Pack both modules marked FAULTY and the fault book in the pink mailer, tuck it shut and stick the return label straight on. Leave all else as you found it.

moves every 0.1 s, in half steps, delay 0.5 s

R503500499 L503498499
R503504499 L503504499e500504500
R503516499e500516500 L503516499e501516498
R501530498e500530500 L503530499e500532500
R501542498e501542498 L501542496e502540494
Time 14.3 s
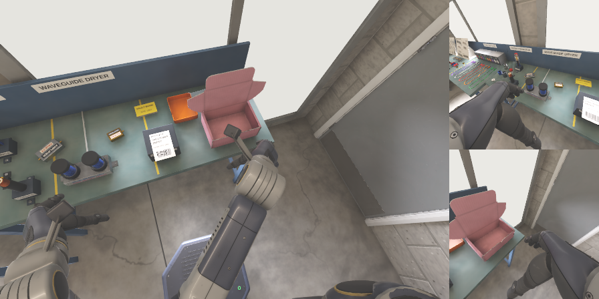C566 R531634304471592525578507562096t515488623i521606624m504606625r487607622l472604602e485597208 L432629265516590541594499465096t515512623i521394624m504394625r487393622l472396602e454650196

R503550499e503548499 L501550496e504542480
R503546497e503544499 L503544499e502540488
R503538497e500538500 L503538499e500538500
R503538499e500538500 L503538499e500540500
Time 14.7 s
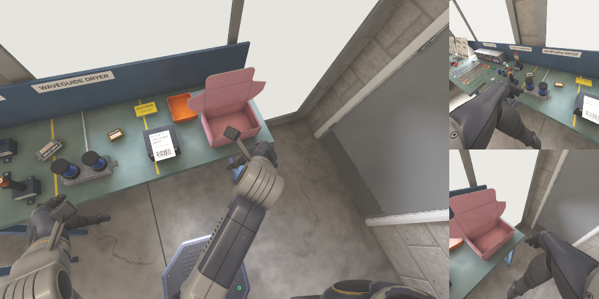C566 R531637304471592525578507562096t515488623i521606624m504606625r487607622l472604602e485598208 L432632265516590541594499465096t515512623i521394624m504394625r487393622l472396602e454652196

R503538499e500540500 L503538499e500540500
R501536498e500538500 L501536498e499540504
R501536498e499538502 L503536499e499540504
R503534499e499536502 L503532499e499540510
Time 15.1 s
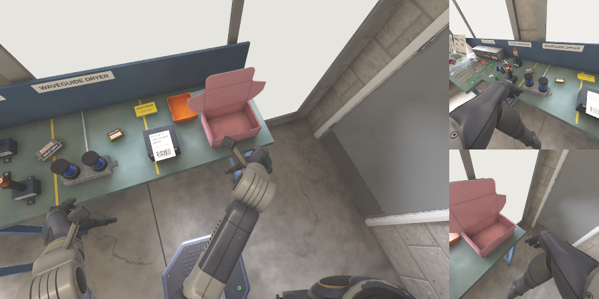C566 R531647304471592525578507562096t515488623i521606624m504606625r487607622l472604602e486608208 L432642265516590541594499465096t515512623i521394624m504394625r487393622l472396602e455661193

R503522499e496530505 L503522499e496538526
R503508499 Le496520520
L501500498
hold
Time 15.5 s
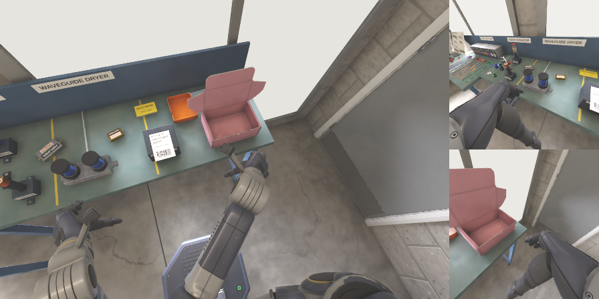C566 R531656304471592525578507562096t515488623i521606624m504606625r487607622l472604602e486617208 L432651265516590541594499465096t515512623i521394624m504394625r487393622l472396602e454669193

hold
hold
L503500499
Li499500500m500508500r500503501
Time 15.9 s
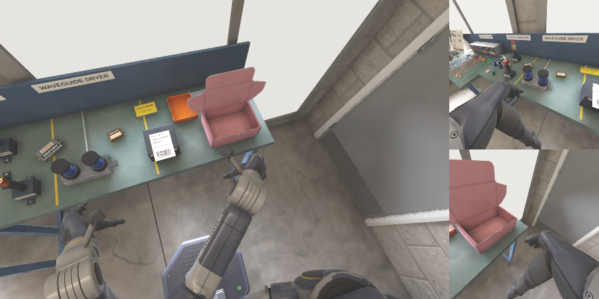C566 R531660304471592525578507562096t515488623i521606624m504606625r487607622l472604602e485623208 L432655265516590541594499465096t515512623i521394624m504394625r487393622l472396602e454677197

Li497500500m500530494r500525500l501510505
Li495500500m501553474r501555484l504540505
Li495500500m502550454r502558458l507562483
Lm502529458r502537446l506551456
Lm501509476r501512463l503523457
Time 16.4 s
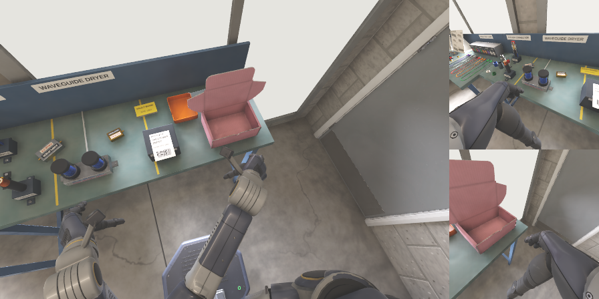C566 R531660304471592525578507562096t515488623i521606624m504606625r487607622l472604602e485623208 L432655265516590541594499465096t515512623i521394624m504394625r487393622l472396602e454676196

Lr501501485l500502474
Lm500500497l500500494
Lm500500499r500500498l501500498
Lr500500499l501500498
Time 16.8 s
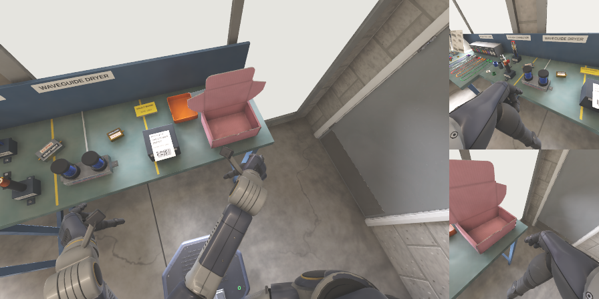C566 R531660304471592525578507562096t515488623i521606624m504606625r487607622l472604602e485623208 L432655265516590541594499465073t515512623i516395624m505453589r489455593l477451597e454676196

Ll501500498
Ll500500499
Ri499500500m500495500r500499500 Ll500499499
Ri497500500m500471496r500482501l500495503
Ri495500500m501447477r501452490l503467506
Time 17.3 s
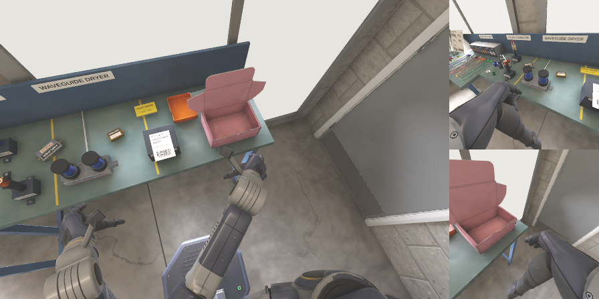C566 R531660304471592525578507562096t515488623i521606624m504606625r487607622l472604602e485623208 L432655265516590541594499465072t515512623i515395624m506456574r490460566l479462561e454676196

Rm502448460r502438461l507440489
Ri497500500m502470456r502457449l507443460
Rm501490472r501483462l502471455
Rm500499489r501498481l500496471
Rm500499497l500502489
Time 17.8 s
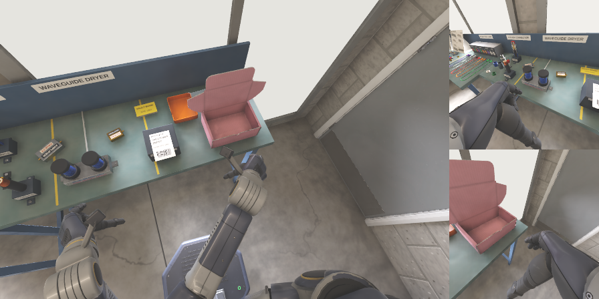C566 R531660304471592525578507562096t515488623i520606624m504596625r487602622l472603603e485623208 L432655265516590541594499465072t515512623i515395624m506456575r490460566l479461560e454676196

Rr500500496
Rl501500498
hold
hold
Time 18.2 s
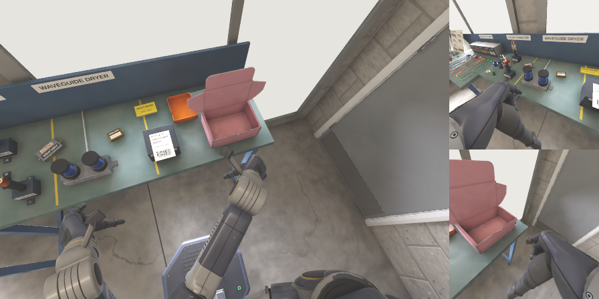C566 R531660304471592525578507562072t515488623i515605624m506544576r490540572l478538566e485623208 L432655265516590541594499465072t515512623i515395624m506456575r490460566l479461560e454676196

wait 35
L497500503t500499500i500502501
L477502526501496504500t500491502i500515502
L453506554502494507500t500488501i500517501
L434510576504492508500t500485501i500513500
L424512587503490509500t500489500i500503500
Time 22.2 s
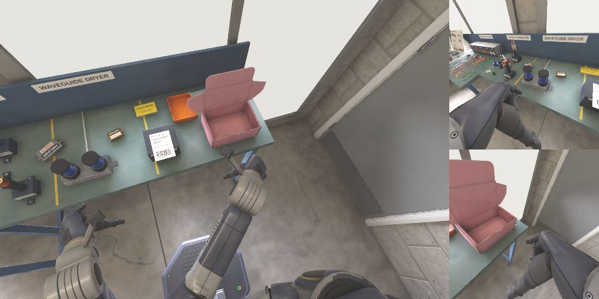C566 R531660304471592525578507562071t515488623i515605624m506544575r490540567l479539560e485623208 L432655265516590541594499465072t515512623i515395624m506456575r490460566l479461560e454676196

L421512590503488511500t500495500i500506500m500500499
L421510590505488512500t500486500i501517499m500500497r500500497l500500498
L421510590505488512500t500496500i500504500m500500499r500500499l500501500
L419512590505490512500t500502500i500494500m500500501r500500501l500500501
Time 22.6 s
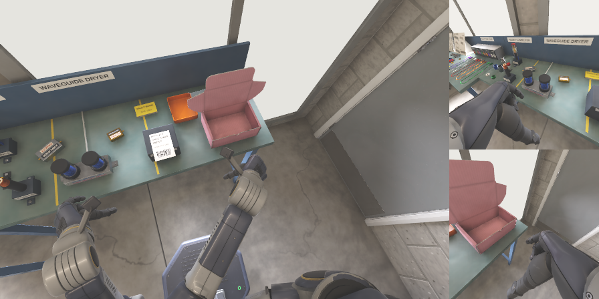C566 R531660304471592525578507562071t515488623i515605624m506544575r490540567l479539560e485623208 L424656274512590542595502468054t515502625i515410625m506456575r490460566l479461560e453676200

L417516589503492511500l500500501
L414520586499494508500r500500501
L410526578498502506500
L406532571494510505500
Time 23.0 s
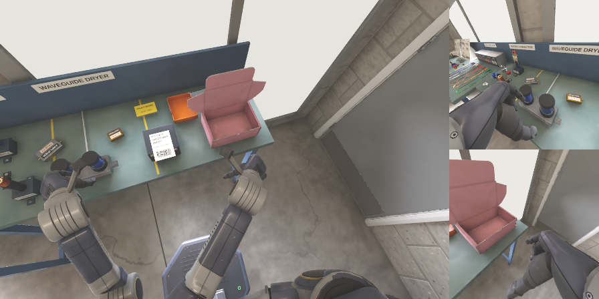C566 R531660304471592525578507562071t515488623i515605624m506544575r490540567l479539560e485623208 L406659294502590544597510476035t515489625i516423625m506456573r490460565l479461559e449674213

L402544557487518500500
L401554546484528497500
L406556533481534494500
L413556523480534491500
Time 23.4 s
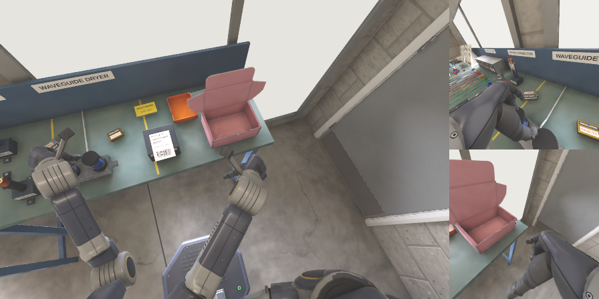C566 R531660304471592525578507562071t515488623i515605624m506544575r490540567l479539560e485623208 L389663312495590544597515481044t515494625i515413625m506456574r490460566l479461560e444669226

L431546514483530493500
L451534510489522496500
L473518504494514498500
hold
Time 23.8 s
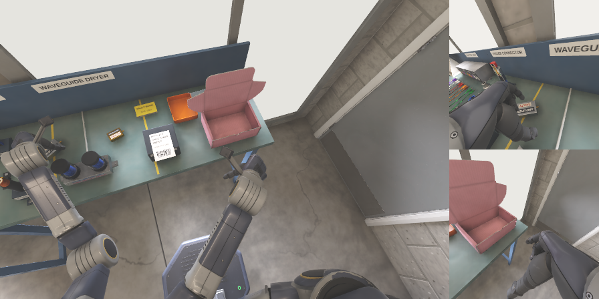C566 R531660304471592525578507562071t515488623i515605624m506544575r490540567l479539560e485623208 L365675326503594534592511462045t515494625i515413625m506456574r490460566l478461560e432660237

hold
hold
hold
L501498498
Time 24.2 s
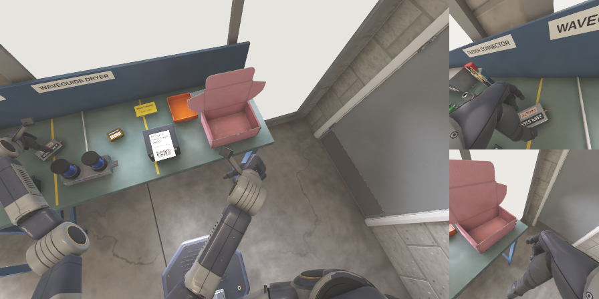C566 R531660304471592525578507562071t515488623i515605624m506544575r490540567l479539560e485623208 L352684329513597521584501445045t515494625i515413625m506456574r490460566l478461560e417646244

L501504498
L503522497
L506540495498500499500
L506544495
L503538497
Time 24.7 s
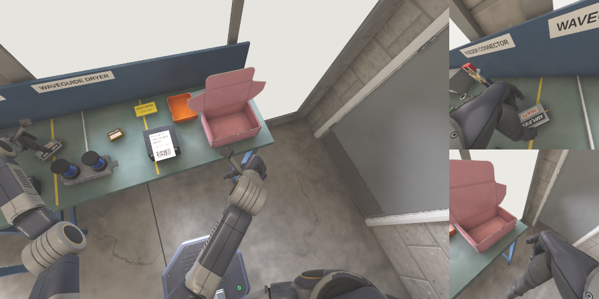C566 R531660304471592525578507562071t515488623i515605624m506544575r490540567l479539560e485623208 L351685329514597520582500443045t515494625i515413625m506456574r490460566l478461560e416644244

L503528497
L503516497
L503506497
hold
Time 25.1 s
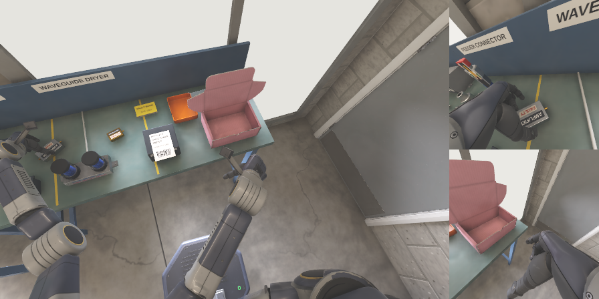C566 R531660304471592525578507562071t515488623i515605624m506544575r490540567l479539560e485623208 L351689329514597520582500443045t515494625i515413625m506456574r490460566l478461560e416645244

Li500502500
Lt500497500i500506500
hold
Lt500497500i500505500
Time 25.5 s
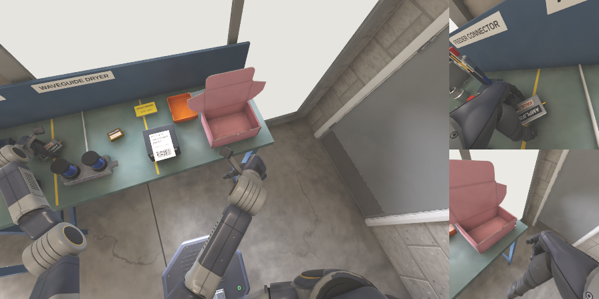C566 R531660304471592525578507562071t515488623i515605624m506544575r490540567l479539560e485623208 L351697329514597519582500443045t515494625i515413625m506456574r490460566l478461560e416645243

Lt500497500i500505500
Lt500497500i500505500
Lt500497500i500505500
Lt500496500i500499500
Li500498500
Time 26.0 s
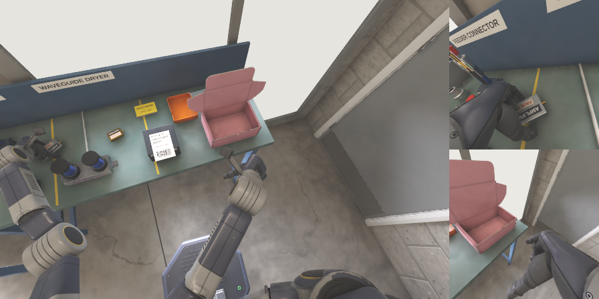C566 R531660304471592525578507562071t515488623i515605624m506544575r490540567l479539560e485623208 L351697328514597519582500443041t515493625i515418625m506456574r490460566l478461560e416645243

Lt500496500
Lt500496500
Lt500495500
Lt500498500i500502500
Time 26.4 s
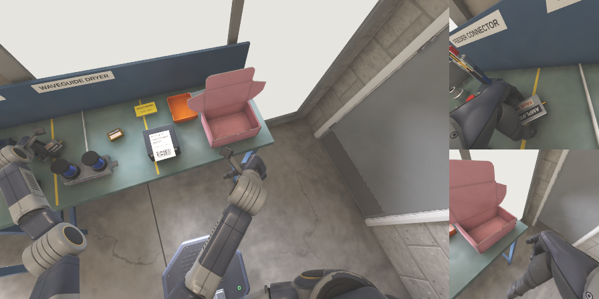C566 R531660304471592525578507562071t515488623i515605624m506544575r490540567l479539560e485623208 L351697328514597519582500443036t515490625i515423625m506456574r490460566l478461560e416645243

L503498499t500489499i501512499m500500498r500500498l500500499
Lt501480496i502521496m500500497r500500497l501500497
Lt501474494i502525494m500500497r500500497
Li502523494m500500497r500500497l501499497
Lt502473493i503526493m500500497r500500497
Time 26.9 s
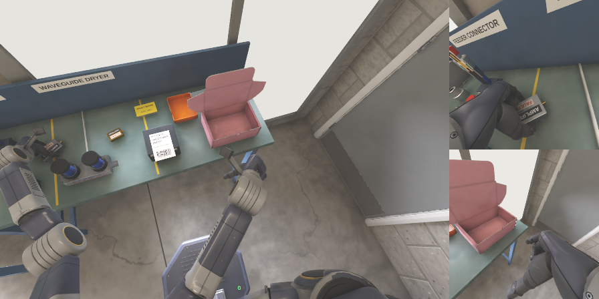C566 R531660304471592525578507562071t515488623i515605624m506544575r490540567l479539560e485623208 L351697328514597519582500443032t516486625i515421625m506456574r490460566l478461560e416645243

Lt502473494m500500497r500500497l500500498
Lm500500497r500500497l500500498
hold
Lm500500497r500499497l500499498
hold
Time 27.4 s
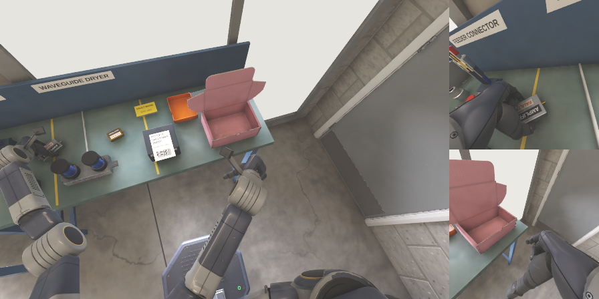C566 R531660304471592525578507562071t515488623i515605624m506544575r490540567l479539560e485623208 L351697328514597519582500443028t515483624i515425625m506456571r490460563l479461556e416645243

Lm500500497l500499498
L505496497m500499498r499499499
hold
hold
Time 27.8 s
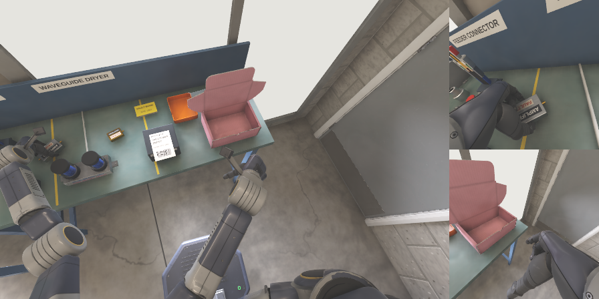C566 R531660304471592525578507562071t515488623i515605624m506544575r490540567l479539560e485623208 L351697329514597519582500443028t516483624i515425625m506456567r490460559l479460554e416645243

R509482518508512502500t500502501i500498501 L503466497m500500499r500499499l500499499
R521466538516522501500 L508436496
R541460555526522498500 L532418491499508504500
R561464566533516494500 L560414483493520508500
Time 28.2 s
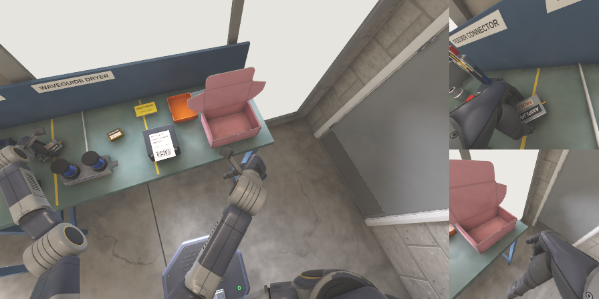C566 R531660304471592525578507562071t515488623i515605624m506544575r490540567l479539560e485623208 L351697328514597519582500443028t515483624i515425625m506456563r490459557l478459552e416645243

R580476565538504487500 L581414477490526512500
R590490560538492480500 L594420475490530512500
R594496555537484476500 L600430471492530512500
R596500549535480475500 L598438468496528511500
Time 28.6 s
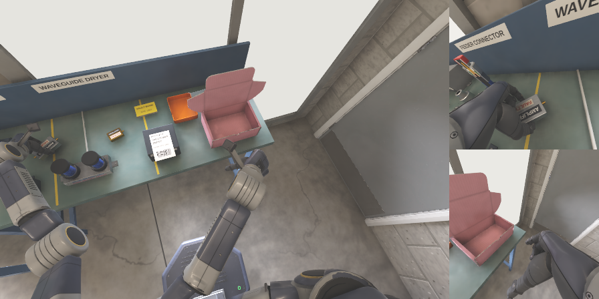C566 R534655310474590536584502554069t515489623i515603625m506543575r490540567l479539560e485622211 L352689328514597519582500442029t516483624i515425625m506455563r490458556l478458551e417646243

R593502538531476474500e620626532 L598450464505524512500
R590502528527472475500e627604524 L594462461513520511500
R581498517522470478500e625580517 L588476461518516510500
R564494504516470482500e617560508 L577488463521510507500
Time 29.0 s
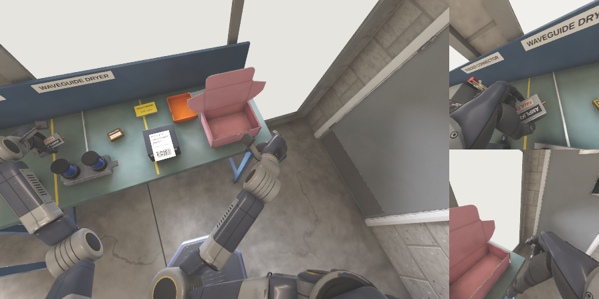C566 R551650326484579559583478552068t515490624i515602625m506543575r490540567l479539560e490636222 L370671323508599511569503427029t516483624i515425625m506455562r490458556l478458551e423653240

R552494495509470484500e606544504 L570498464525506506500
R545496489507470485500e583526516 L566502464527504507500
R541494482502470486500e547506542 L564504464527502507500
R537490476499468485500e520486576 L565506462530502505500
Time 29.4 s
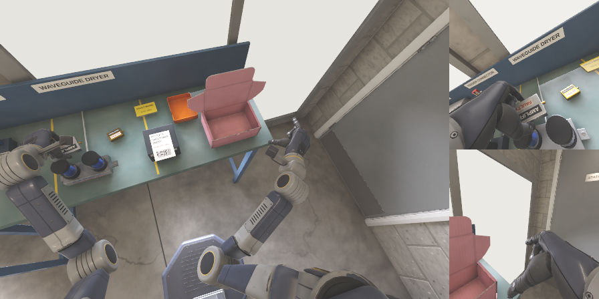C566 R569650335485569571568455558068t515490624i515602625m506543575r490540567l479539560e514663230 L388662316501599515557511418029t516483624i515425625m506455562r490458556l478458551e431662233

R536486474499466485500e521476593 L562508463530502503500
R535484463495462484500e544472598 L552506468526502504500
R534482452489456482500 L541504475520502504500
R535480444485452483500 L526502485512500502500
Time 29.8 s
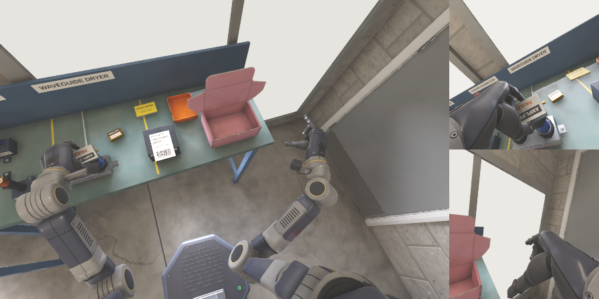C566 R582649334476566571544442568068t515490624i515602625m506543575r490540567l479539560e537673232 L406661308496593536550533420029t516483624i515425625m506455562r490458556l478458551e443672218

R536480438483452482500e609470553
R536484440485462483500e611488506
R534492446488474486500e604506464
R532494451491478489500e600512437
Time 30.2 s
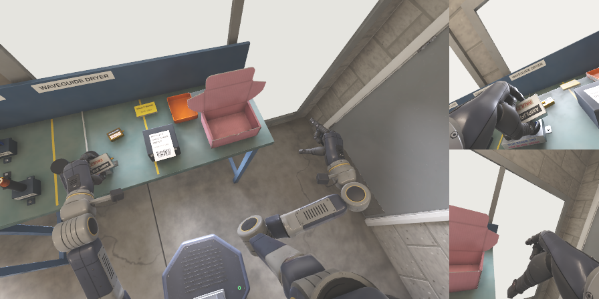C566 R589646327466572561516441579068t515490624i515602625m506543575r490540567l479539560e544669251 L418663302493584554548550428029t516483624i515425625m506455562r490458556l478458551e454676195

R534500454494486492500e584512426
R542516461503512497500e537522424
R546526473510534501500e491532430
R537522482512534502500e472528449
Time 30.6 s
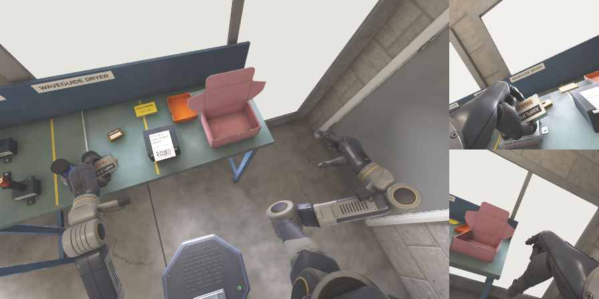C566 R596643314461583540482450585068t515490624i515602625m506543575r490540567l479539560e566663262 L420663301493582557548553430029t516483624i515425625m506455562r490458556l478458551e456676190

R524514491510526501500
R512508495506514502500 L499498497
hold
hold
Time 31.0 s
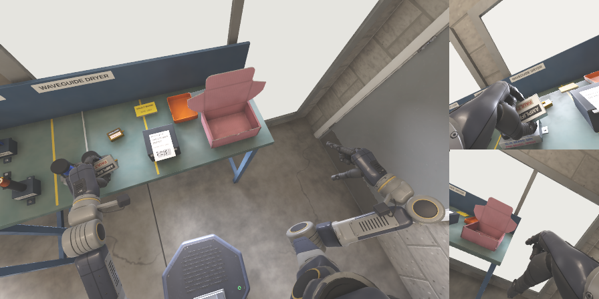C566 R604645306463586537476453585068t515490624i515602625m506543575r490540567l479539560e582667247 L420663301493582557548553430029t516483624i515425625m506455562r490458556l478458551e456676190

Lt501473494r500499500
hold
hold
R497496497 L497500497
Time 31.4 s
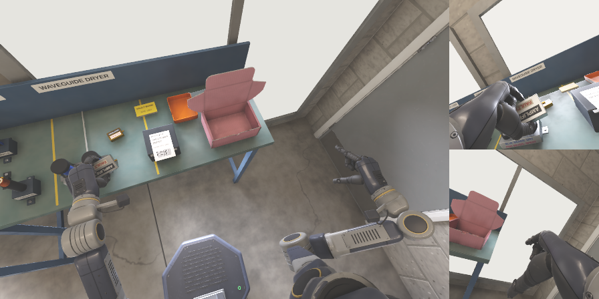C566 R610648304470582549494447585068t515490624i515602625m506543575r490540567l479539560e577671239 L420663301493582557548553430029t516483624i515425625m506455562r490458556l478458551e456676190

L495500496
hold
hold
hold
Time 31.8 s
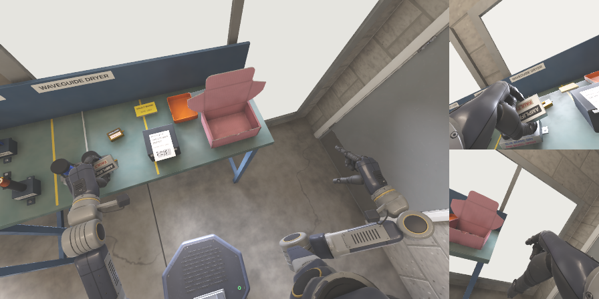C566 R610648304470582549494447585068t515490624i515602625m506543575r490540567l479539560e577671239 L420663301493582557548553430029t515483624i515425625m506455562r490457556l478458551e456676190

B502497501
B506490503
R501500498 B512480505
B518469507
L509498505 B524461510
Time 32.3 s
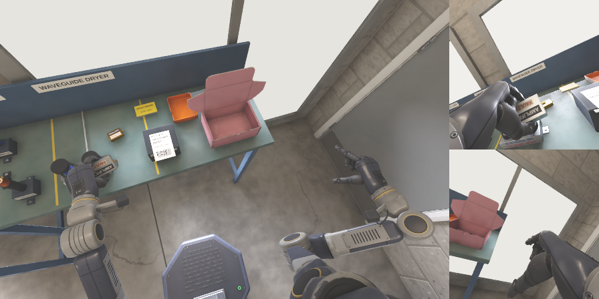C566 R610648304470582549494447585068t515490624i515602625m506543575r490540567l479539560e577671239 L420663301493582557548553430029t515483624i515425625m506455562r490457556l478458551e456676190

B528454512
B531450513
B532447513
B533447514
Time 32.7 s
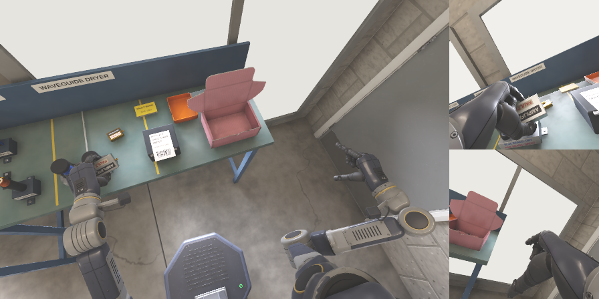C566 R611647308470582549493447584068t515490624i515602625m506543575r490540567l479539560e580671243 L421663303493582557549553431029t515483624i515425625m506455562r490457556l478458551e460676193

B532448514
B530450513
B527455511
B523462509
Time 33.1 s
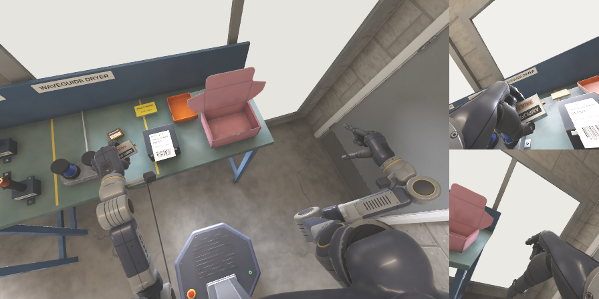C566 R623648325469582548491447584068t515490624i515602625m506543575r490540567l479539560e594671262 L433663315491582557550553432029t515483624i515425625m506455562r490457556l478458551e476676208

B518470508
B513479506
B507489503
hold
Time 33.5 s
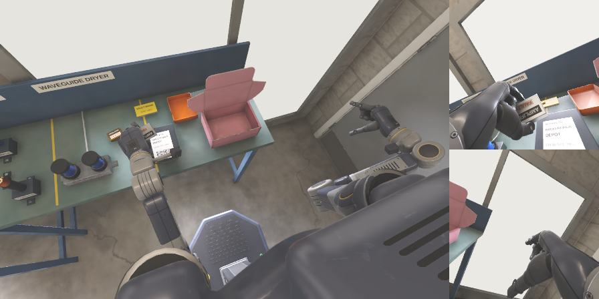C566 R638648353466582546487447584068t515490624i515602625m506543575r490540567l479539560e610671285 L449663334488582556554553434029t515483624i515425625m506455562r490457556l478458551e494676226

hold
hold
hold
hold
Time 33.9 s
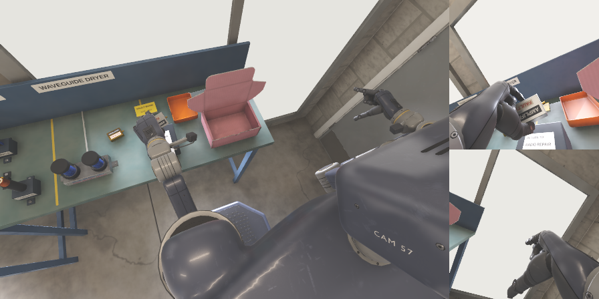C566 R645648368465582545485447584068t515490624i515602625m506543575r490540567l479539560e619671300 L457663344486582556555553436029t515483624i515425625m506455562r490457556l478458551e505676237

hold
hold
hold
hold
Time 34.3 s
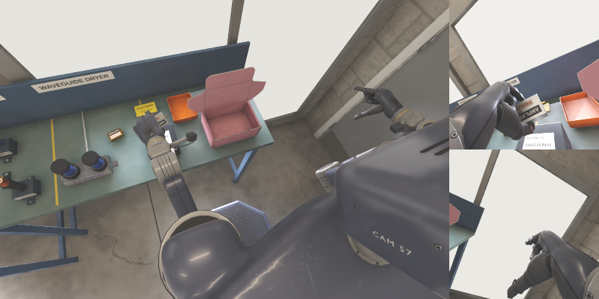C566 R645648368465582546484447583068t515490624i515602625m506543575r490540567l479539560e619671300 L456663343487582556556553436029t515483624i515425625m506455562r490457556l478458551e506676238

hold
L532500504495512494500
L567504513490526486500
L593506519487534481500
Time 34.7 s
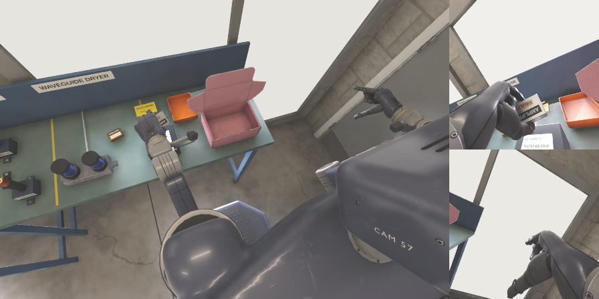C566 R645648369465582545485447584068t515490624i515602625m506543575r490540567l479539560e619671300 L457663344486582556555553436029t515483624i515425625m506455562r490457556l478458551e505676238

L607508519486540479500t503473494
L615508522484542478500
L614508524484540478500
L615508526483538480500
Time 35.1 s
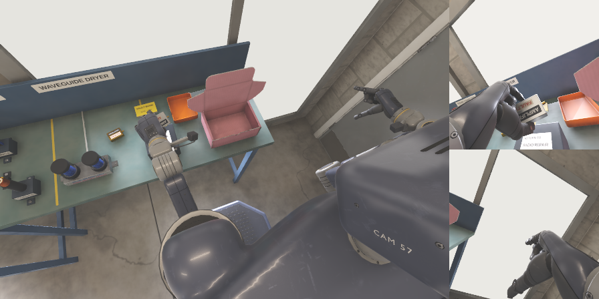C566 R645648368465582545485447583068t515490624i515602625m506543575r490540567l479539560e619671300 L460663345490583555554551433029t515483624i515425625m506455562r490457556l478458551e505676238

L615510528481532481500
L614510532479520487500
L614510536478510495500
L613510542474494509500
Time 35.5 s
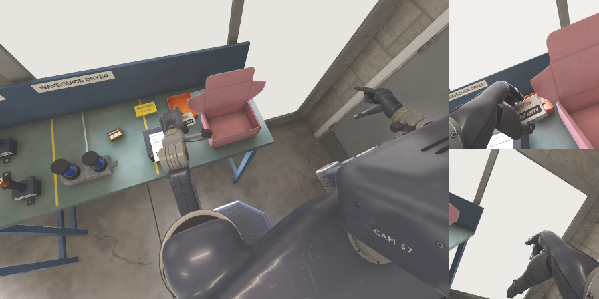C566 R645648369465582545485447583068t515490624i515602625m506543575r490540567l479539560e619671300 L484666349518588544538535415029t515483624i515425625m506455562r490457556l478458551e502677244

L603510545473478519500
L580504538479474519500
L554500528487480515500
L525498512494490506500
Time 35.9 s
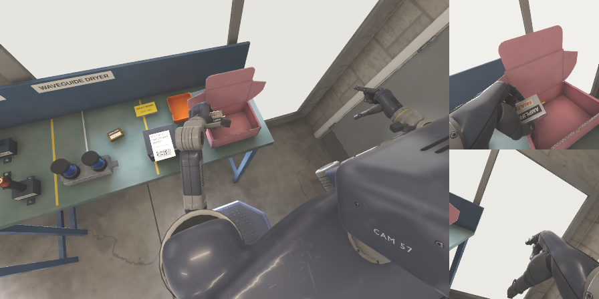C566 R645648369465582545485447583068t515490624i515602625m506543575r490540567l479539560e619671300 L507668354537589527522520404029t515483624i515425625m506455562r490457556l478458551e498675256

L504498499
hold
hold
L499524497
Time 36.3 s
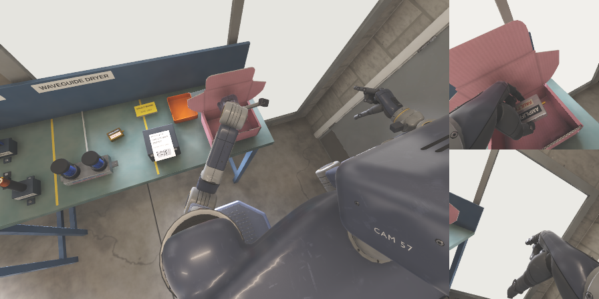C566 R646648369465582545485447584068t515490624i515602625m506543575r490540567l479539560e619671300 L532671365526596510531502405029t515483624i515425625m506455562r490457556l478458551e500669276

L499554497
L497568497
L497570497
L497568495
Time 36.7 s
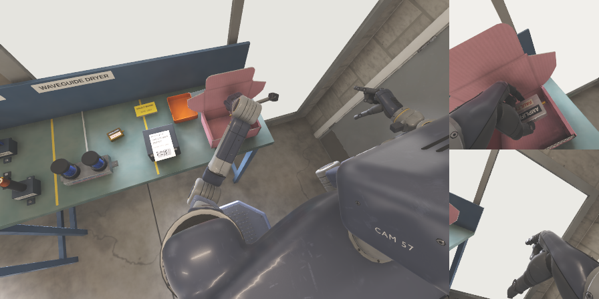C566 R645648369465582545485447583068t515490624i515602625m506543575r490540567l479539560e619671300 L536671366523597508535500406029t515483624i515425625m506455562r490457556l478458551e502667280

L499562496
L501546496
L499528497t502480496i502520496
L499512497t501493499i501507499
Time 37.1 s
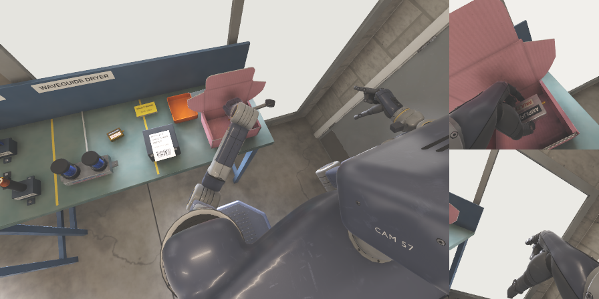C566 R645648369465582545485447584068t515490624i515602625m506543575r490540567l479539560e619671300 L536679366523597508535500406029t515483624i515425625m506455562r490457556l478458551e501670275

Lt500501500i500499500
Lt500502500i500498500
Lt500503500i500497500
Lt500504500i500496500
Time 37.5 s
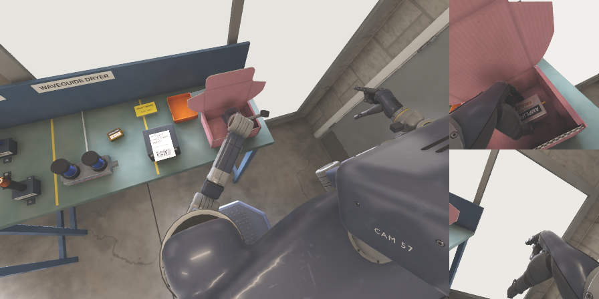C566 R645648369465582545485447583068t515490624i515602625m506543575r490540567l479539560e619671300 L535694366523597508535500406029t515483624i515425625m506455562r490457556l478458551e501672269

Lt499505500i500495500m500501505r500502503l500502503
Lt499503500m500501506r500502506l501503505
Lt500501500m500499507r500500505l501502506
Lt500499500m500500506r500500503
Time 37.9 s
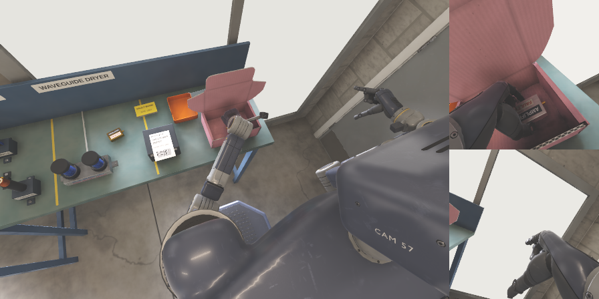C566 R645648369465582545485447583068t515490624i515602625m506543575r490540567l479539560e619671300 L535697366523597509535500406031t516485624i515423625m506455562r490457556l478458551e501672268

Lm500500505r500500502l500500504
Lm500501504r500500502l500500502
Lr500500502l500500502
Lr500500502
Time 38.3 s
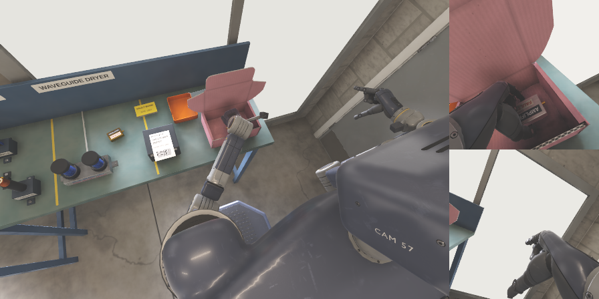C566 R645648369465582545485447583068t515490624i515602625m506543575r490540567l479539560e619671300 L535697366523597508535500406039t515490624i515417625m506456567r490459560l478460555e501672268

hold
L499494497r500501501
L499468497r500501501
L499440497501498503500
L501422498
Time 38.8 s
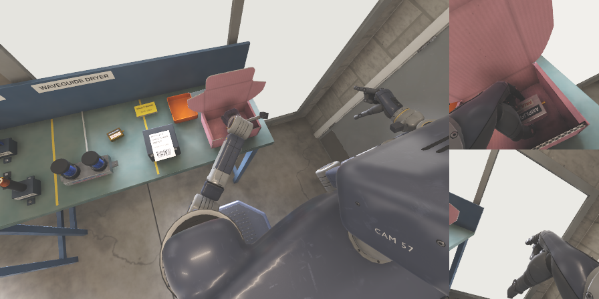C566 R645648369465582545485447583068t515490624i515602625m506543575r490540567l479539560e619671300 L535697366523597508535500406038t515489624i515417625m506457574r490459564l478461559e501672268

L497414495t500504500i500496500
L478420476503496497500t500507500i500493500
L456436454508492494500t500507500
L435464433511488491500
L421488418514484490500
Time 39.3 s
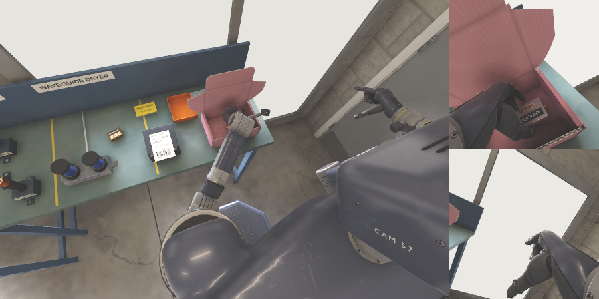C566 R645648369465582545485447583068t515490624i515602625m506543575r490540567l479539560e619671300 L535690366522597509535501406038t515489624i515417625m506457574r490460566l478461559e501671271

L413498416516482488500
L410500421516484488500
L401502443514484490500
L391506472511486493500
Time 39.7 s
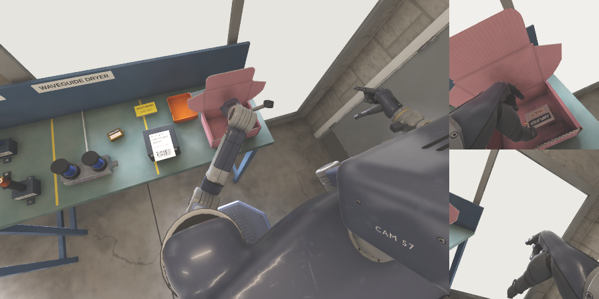C566 R646648369465582545485447584068t515490624i515602625m506543575r490540567l479539560e619671300 L532675363523597512538502407045t515494624i515412625m506457574r490460566l478461559e501671272

L392512510508492494500
L397514541506496495500
L407514563501498498500
L415514576
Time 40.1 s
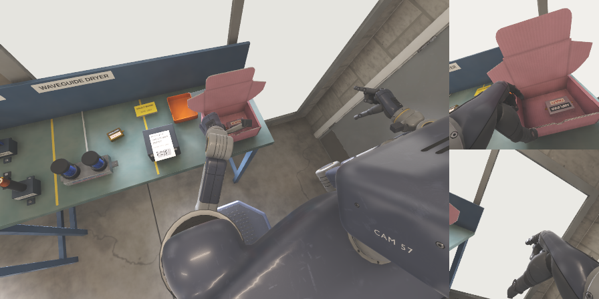C566 R645648368465582545485447583068t515490624i515602625m506543575r490540567l479539560e619671300 L513671345529592528550510414049t515497624i515410625m506457574r490460566l478461559e501676247

L420514581497502501500
L421514582497502503500
L420516580497504503500
L419516577494506505500
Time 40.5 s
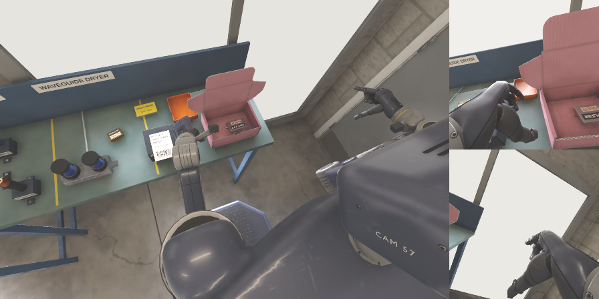C566 R645648368465582545485447583068t515490624i515602625m506543575r490540567l479539560e619671300 L489673346532588536557512419049t515497624i515410625m506457574r490460566l478461559e502677243

L413518569491508508500
L406520558489510509500
L402522538483514514500
L405520516482518517500
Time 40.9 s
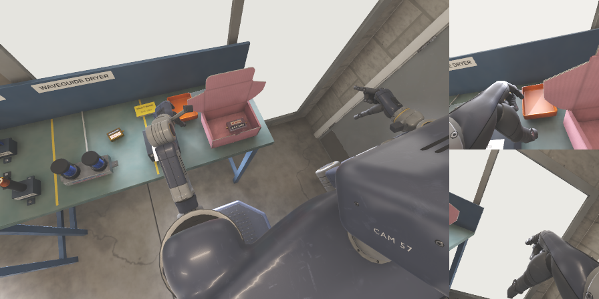C566 R645648369465582545485447583068t515490624i515602625m506543575r490540567l479539560e619671300 L471677364532589533556511418049t515497624i515410625m506457574r490460566l478461559e494674262

L424516503484516516500
L448512498488510511500
L475506498494504506500
L494500498
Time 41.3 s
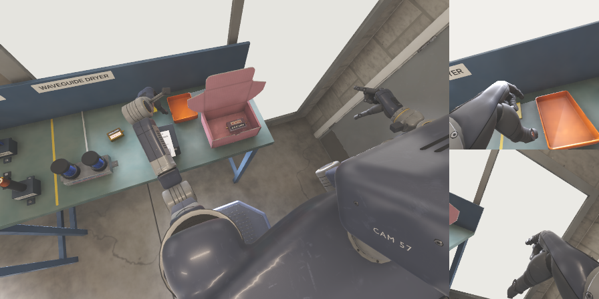C566 R645648369465582545485447583068t515490624i515602625m506543575r490540567l479539560e619671300 L451681379530592525550507413049t515497624i515410625m506457574r490460566l478461559e482664279

hold
hold
hold
hold
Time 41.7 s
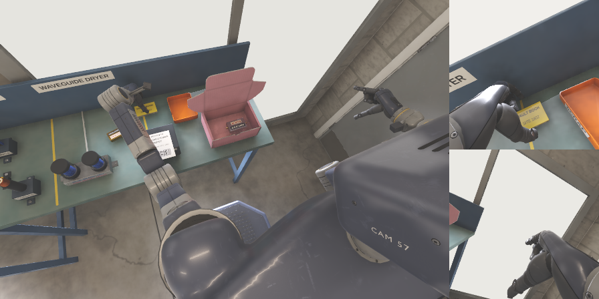C566 R645648368465582545485447583068t515490624i515602625m506543575r490540567l479539560e619671300 L434685381523597511539501408049t515497624i515410625m506457574r490460566l478461559e471654287

hold
L502500501
hold
L501498498
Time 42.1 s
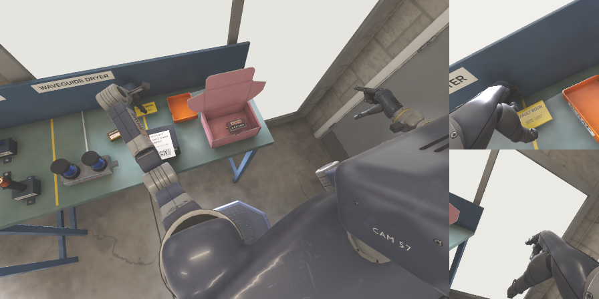C566 R645648368465582545485447583068t515490624i515602625m506543575r490540567l479539560e619671300 L433686381522597510539501408049t515497624i515410625m506457574r490460566l478461559e471653288

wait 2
L501522496500502500500
L501546496
L501550496499500497500
L501540498
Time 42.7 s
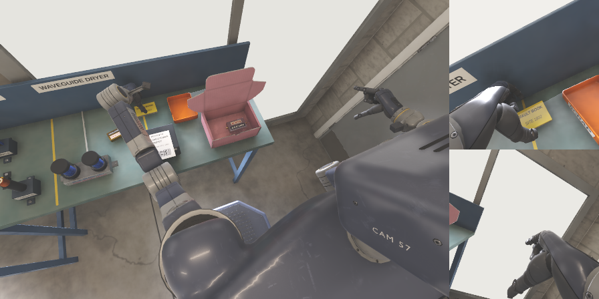C566 R645648369465582545485447583068t515490624i515602625m506543575r490540567l479539560e619671300 L433686382522597510539501408049t515497624i515410625m506457574r490460566l478461559e471653288

L499530497
L499522497
hold
L501508496
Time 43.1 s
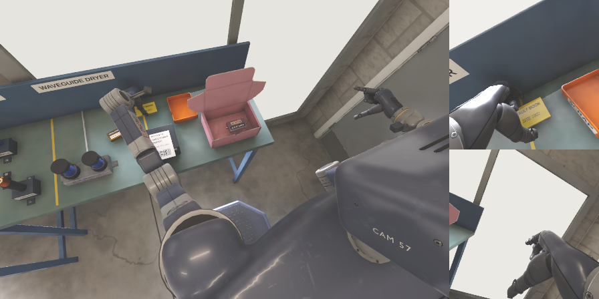C566 R645648368465582545485447583068t515490624i515602625m506543575r490540567l479539560e619671300 L433692381522597509538500407049t515497624i515410625m506457574r490460566l478461559e471654287

hold
Lt499499500
Lt499495500i500505500
hold
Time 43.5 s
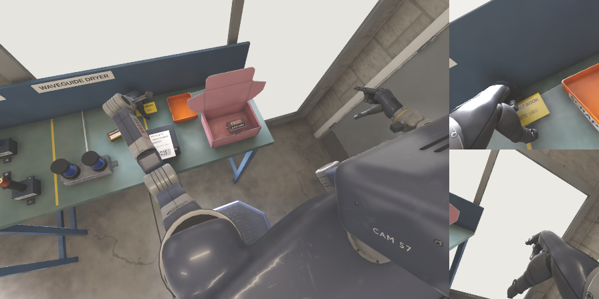C566 R645648368465582545485447583068t515490624i515602625m506543575r490540567l479539560e619671300 L433698381523597509538500408049t515498624i515410625m506457574r490460566l478461559e471654287

Li500506500
Lt500494500i500506500
Li500506500
Lt499494500i500506500
Lt499494500i500506500
Li500506500
Lt499494500
Lt499494500i500505500
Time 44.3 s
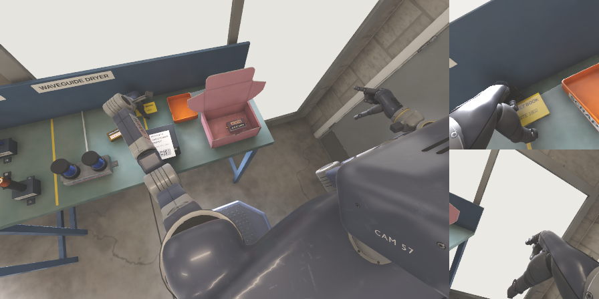C566 R645648368465582545485447583068t515490624i515602625m506543575r490540567l479539560e619671300 L433698381523597509538500408045t515496624i515415625m506457574r490460566l478461559e471654287

Li500505500
Lt499494500
Lt500494500i501505500
Li500505500
Lt500496500i501503500
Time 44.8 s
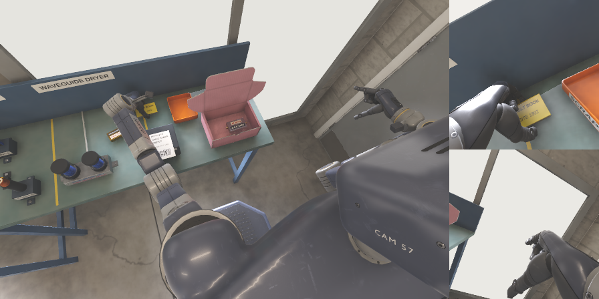C566 R645648368465582545485447583068t515490624i515602625m506543575r490540567l479539560e619671300 L433698381523597509538500408041t515493624i515419625m506457574r490460566l478461559e471654287

Lt500489500i501510499m500500498r500500498l501500498
Lt501481498i502518497m500500497r500500497
Lt501478498i502520496m500500497l501500497
Lt501476497i502520496m500500497r500500497
Lm500500497r500500497l500500498
Li502520496m500500497r500500497l500500498
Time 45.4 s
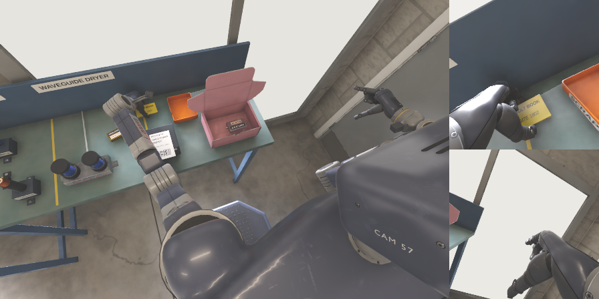C566 R645648368465582545485447583068t515490624i515602625m506543575r490540567l479539560e619671300 L433698382522597510538500408036t515491624i515422625m506457574r490460566l478461559e471654287

Lm500500497r500500497l500499498
hold
L501504496m500500497r500499497l500499498
L503480497
L506450494498502499500m500500497l500499498
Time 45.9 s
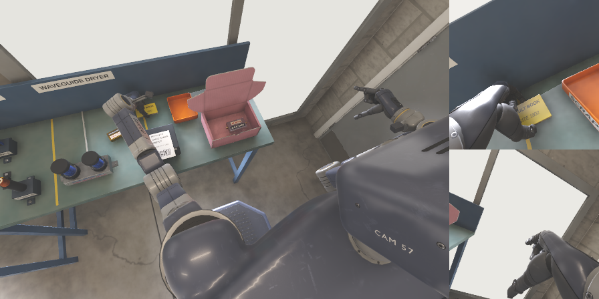C566 R645648368465582545485447583068t515490624i515602625m506543575r490540567l479539560e619671300 L433698381523597509538500408034t516489624i515424625m506457570r490460561l479461556e471654287

L528430477494502498500e499508489
L552430456490500497500t501478497m500499498r499499499l500499498e509520480
L572440439487500496500
L584450432486500498500
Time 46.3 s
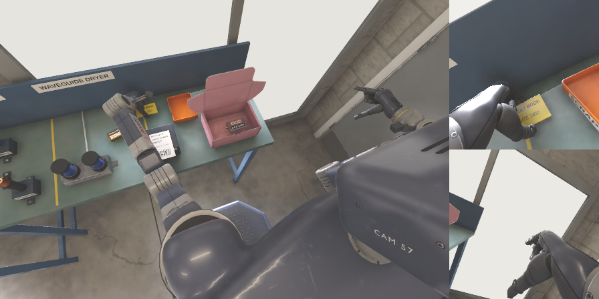C566 R645648368465582545485447583068t515490624i515602625m506543575r490540567l479539560e619671300 L433697381523597509538499408034t516489624i515424625m506456566r490459558l479459553e471654287

L589460430491500501500m500499500r500498499
L592466428501498504500
L593474425513498511500
L598480424522500517500
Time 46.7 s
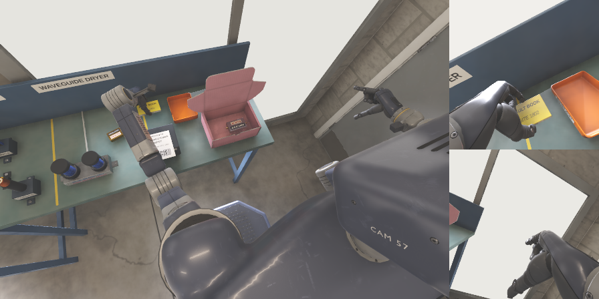C566 R645648368465582545484447583068t515490624i515602625m506543575r490540567l479539560e619671301 L441683375524597504538494408034t515489624i515424625m506456563r490459556l478458551e472657285

L605484439524500518500
L614488459521500513500
L618494485513500506500
L617498508506502500500
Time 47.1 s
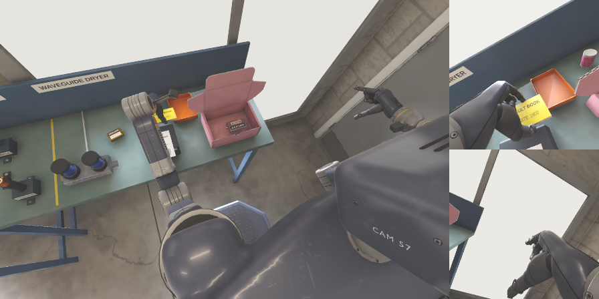C566 R645648369465582545485447584068t515490624i515602625m506543575r490540567l479539560e619671300 L461675360521598503539494408035t515489624i515424625m506455563r490457555l478458550e481665276

L614498526499504496500
L611498535494504492500
L609500541491504489500
L608500543489506488500
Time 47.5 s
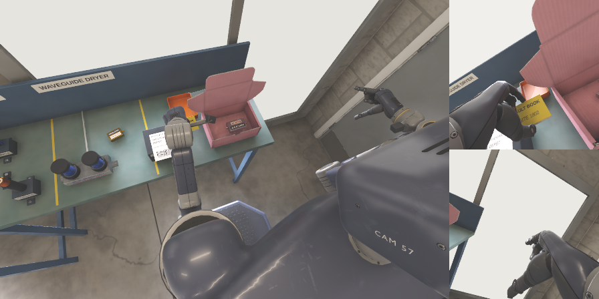C566 R645648368465582545485447583068t515490624i515602625m506543575r490540567l479539560e619671300 L484672349509598519539514409035t515489624i515424625m506455563r490457555l478458550e495675257

L602498541489506488500
L592498535491504489500
L566498525494502492500
L539498515497502495500
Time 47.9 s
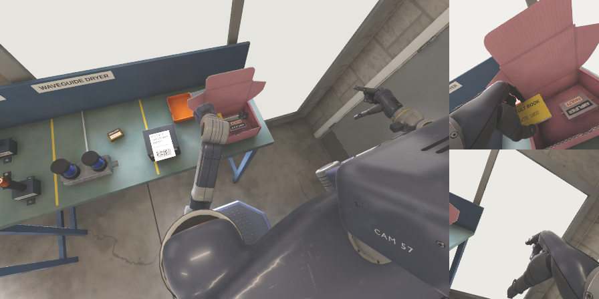C566 R645648369465582545484447584068t515490624i515602625m506543575r490540567l479539560e619671300 L510672356513598517538511408035t515489624i515424625m506455563r490457555l478458550e497674261

L517498505
hold
hold
hold
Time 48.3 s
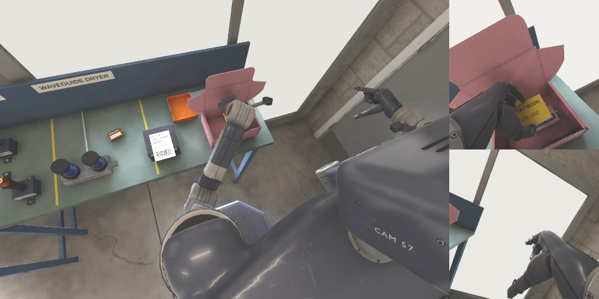C566 R645648369465582545485447584068t515490624i515602625m506543575r490540567l479539560e619671300 L532672364521597509535501406035t515489624i515424625m506455563r490457555l478458550e499669277

hold
hold
hold
L497500497
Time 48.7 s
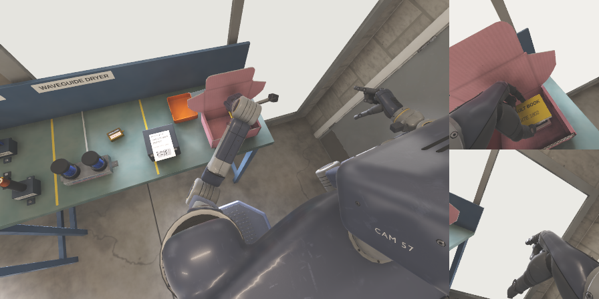C566 R645648368465582545485447583068t515490624i515602625m506543575r490540567l479539560e619671300 L536672366523597508535500406035t515489624i515424625m506455563r490457555l478458550e501667280

Lt503478497
hold
L499498497
hold
L499514497
L499542497
L499564497
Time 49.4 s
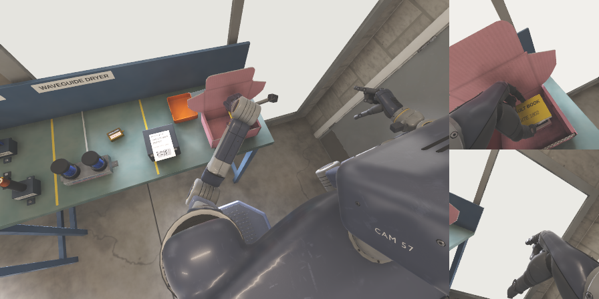C566 R645648369465582545485447583068t515490624i515602625m506543575r490540567l479539560e619671300 L535672366523597508535500406035t516489624i515424625m506455563r490457555l478458550e501667280

L499572497
L499562497502498501500t500478497
L499544497
L501524498t500489499i501511498
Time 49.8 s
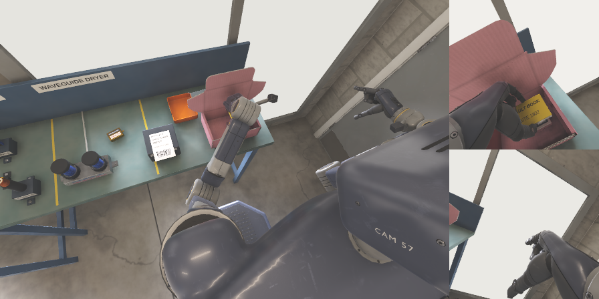C566 R645648369465582545485447583068t515490624i515602625m506543575r490540567l479539560e619671300 L535673366523597508535500406035t517489624i515424625m506455563r490457555l478458550e501667279

Lt501500500i500501500
L499500497t501502500i500499500
Lt501503500i500497500
Lt500503500i500496500
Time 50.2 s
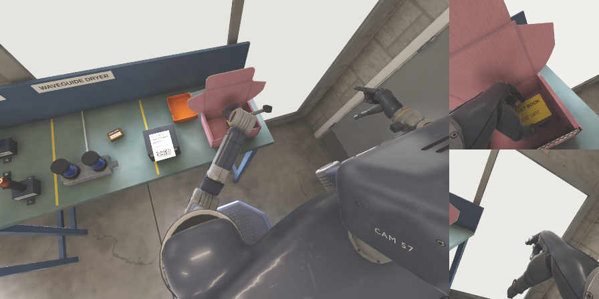C566 R645648369465582545485447583068t515490624i515602625m506543575r490540567l479539560e619671300 L535688366522597508535500406035t517489624i515424625m506455563r490457555l478458550e501671272

Lt499504500i500493500m500501503r500501502l500501501
Lt499501500m500501506r500504504l501502505
Lt499499500r500501505l500502504
Lt499498500m500500506r500501503l501501506
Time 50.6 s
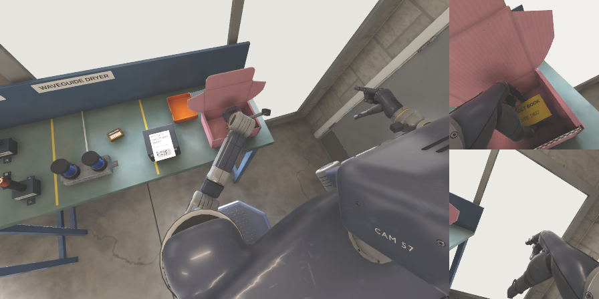C566 R645648369465582545485447583068t515490624i515602625m506543575r490540567l479539560e619671300 L536691366522597509535500406037t517490624i515423625m506455563r490457555l478458550e501671271

Lm500500505r500499505
Lm500501505l501501504
Ll500500502
Lr500500502l500500501
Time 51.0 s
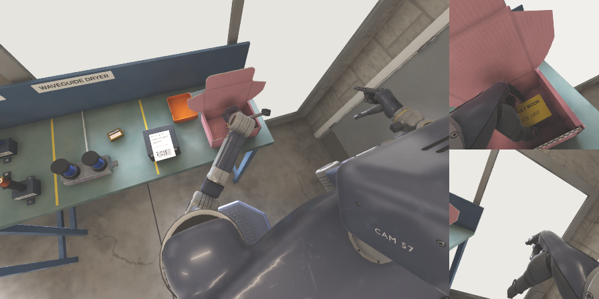C566 R645648369465582545485447583068t515490624i515602625m506543575r490540567l479539560e619671300 L535691366522597509535500406044t516494624i515416625m506456566r490458557l478459552e501671271

L499482497
L499454497r500501501
L496430492t500498500i500502500r500501501
L492416485503496505500t500492500i500509500m500500499r500501500l500500499
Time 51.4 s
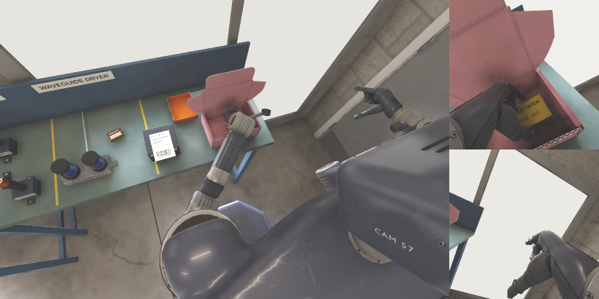C566 R645648369465582545485447583068t515490624i515602625m506543575r490540567l479539560e619671300 L535691366522597509535500406042t515492624i515415625m506456572r490459563l479460558e501671271

L477424466507488519500t500498500i500502500m500499500r500500501l500500501e497492516
L457450438512478533500t500490499i500509499m500500498r500500499l500500499e495508484
L432474430516474536500t500501500i500498500m500500501r500500501l500500501
L407486441514476528500i500497500m500500501
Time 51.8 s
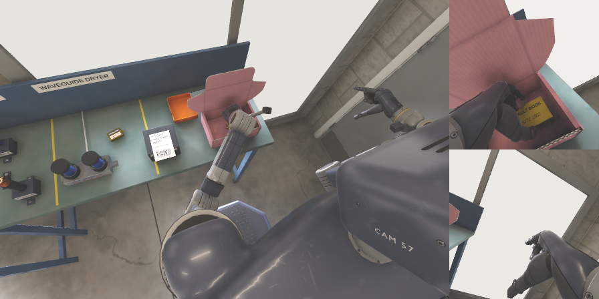C566 R645648369465582545485447583068t515490624i515602625m506543575r490540567l479539560e619671300 L535687366522597509535501406042t515492624i515415625m506457574r490459565l479461559e501671272

L389492460512480514500
L382496475511484506500
L379500485510488501500
L380500489509490499500
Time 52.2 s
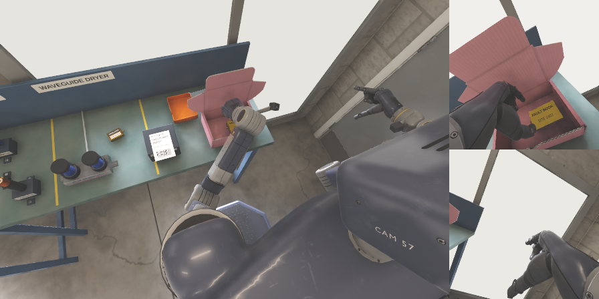C566 R645648369465582545485447584068t515490624i515602625m506543575r490540567l479539560e619671300 L530672359508598516543511410034t515487624i515420625m506456574r490460566l478461559e500670274

L381500492509490497500
L380500493510490495500
L378500493510492495500
L378500493510492495500
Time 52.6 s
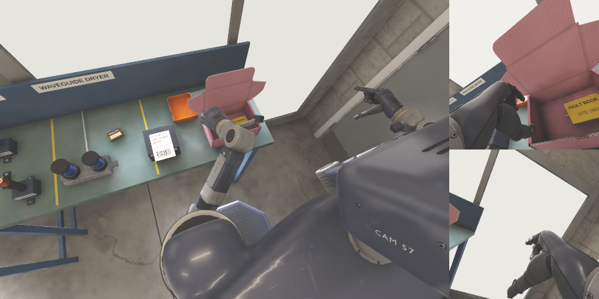C566 R645648368465582545485447583068t515490624i515602625m506543575r490540567l479539560e619671300 L506669350492596526554526420036t515488624i515418625m506456574r490460566l478461560e498675259

L381500492508490494500
L380500493508490494500
L380502493506494494500
L380508493504496495500
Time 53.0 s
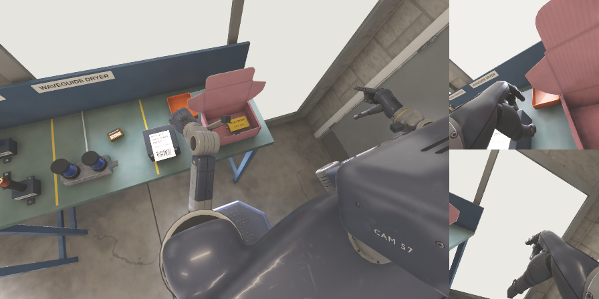C566 R645648368465582545485447583068t515490624i515602625m506543575r490540567l479539560e619671300 L480669349492595532561530426036t515488624i515418625m506456574r490460567l478461560e498676250

L382514496497498495500
L384522497487502494500
L391536499477508495500
L405550503464516495500e415458549
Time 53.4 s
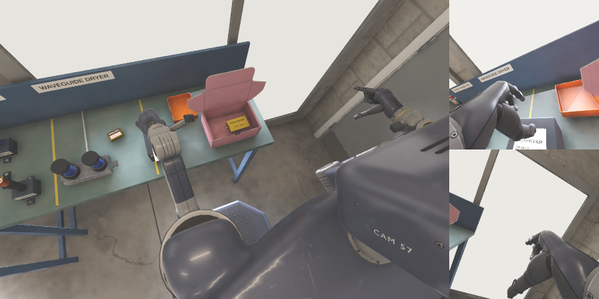C566 R645648369465582545485447583068t515490624i515602625m506543575r490540567l479539560e619671300 L453669348495593537567531432036t515488624i515418625m506456574r490460567l478461560e496676252

L424550503459518496500
L445540501467514498500
L471526499479510500500
hold
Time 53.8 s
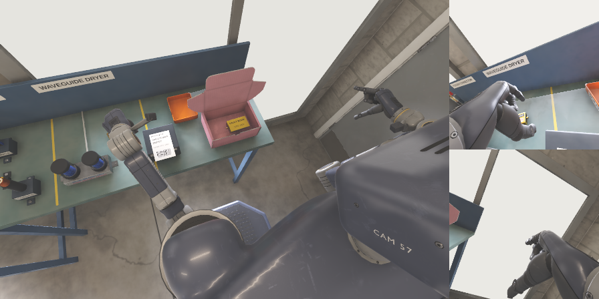C566 R645648368465582545485447583068t515490624i515602625m506543575r490540567l479539560e619671300 L430672348498593536569527433036t515488624i515418625m506456574r490460567l478461560e486673261

L501500498
L503500499500500500500
hold
hold
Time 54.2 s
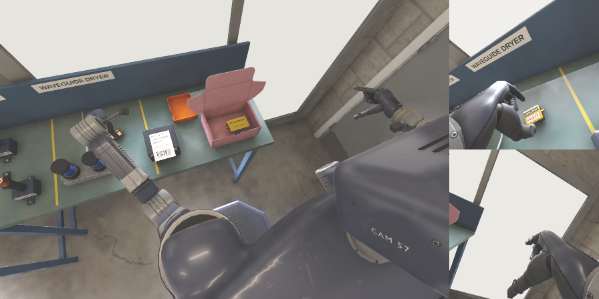C566 R645648369465582545484447583068t515490624i515602625m506543575r490540567l479539560e619671300 L410682348505599510561505421036t515488624i515418625m506456574r490460567l478461560e470664270

hold
L501498498
L503498499
hold
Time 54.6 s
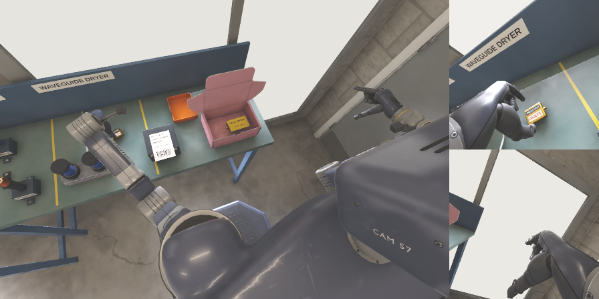C566 R645648368465582545485447583068t515490624i515602625m506543575r490540567l479539560e619671300 L408685347506600504558500419036t515488624i515418625m506456574r490460567l478461560e468662271

hold
L501498498
hold
L501502498
L501520496
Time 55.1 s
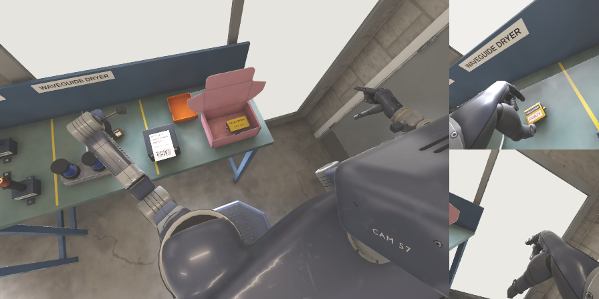C566 R645648368465582545484447583068t515490624i515602625m506543575r490540567l479539560e619671300 L408685347506600504558500419036t515488624i515418625m506456574r490460567l478461560e468662271

L499540496
L499546497499498502500
L499542497
L501532498
L501520498
L501508498
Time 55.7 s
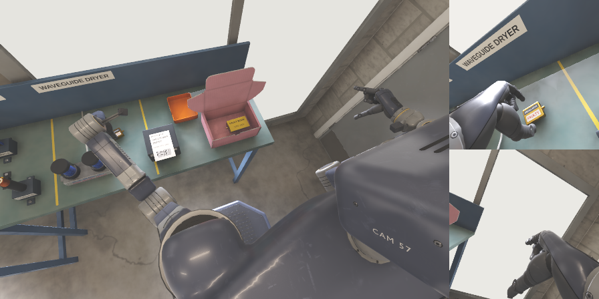C566 R645648368465582545485447583068t515490624i515602625m506543575r490540567l479539560e619671300 L408687347506600503558499419036t515488624i515418625m506456574r490460567l478461560e469663271

hold
hold
Lt500495500i500505500
hold
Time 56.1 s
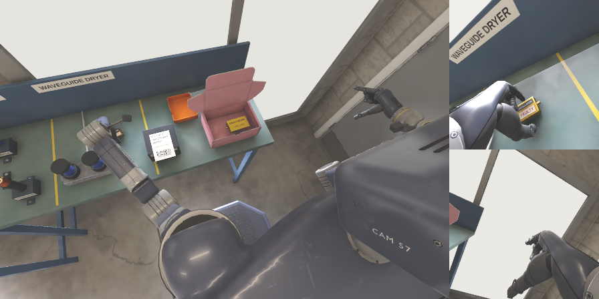C566 R645648368465582545484447583068t515490624i515602625m506543575r490540567l479539560e619671300 L408696347505600503559499419036t515488624i515418625m506456574r490460567l478461560e471664269

Lt500495500i500505500
Lt500496500i500505500
Lt500496500
Li500505500
Lt500496500i500505500
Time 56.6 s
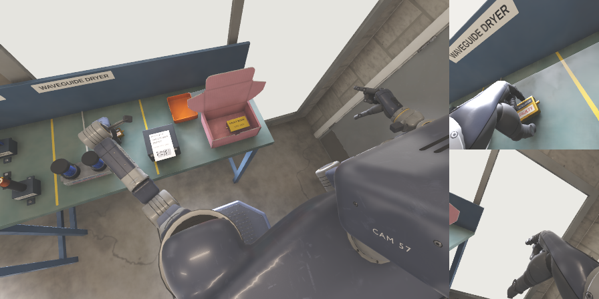C566 R645648368465582545485447583068t515490624i515602625m506543575r490540567l479539560e619671300 L408697347505600503559500419033t515486624i515420625m506456574r490460567l478461560e471665269

Lt500496500
Lt499500500i500501500
Lt500493499i501508499m500500499r500500498l501500499
Lt501485497i502515497m500500497r500500497l501500497
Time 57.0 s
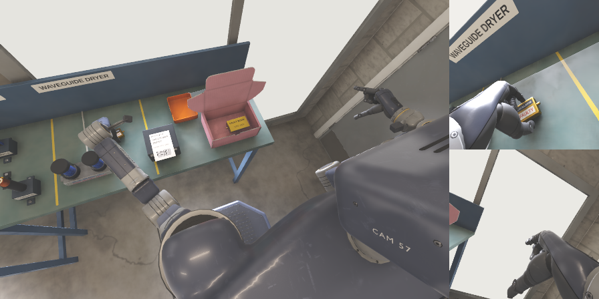C566 R645648368465582545485447583068t515490624i515602625m506543575r490540567l479539560e619671300 L408697347505600503559500419025t516481624i515425625m506456574r490460567l478461560e471665269

Lt501480495i502520495r500500497
Lm500500497r500500497l501500497
Lt502479495i502521494m500500497r500500497
Lm500500497r500500497l500500498
Lm500500497r500500497l500500498
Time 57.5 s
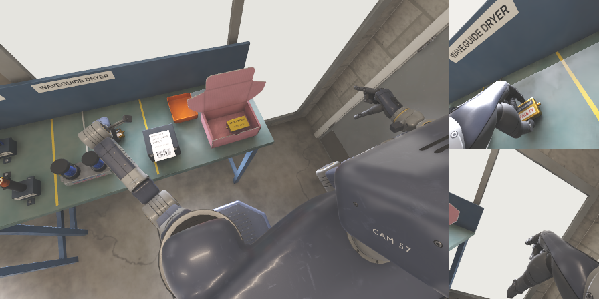C566 R645648368465582545485447583068t515490624i515602625m506543575r490540567l479539560e619671300 L408697347505600503559500419023t515480625i515428626m506456574r490460566l478461560e471665269

hold
L501486498m500500497r500499497l500499498
L501462498502502501500
L514440496506502502500m500500497l500499498
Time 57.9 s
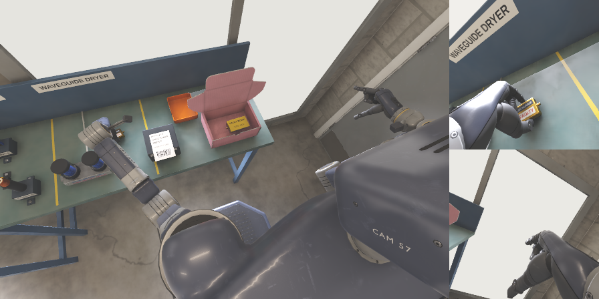C566 R645648368465582545485447583068t515490624i515602625m506543575r490540567l479539560e619671300 L408697347505600503559500419021t515478624i515429625m506456570r490460562l479461556e471665269

L540430494513500504500r499499498
L568434492521498507500
L588444488529500509500m500499498r500499499l500499499
L598452487530500510500
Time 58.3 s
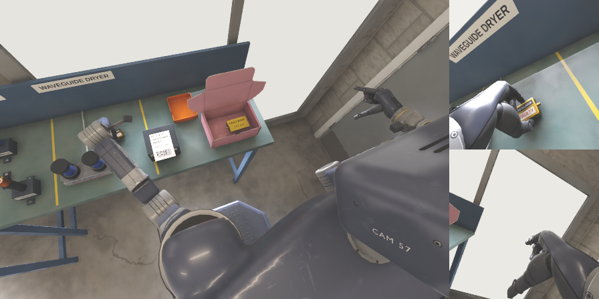C566 R645648368465582545484447583068t515490624i515602625m506543575r490540567l479539560e619671300 L408696347505600503559500419021t515478624i515429625m506456567r490460559l479460554e471665269

L600454488532498510500t501479495m500499499r500498499
L600456490532500510500
L598456489532500510500
L592458489529500509500
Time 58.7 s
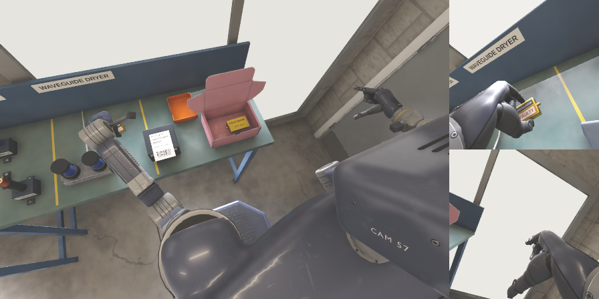C566 R645648368465582545484447583068t515490624i515602625m506543575r490540567l479539560e619671300 L416683347501599513559510420021t515478624i515429625m506456564r490459557l479459552e476668266

L578464491525500508500
L559474493520500504500
L535484494512500502500
L516492497506500502500
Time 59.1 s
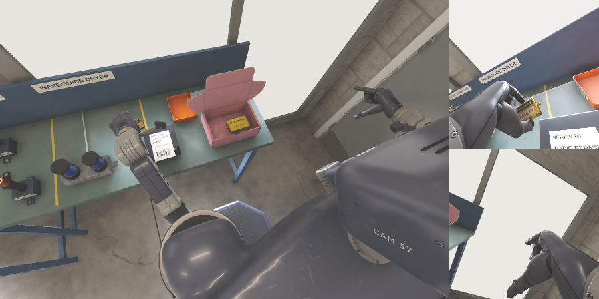C566 R645648368465582545485447583068t515490624i515602625m506543575r490540567l479539560e619671300 L435673345494594534558531425021t515478624i515429625m506455562r490457556l478458551e493675253

L505498497
hold
hold
hold
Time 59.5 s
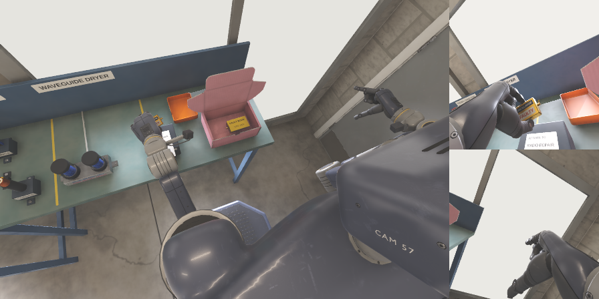C566 R645648368465582545485447583068t515490624i515602625m506543575r490540567l479539560e619671300 L455664344487583554555551434021t515478624i515429625m506455563r490457556l478458551e504676240

hold
L497500497
hold
hold
hold
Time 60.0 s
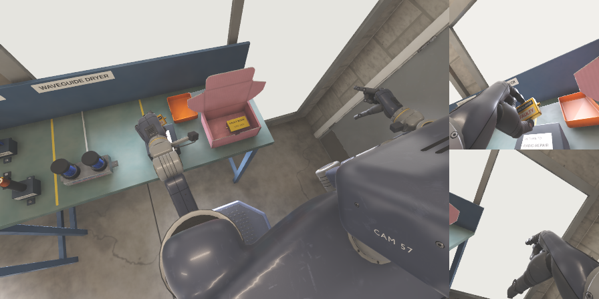C566 R645648369465582545485447583068t515490624i515602625m506543575r490540567l479539560e619671300 L457663344487582556555553435021t515478624i515429625m506455563r490457556l478458551e506676238

B496499503
B485494511
B471488521
L506494489502500501500 B459483529
B454481533
B455482532
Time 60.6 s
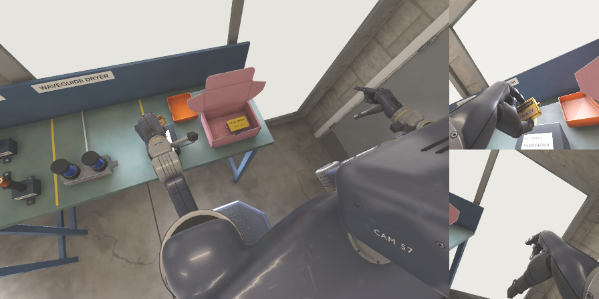C566 R645648369465582545485447583068t515490624i515602625m506543575r490540567l479539560e619671300 L457663344487582556555553435021t515478624i515429625m506455563r490457556l478458551e506676238

B463485527
B475490518
B490496507
hold
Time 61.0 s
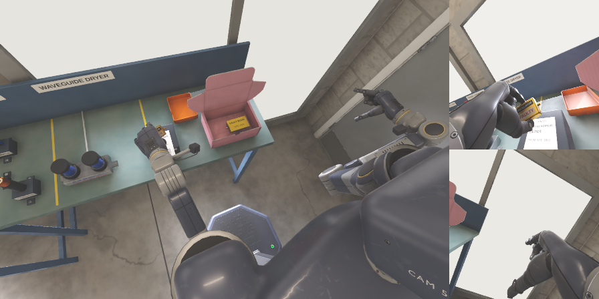C566 R645648365463582543479447583068t515490624i515602625m506543575r490540567l479539560e624671295 L459664329484582555559553438021t515478624i515429625m506455563r490457556l478458551e515676225

hold
hold
hold
hold
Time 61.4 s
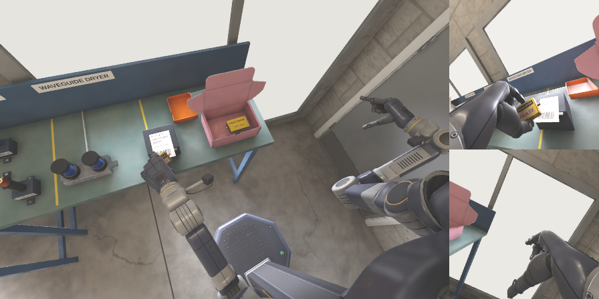C566 R649648357459582540473447580068t515490624i515602625m506543575r490540567l479539560e632671287 L466662306479582554563554444021t515478624i515429625m506455563r490457556l478458551e529676209

hold
hold
hold
hold
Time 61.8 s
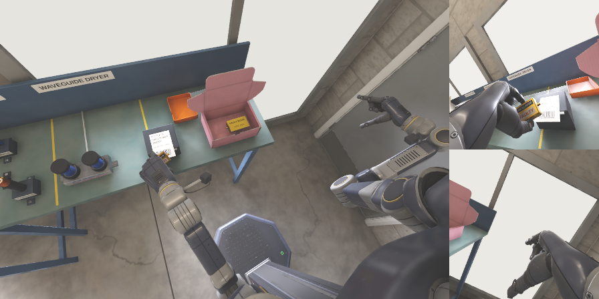C566 R647648359459582540473447581068t515490624i515602625m506543575r490540567l479539560e632671287 L464664308479582553564553444021t515478624i515429625m506455563r490457556l478458551e528676209

L529500522494506498500
L562504549487510496500
L578506565480512496500
L583508570478514495500
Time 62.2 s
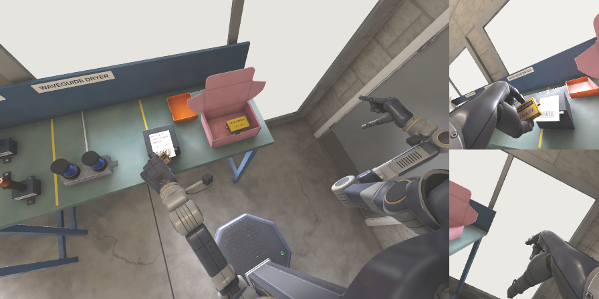C566 R649648358459582540473447580068t515490624i515602625m506543575r490540567l479539560e632671287 L466663307479582553563553444021t515478624i515429625m506455563r490457556l478458551e529676209

L586506573481516494500
L586506573481516494500
L586506572479516493500
L586506572479516493500
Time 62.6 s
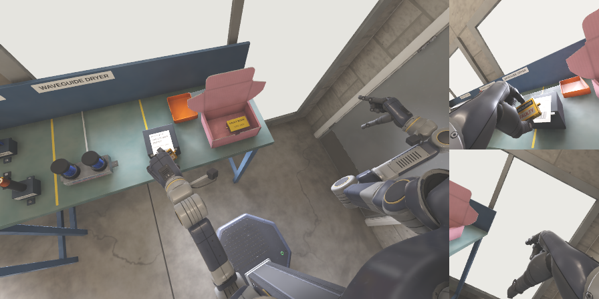C566 R648648358459582540473447580068t515490624i515602625m506543575r490540567l479539560e632671287 L472664313482585550562549439021t515478624i515429625m506455563r490457556l478458551e525676212

L586506573481514494500
L586506573481514494500
L586508573481516494500
L584508571481516494500
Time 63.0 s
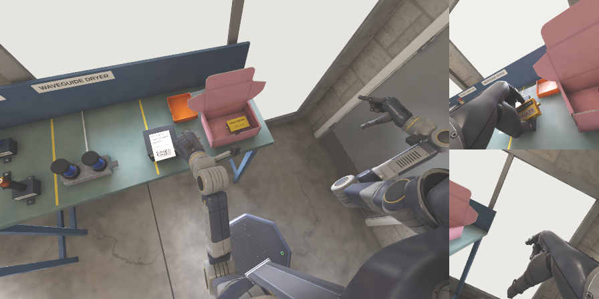C566 R648648358459582540473447580068t515490624i515602625m506543575r490540567l479539560e632671287 L491666329491592537556536425021t515478624i515429625m506455563r490457556l478458551e515675227

L581506568481514494500
L575504562483514495500
L555504545489510494500
L535502528493506496500
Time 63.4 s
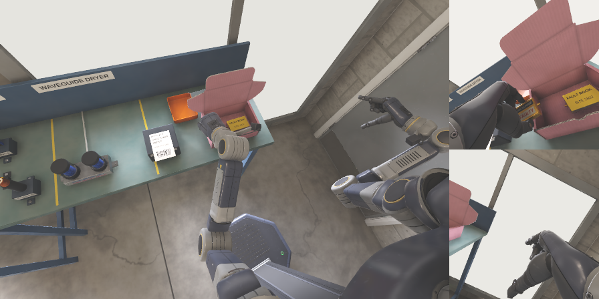C566 R648648358459582540473447580068t515490624i515602625m506543575r490540567l479539560e632671287 L511668345498597522548520415021t515478624i515429625m506455563r490457556l478458551e511668247

L520500517496504499500
L513500511498504499500
L507500504
hold
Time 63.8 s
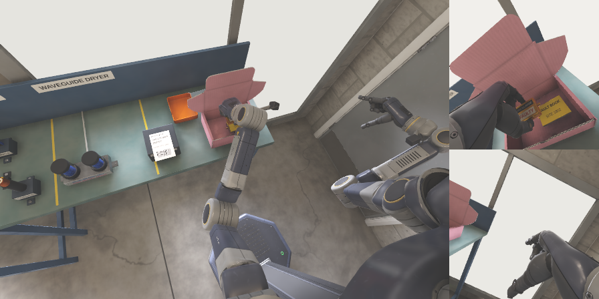C566 R648648358459582540473447581068t515490624i515602625m506543575r490540567l479539560e632671287 L529670361504600507539505408021t515478624i515429625m506455563r490457556l478458551e515656265

hold
hold
hold
L497524501
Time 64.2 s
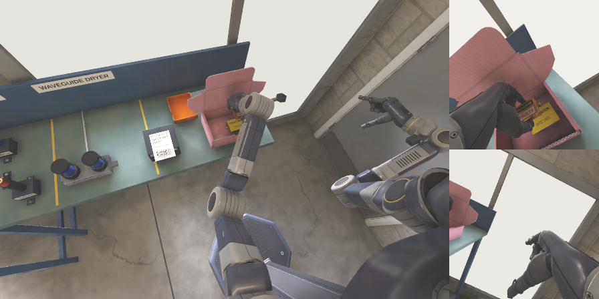C566 R648648358459582540473447580068t515490624i515602625m506543575r490540567l479539560e632671287 L536671366505600502535500406021t515478624i515429625m506455563r490457556l478458551e518650271

L496552505
L497564503
L498564499
L499550496
L501532496t501484496i502516496
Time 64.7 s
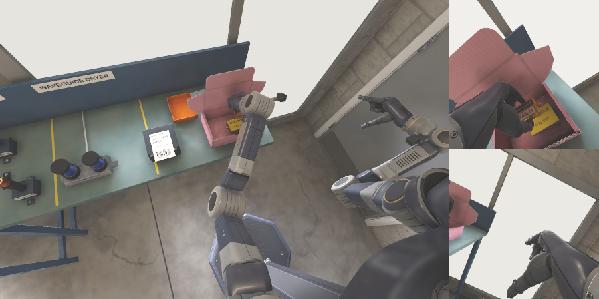C566 R648648358459582540473447580068t515490624i515602625m506543575r490540567l479539560e632671287 L536672366506600502535500406021t515478624i515429625m506455563r490457556l478458551e518650271

L501514496t500495499i501505499
Lt500501500i500499500
Lt500502500i500498500
Lt500503500i500497500
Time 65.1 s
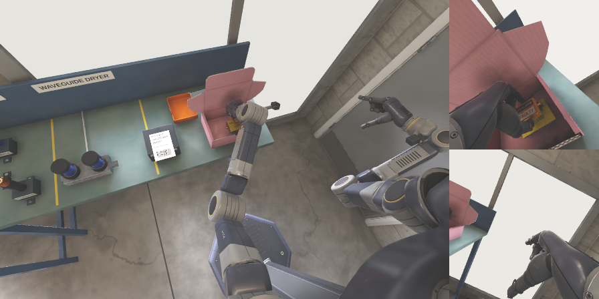C566 R648648358459582540473447581068t515490624i515602625m506543575r490540567l479539560e632671287 L535684367505600502535500406021t515478624i515429625m506455563r490457556l478458551e519653268

L499498497t500504500i500496500
Lt500504500i500496500m500501505r500502504l501502502
Lm500501506l500502505
Lt500501500m500500506r500502507l500501504
Lm500500506r500500504l500501502
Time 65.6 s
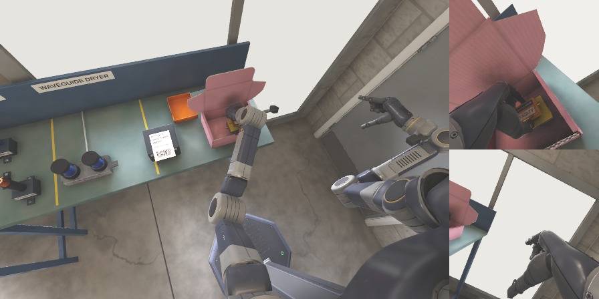C566 R648648358459582540473447580068t515490624i515602625m506543575r490540567l479539560e632671287 L536689367506600502535500406024t515480624i514427625m506455563r490457556l478458551e519655267

Li501500500m500500505r500500504l500500502
Lm500501504
Lm500500502r500500502
Lr500500502l501500502
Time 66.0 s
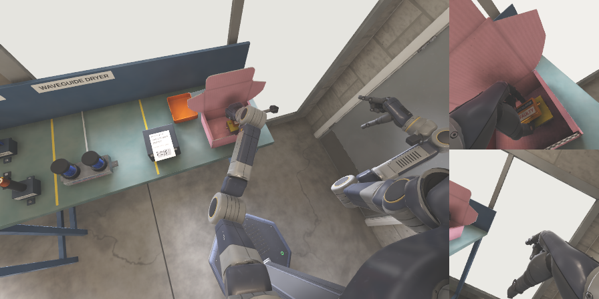C566 R648648358459582540473447580068t515490624i515602625m506543575r490540567l479539560e632671287 L535689367505600502535500406030t515484624i514423625m506456565r490458558l479460552e519655267

hold
Lr500501501
Ll500500501
R484506491498496508500t500510501i500492501 L497486497
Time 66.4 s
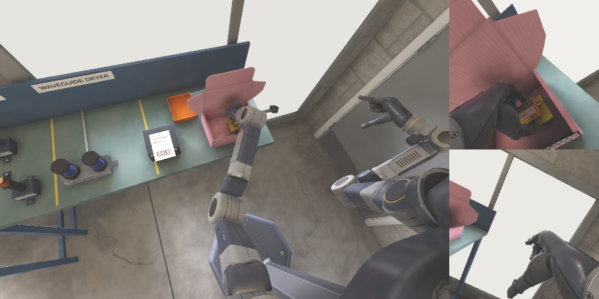C566 R648648358459582540473447580068t515490624i515602625m506543575r490540567l479539560e632671287 L535689367505600502535500406030t515485624i515423625m506457573r490459564l478460557e519654267

R455520477495488523500t500513501i500488501 L495462496503502499500
R429534467490480537500 L476456488509508497500t500497500i500503500
R412542459487474546500t500507500i500496498 L445472474523518495500t501490499i501509499m500500498r500500498l500500499e456540448
R403546456486472550500i500495499 L428506475532524493500t500496500i500504500m500501500r499500500l500501500
R399548455486472552500t500502498i500498499 L432542489533524489500t500501500i499499500m500500501r500500501
R399548460484472551500t499500500i500496500m500500499r500501499 L452558499525516489500r500500501
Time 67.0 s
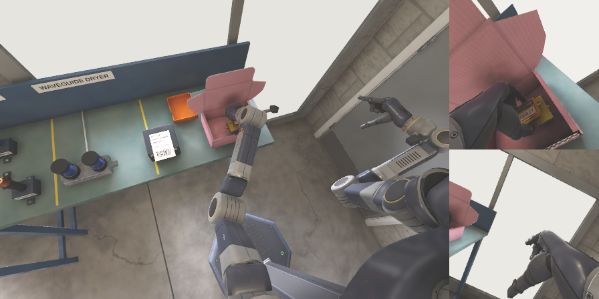C566 R647649357457581539473447581065t515491624i515600626m506543575r490540567l479539560e631672286 L535688367505600502535500406030t515485624i515423625m506456574r490460566l479460559e519654267

R398548465482472551500t500517500i501481499m500500497r500501498l500500498 L479554502514506494500t500502500l501500501
R396538477476476549500t500502500i500497500m500500499r500500499l500500499 L496540501i500499500
R393520493465480544500t501515499i501488499m500500499r500500498l500500498 L501526498
R395498513454484532500t500495499i499510500m500500502r500500501l500500501 L499512496
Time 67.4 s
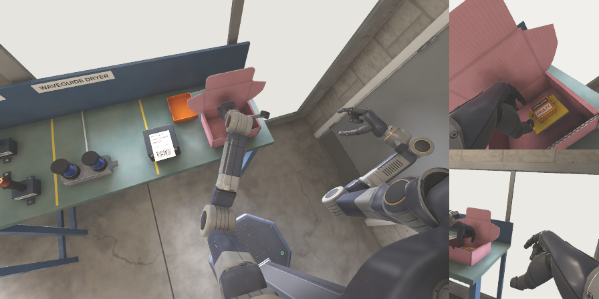C566 R627657349427564521476446581046t515504625i515588625m506543575r490540567l479539560e622676275 L526683364510598516524513404021t515478624i516429625m506457573r490460565l478461559e511662257

R404476537446490518500 L499508496
R419458556443494507500m500500501
R434444569440498496500 Lt499502501
R446434577441500488500l501500500
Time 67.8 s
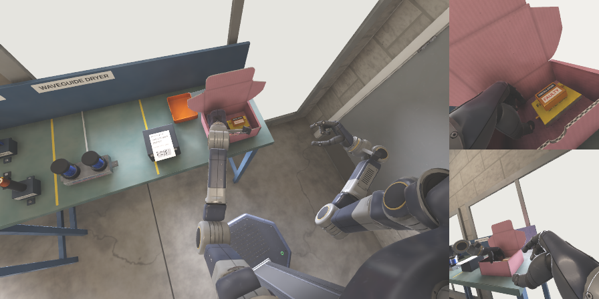C566 R606666341407536499480449583032t515512625i516576625m506544573r490540565l478539559e614676260 L520693365516595527517524404026t515482624i515425625m506456574r490460566l479461560e510666249

R453430582442502484500 Lt499502501
R455428582443502482500
R454428580440502483500e518456640 Lt499502500
R454430580440502483500 Lt499503500
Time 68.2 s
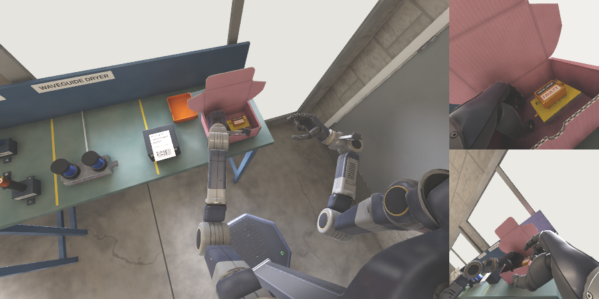C566 R582661347403510479478483596039t515510624i515584625m506543574r490540566l478539560e616676261 L519695365516595527517525405025t516480624i515425625m506456574r490460566l479461560e510666249

R456430580440502483500
R452430577442502484500
R453434575442502484500
R457440570442504484500
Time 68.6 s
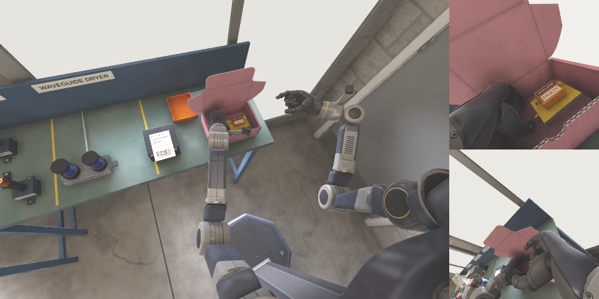C566 R570647365404510474478529593041t515509624i515585625m506543574r490540566l479539560e620674285 L519695365516595527517524405025t515481625i515425625m506456574r490460566l479461560e510666249

R462452559446506485500
R468466547448506486500
R476482534450508486500
R482496524450510486500
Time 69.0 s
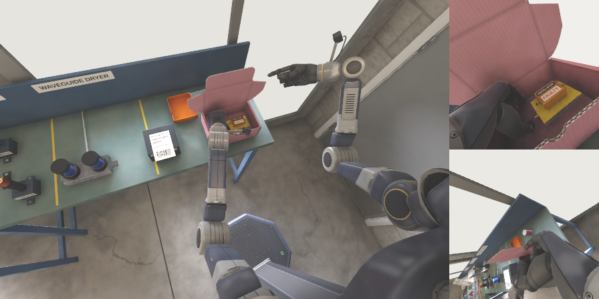C566 R560632383405509470484569570041t515509624i515585625m506543574r490540566l479539560e620656316 L519695365516595527517524405026t515482624i515425625m506456574r490460566l479461560e510666249

R489522507448514486500
R499546489447520483500
R510572470447524483500
R512586456449524484500
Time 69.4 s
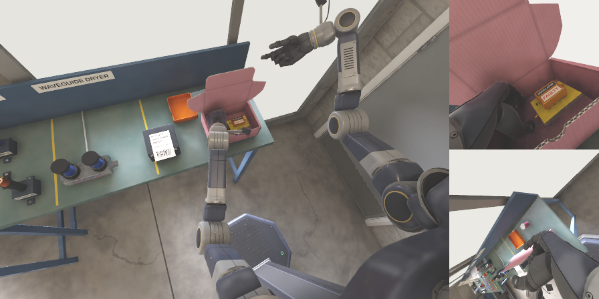C566 R552622396405507469495594535041t515509624i515585625m506543574r490540566l479539560e614629334 L519695365516595527517524405026t515482624i515425625m506456574r490460566l479461560e510666249

R496576453458520487500
R472554455470516488500e492554479
R456528465485508493500 Lt499503500
R455506475496502499500
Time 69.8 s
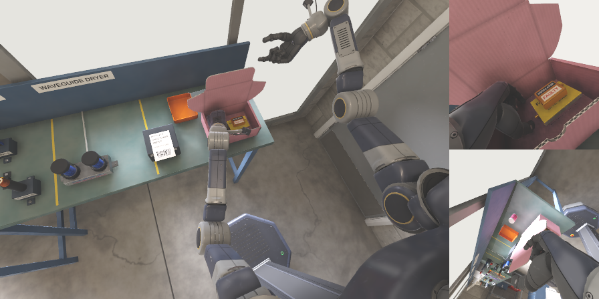C566 R549626399403507477508600495041t515509624i515585625m506543574r490540566l479539560e610616337 L519695365516595527517524405026t515481624i515425625m506456574r490460566l479461560e510666249

R473498487
hold
L501508496
R501498498
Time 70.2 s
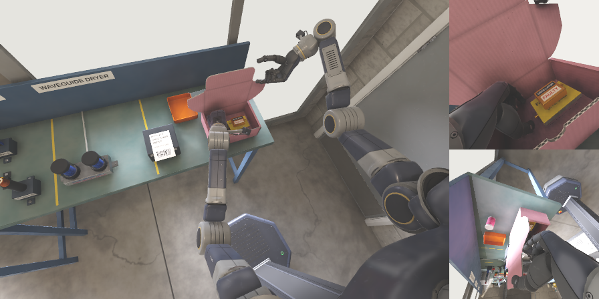C566 R548642390401512490515591462041t515509624i515585625m506543574r490540566l479539560e610632332 L520695365516595527517524405026t515481624i515425625m506456574r490460566l479461560e510666249

R499498497502500501500 Lt498504501
R500500494515498505500
R504502489530498512500
R507504485543500518500
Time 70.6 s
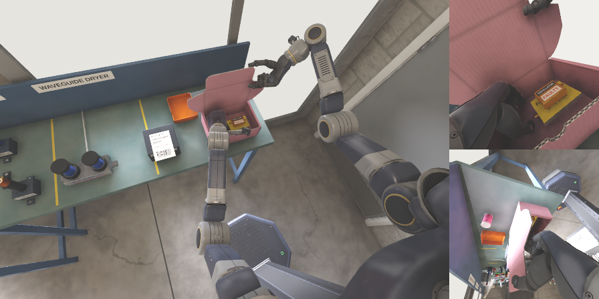C566 R542643388401512490515590460041t515509624i515585625m506543574r490540566l479539560e607634331 L519695365516595527517524405026t515481624i515425625m506456574r490460566l479461560e510666249

R505506483550500520500
R506510481555498519500
R506514481555500519500
R506522481554500521500
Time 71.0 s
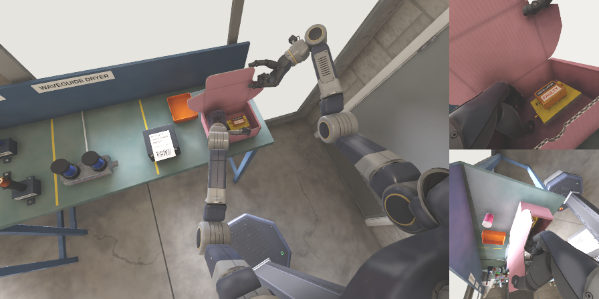C566 R542643387401511490514591462041t515509624i515585625m506543574r490540566l479539560e608636330 L520695365516595527517524405026t515481624i515425625m506456574r490460566l479461560e510666249

R505530485553500519500t495502500i502502500
R504538489541500515500t494504501 Lt499505500
R503546490526500510500t494507501i503506501 Lt499506500
R502550492t494510501i502506501
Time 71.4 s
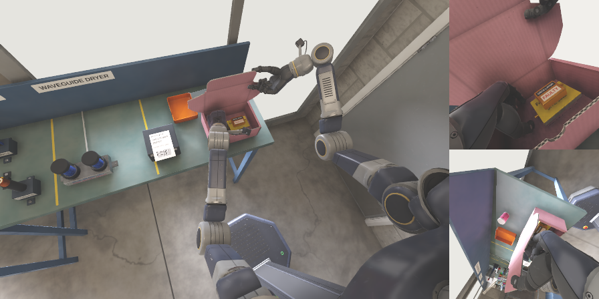C566 R543644385400501492502600495041t516508624i514585625m506543574r490540566l479539560e611651320 L520695365516595527517524405026t515481625i515425625m506456574r490460566l479461560e510666249

R499550496500500500500t496505500i501500500
R497548501489500496500t499510500i500488499m500500499r500500499l500500499
R496546505480500491500t502525499i501473496m500500497r500500497l500500497 Lt499506501
R496538507474500490500t503541495i503464490
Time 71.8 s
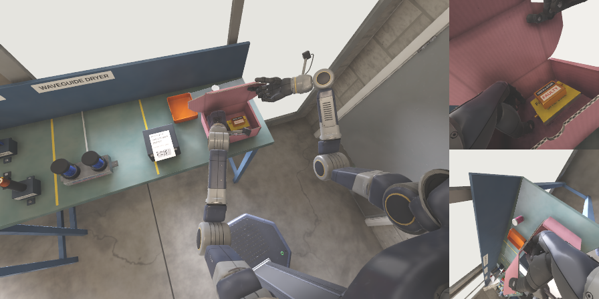C566 R545649380401490490486592536045t518502624i514581625m506543574r490540566l479539560e613663306 L520695365516595528517525405025t515480624i515425625m506456574r490460566l479461560e510666249

R498530506474500490500t501504500i499513501m500500501r500500501l500500501e505486525
R506504502495500496500l500500502
R519478500519500506500t500483500
R535472501524500510500t501491500m500500501
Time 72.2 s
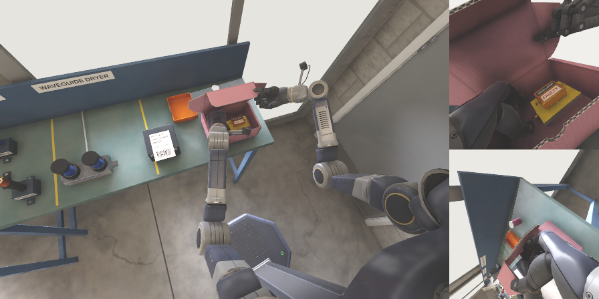C566 R545657379401488489485591539047t514501624i516584626m506543574r490540566l479539560e614666301 L520695365516595527517525405026t515481624i515425625m506456574r490460566l479461560e510666249

R553478506519500506500
R574488513515496500500t501500500
R585500517514492494500t500506500i500498500
R570506512527486488500t500512500i501491500m500500499r500500499
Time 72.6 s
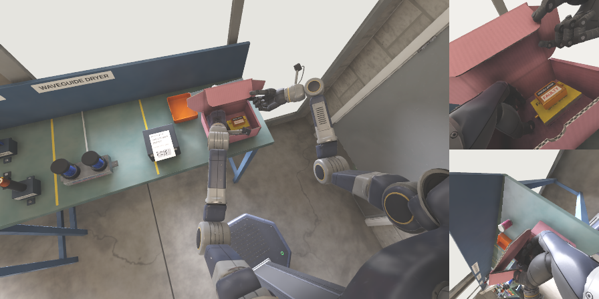C566 R545663381401493491490596527031t514513625i515576626m506543573r490540565l478539559e615665304 L519695365516595527517525405026t515482625i515425625m506456574r490460566l479461560e510666249

R546508506540478479500t499503500i500498500m500501500r500500501
R529510501548474475500t500509499i500491499m500500499r500500499
R521510498548474475500t500499500i500503500m500500501r500500501 Lt499505500
R518510497548474475500i500503500
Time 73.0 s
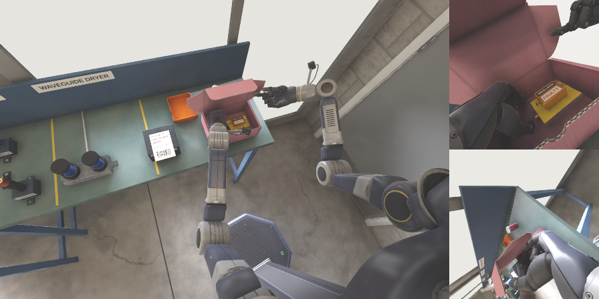C566 R557659382401490488486590541044t515505624i515585626m506543574r490540566l478539559e618666303 L519695365516595527517525405026t515482625i515425625m506456574r490460566l479461560e510666249

R516508497548474473500t500496500
R513508498548474473500
R509508497548474475500
R504506499548474475500
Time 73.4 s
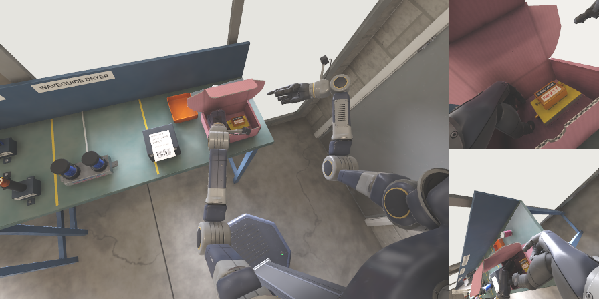C566 R569661384404509473490577563033t515513624i515579626m506544574r490540566l478539559e623663306 L520695365516595527517525405026t515482625i515425625m506456574r490460566l479461560e510666249

R501506504548476475500
R491500514548476475500
R478496522548474475500e504490514
R451490529545476478500e497484524
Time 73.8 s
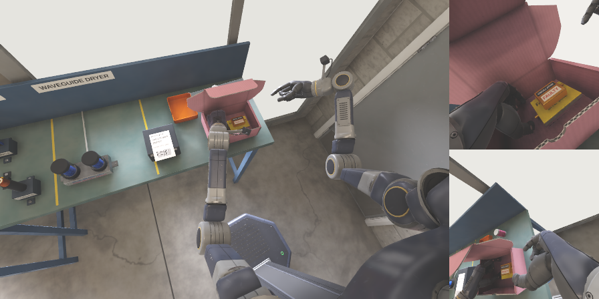C566 R574665383415539464488552585036t515512624i515582626m506544575r490540566l478539559e625662307 L520695365516595527517525405026t515482624i515425625m506456574r490460566l479461560e510666249

R432486529537482482500
R432490508521490488500
R448496486508498496500
R474498483 Lt499505500
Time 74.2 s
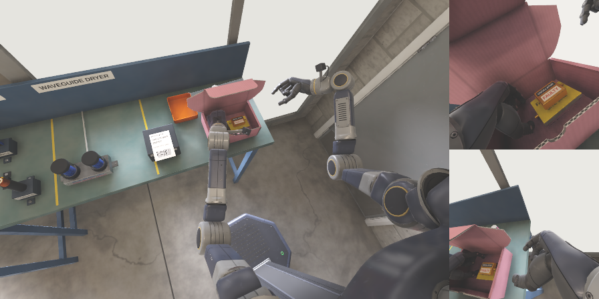C566 R575667385432567468477522595036t515511624i515582626m506544575r490540566l478539559e626662307 L520695365516595527517525405026t515482624i515425625m506456574r490460566l479461560e510666249

R492498491
hold
hold
R506500481
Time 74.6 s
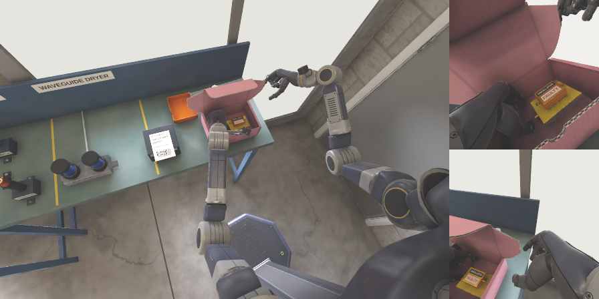C566 R563666391447582479465501594036t515511624i515582626m506544575r490540566l478539559e624659312 L519695365516595527517525405026t515482624i515425625m506456574r490460566l479461560e510666249

R512500464
R512500456498500499500 Lt499505501
R508500456
R501500456
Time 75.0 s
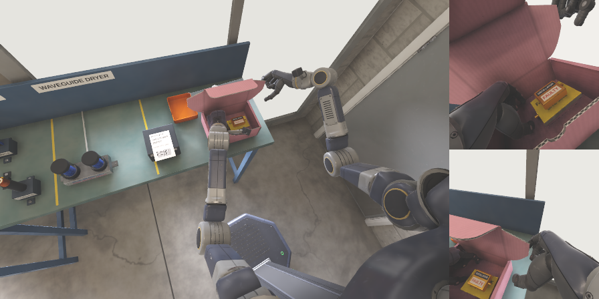C566 R559666389447582480465500594036t515511624i515582626m506544575r490540566l478539559e622660311 L520695365516595527517525405026t515482624i515425625m506456574r490460566l479461560e510666249

R494498454
R485498453
R478500457i501496499
R470500463i501495499 Lt499503500
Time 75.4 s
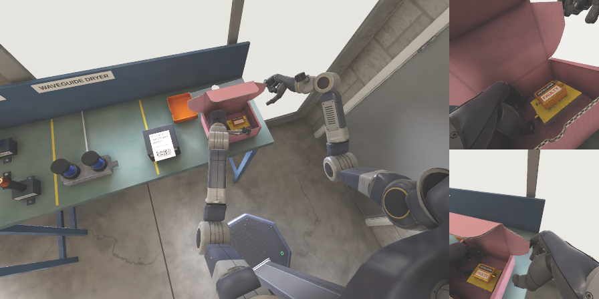C566 R561666383446582480465500594037t515511624i515583626m506544575r490540566l478539559e623663306 L519695365516595527517525405026t515482624i515425625m506456574r490460566l479461560e510666249

R464498468i501495500
R458498472 Lt500502500
R457498478
R456498486i502496500
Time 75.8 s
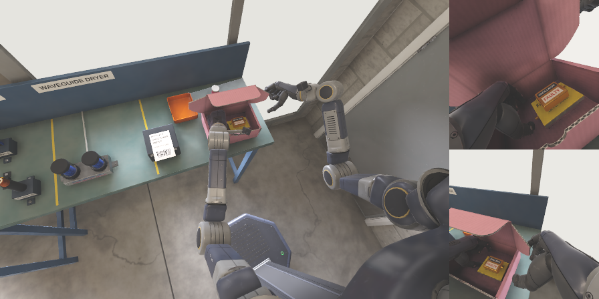C566 R561666375446582480466500594038t515511624i514585625m506544575r490540566l478539559e623667300 L520695365516595527517524405028t515483625i515425625m506456574r490460566l479461560e510666249

R466500495i502498500 L499506496t500501501
R504500508 L499482496499502497500
R546498519i501501500 L497452491499506497500t499507500i500495500
R572498525501502503500i500503501 L487420475499522491500i500493500
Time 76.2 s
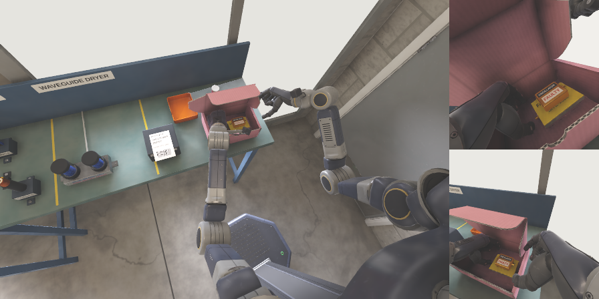C566 R554666367447582480466501594037t515511624i514582625m506544575r490540566l478539559e621669297 L520695365516595527517524405028t515483624i515425625m506456574r490460566l479461560e510666249

R577498514503506503500t500504500i499496500 L477408455495538484500t500504499
R551500470511522504500t500505500i499495500 L459406445490540480500
R513504426522538503500t500505500i499496500 L438416443486530479500t501500500
R463510419530532497500i500497500 L414440447481508481500
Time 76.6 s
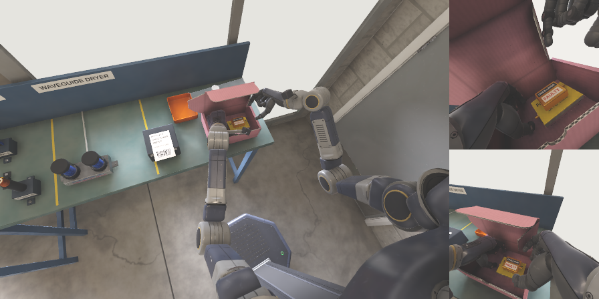C566 R549666367447582480465501594034t515511624i516578625m506544575r490540566l478539559e620669298 L519694365517595526517523404028t515484625i515425625m506456574r490460566l479461560e510666249

R425516440533516488500t501512499i501488498m500500497r500500498l501500499 L395466454475484486500
R401524487528492477500t500502500i500497500m500500499r500500499l501500500 L386488468471466491500
R394530531519470468500i500504500e496482593 L387500485473458493500
R397534553513462464500i499507501m500500502r500500501e489468629 L399504514483456486500
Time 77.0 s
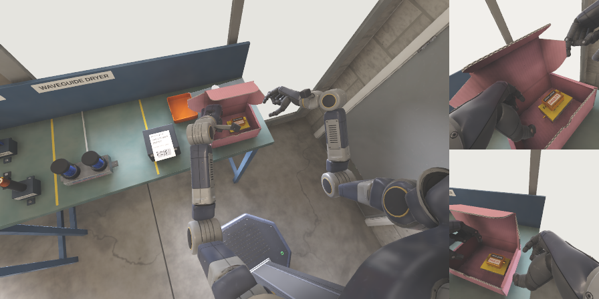C566 R564666368444582487473496596031t515514624i515576625m506544575r490540566l478539559e622672290 L515676357531593517498519402037t514489624i515418625m506456574r490460566l479461560e502663251

R407534554510462468500m500500501 L420500542496460480500
R437538534507474479500 L472492560510476480500
R470540514504486489500 L523488566521490486500
R491534501 L549492545517496493500
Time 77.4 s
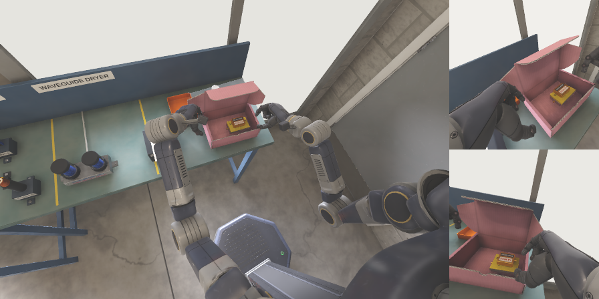C566 R550670358451586513483476595018t516522624i516568624m506544573r490540565l479539559e619676274 L493667346541591505507502400037t515489624i515418625m506456574r490460566l479461560e493657253

R501522498 L555496519
L534498505
R503508499500500500500 L510500501
Rt499498501
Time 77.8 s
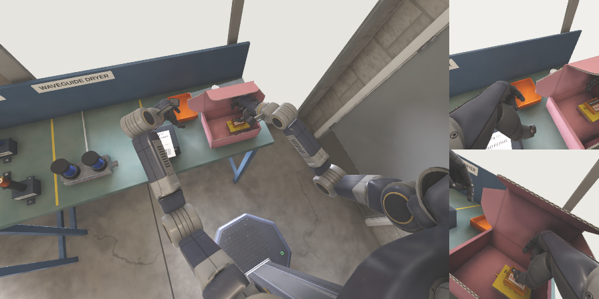C566 R532677368468594510455476586026t515519624i515575625m506543574r490540566l479539559e616669296 L477667353550586511533493406037t515489624i515418625m506456574r490460566l479461560e489651257

Rt499497501
L503498499
hold
Rt499497501 L505500491500502500500
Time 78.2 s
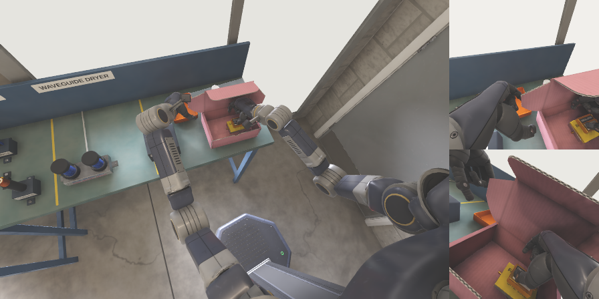C566 R530683369470595510451476584024t516520624i515575625m506543574r490540566l479539559e615669296 L486666362554582520535500406037t515489624i515418625m506456574r490460566l479461560e493653259

L512500476500504500500
Rt498496501 L517498466500504500500
Rt498496500 L520498462
L526498464
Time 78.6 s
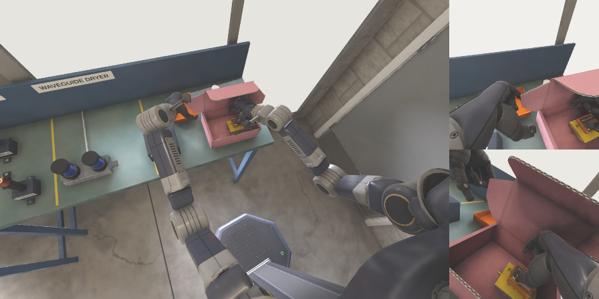C566 R530683369470595510451476584024t516520624i515575625m506543574r490540566l479539559e615669296 L486666362554582520535500406037t515489624i515418625m506456574r490460566l479461560e493653259

Rt498496500 L531498468
L536500472i501504500e507518479
Rt499496500 L541500477
L544498487i502505500
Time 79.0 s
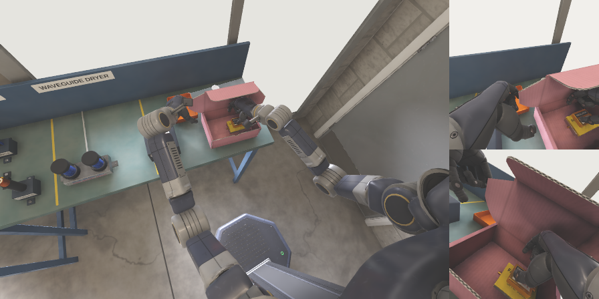C566 R530683369470595510451476584025t516520625i515575625m506543574r490540566l479539559e615669296 L488666358554582519533500406037t515489624i515417625m506456574r490460566l479461560e494656256

Rt499495500 L546498494
L546498502i502505501
L544498508
L540500513i501505500
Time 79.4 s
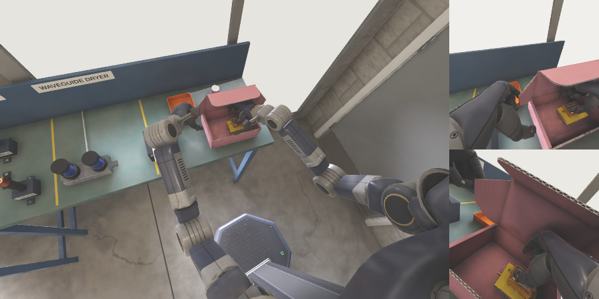C566 R530683369470595510451476584025t515519624i515575625m506543574r490540566l479539559e615669296 L493666351554582519533500406039t515489624i514415625m506456574r490460566l479461560e497661250

L536500518i501503500
R503494497500500500500t498491501i500504500 L511500512
R508466496503500499500t498490501 L468500494i501499500
R527438488517498499500t499493500 L436498478i500497500
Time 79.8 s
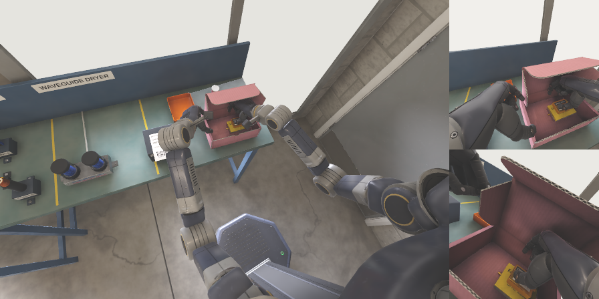C566 R530683369470595510451476584026t515519624i515575625m506543574r490540566l479539559e615669296 L504666349554582519533500406038t515489624i515417625m506456574r490460566l479461560e500663249

R560428471537494497500t501502500 L421496471
R585428458550492495500 L420492481503510509500t500498500i499502500
R594430454554490494500t501504500 L422482502511522525500t500492499i500508499m500500498r500500499l500500499
R594434461555488492500 L429478519514530534500t500497500i499500500m500501500r500499500l500499500
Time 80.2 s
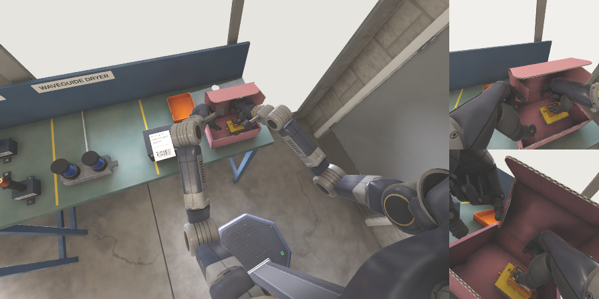C566 R530683369470595510451476584026t515518624i515575625m506543574r490540566l479539559e615669296 L510666352554582519533500405035t515489624i516422625m506456574r490460566l479461560e501663250

R590438468551488491500 L440478529515534538500m500500501r500499500
R584440487544486487500 L449476534515534538500m500500501r500500501
R572444525532476479500 L459474535516536541500i500499500
R549460558513470473500 L475476534516536541500l500501500
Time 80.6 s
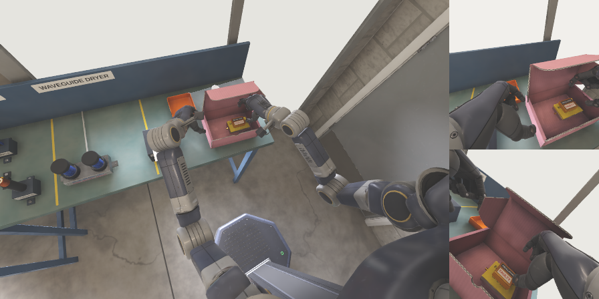C566 R539670366472592527448462577035t514511625i515579625m506543574r490540566l479539559e620674285 L496666348554582518532500405036t515489624i516420626m506456574r490460566l479461560e496662249

R511486579487474475500e536472663 L499478531515532538500
R480506588470480476500e509452669 L519480527514528536500
R461510588464482476500e481436660 L540480525514528534500
R453510588461482477500e474418647 L566478525514530534500
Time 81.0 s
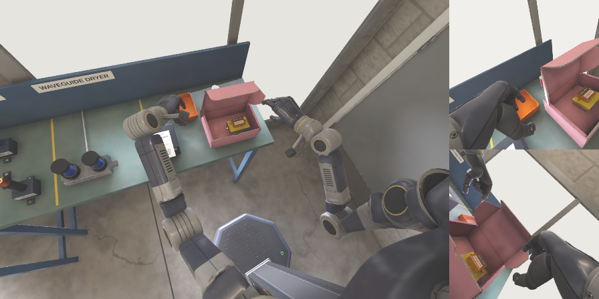C566 R559655359473577558440439552032t515514625i515579625m506543574r490540566l479539559e619677261 L481661353535592517506516401031t515485624i515421626m506457575r490459566l479460560e487652256

R450508570466486481500 L575480522512524529500
R450504532481494488500 L565488519505514516500
R457502503494498494500 L547496511
L522496503
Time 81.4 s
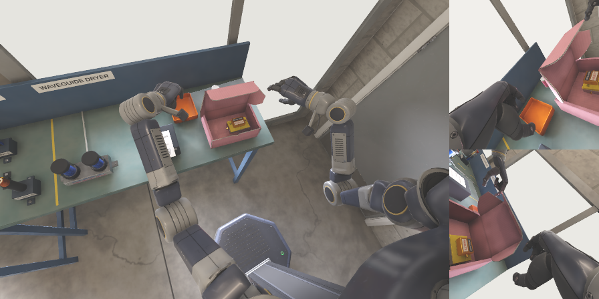C566 R565650375477583551419455536032t515514625i515579625m506543574r490540566l479539559e624671291 L476656362509597522472524407032t515486624i515421625m506456575r490460567l479461560e485645261

R495500494
L499500496502500501500
hold
hold
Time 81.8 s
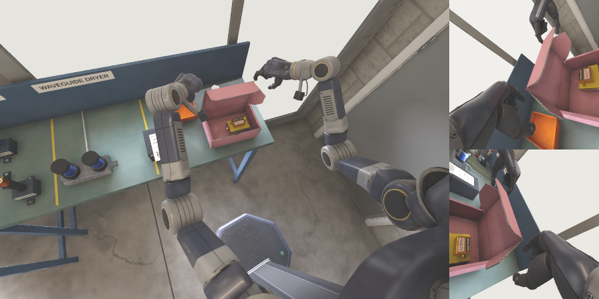C566 R554652389486595528410476536032t515514625i515579625m506543574r490540566l479539559e619656316 L490653368494595529451523416032t515486624i515421625m506456575r490460567l479461560e488644264

R501498498
hold
R501498498
hold
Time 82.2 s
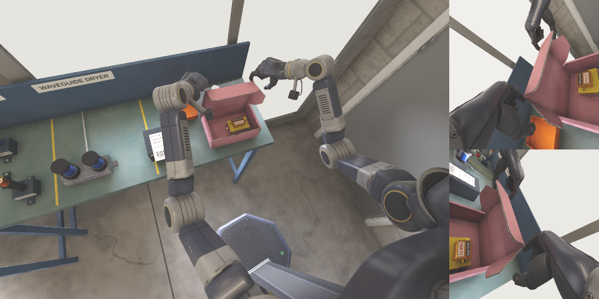C566 R552653389487595527409477536032t515514625i515579625m506543574r490540566l479539559e617655316 L493652368494595530451523416032t515486624i515421625m506456575r490460567l479461560e489644265

L501498498
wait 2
R486498491 L516498501
R470498482499500502500 L532498506
R466498476501500503500 L539500504503502499500
R470498476503500503500 L539500498504502499500
R479500468507500504500 L535502484508500501500
R487502460511500506500 L531502474512500502500
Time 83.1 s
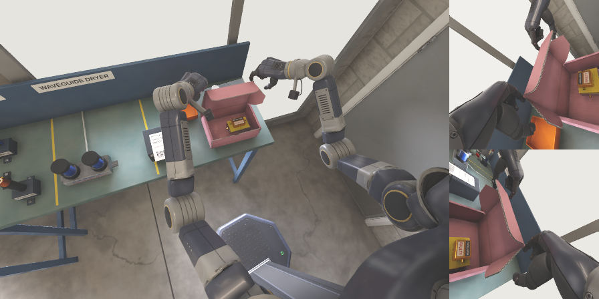C566 R552653389486595527410477536032t515514625i515579625m506543574r490540566l479539559e618655316 L493653368494595530451523416032t515486624i515421625m506456575r490460567l479461560e489644265

R493504456515500507500 L529506467518500504500
R499508456518500508500t502502500 L526510464522500505500
R505512458522500511500 L522512463524500503500
R509514459521500513500t503503500 L518516462524500503500t502498500
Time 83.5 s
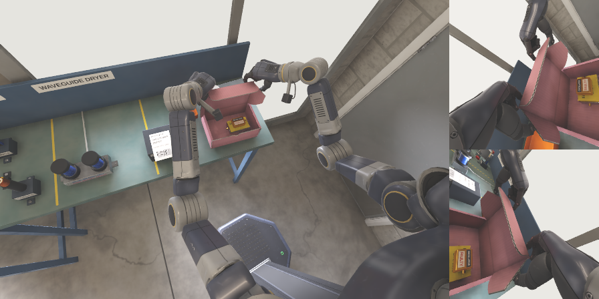C566 R545653385485595528410475536032t514514625i515579625m506543574r490540566l479539559e615656315 L500653370494595531450525417032t515486624i515421625m506456575r490460567l479461560e492646265

R509518459522500511500t503503499 L516520463523500505500
R510522461524500512500 L513524464523500505500t503497500
R510526463524500512500t503503500 L512526464526500504500
R511528466524500512500t503503500 L511528466526500504500
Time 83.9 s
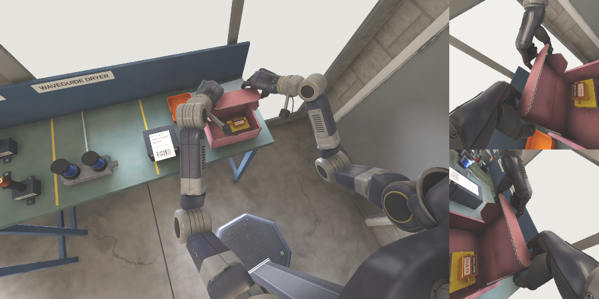C566 R543654377480590539411467532034t513512625i515579625m506543574r490540566l479539559e616664305 L506654364492590543450534421034t514487624i515421625m506456574r490460567l479461560e495656256

R510530468524500512500t504503500m500500501 L510532470525500506500t503497500
R512532470522500511500t504503500 L507534471523500505500
R512532475522500511500 L505534472524500503500t503497500
R512530481520500510500 L501530477522500503500
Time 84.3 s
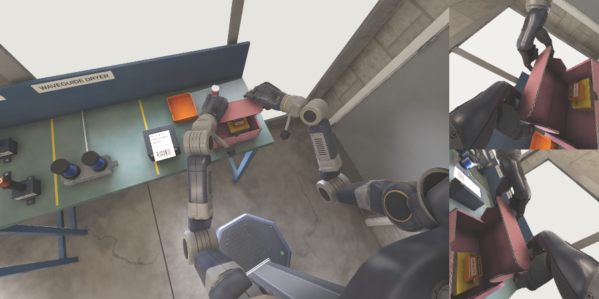C566 R545657370473581552415455526033t514513624i515579625m506544574r490540566l479539559e619673287 L509657358489581558448545427034t514487624i515421625m506457574r490460567l479461560e502667242

R509520490511500506500 L498520487512500502500t503498500m499500501
R505508497504500501500
Rt501502500
hold
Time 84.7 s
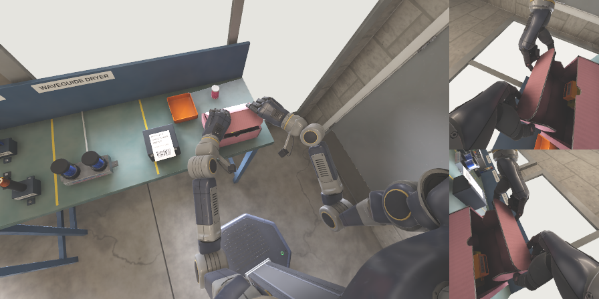C566 R547662363467568565419444517032t515514624i515579625m506544574r490540566l479539559e619676265 L512662351486568572446556437033t514486624i515421625m506456574r490460567l479461560e510674227

Rt500501500 L500502500500500500500t501499500
Lt501500500m500501501
L500498500t501504500i500496500
L494492500t501506500i500495500m501501500
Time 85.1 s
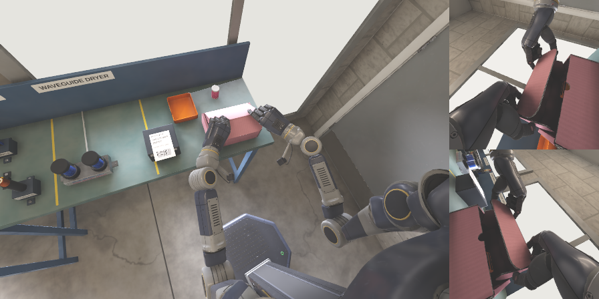C566 R549667360463558573423437510031t516515624i515579625m506544575r490540566l479539559e618676255 L512667347485558580445563445031t516485624i515421625m506456574r490460567l479461560e515675220

Rt500500501 L486482498t500500499i500505500m501500500
L486466485491498503500t499499500i500507500
Rm500499500 L495454469482494505500t499496500i500502500r500500499
Rt500501500 L523454453473488500500t500488499i501507499m500499498r500500498l500499499
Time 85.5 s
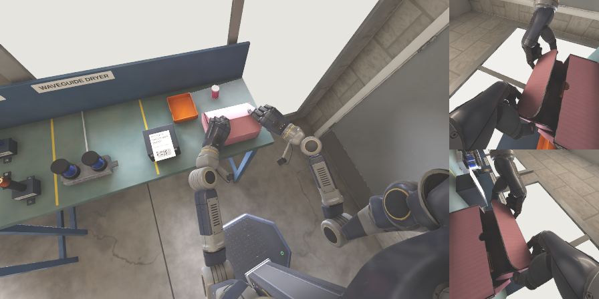C566 R549667360463558573423437510031t516515624i515579625m506544574r490540566l479539559e618676255 L512667347485558580445563445031t516485624i515421625m505456574r490460567l479461560e515676220

Rt500501499 L551464445467482492500t500495500i500505500m500499500r500500499l500499500
L559488458476478476500t500496500
L562512478491478462500t500499500i500502500
L560526490501480458500t500490499i501510498m500500498r500500499l501500498
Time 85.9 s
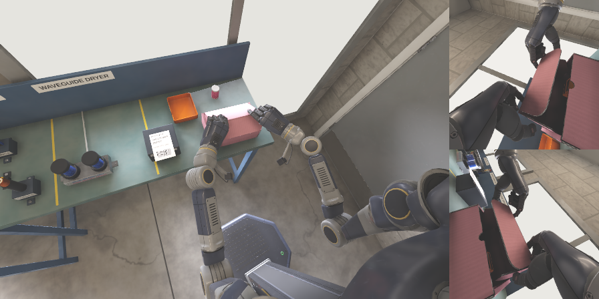C566 R549667360463558573423437510032t516514625i515579625m506544574r490540566l479539559e618676255 L510664347485559580445562444034t516488624i515421626m506457575r490460567l479461560e514675222

L556528495504480459500t499500500i500502500m500501500r500500501l501501500
Rt501502500 L554530496504480459500t499501501i499497501r500500501
Rm500501500 L552530495506482462500i499494501m500500501
L543526497506486468500
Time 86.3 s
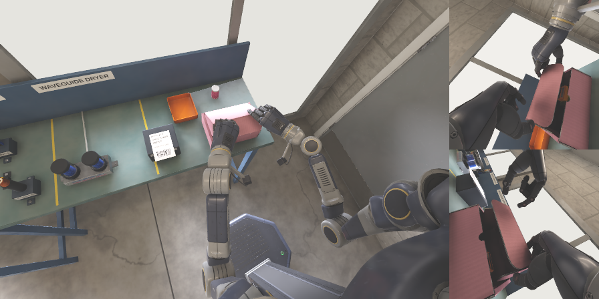C566 R549667360463558573423438510032t515514625i515579625m506543574r490540566l479539559e618676255 L516656336480574564453551427023t516480624i515428625m506456574r490460565l478460559e516675222

L532518498503490476500
L516508497502494486500
L505502497
hold
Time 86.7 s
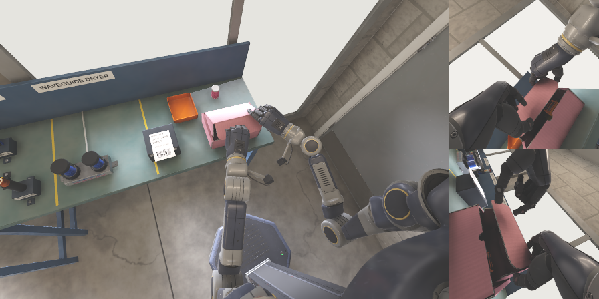C566 R549667360463558573423437510032t515514624i515579625m506543574r490540566l479539559e618676255 L530662334494578562483560422017t515476624i516432625m506457574r490460566l479461559e522676215

Rm500499501
L498500499t500497500i500501500
Rt502502500 L498508506t500492499i500506499m500500499r500500499
L499516510499500502500t500498500i500503500m499500500r499500500
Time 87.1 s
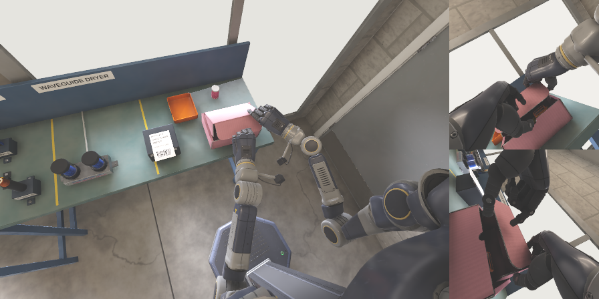C566 R549667360463558573423437510032t515514624i515580625m506544574r490540566l479539559e618676255 L539667334505576564504564424022t515479625i515428626m507456574r490460566l479461560e523676211

L498520512r499500500
L496520511t500502500m500500501
L494520513
L493518515r501500500
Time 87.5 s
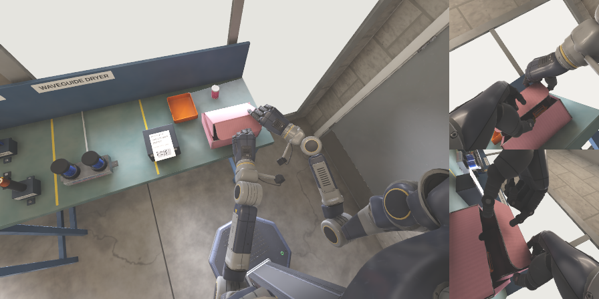C566 R549667360463558573423437510032t515514624i515580625m506543574r490540566l479539559e618676255 L539668334505576565505565424020t515477625i515428626m507456574r490460566l479461560e523676210

L493514517
L492510518
L491506520
L491504520
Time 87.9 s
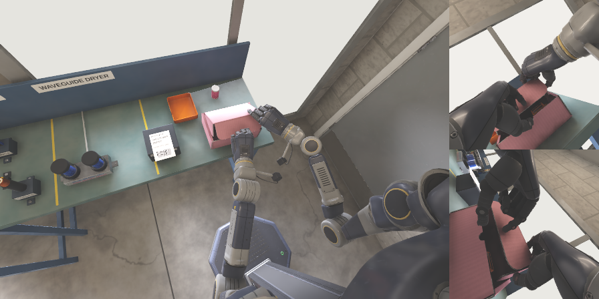C566 R549667360463558573423438510032t515514624i515580625m506543574r490540566l479539559e618676255 L538671337504576565504564424017t515475625i515430626m506457574r490460566l479461560e523676212

Ri500499500 L494502513
hold
Li499498500
hold
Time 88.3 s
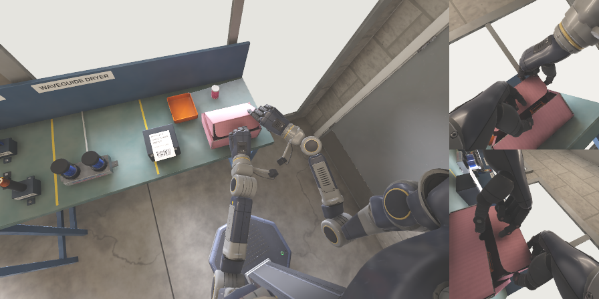C566 R549667360463558573423437510032t515514624i515580625m506543575r490540566l479539559e618676255 L537675341504576565504564424017t515475624i515431625m506457574r490460566l479461560e522676215

hold
Li499497500
R501500496501498498500t501497500i501501499 L501502498
R504504493500496494500i501502499 L501508496
R505508491499494489500t501496501 L501512496i499497501
R505510491497492489500 L499514496
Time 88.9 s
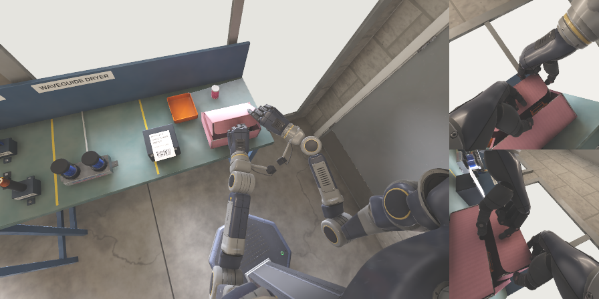C566 R549667360463558573423437510031t515515624i515580626m506543575r490540566l479539559e618676255 L536675344504576564504564424016t515475624i515432625m506457574r491460566l479461560e521676217

R505510491497492489500t501499500 L500514494499500497500
R507510492500492487500i501499501 L500514494
R507508492500492487500t499501499 L500512494
R505508491499494489500i501497501 L502510492i500498500
R504506493500496494500 L505506485
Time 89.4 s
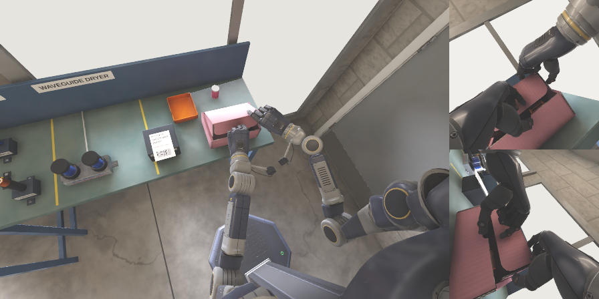C566 R550668359464560571420441508036t515511624i515583625m506543575r490540566l479539559e618676256 L536677344504576564504564424017t515475624i515431625m506456575r491460566l479461560e521676217

Ri501496500 L509498471
R503504497500496494500t500498500i501498500 L502480461
R506512494499490485500 L488458458i500501500
R507518492499488483500 L472444464
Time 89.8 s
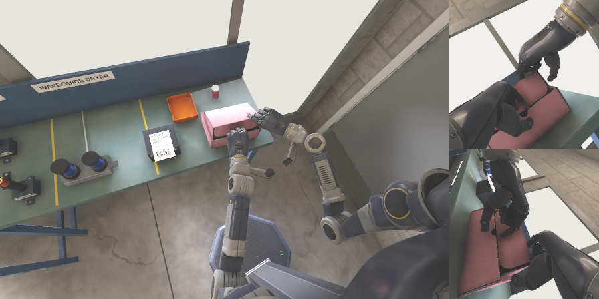C566 R551670358465564569414449504038t516511624i515585625m506543575r490540566l479539559e618676257 L536680343505577564505564423017t515475624i515431625m506456575r491460566l479461560e522676215

R506520494498492487500 L464436468
R504522493499496491500 L467440473
R505524491 L473452479
R504524493i500496500 L483470486
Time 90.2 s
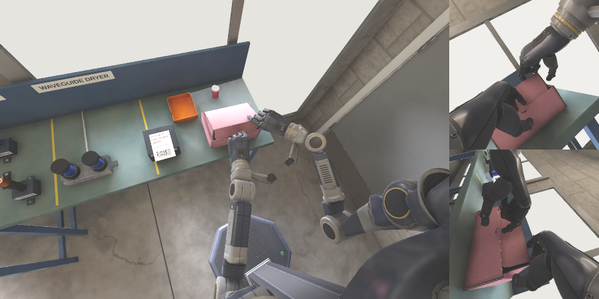C566 R552672357466565568412452502037t515511624i515584625m506543575r490540566l479539559e618676258 L537679337505577564505564423018t515475624i515429625m506456575r491460566l479461560e524676209

R502520494 L494486494
R501516496
R503516497
R503514497i501496500 L501500498
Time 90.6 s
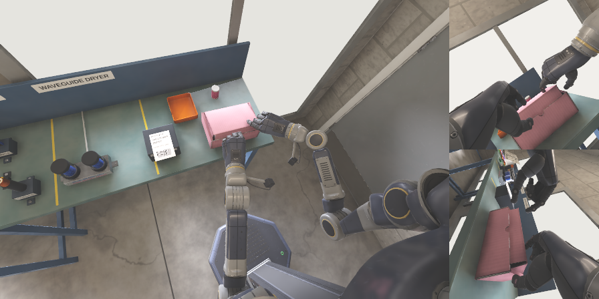C566 R553676356468569565408461496039t515510624i515585625m506543575r490540566l479539559e619676260 L530667330505577564505564423017t515475624i515430625m506456575r491460566l479461560e526676206

R501512498
R501508498
hold
Ri502496500
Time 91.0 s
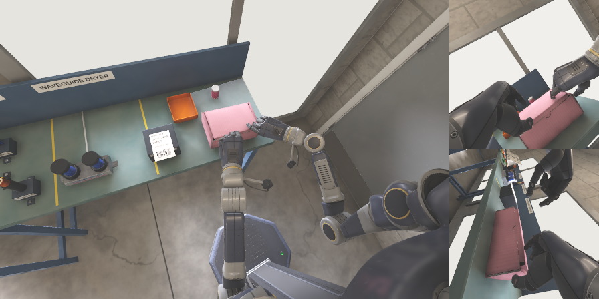C566 R553681355468569565408462496039t515509624i514585625m506543575r490540566l479539559e618676257 L527663329505577564505564423017t515475624i515430625m506456575r491460566l479461560e526676207

hold
hold
hold
Ri501497501
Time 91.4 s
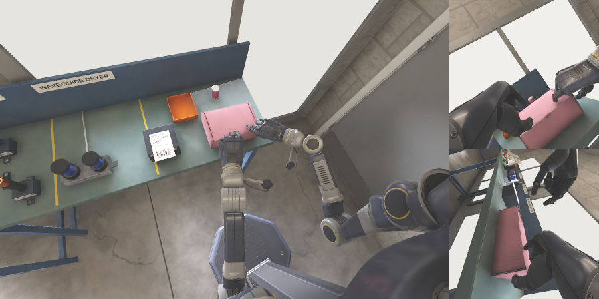C566 R553683355468569565408462496039t515509624i514584625m506543575r490540566l479539559e618676255 L527663329505577564505564423017t515475624i515430625m506456575r491460566l479461560e526676207

L503498499
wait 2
L500500500
hold
R500498500 L494500498500502500500t500497500i500504500
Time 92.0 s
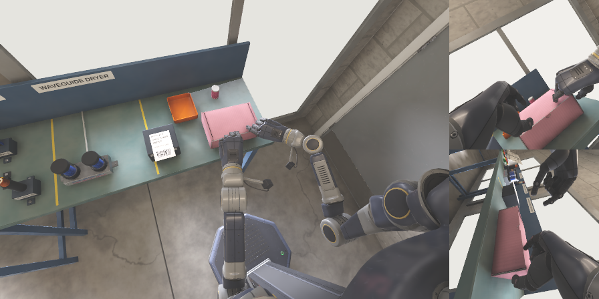C566 R554683355468569565408461496039t515509624i515584626m506543575r490540566l479539559e618676255 L527663329505577564505564423017t515475624i515430625m506456575r491460566l479461560e526676207

R500476500i501498499 L467506492499506491500t501495499i501505499m500500499
R499454502498500499500t500504500i500496499 L437514486497510482500t500498500i500503500m499500500
R494446513486500504500t500512500i499491499 L418518482495512477500t500495499i500506499m500500499l500500499
R489450528473500506500t500512500i499488500 L405520480496514473500t500501500i499500500m500500501l500499500
R487462542462500509500t500511500i499489500 L398522478498516472500t500495499i500505499m500500499r500500499l500500499
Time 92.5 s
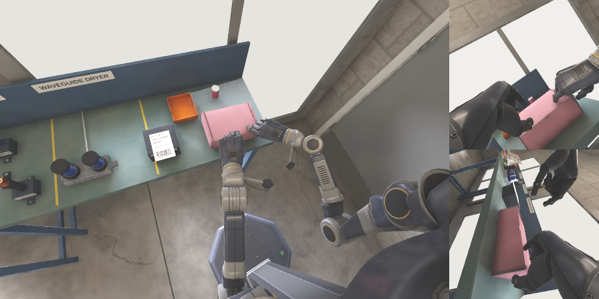C566 R554683355468569565408461496039t515509624i515584626m506543575r490540566l479539559e618676255 L528663329505577564505564423017t515475624i515430625m506456575r491460566l479461560e526676207

R484476551453500510500t500509500i500496500 L391526474502514473500t500502501i500497501m500500501r499500500l500500501
R484486558446502510500t500502500i500496500m500501500e512472619 L389528467514512477500
R484486558446502512500t500502500 L390532463525508481500
R484486556448502513500t500503499i500495499 L395536460534502486500
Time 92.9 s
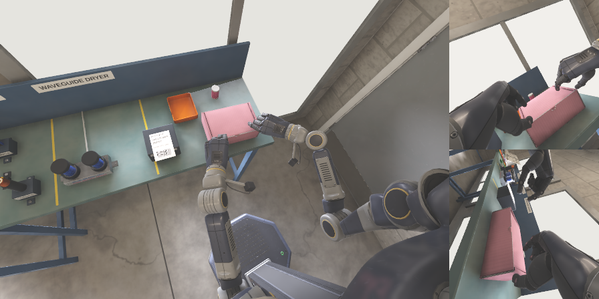C566 R553677355468571563408461497035t515511624i516580625m506543575r490540566l479539559e619676262 L518665327515577562506562422012t515472624i515434625m506457574r491460566l479461560e527676208

R484488551452502512500t501515496i502485496m500500497r500500497l500500498 L401538456542498492500t500501500
R487490542462502509500t500504499i500496499m500500499r500500499l500499500 L418532461541496496500
R492492527475502507500t501510497i502490497m500500498r500500498l500500499 L441524473532496498500
R496496511486500504500t499493502i498508502m500500502r500500502l500500501 L469514486519496500500
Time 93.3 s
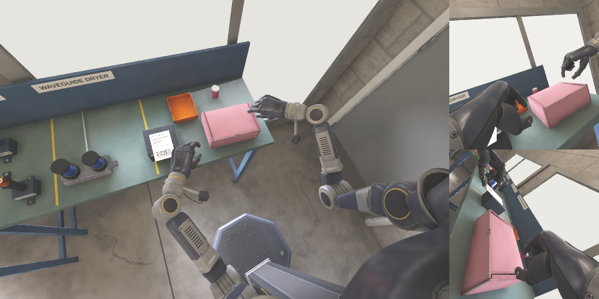C566 R549671366463586534411456513015t515525624i515569625m506543574r490540566l479539559e621673287 L492672321539569561511562422011t515471624i515434626m506457574r490460566l479461560e522676216

R501498503i499508502l500500501 L490504493506498500500
hold
Rt500497501 L504500499
hold
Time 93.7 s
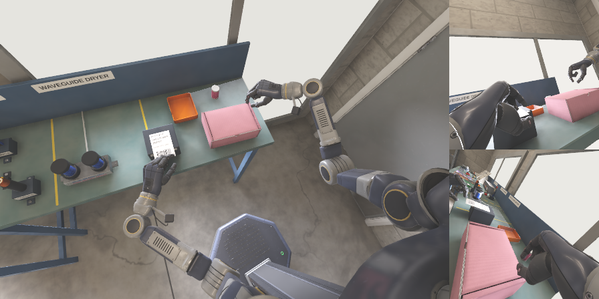C566 R545669377455590501415457530001t516534622i516558623m506544572r490540565l479539558e620664306 L471679313543546578516581443013t515472624i515433626m506457575r490460566l479461560e516676221

hold
hold
R501500498
R501500498 L503500499
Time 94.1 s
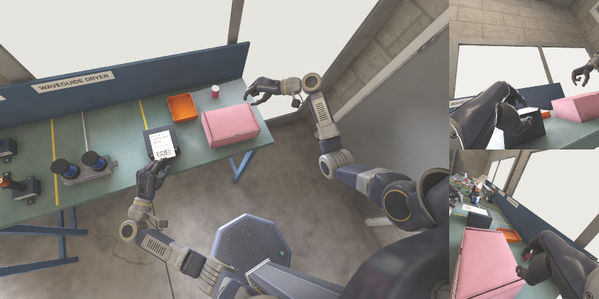C566 R545668378454589495416458533011t515528624i516565625m506544574r490540566l479539559e619662309 L466680311542539582517585451013t515473624i515433626m506457575r490460566l479461560e513675223

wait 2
L500498500
L496500511
L493502521e479496506
L493500523
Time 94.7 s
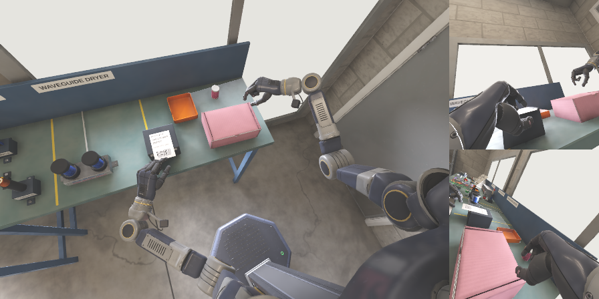C566 R545668379454589496416458533012t515527624i516566625m506544574r490540566l479539559e619662309 L467680311542539582517585450013t515473624i515433626m506457575r490460566l479461560e513675223

L492498518
L495498517
L493498515
L498500508
hold
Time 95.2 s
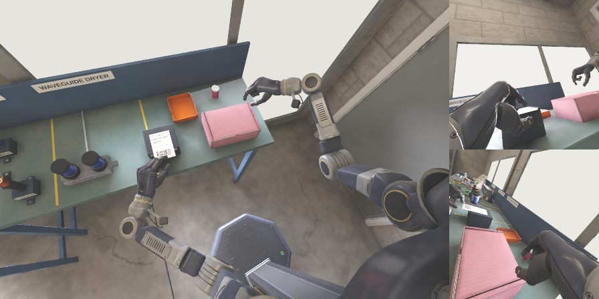C566 R545668379454589496416458533012t515527624i516566625m506544574r490540566l479539559e619662309 L466681313543539582517585450013t515473624i515433626m506457575r490460566l479461560e511675223

hold
Lt500495500i500505500
Li500506500
Lt500495500i500507500
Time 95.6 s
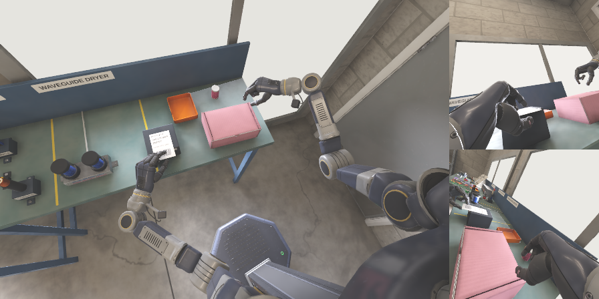C566 R545668379454589496416458533012t515527624i516566625m506544574r490540566l479539559e619662309 L464681318542539582517585450013t515473624i515433626m506457575r490460566l479461560e508674225

Lt500495500i501507500
Lt500496500i501507500
Lt500496500i501507500
Lt500495500i501506499
Lt500495500
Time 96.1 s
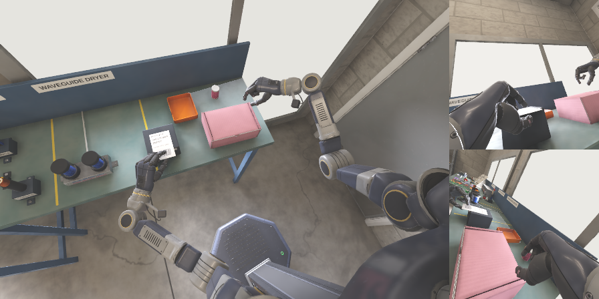C566 R545668379454589496416458533012t515527624i516566625m506544574r490540566l479539559e619662309 L464681318542539582517585450009t515470624i515436626m506457575r490460566l479461560e508674226

Lt500497500
Lt500496498i501506498m500500499l500500499
Lt500492497i501510497m500500497r500500497l501500497
hold
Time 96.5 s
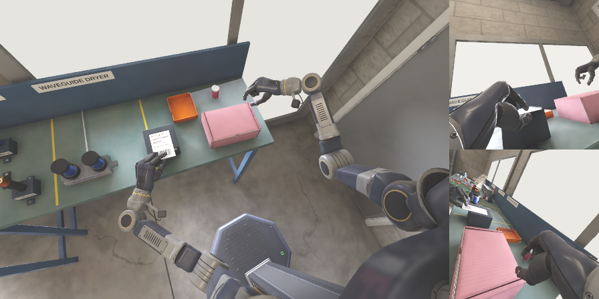C566 R545668379454589496416458533012t515527624i516566625m506544574r490540566l479539559e619662309 L464681318542539582517585450000t515464624i516445626m506457575r490460566l479461560e508674226

Li502510497m500500497r500500497l501499497
Lt501491497m500500497r500500497l501500497
Li501508497m500500497l501500498
Lm500500497r500500497l500500498
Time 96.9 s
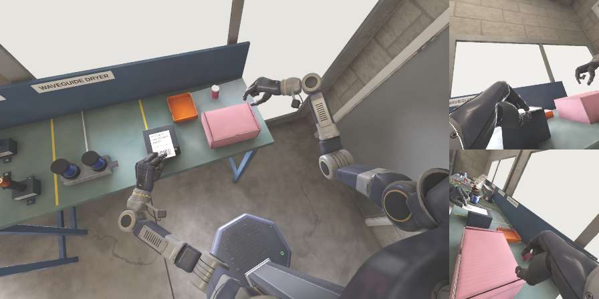C566 R545668379454589496416458533012t515527624i516566625m506544574r490540566l479539559e619662309 L464681318542539582517585450000t515462625i517447626m506457575r490460566l479461560e508674226

L499498497m500500497r500499497l500500498
Lm500500497l500500498
L499500497
Lm500500497r500499498l500499498
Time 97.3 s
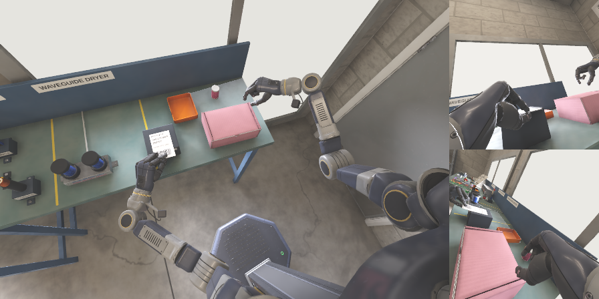C566 R545668379454589496416458533012t515527624i516566625m506544574r490540566l479539559e619662309 L464681319542539582517585450000t515462624i517449625m506457571r490460563l479460556e508674226

hold
L499492497
L498480499m500499499r500499499l500499499
L497470503
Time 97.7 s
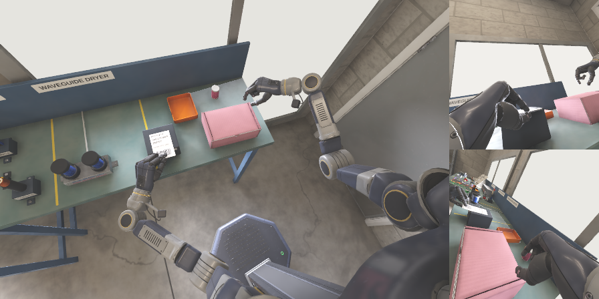C566 R545668379454589496416458533012t515527624i516566625m506544574r490540566l479539559e619662309 L464681319542539582517585450000t515461624i517449625m506456567r490460559l479461553e508674226

L497464503
L496460505t500494498i501507498r500498499
L496458507500500500500t500495498i501506498r500499500l501500501
L498454508t501497499i501505498m500500501r500500501
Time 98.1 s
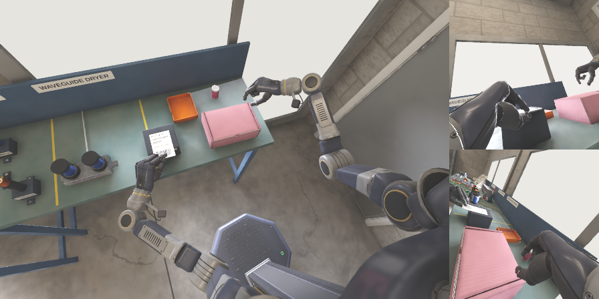C566 R545668379454589496416458533012t515527624i516566625m506544574r490540566l479539559e619662309 L464681319542539582517585450000t515461624i517449625m506456564r490459557l478460552e508674226

L499452510t501498500i501504499m500500503r500501502l501500502
L500448506r500501503l500501502
L503440499t500497499m500500503l500501502
L520442504
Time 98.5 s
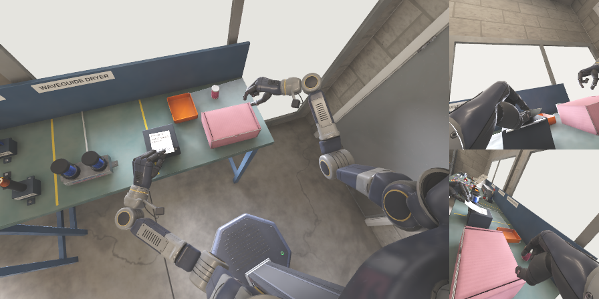C566 R545668379454589496416458533012t515527624i516566625m506544574r490540566l479539559e619662309 L464675320542539582517585450000t515460624i517449625m506456563r490458556l478459551e508674226

L551454518
L581472534
L598490548
L606502557
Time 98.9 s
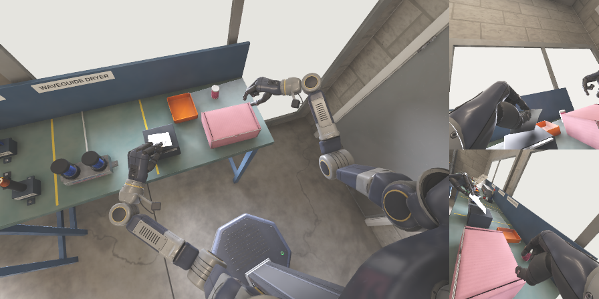C566 R545668379454589496416458533012t515527624i516566625m506544574r490540566l479539559e619662309 L462663322542539582517585450000t516461624i517449626m506456566r490458558l479459553e507673227

L607506559500502500500
L605506559
L605506559
L606506557
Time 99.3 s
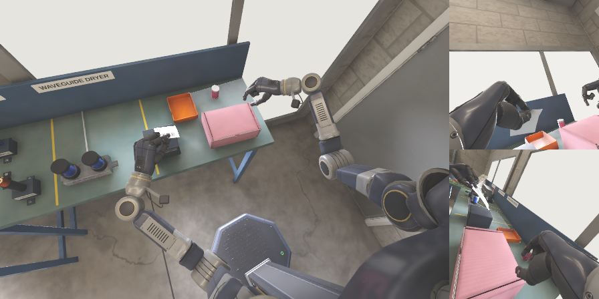C566 R545668378454589496416458533012t515527624i516566625m506544574r490540566l479539559e619662309 L470653325542539582517585450000t516461624i517449625m506456567r490458559l478460554e511674226

L606506557t500496499r500500501
L595504551t501495498i501505498
L579502542t501494498i501506498m500500499r499500499
L555502530t501493498i501507498m500500498r499499498l500499499
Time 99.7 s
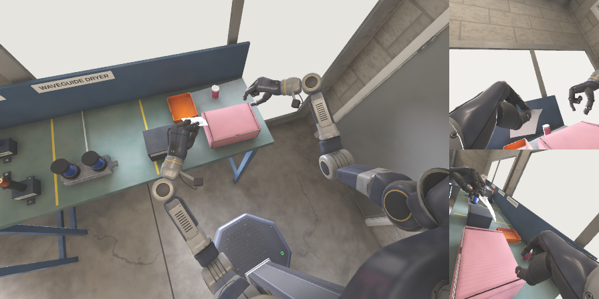C566 R545668379454589496416458533012t515527624i516566625m506544574r490540566l479539559e619662309 L496654340543540581517585449000t516461624i517449625m506456567r490458559l478460554e517675224

L532500517t500496499i500504498
L515498507500502500500t500497500m500501500l501500500
L506498500t501496499i500502499m500500501r500501501
Lm500500502l501501501
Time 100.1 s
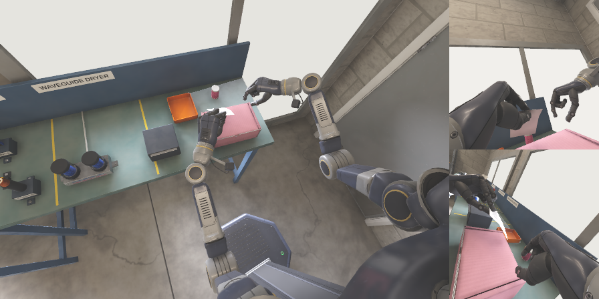C566 R545668379454589496416458533012t515527624i516566625m506544574r490540566l479539559e619662309 L517655351543540581517585449000t516461624i517449625m506456567r490458560l478460554e518675226

Lt501494498
hold
hold
hold
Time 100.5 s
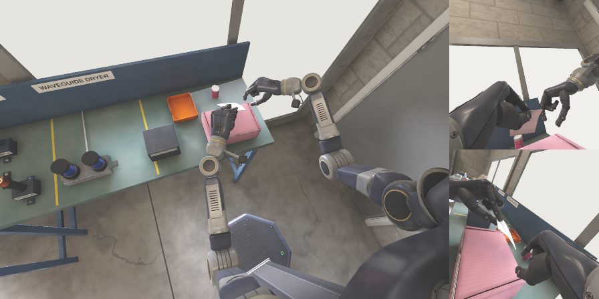C566 R545668379454589496416458533012t515527624i516566625m506544574r490540566l479539559e619662309 L528656358544540581516585449000t516462624i517451625m506456566r490458558l478459553e518675229

L497498497
hold
hold
hold
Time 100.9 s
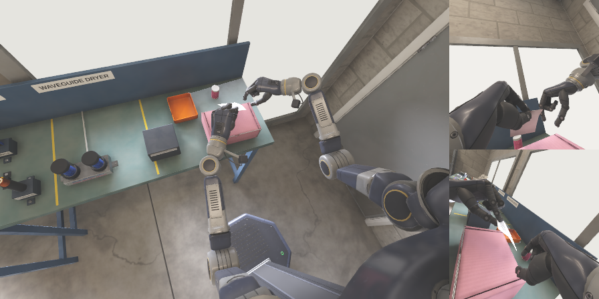C566 R545668379454589496416458533012t515527624i516566625m506544574r490540566l479539559e619662309 L528656358544540581516585449000t516462624i517451625m506456567r490459560l479460554e518675230

L504510495506494489500
L506526494509490480500
L508538488504494487500
L505540485501498496500
L504540482
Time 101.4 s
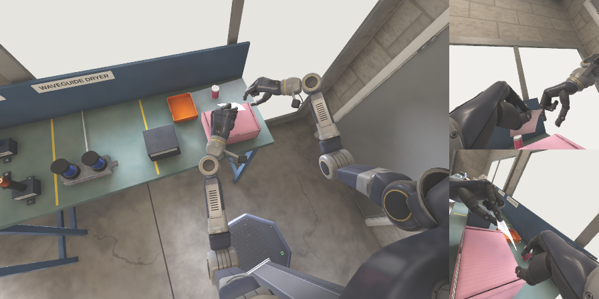C566 R545668379454589496416458533012t515527624i516566625m506544574r490540566l479539559e619662309 L528656358544540581516585449000t516462624i517451625m506456568r490459560l479460554e518675230

L507538479
L507534479
L503530484
L504528487
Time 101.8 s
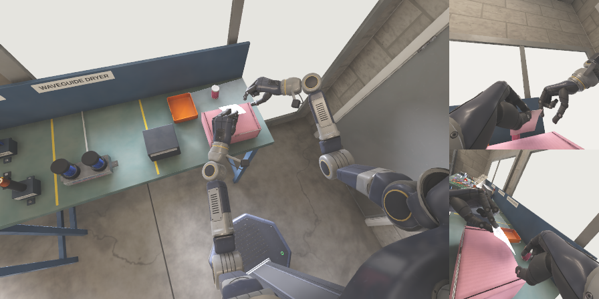C566 R545668379454589496416458533012t515527624i516566625m506544574r490540566l479539559e619662309 L529661357544533584526584453000t516462624i517451625m506456568r490459560l479460554e522675227

L504526489
L503522490
L502518492
L502510494
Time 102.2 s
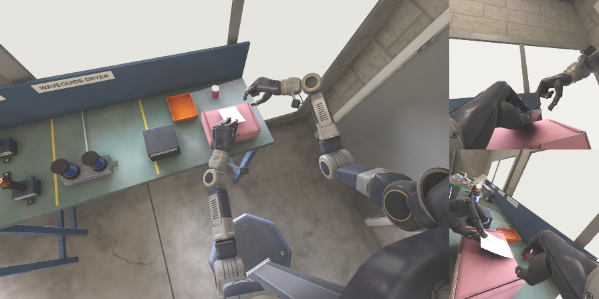C566 R545668379454589496416458533012t515527624i516566625m506544574r490540566l479539559e619662309 L530670353543533584527584453000t516462624i517451625m506456568r490459560l479460554e524676223

hold
hold
hold
hold
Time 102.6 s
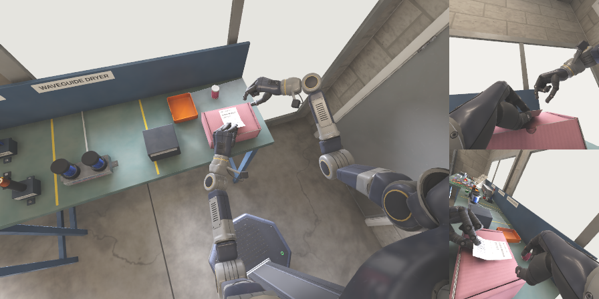C566 R545668379454589496416458533012t515527624i516566625m506544574r490540566l479539559e619662309 L531675351544533584527584453000t516462624i517451625m506456568r490459560l479460554e524676221

L503500499
hold
hold
hold
R474504496
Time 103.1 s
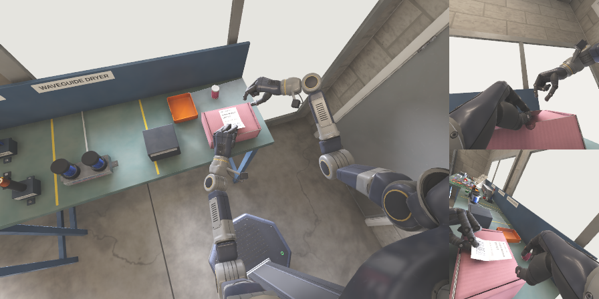C566 R545668379454589496416458533012t515527624i516566625m506544574r490540566l479539559e619662309 L531677351544533584527584453000t515462624i517451625m506456568r490459560l479460554e524676221

R450508492
R438510491
R434510490500502500500 L499498497
R434512490
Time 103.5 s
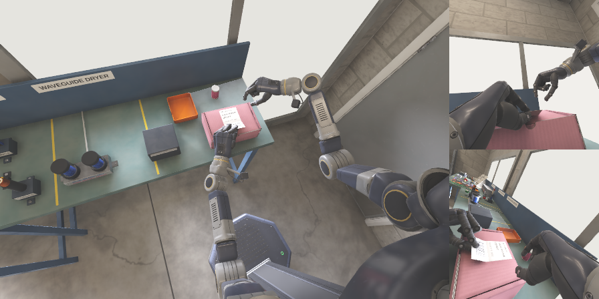C566 R545668379454589496416458533012t515527624i516566625m506544574r490540566l479539559e619662309 L531677351544533584527584453000t515462624i517451625m506456568r490459560l479460554e524676221

R440514491
R454516492
R471520493
R487518496
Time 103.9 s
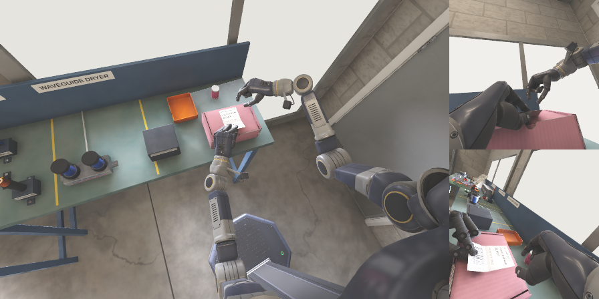C566 R536670378454589496416458533012t515527624i516566625m506544574r490540566l479539559e616661309 L531677351544533584527584453000t515462624i517451625m506456568r490459560l479460554e524676221

R497512495
R504506487
R508506475 L501498498498500499500
R508506469 L500498500487500496500
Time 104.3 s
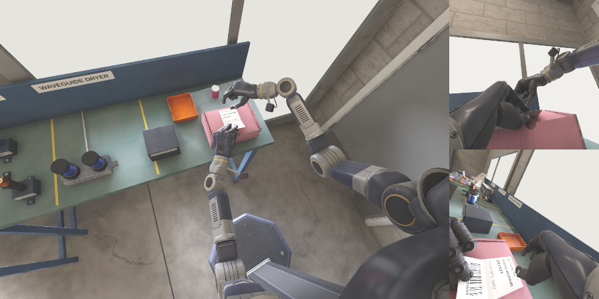C566 R524673376454589496416458534012t515527624i516566625m506544574r490540566l479539559e610660310 L531677351544533584527584453000t516463624i517451625m506456568r490459560l479460554e524676221

R510504470t501496501 L502496501475502492500
R509504471t501494501 L502494501473500492500
R508504473 L499494502473500492500
R507504477t501493502 L499494502476500490500t501493498r500500501l500500501
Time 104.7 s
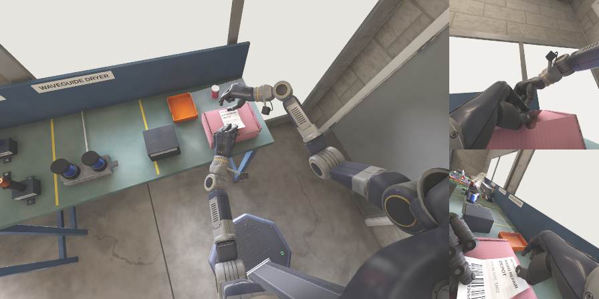C566 R521676375454589496416458534010t515529624i516566625m506544574r490540566l479539559e610661309 L531677351544533584527584453000t516463624i517451625m506456568r490459560l479460554e524676221

R507506479t501493502 L499494502478500491500t501494498i500501500
R507506479t501492502 L500494500477500493500
R506506481 L500496500477500493500e488498513
R504510487t501490502 L497496501475500492500
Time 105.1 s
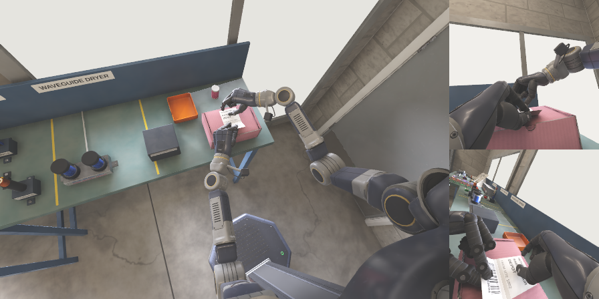C566 R523677370454589496416457534009t515531623i516566625m506544574r490540566l479539559e612664304 L531677351546543578530575441000t515462624i517451625m506456568r490459560l479460554e523676220

R502512494 L497496501475500492500t501497499i500502499
R501514498t501489502 L498498499479498493500t500499500i500501500
R500516500t500488502 L498496499485498495500t500501500i500499500
R498516499t499487502 L499496497489500496500t500502500i499497501
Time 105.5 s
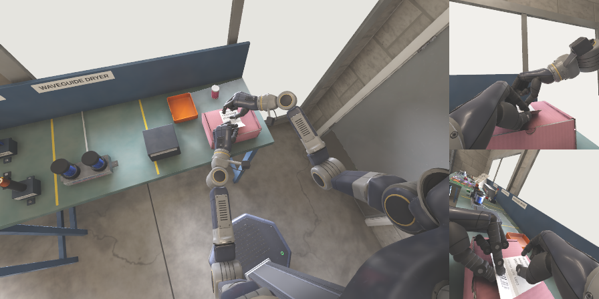C566 R524677366453588497416457534009t515531624i516566625m506544574r490540566l479539559e613667301 L531676352549553569534561429000t515462624i517450625m506456568r490459561l478460555e521676221

R498516499t498486502 L499494497493500496500t500503500i499495501
R496518499 L499492496495500496500t501505500i499491501m500500501
Rt496486502 L500490494496500499500t502513500i499486500m500501503r500500502l500500502
R499518497t495486501 L501488490t503514500m500501505r500502503l501501503
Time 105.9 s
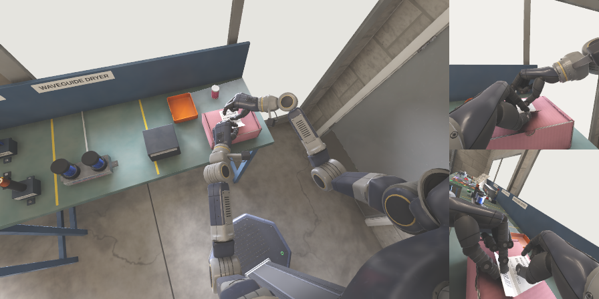C566 R525677365453588497416457534008t516531624i516566625m506544574r490540566l479539559e613667300 L531676352551561560537548420000t515462624i517450625m506456568r490459561l478460555e520676225

Rt493485501 L502486486t504514500r500502503l501501504
Rt490486501 L506488481t505511500i499496499r500501503l500500502
Rt488487501 L509486480t506510500m500500502l500500502
Rt485488501 L509488478t506508501
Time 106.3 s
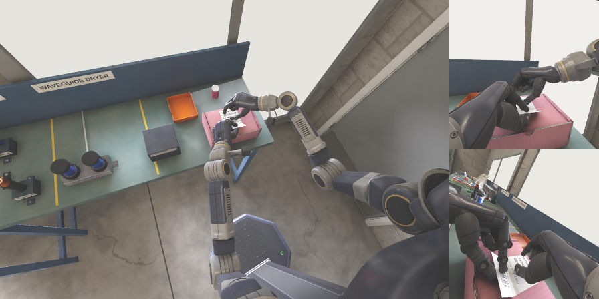C566 R525677366453588496416457534010t518530624i516566625m506544574r490540566l479539559e613666301 L531676352553564555539540417000t513465624i516448626m506456568r490459561l478460555e520675226

Rt485488501 L504496482t500496501r500499501
Rt485488501 L502498494t498491500
Rt484488501 Lt498491500
Rt484488501
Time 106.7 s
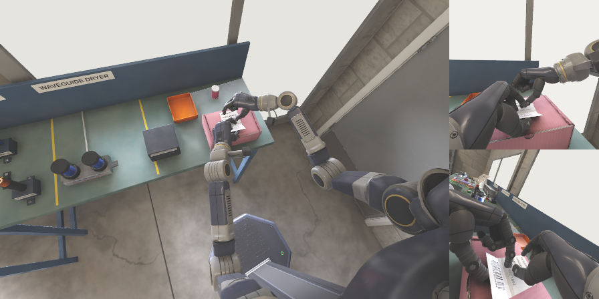C566 R524677365453588496416458534013t523527624i516566625m506544574r490540566l479539559e613666301 L531675350552565555539539417013t511474623i516435625m506457573r490460564l479461559e520675225

Rt483488501
hold
Rt485486501
L501502504
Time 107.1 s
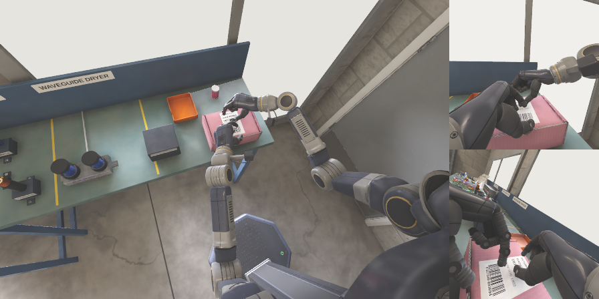C566 R524677365453588496416457534013t520527624i516566625m506544574r490540566l479539559e613666301 L532673346553564555539539417016t516477624i515435625m506457574r490460566l478461560e521676223

L500504506
hold
R503522505
Rt486485499
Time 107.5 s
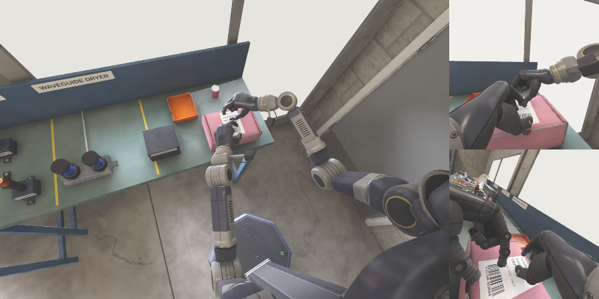C566 R524677365453588496416457534011t516529624i516566625m506544574r490540566l479539559e613666301 L532673346553564555539539417011t515472624i515435625m506457574r490460566l478461560e521676223

hold
R501520503 L491494495t500509500i500491500
R502516501t486484500 L476480482
R504512495 L458470468501500504500t500508500i500492500
R506510487t489485500 L442466458505502512500t500512500i500489500
R509510480t492484500 L430466450510504520500t500511500i500490500
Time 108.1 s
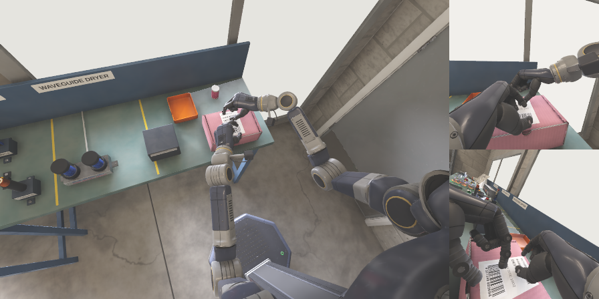C566 R524676365453588496416457534011t515529625i516566625m506544574r490540566l479539559e613666301 L532673347553564555539539417011t515472624i515435625m506457574r490459566l478461560e521676223

R512510475t496484501 L421466445513506525500i500492500
R514510469t500484502 L417466444514506530500
R513512466t503485502 L415470444516506530500
R510512468t505486502 L420472447514504528500
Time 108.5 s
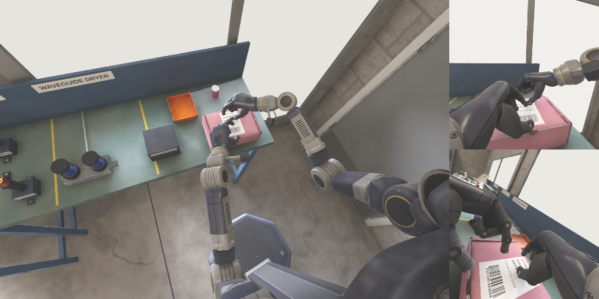C566 R524676364453588496416457534012t511528624i516566625m506544574r490540566l479539559e613667301 L527669343552565555539540417024t515480624i515426625m506457574r490459566l478461560e521676221

R508512467t507486502 L429474452513504525500
R508512467t509487502 L444480463510504522500
R510512468t509489502 L464488476506502514500
R510512468t508490502 L481494488504502508500
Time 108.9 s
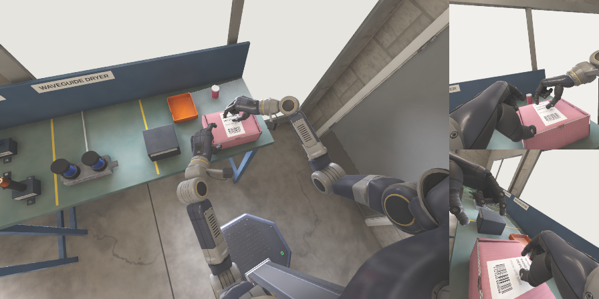C566 R525676360453588497416457534013t504526623i516566625m506544574r490540566l479539559e614669297 L509662332542568560527554420039t515491624i515416625m506457574r490459566l478461560e522676217

R510512468t507491502
R508498475t507480500i500510500
R509472486498502499500t506469498i500518500
R533454496501510504500t503471497
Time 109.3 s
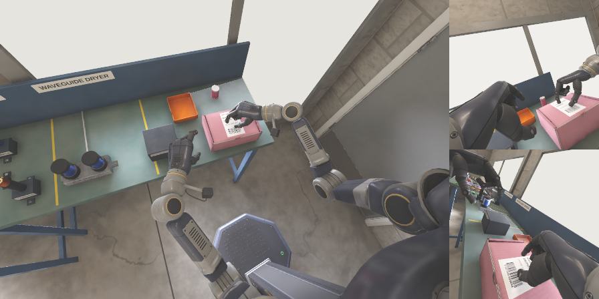C566 R527676354454589497416457534016t509524624i516566625m506544574r490540566l479539559e615671292 L493656321530569566513565425040t515491624i515416625m506457574r490459566l478461560e522676218

R573448500505522510500t497495499
R602454501507532513500t496510500
R615458501507536513500t496513501
R619460502507538513500t498508500
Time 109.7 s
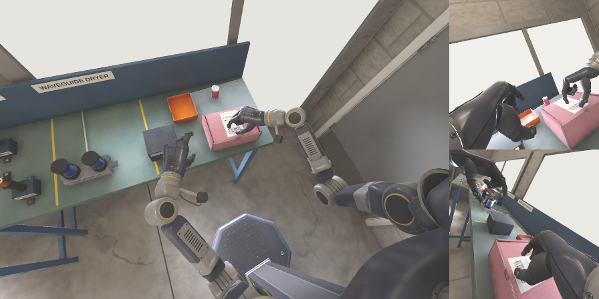C566 R529676349454589497416458534021t517520626i516568625m506544574r490540566l479539559e616673287 L490656320528569567510567426040t515491624i515416625m506457574r490459566l478461560e522676218

R618462504507538513500
R610464504507536513500
R597468504507532511500t500501500
R577476501506524508500
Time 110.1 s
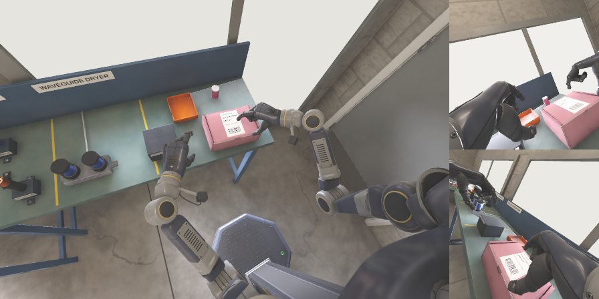C566 R543666349449586507425452545048t517501624i516584625m506544574r490540566l479539559e618675277 L490656320529569566510567426040t515491624i515416625m506457574r490459566l478461560e522676218

R551484499503516505500
R525492500501508503500
hold
R503498499
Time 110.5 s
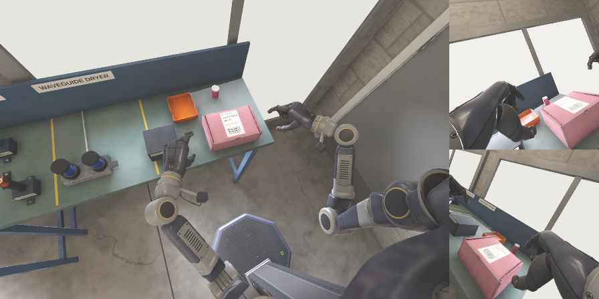C566 R568657351445579526446442561040t515509624i516584625m506544574r490540566l479539559e617676261 L490656320529569566510567426040t515491624i515416625m506457574r490459566l478461560e522676218

hold
hold
R501500498
hold
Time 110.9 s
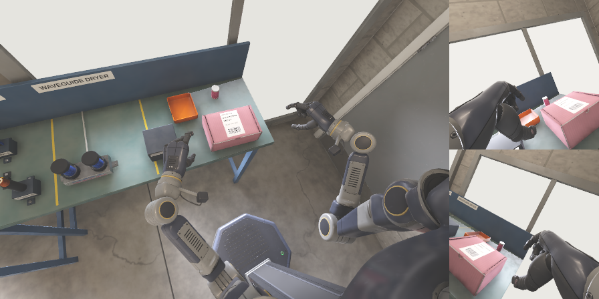C566 R580653352446576536457438566039t515509624i515584625m506544574r490540566l479539559e616676256 L491656320528569566510567426040t515491624i515416625m506457574r490459566l478461560e522676218

L500498494
hold
hold
hold
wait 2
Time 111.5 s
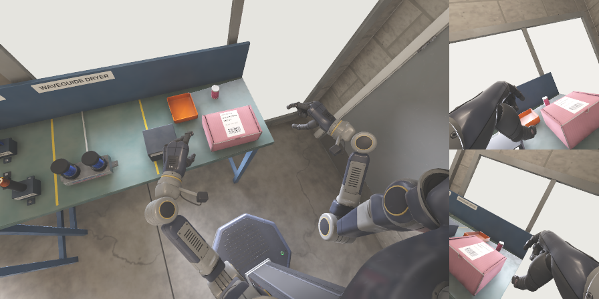C566 R581653352446576536457438566039t515509624i516584625m506544574r490540566l479539559e616676256 L490656320528569566510567426040t515491624i515416625m506457574r490459566l478461560e522676218

hold
hold
hold
hold
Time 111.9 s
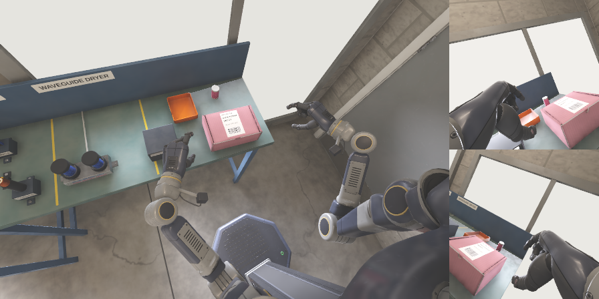C566 R580653352446576536457438566039t515509624i516584625m506544574r490540566l479539559e616676256 L490656320528569566510567426040t515491624i515416625m506457574r490459566l478461560e522676218

hold
hold
hold
hold
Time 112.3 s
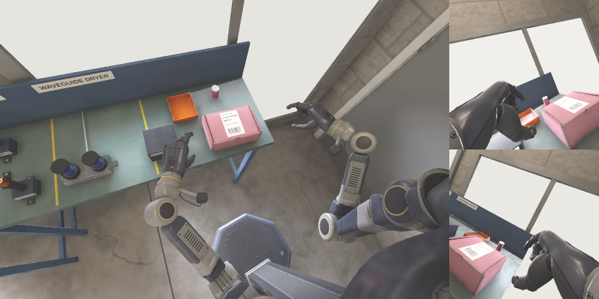C566 R580653352446576536457438566039t515509624i516584625m506544574r490540566l479539559e616676256 L490656320528569566510567426040t515491624i515416625m506457574r490459566l478461560e522676218

hold
hold
hold
hold
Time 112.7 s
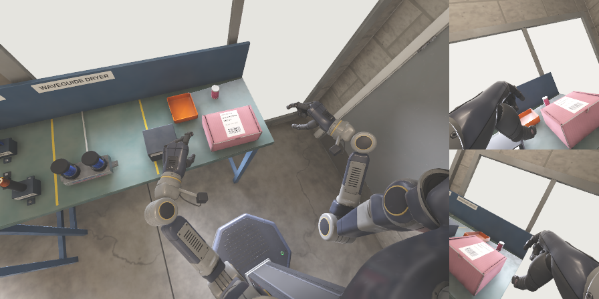C566 R580653352446576536457438566039t515509624i516584625m506544574r490540566l479539559e616676256 L490656320528569566510567426040t515491624i515416625m506457574r490459566l478461560e522676218

done
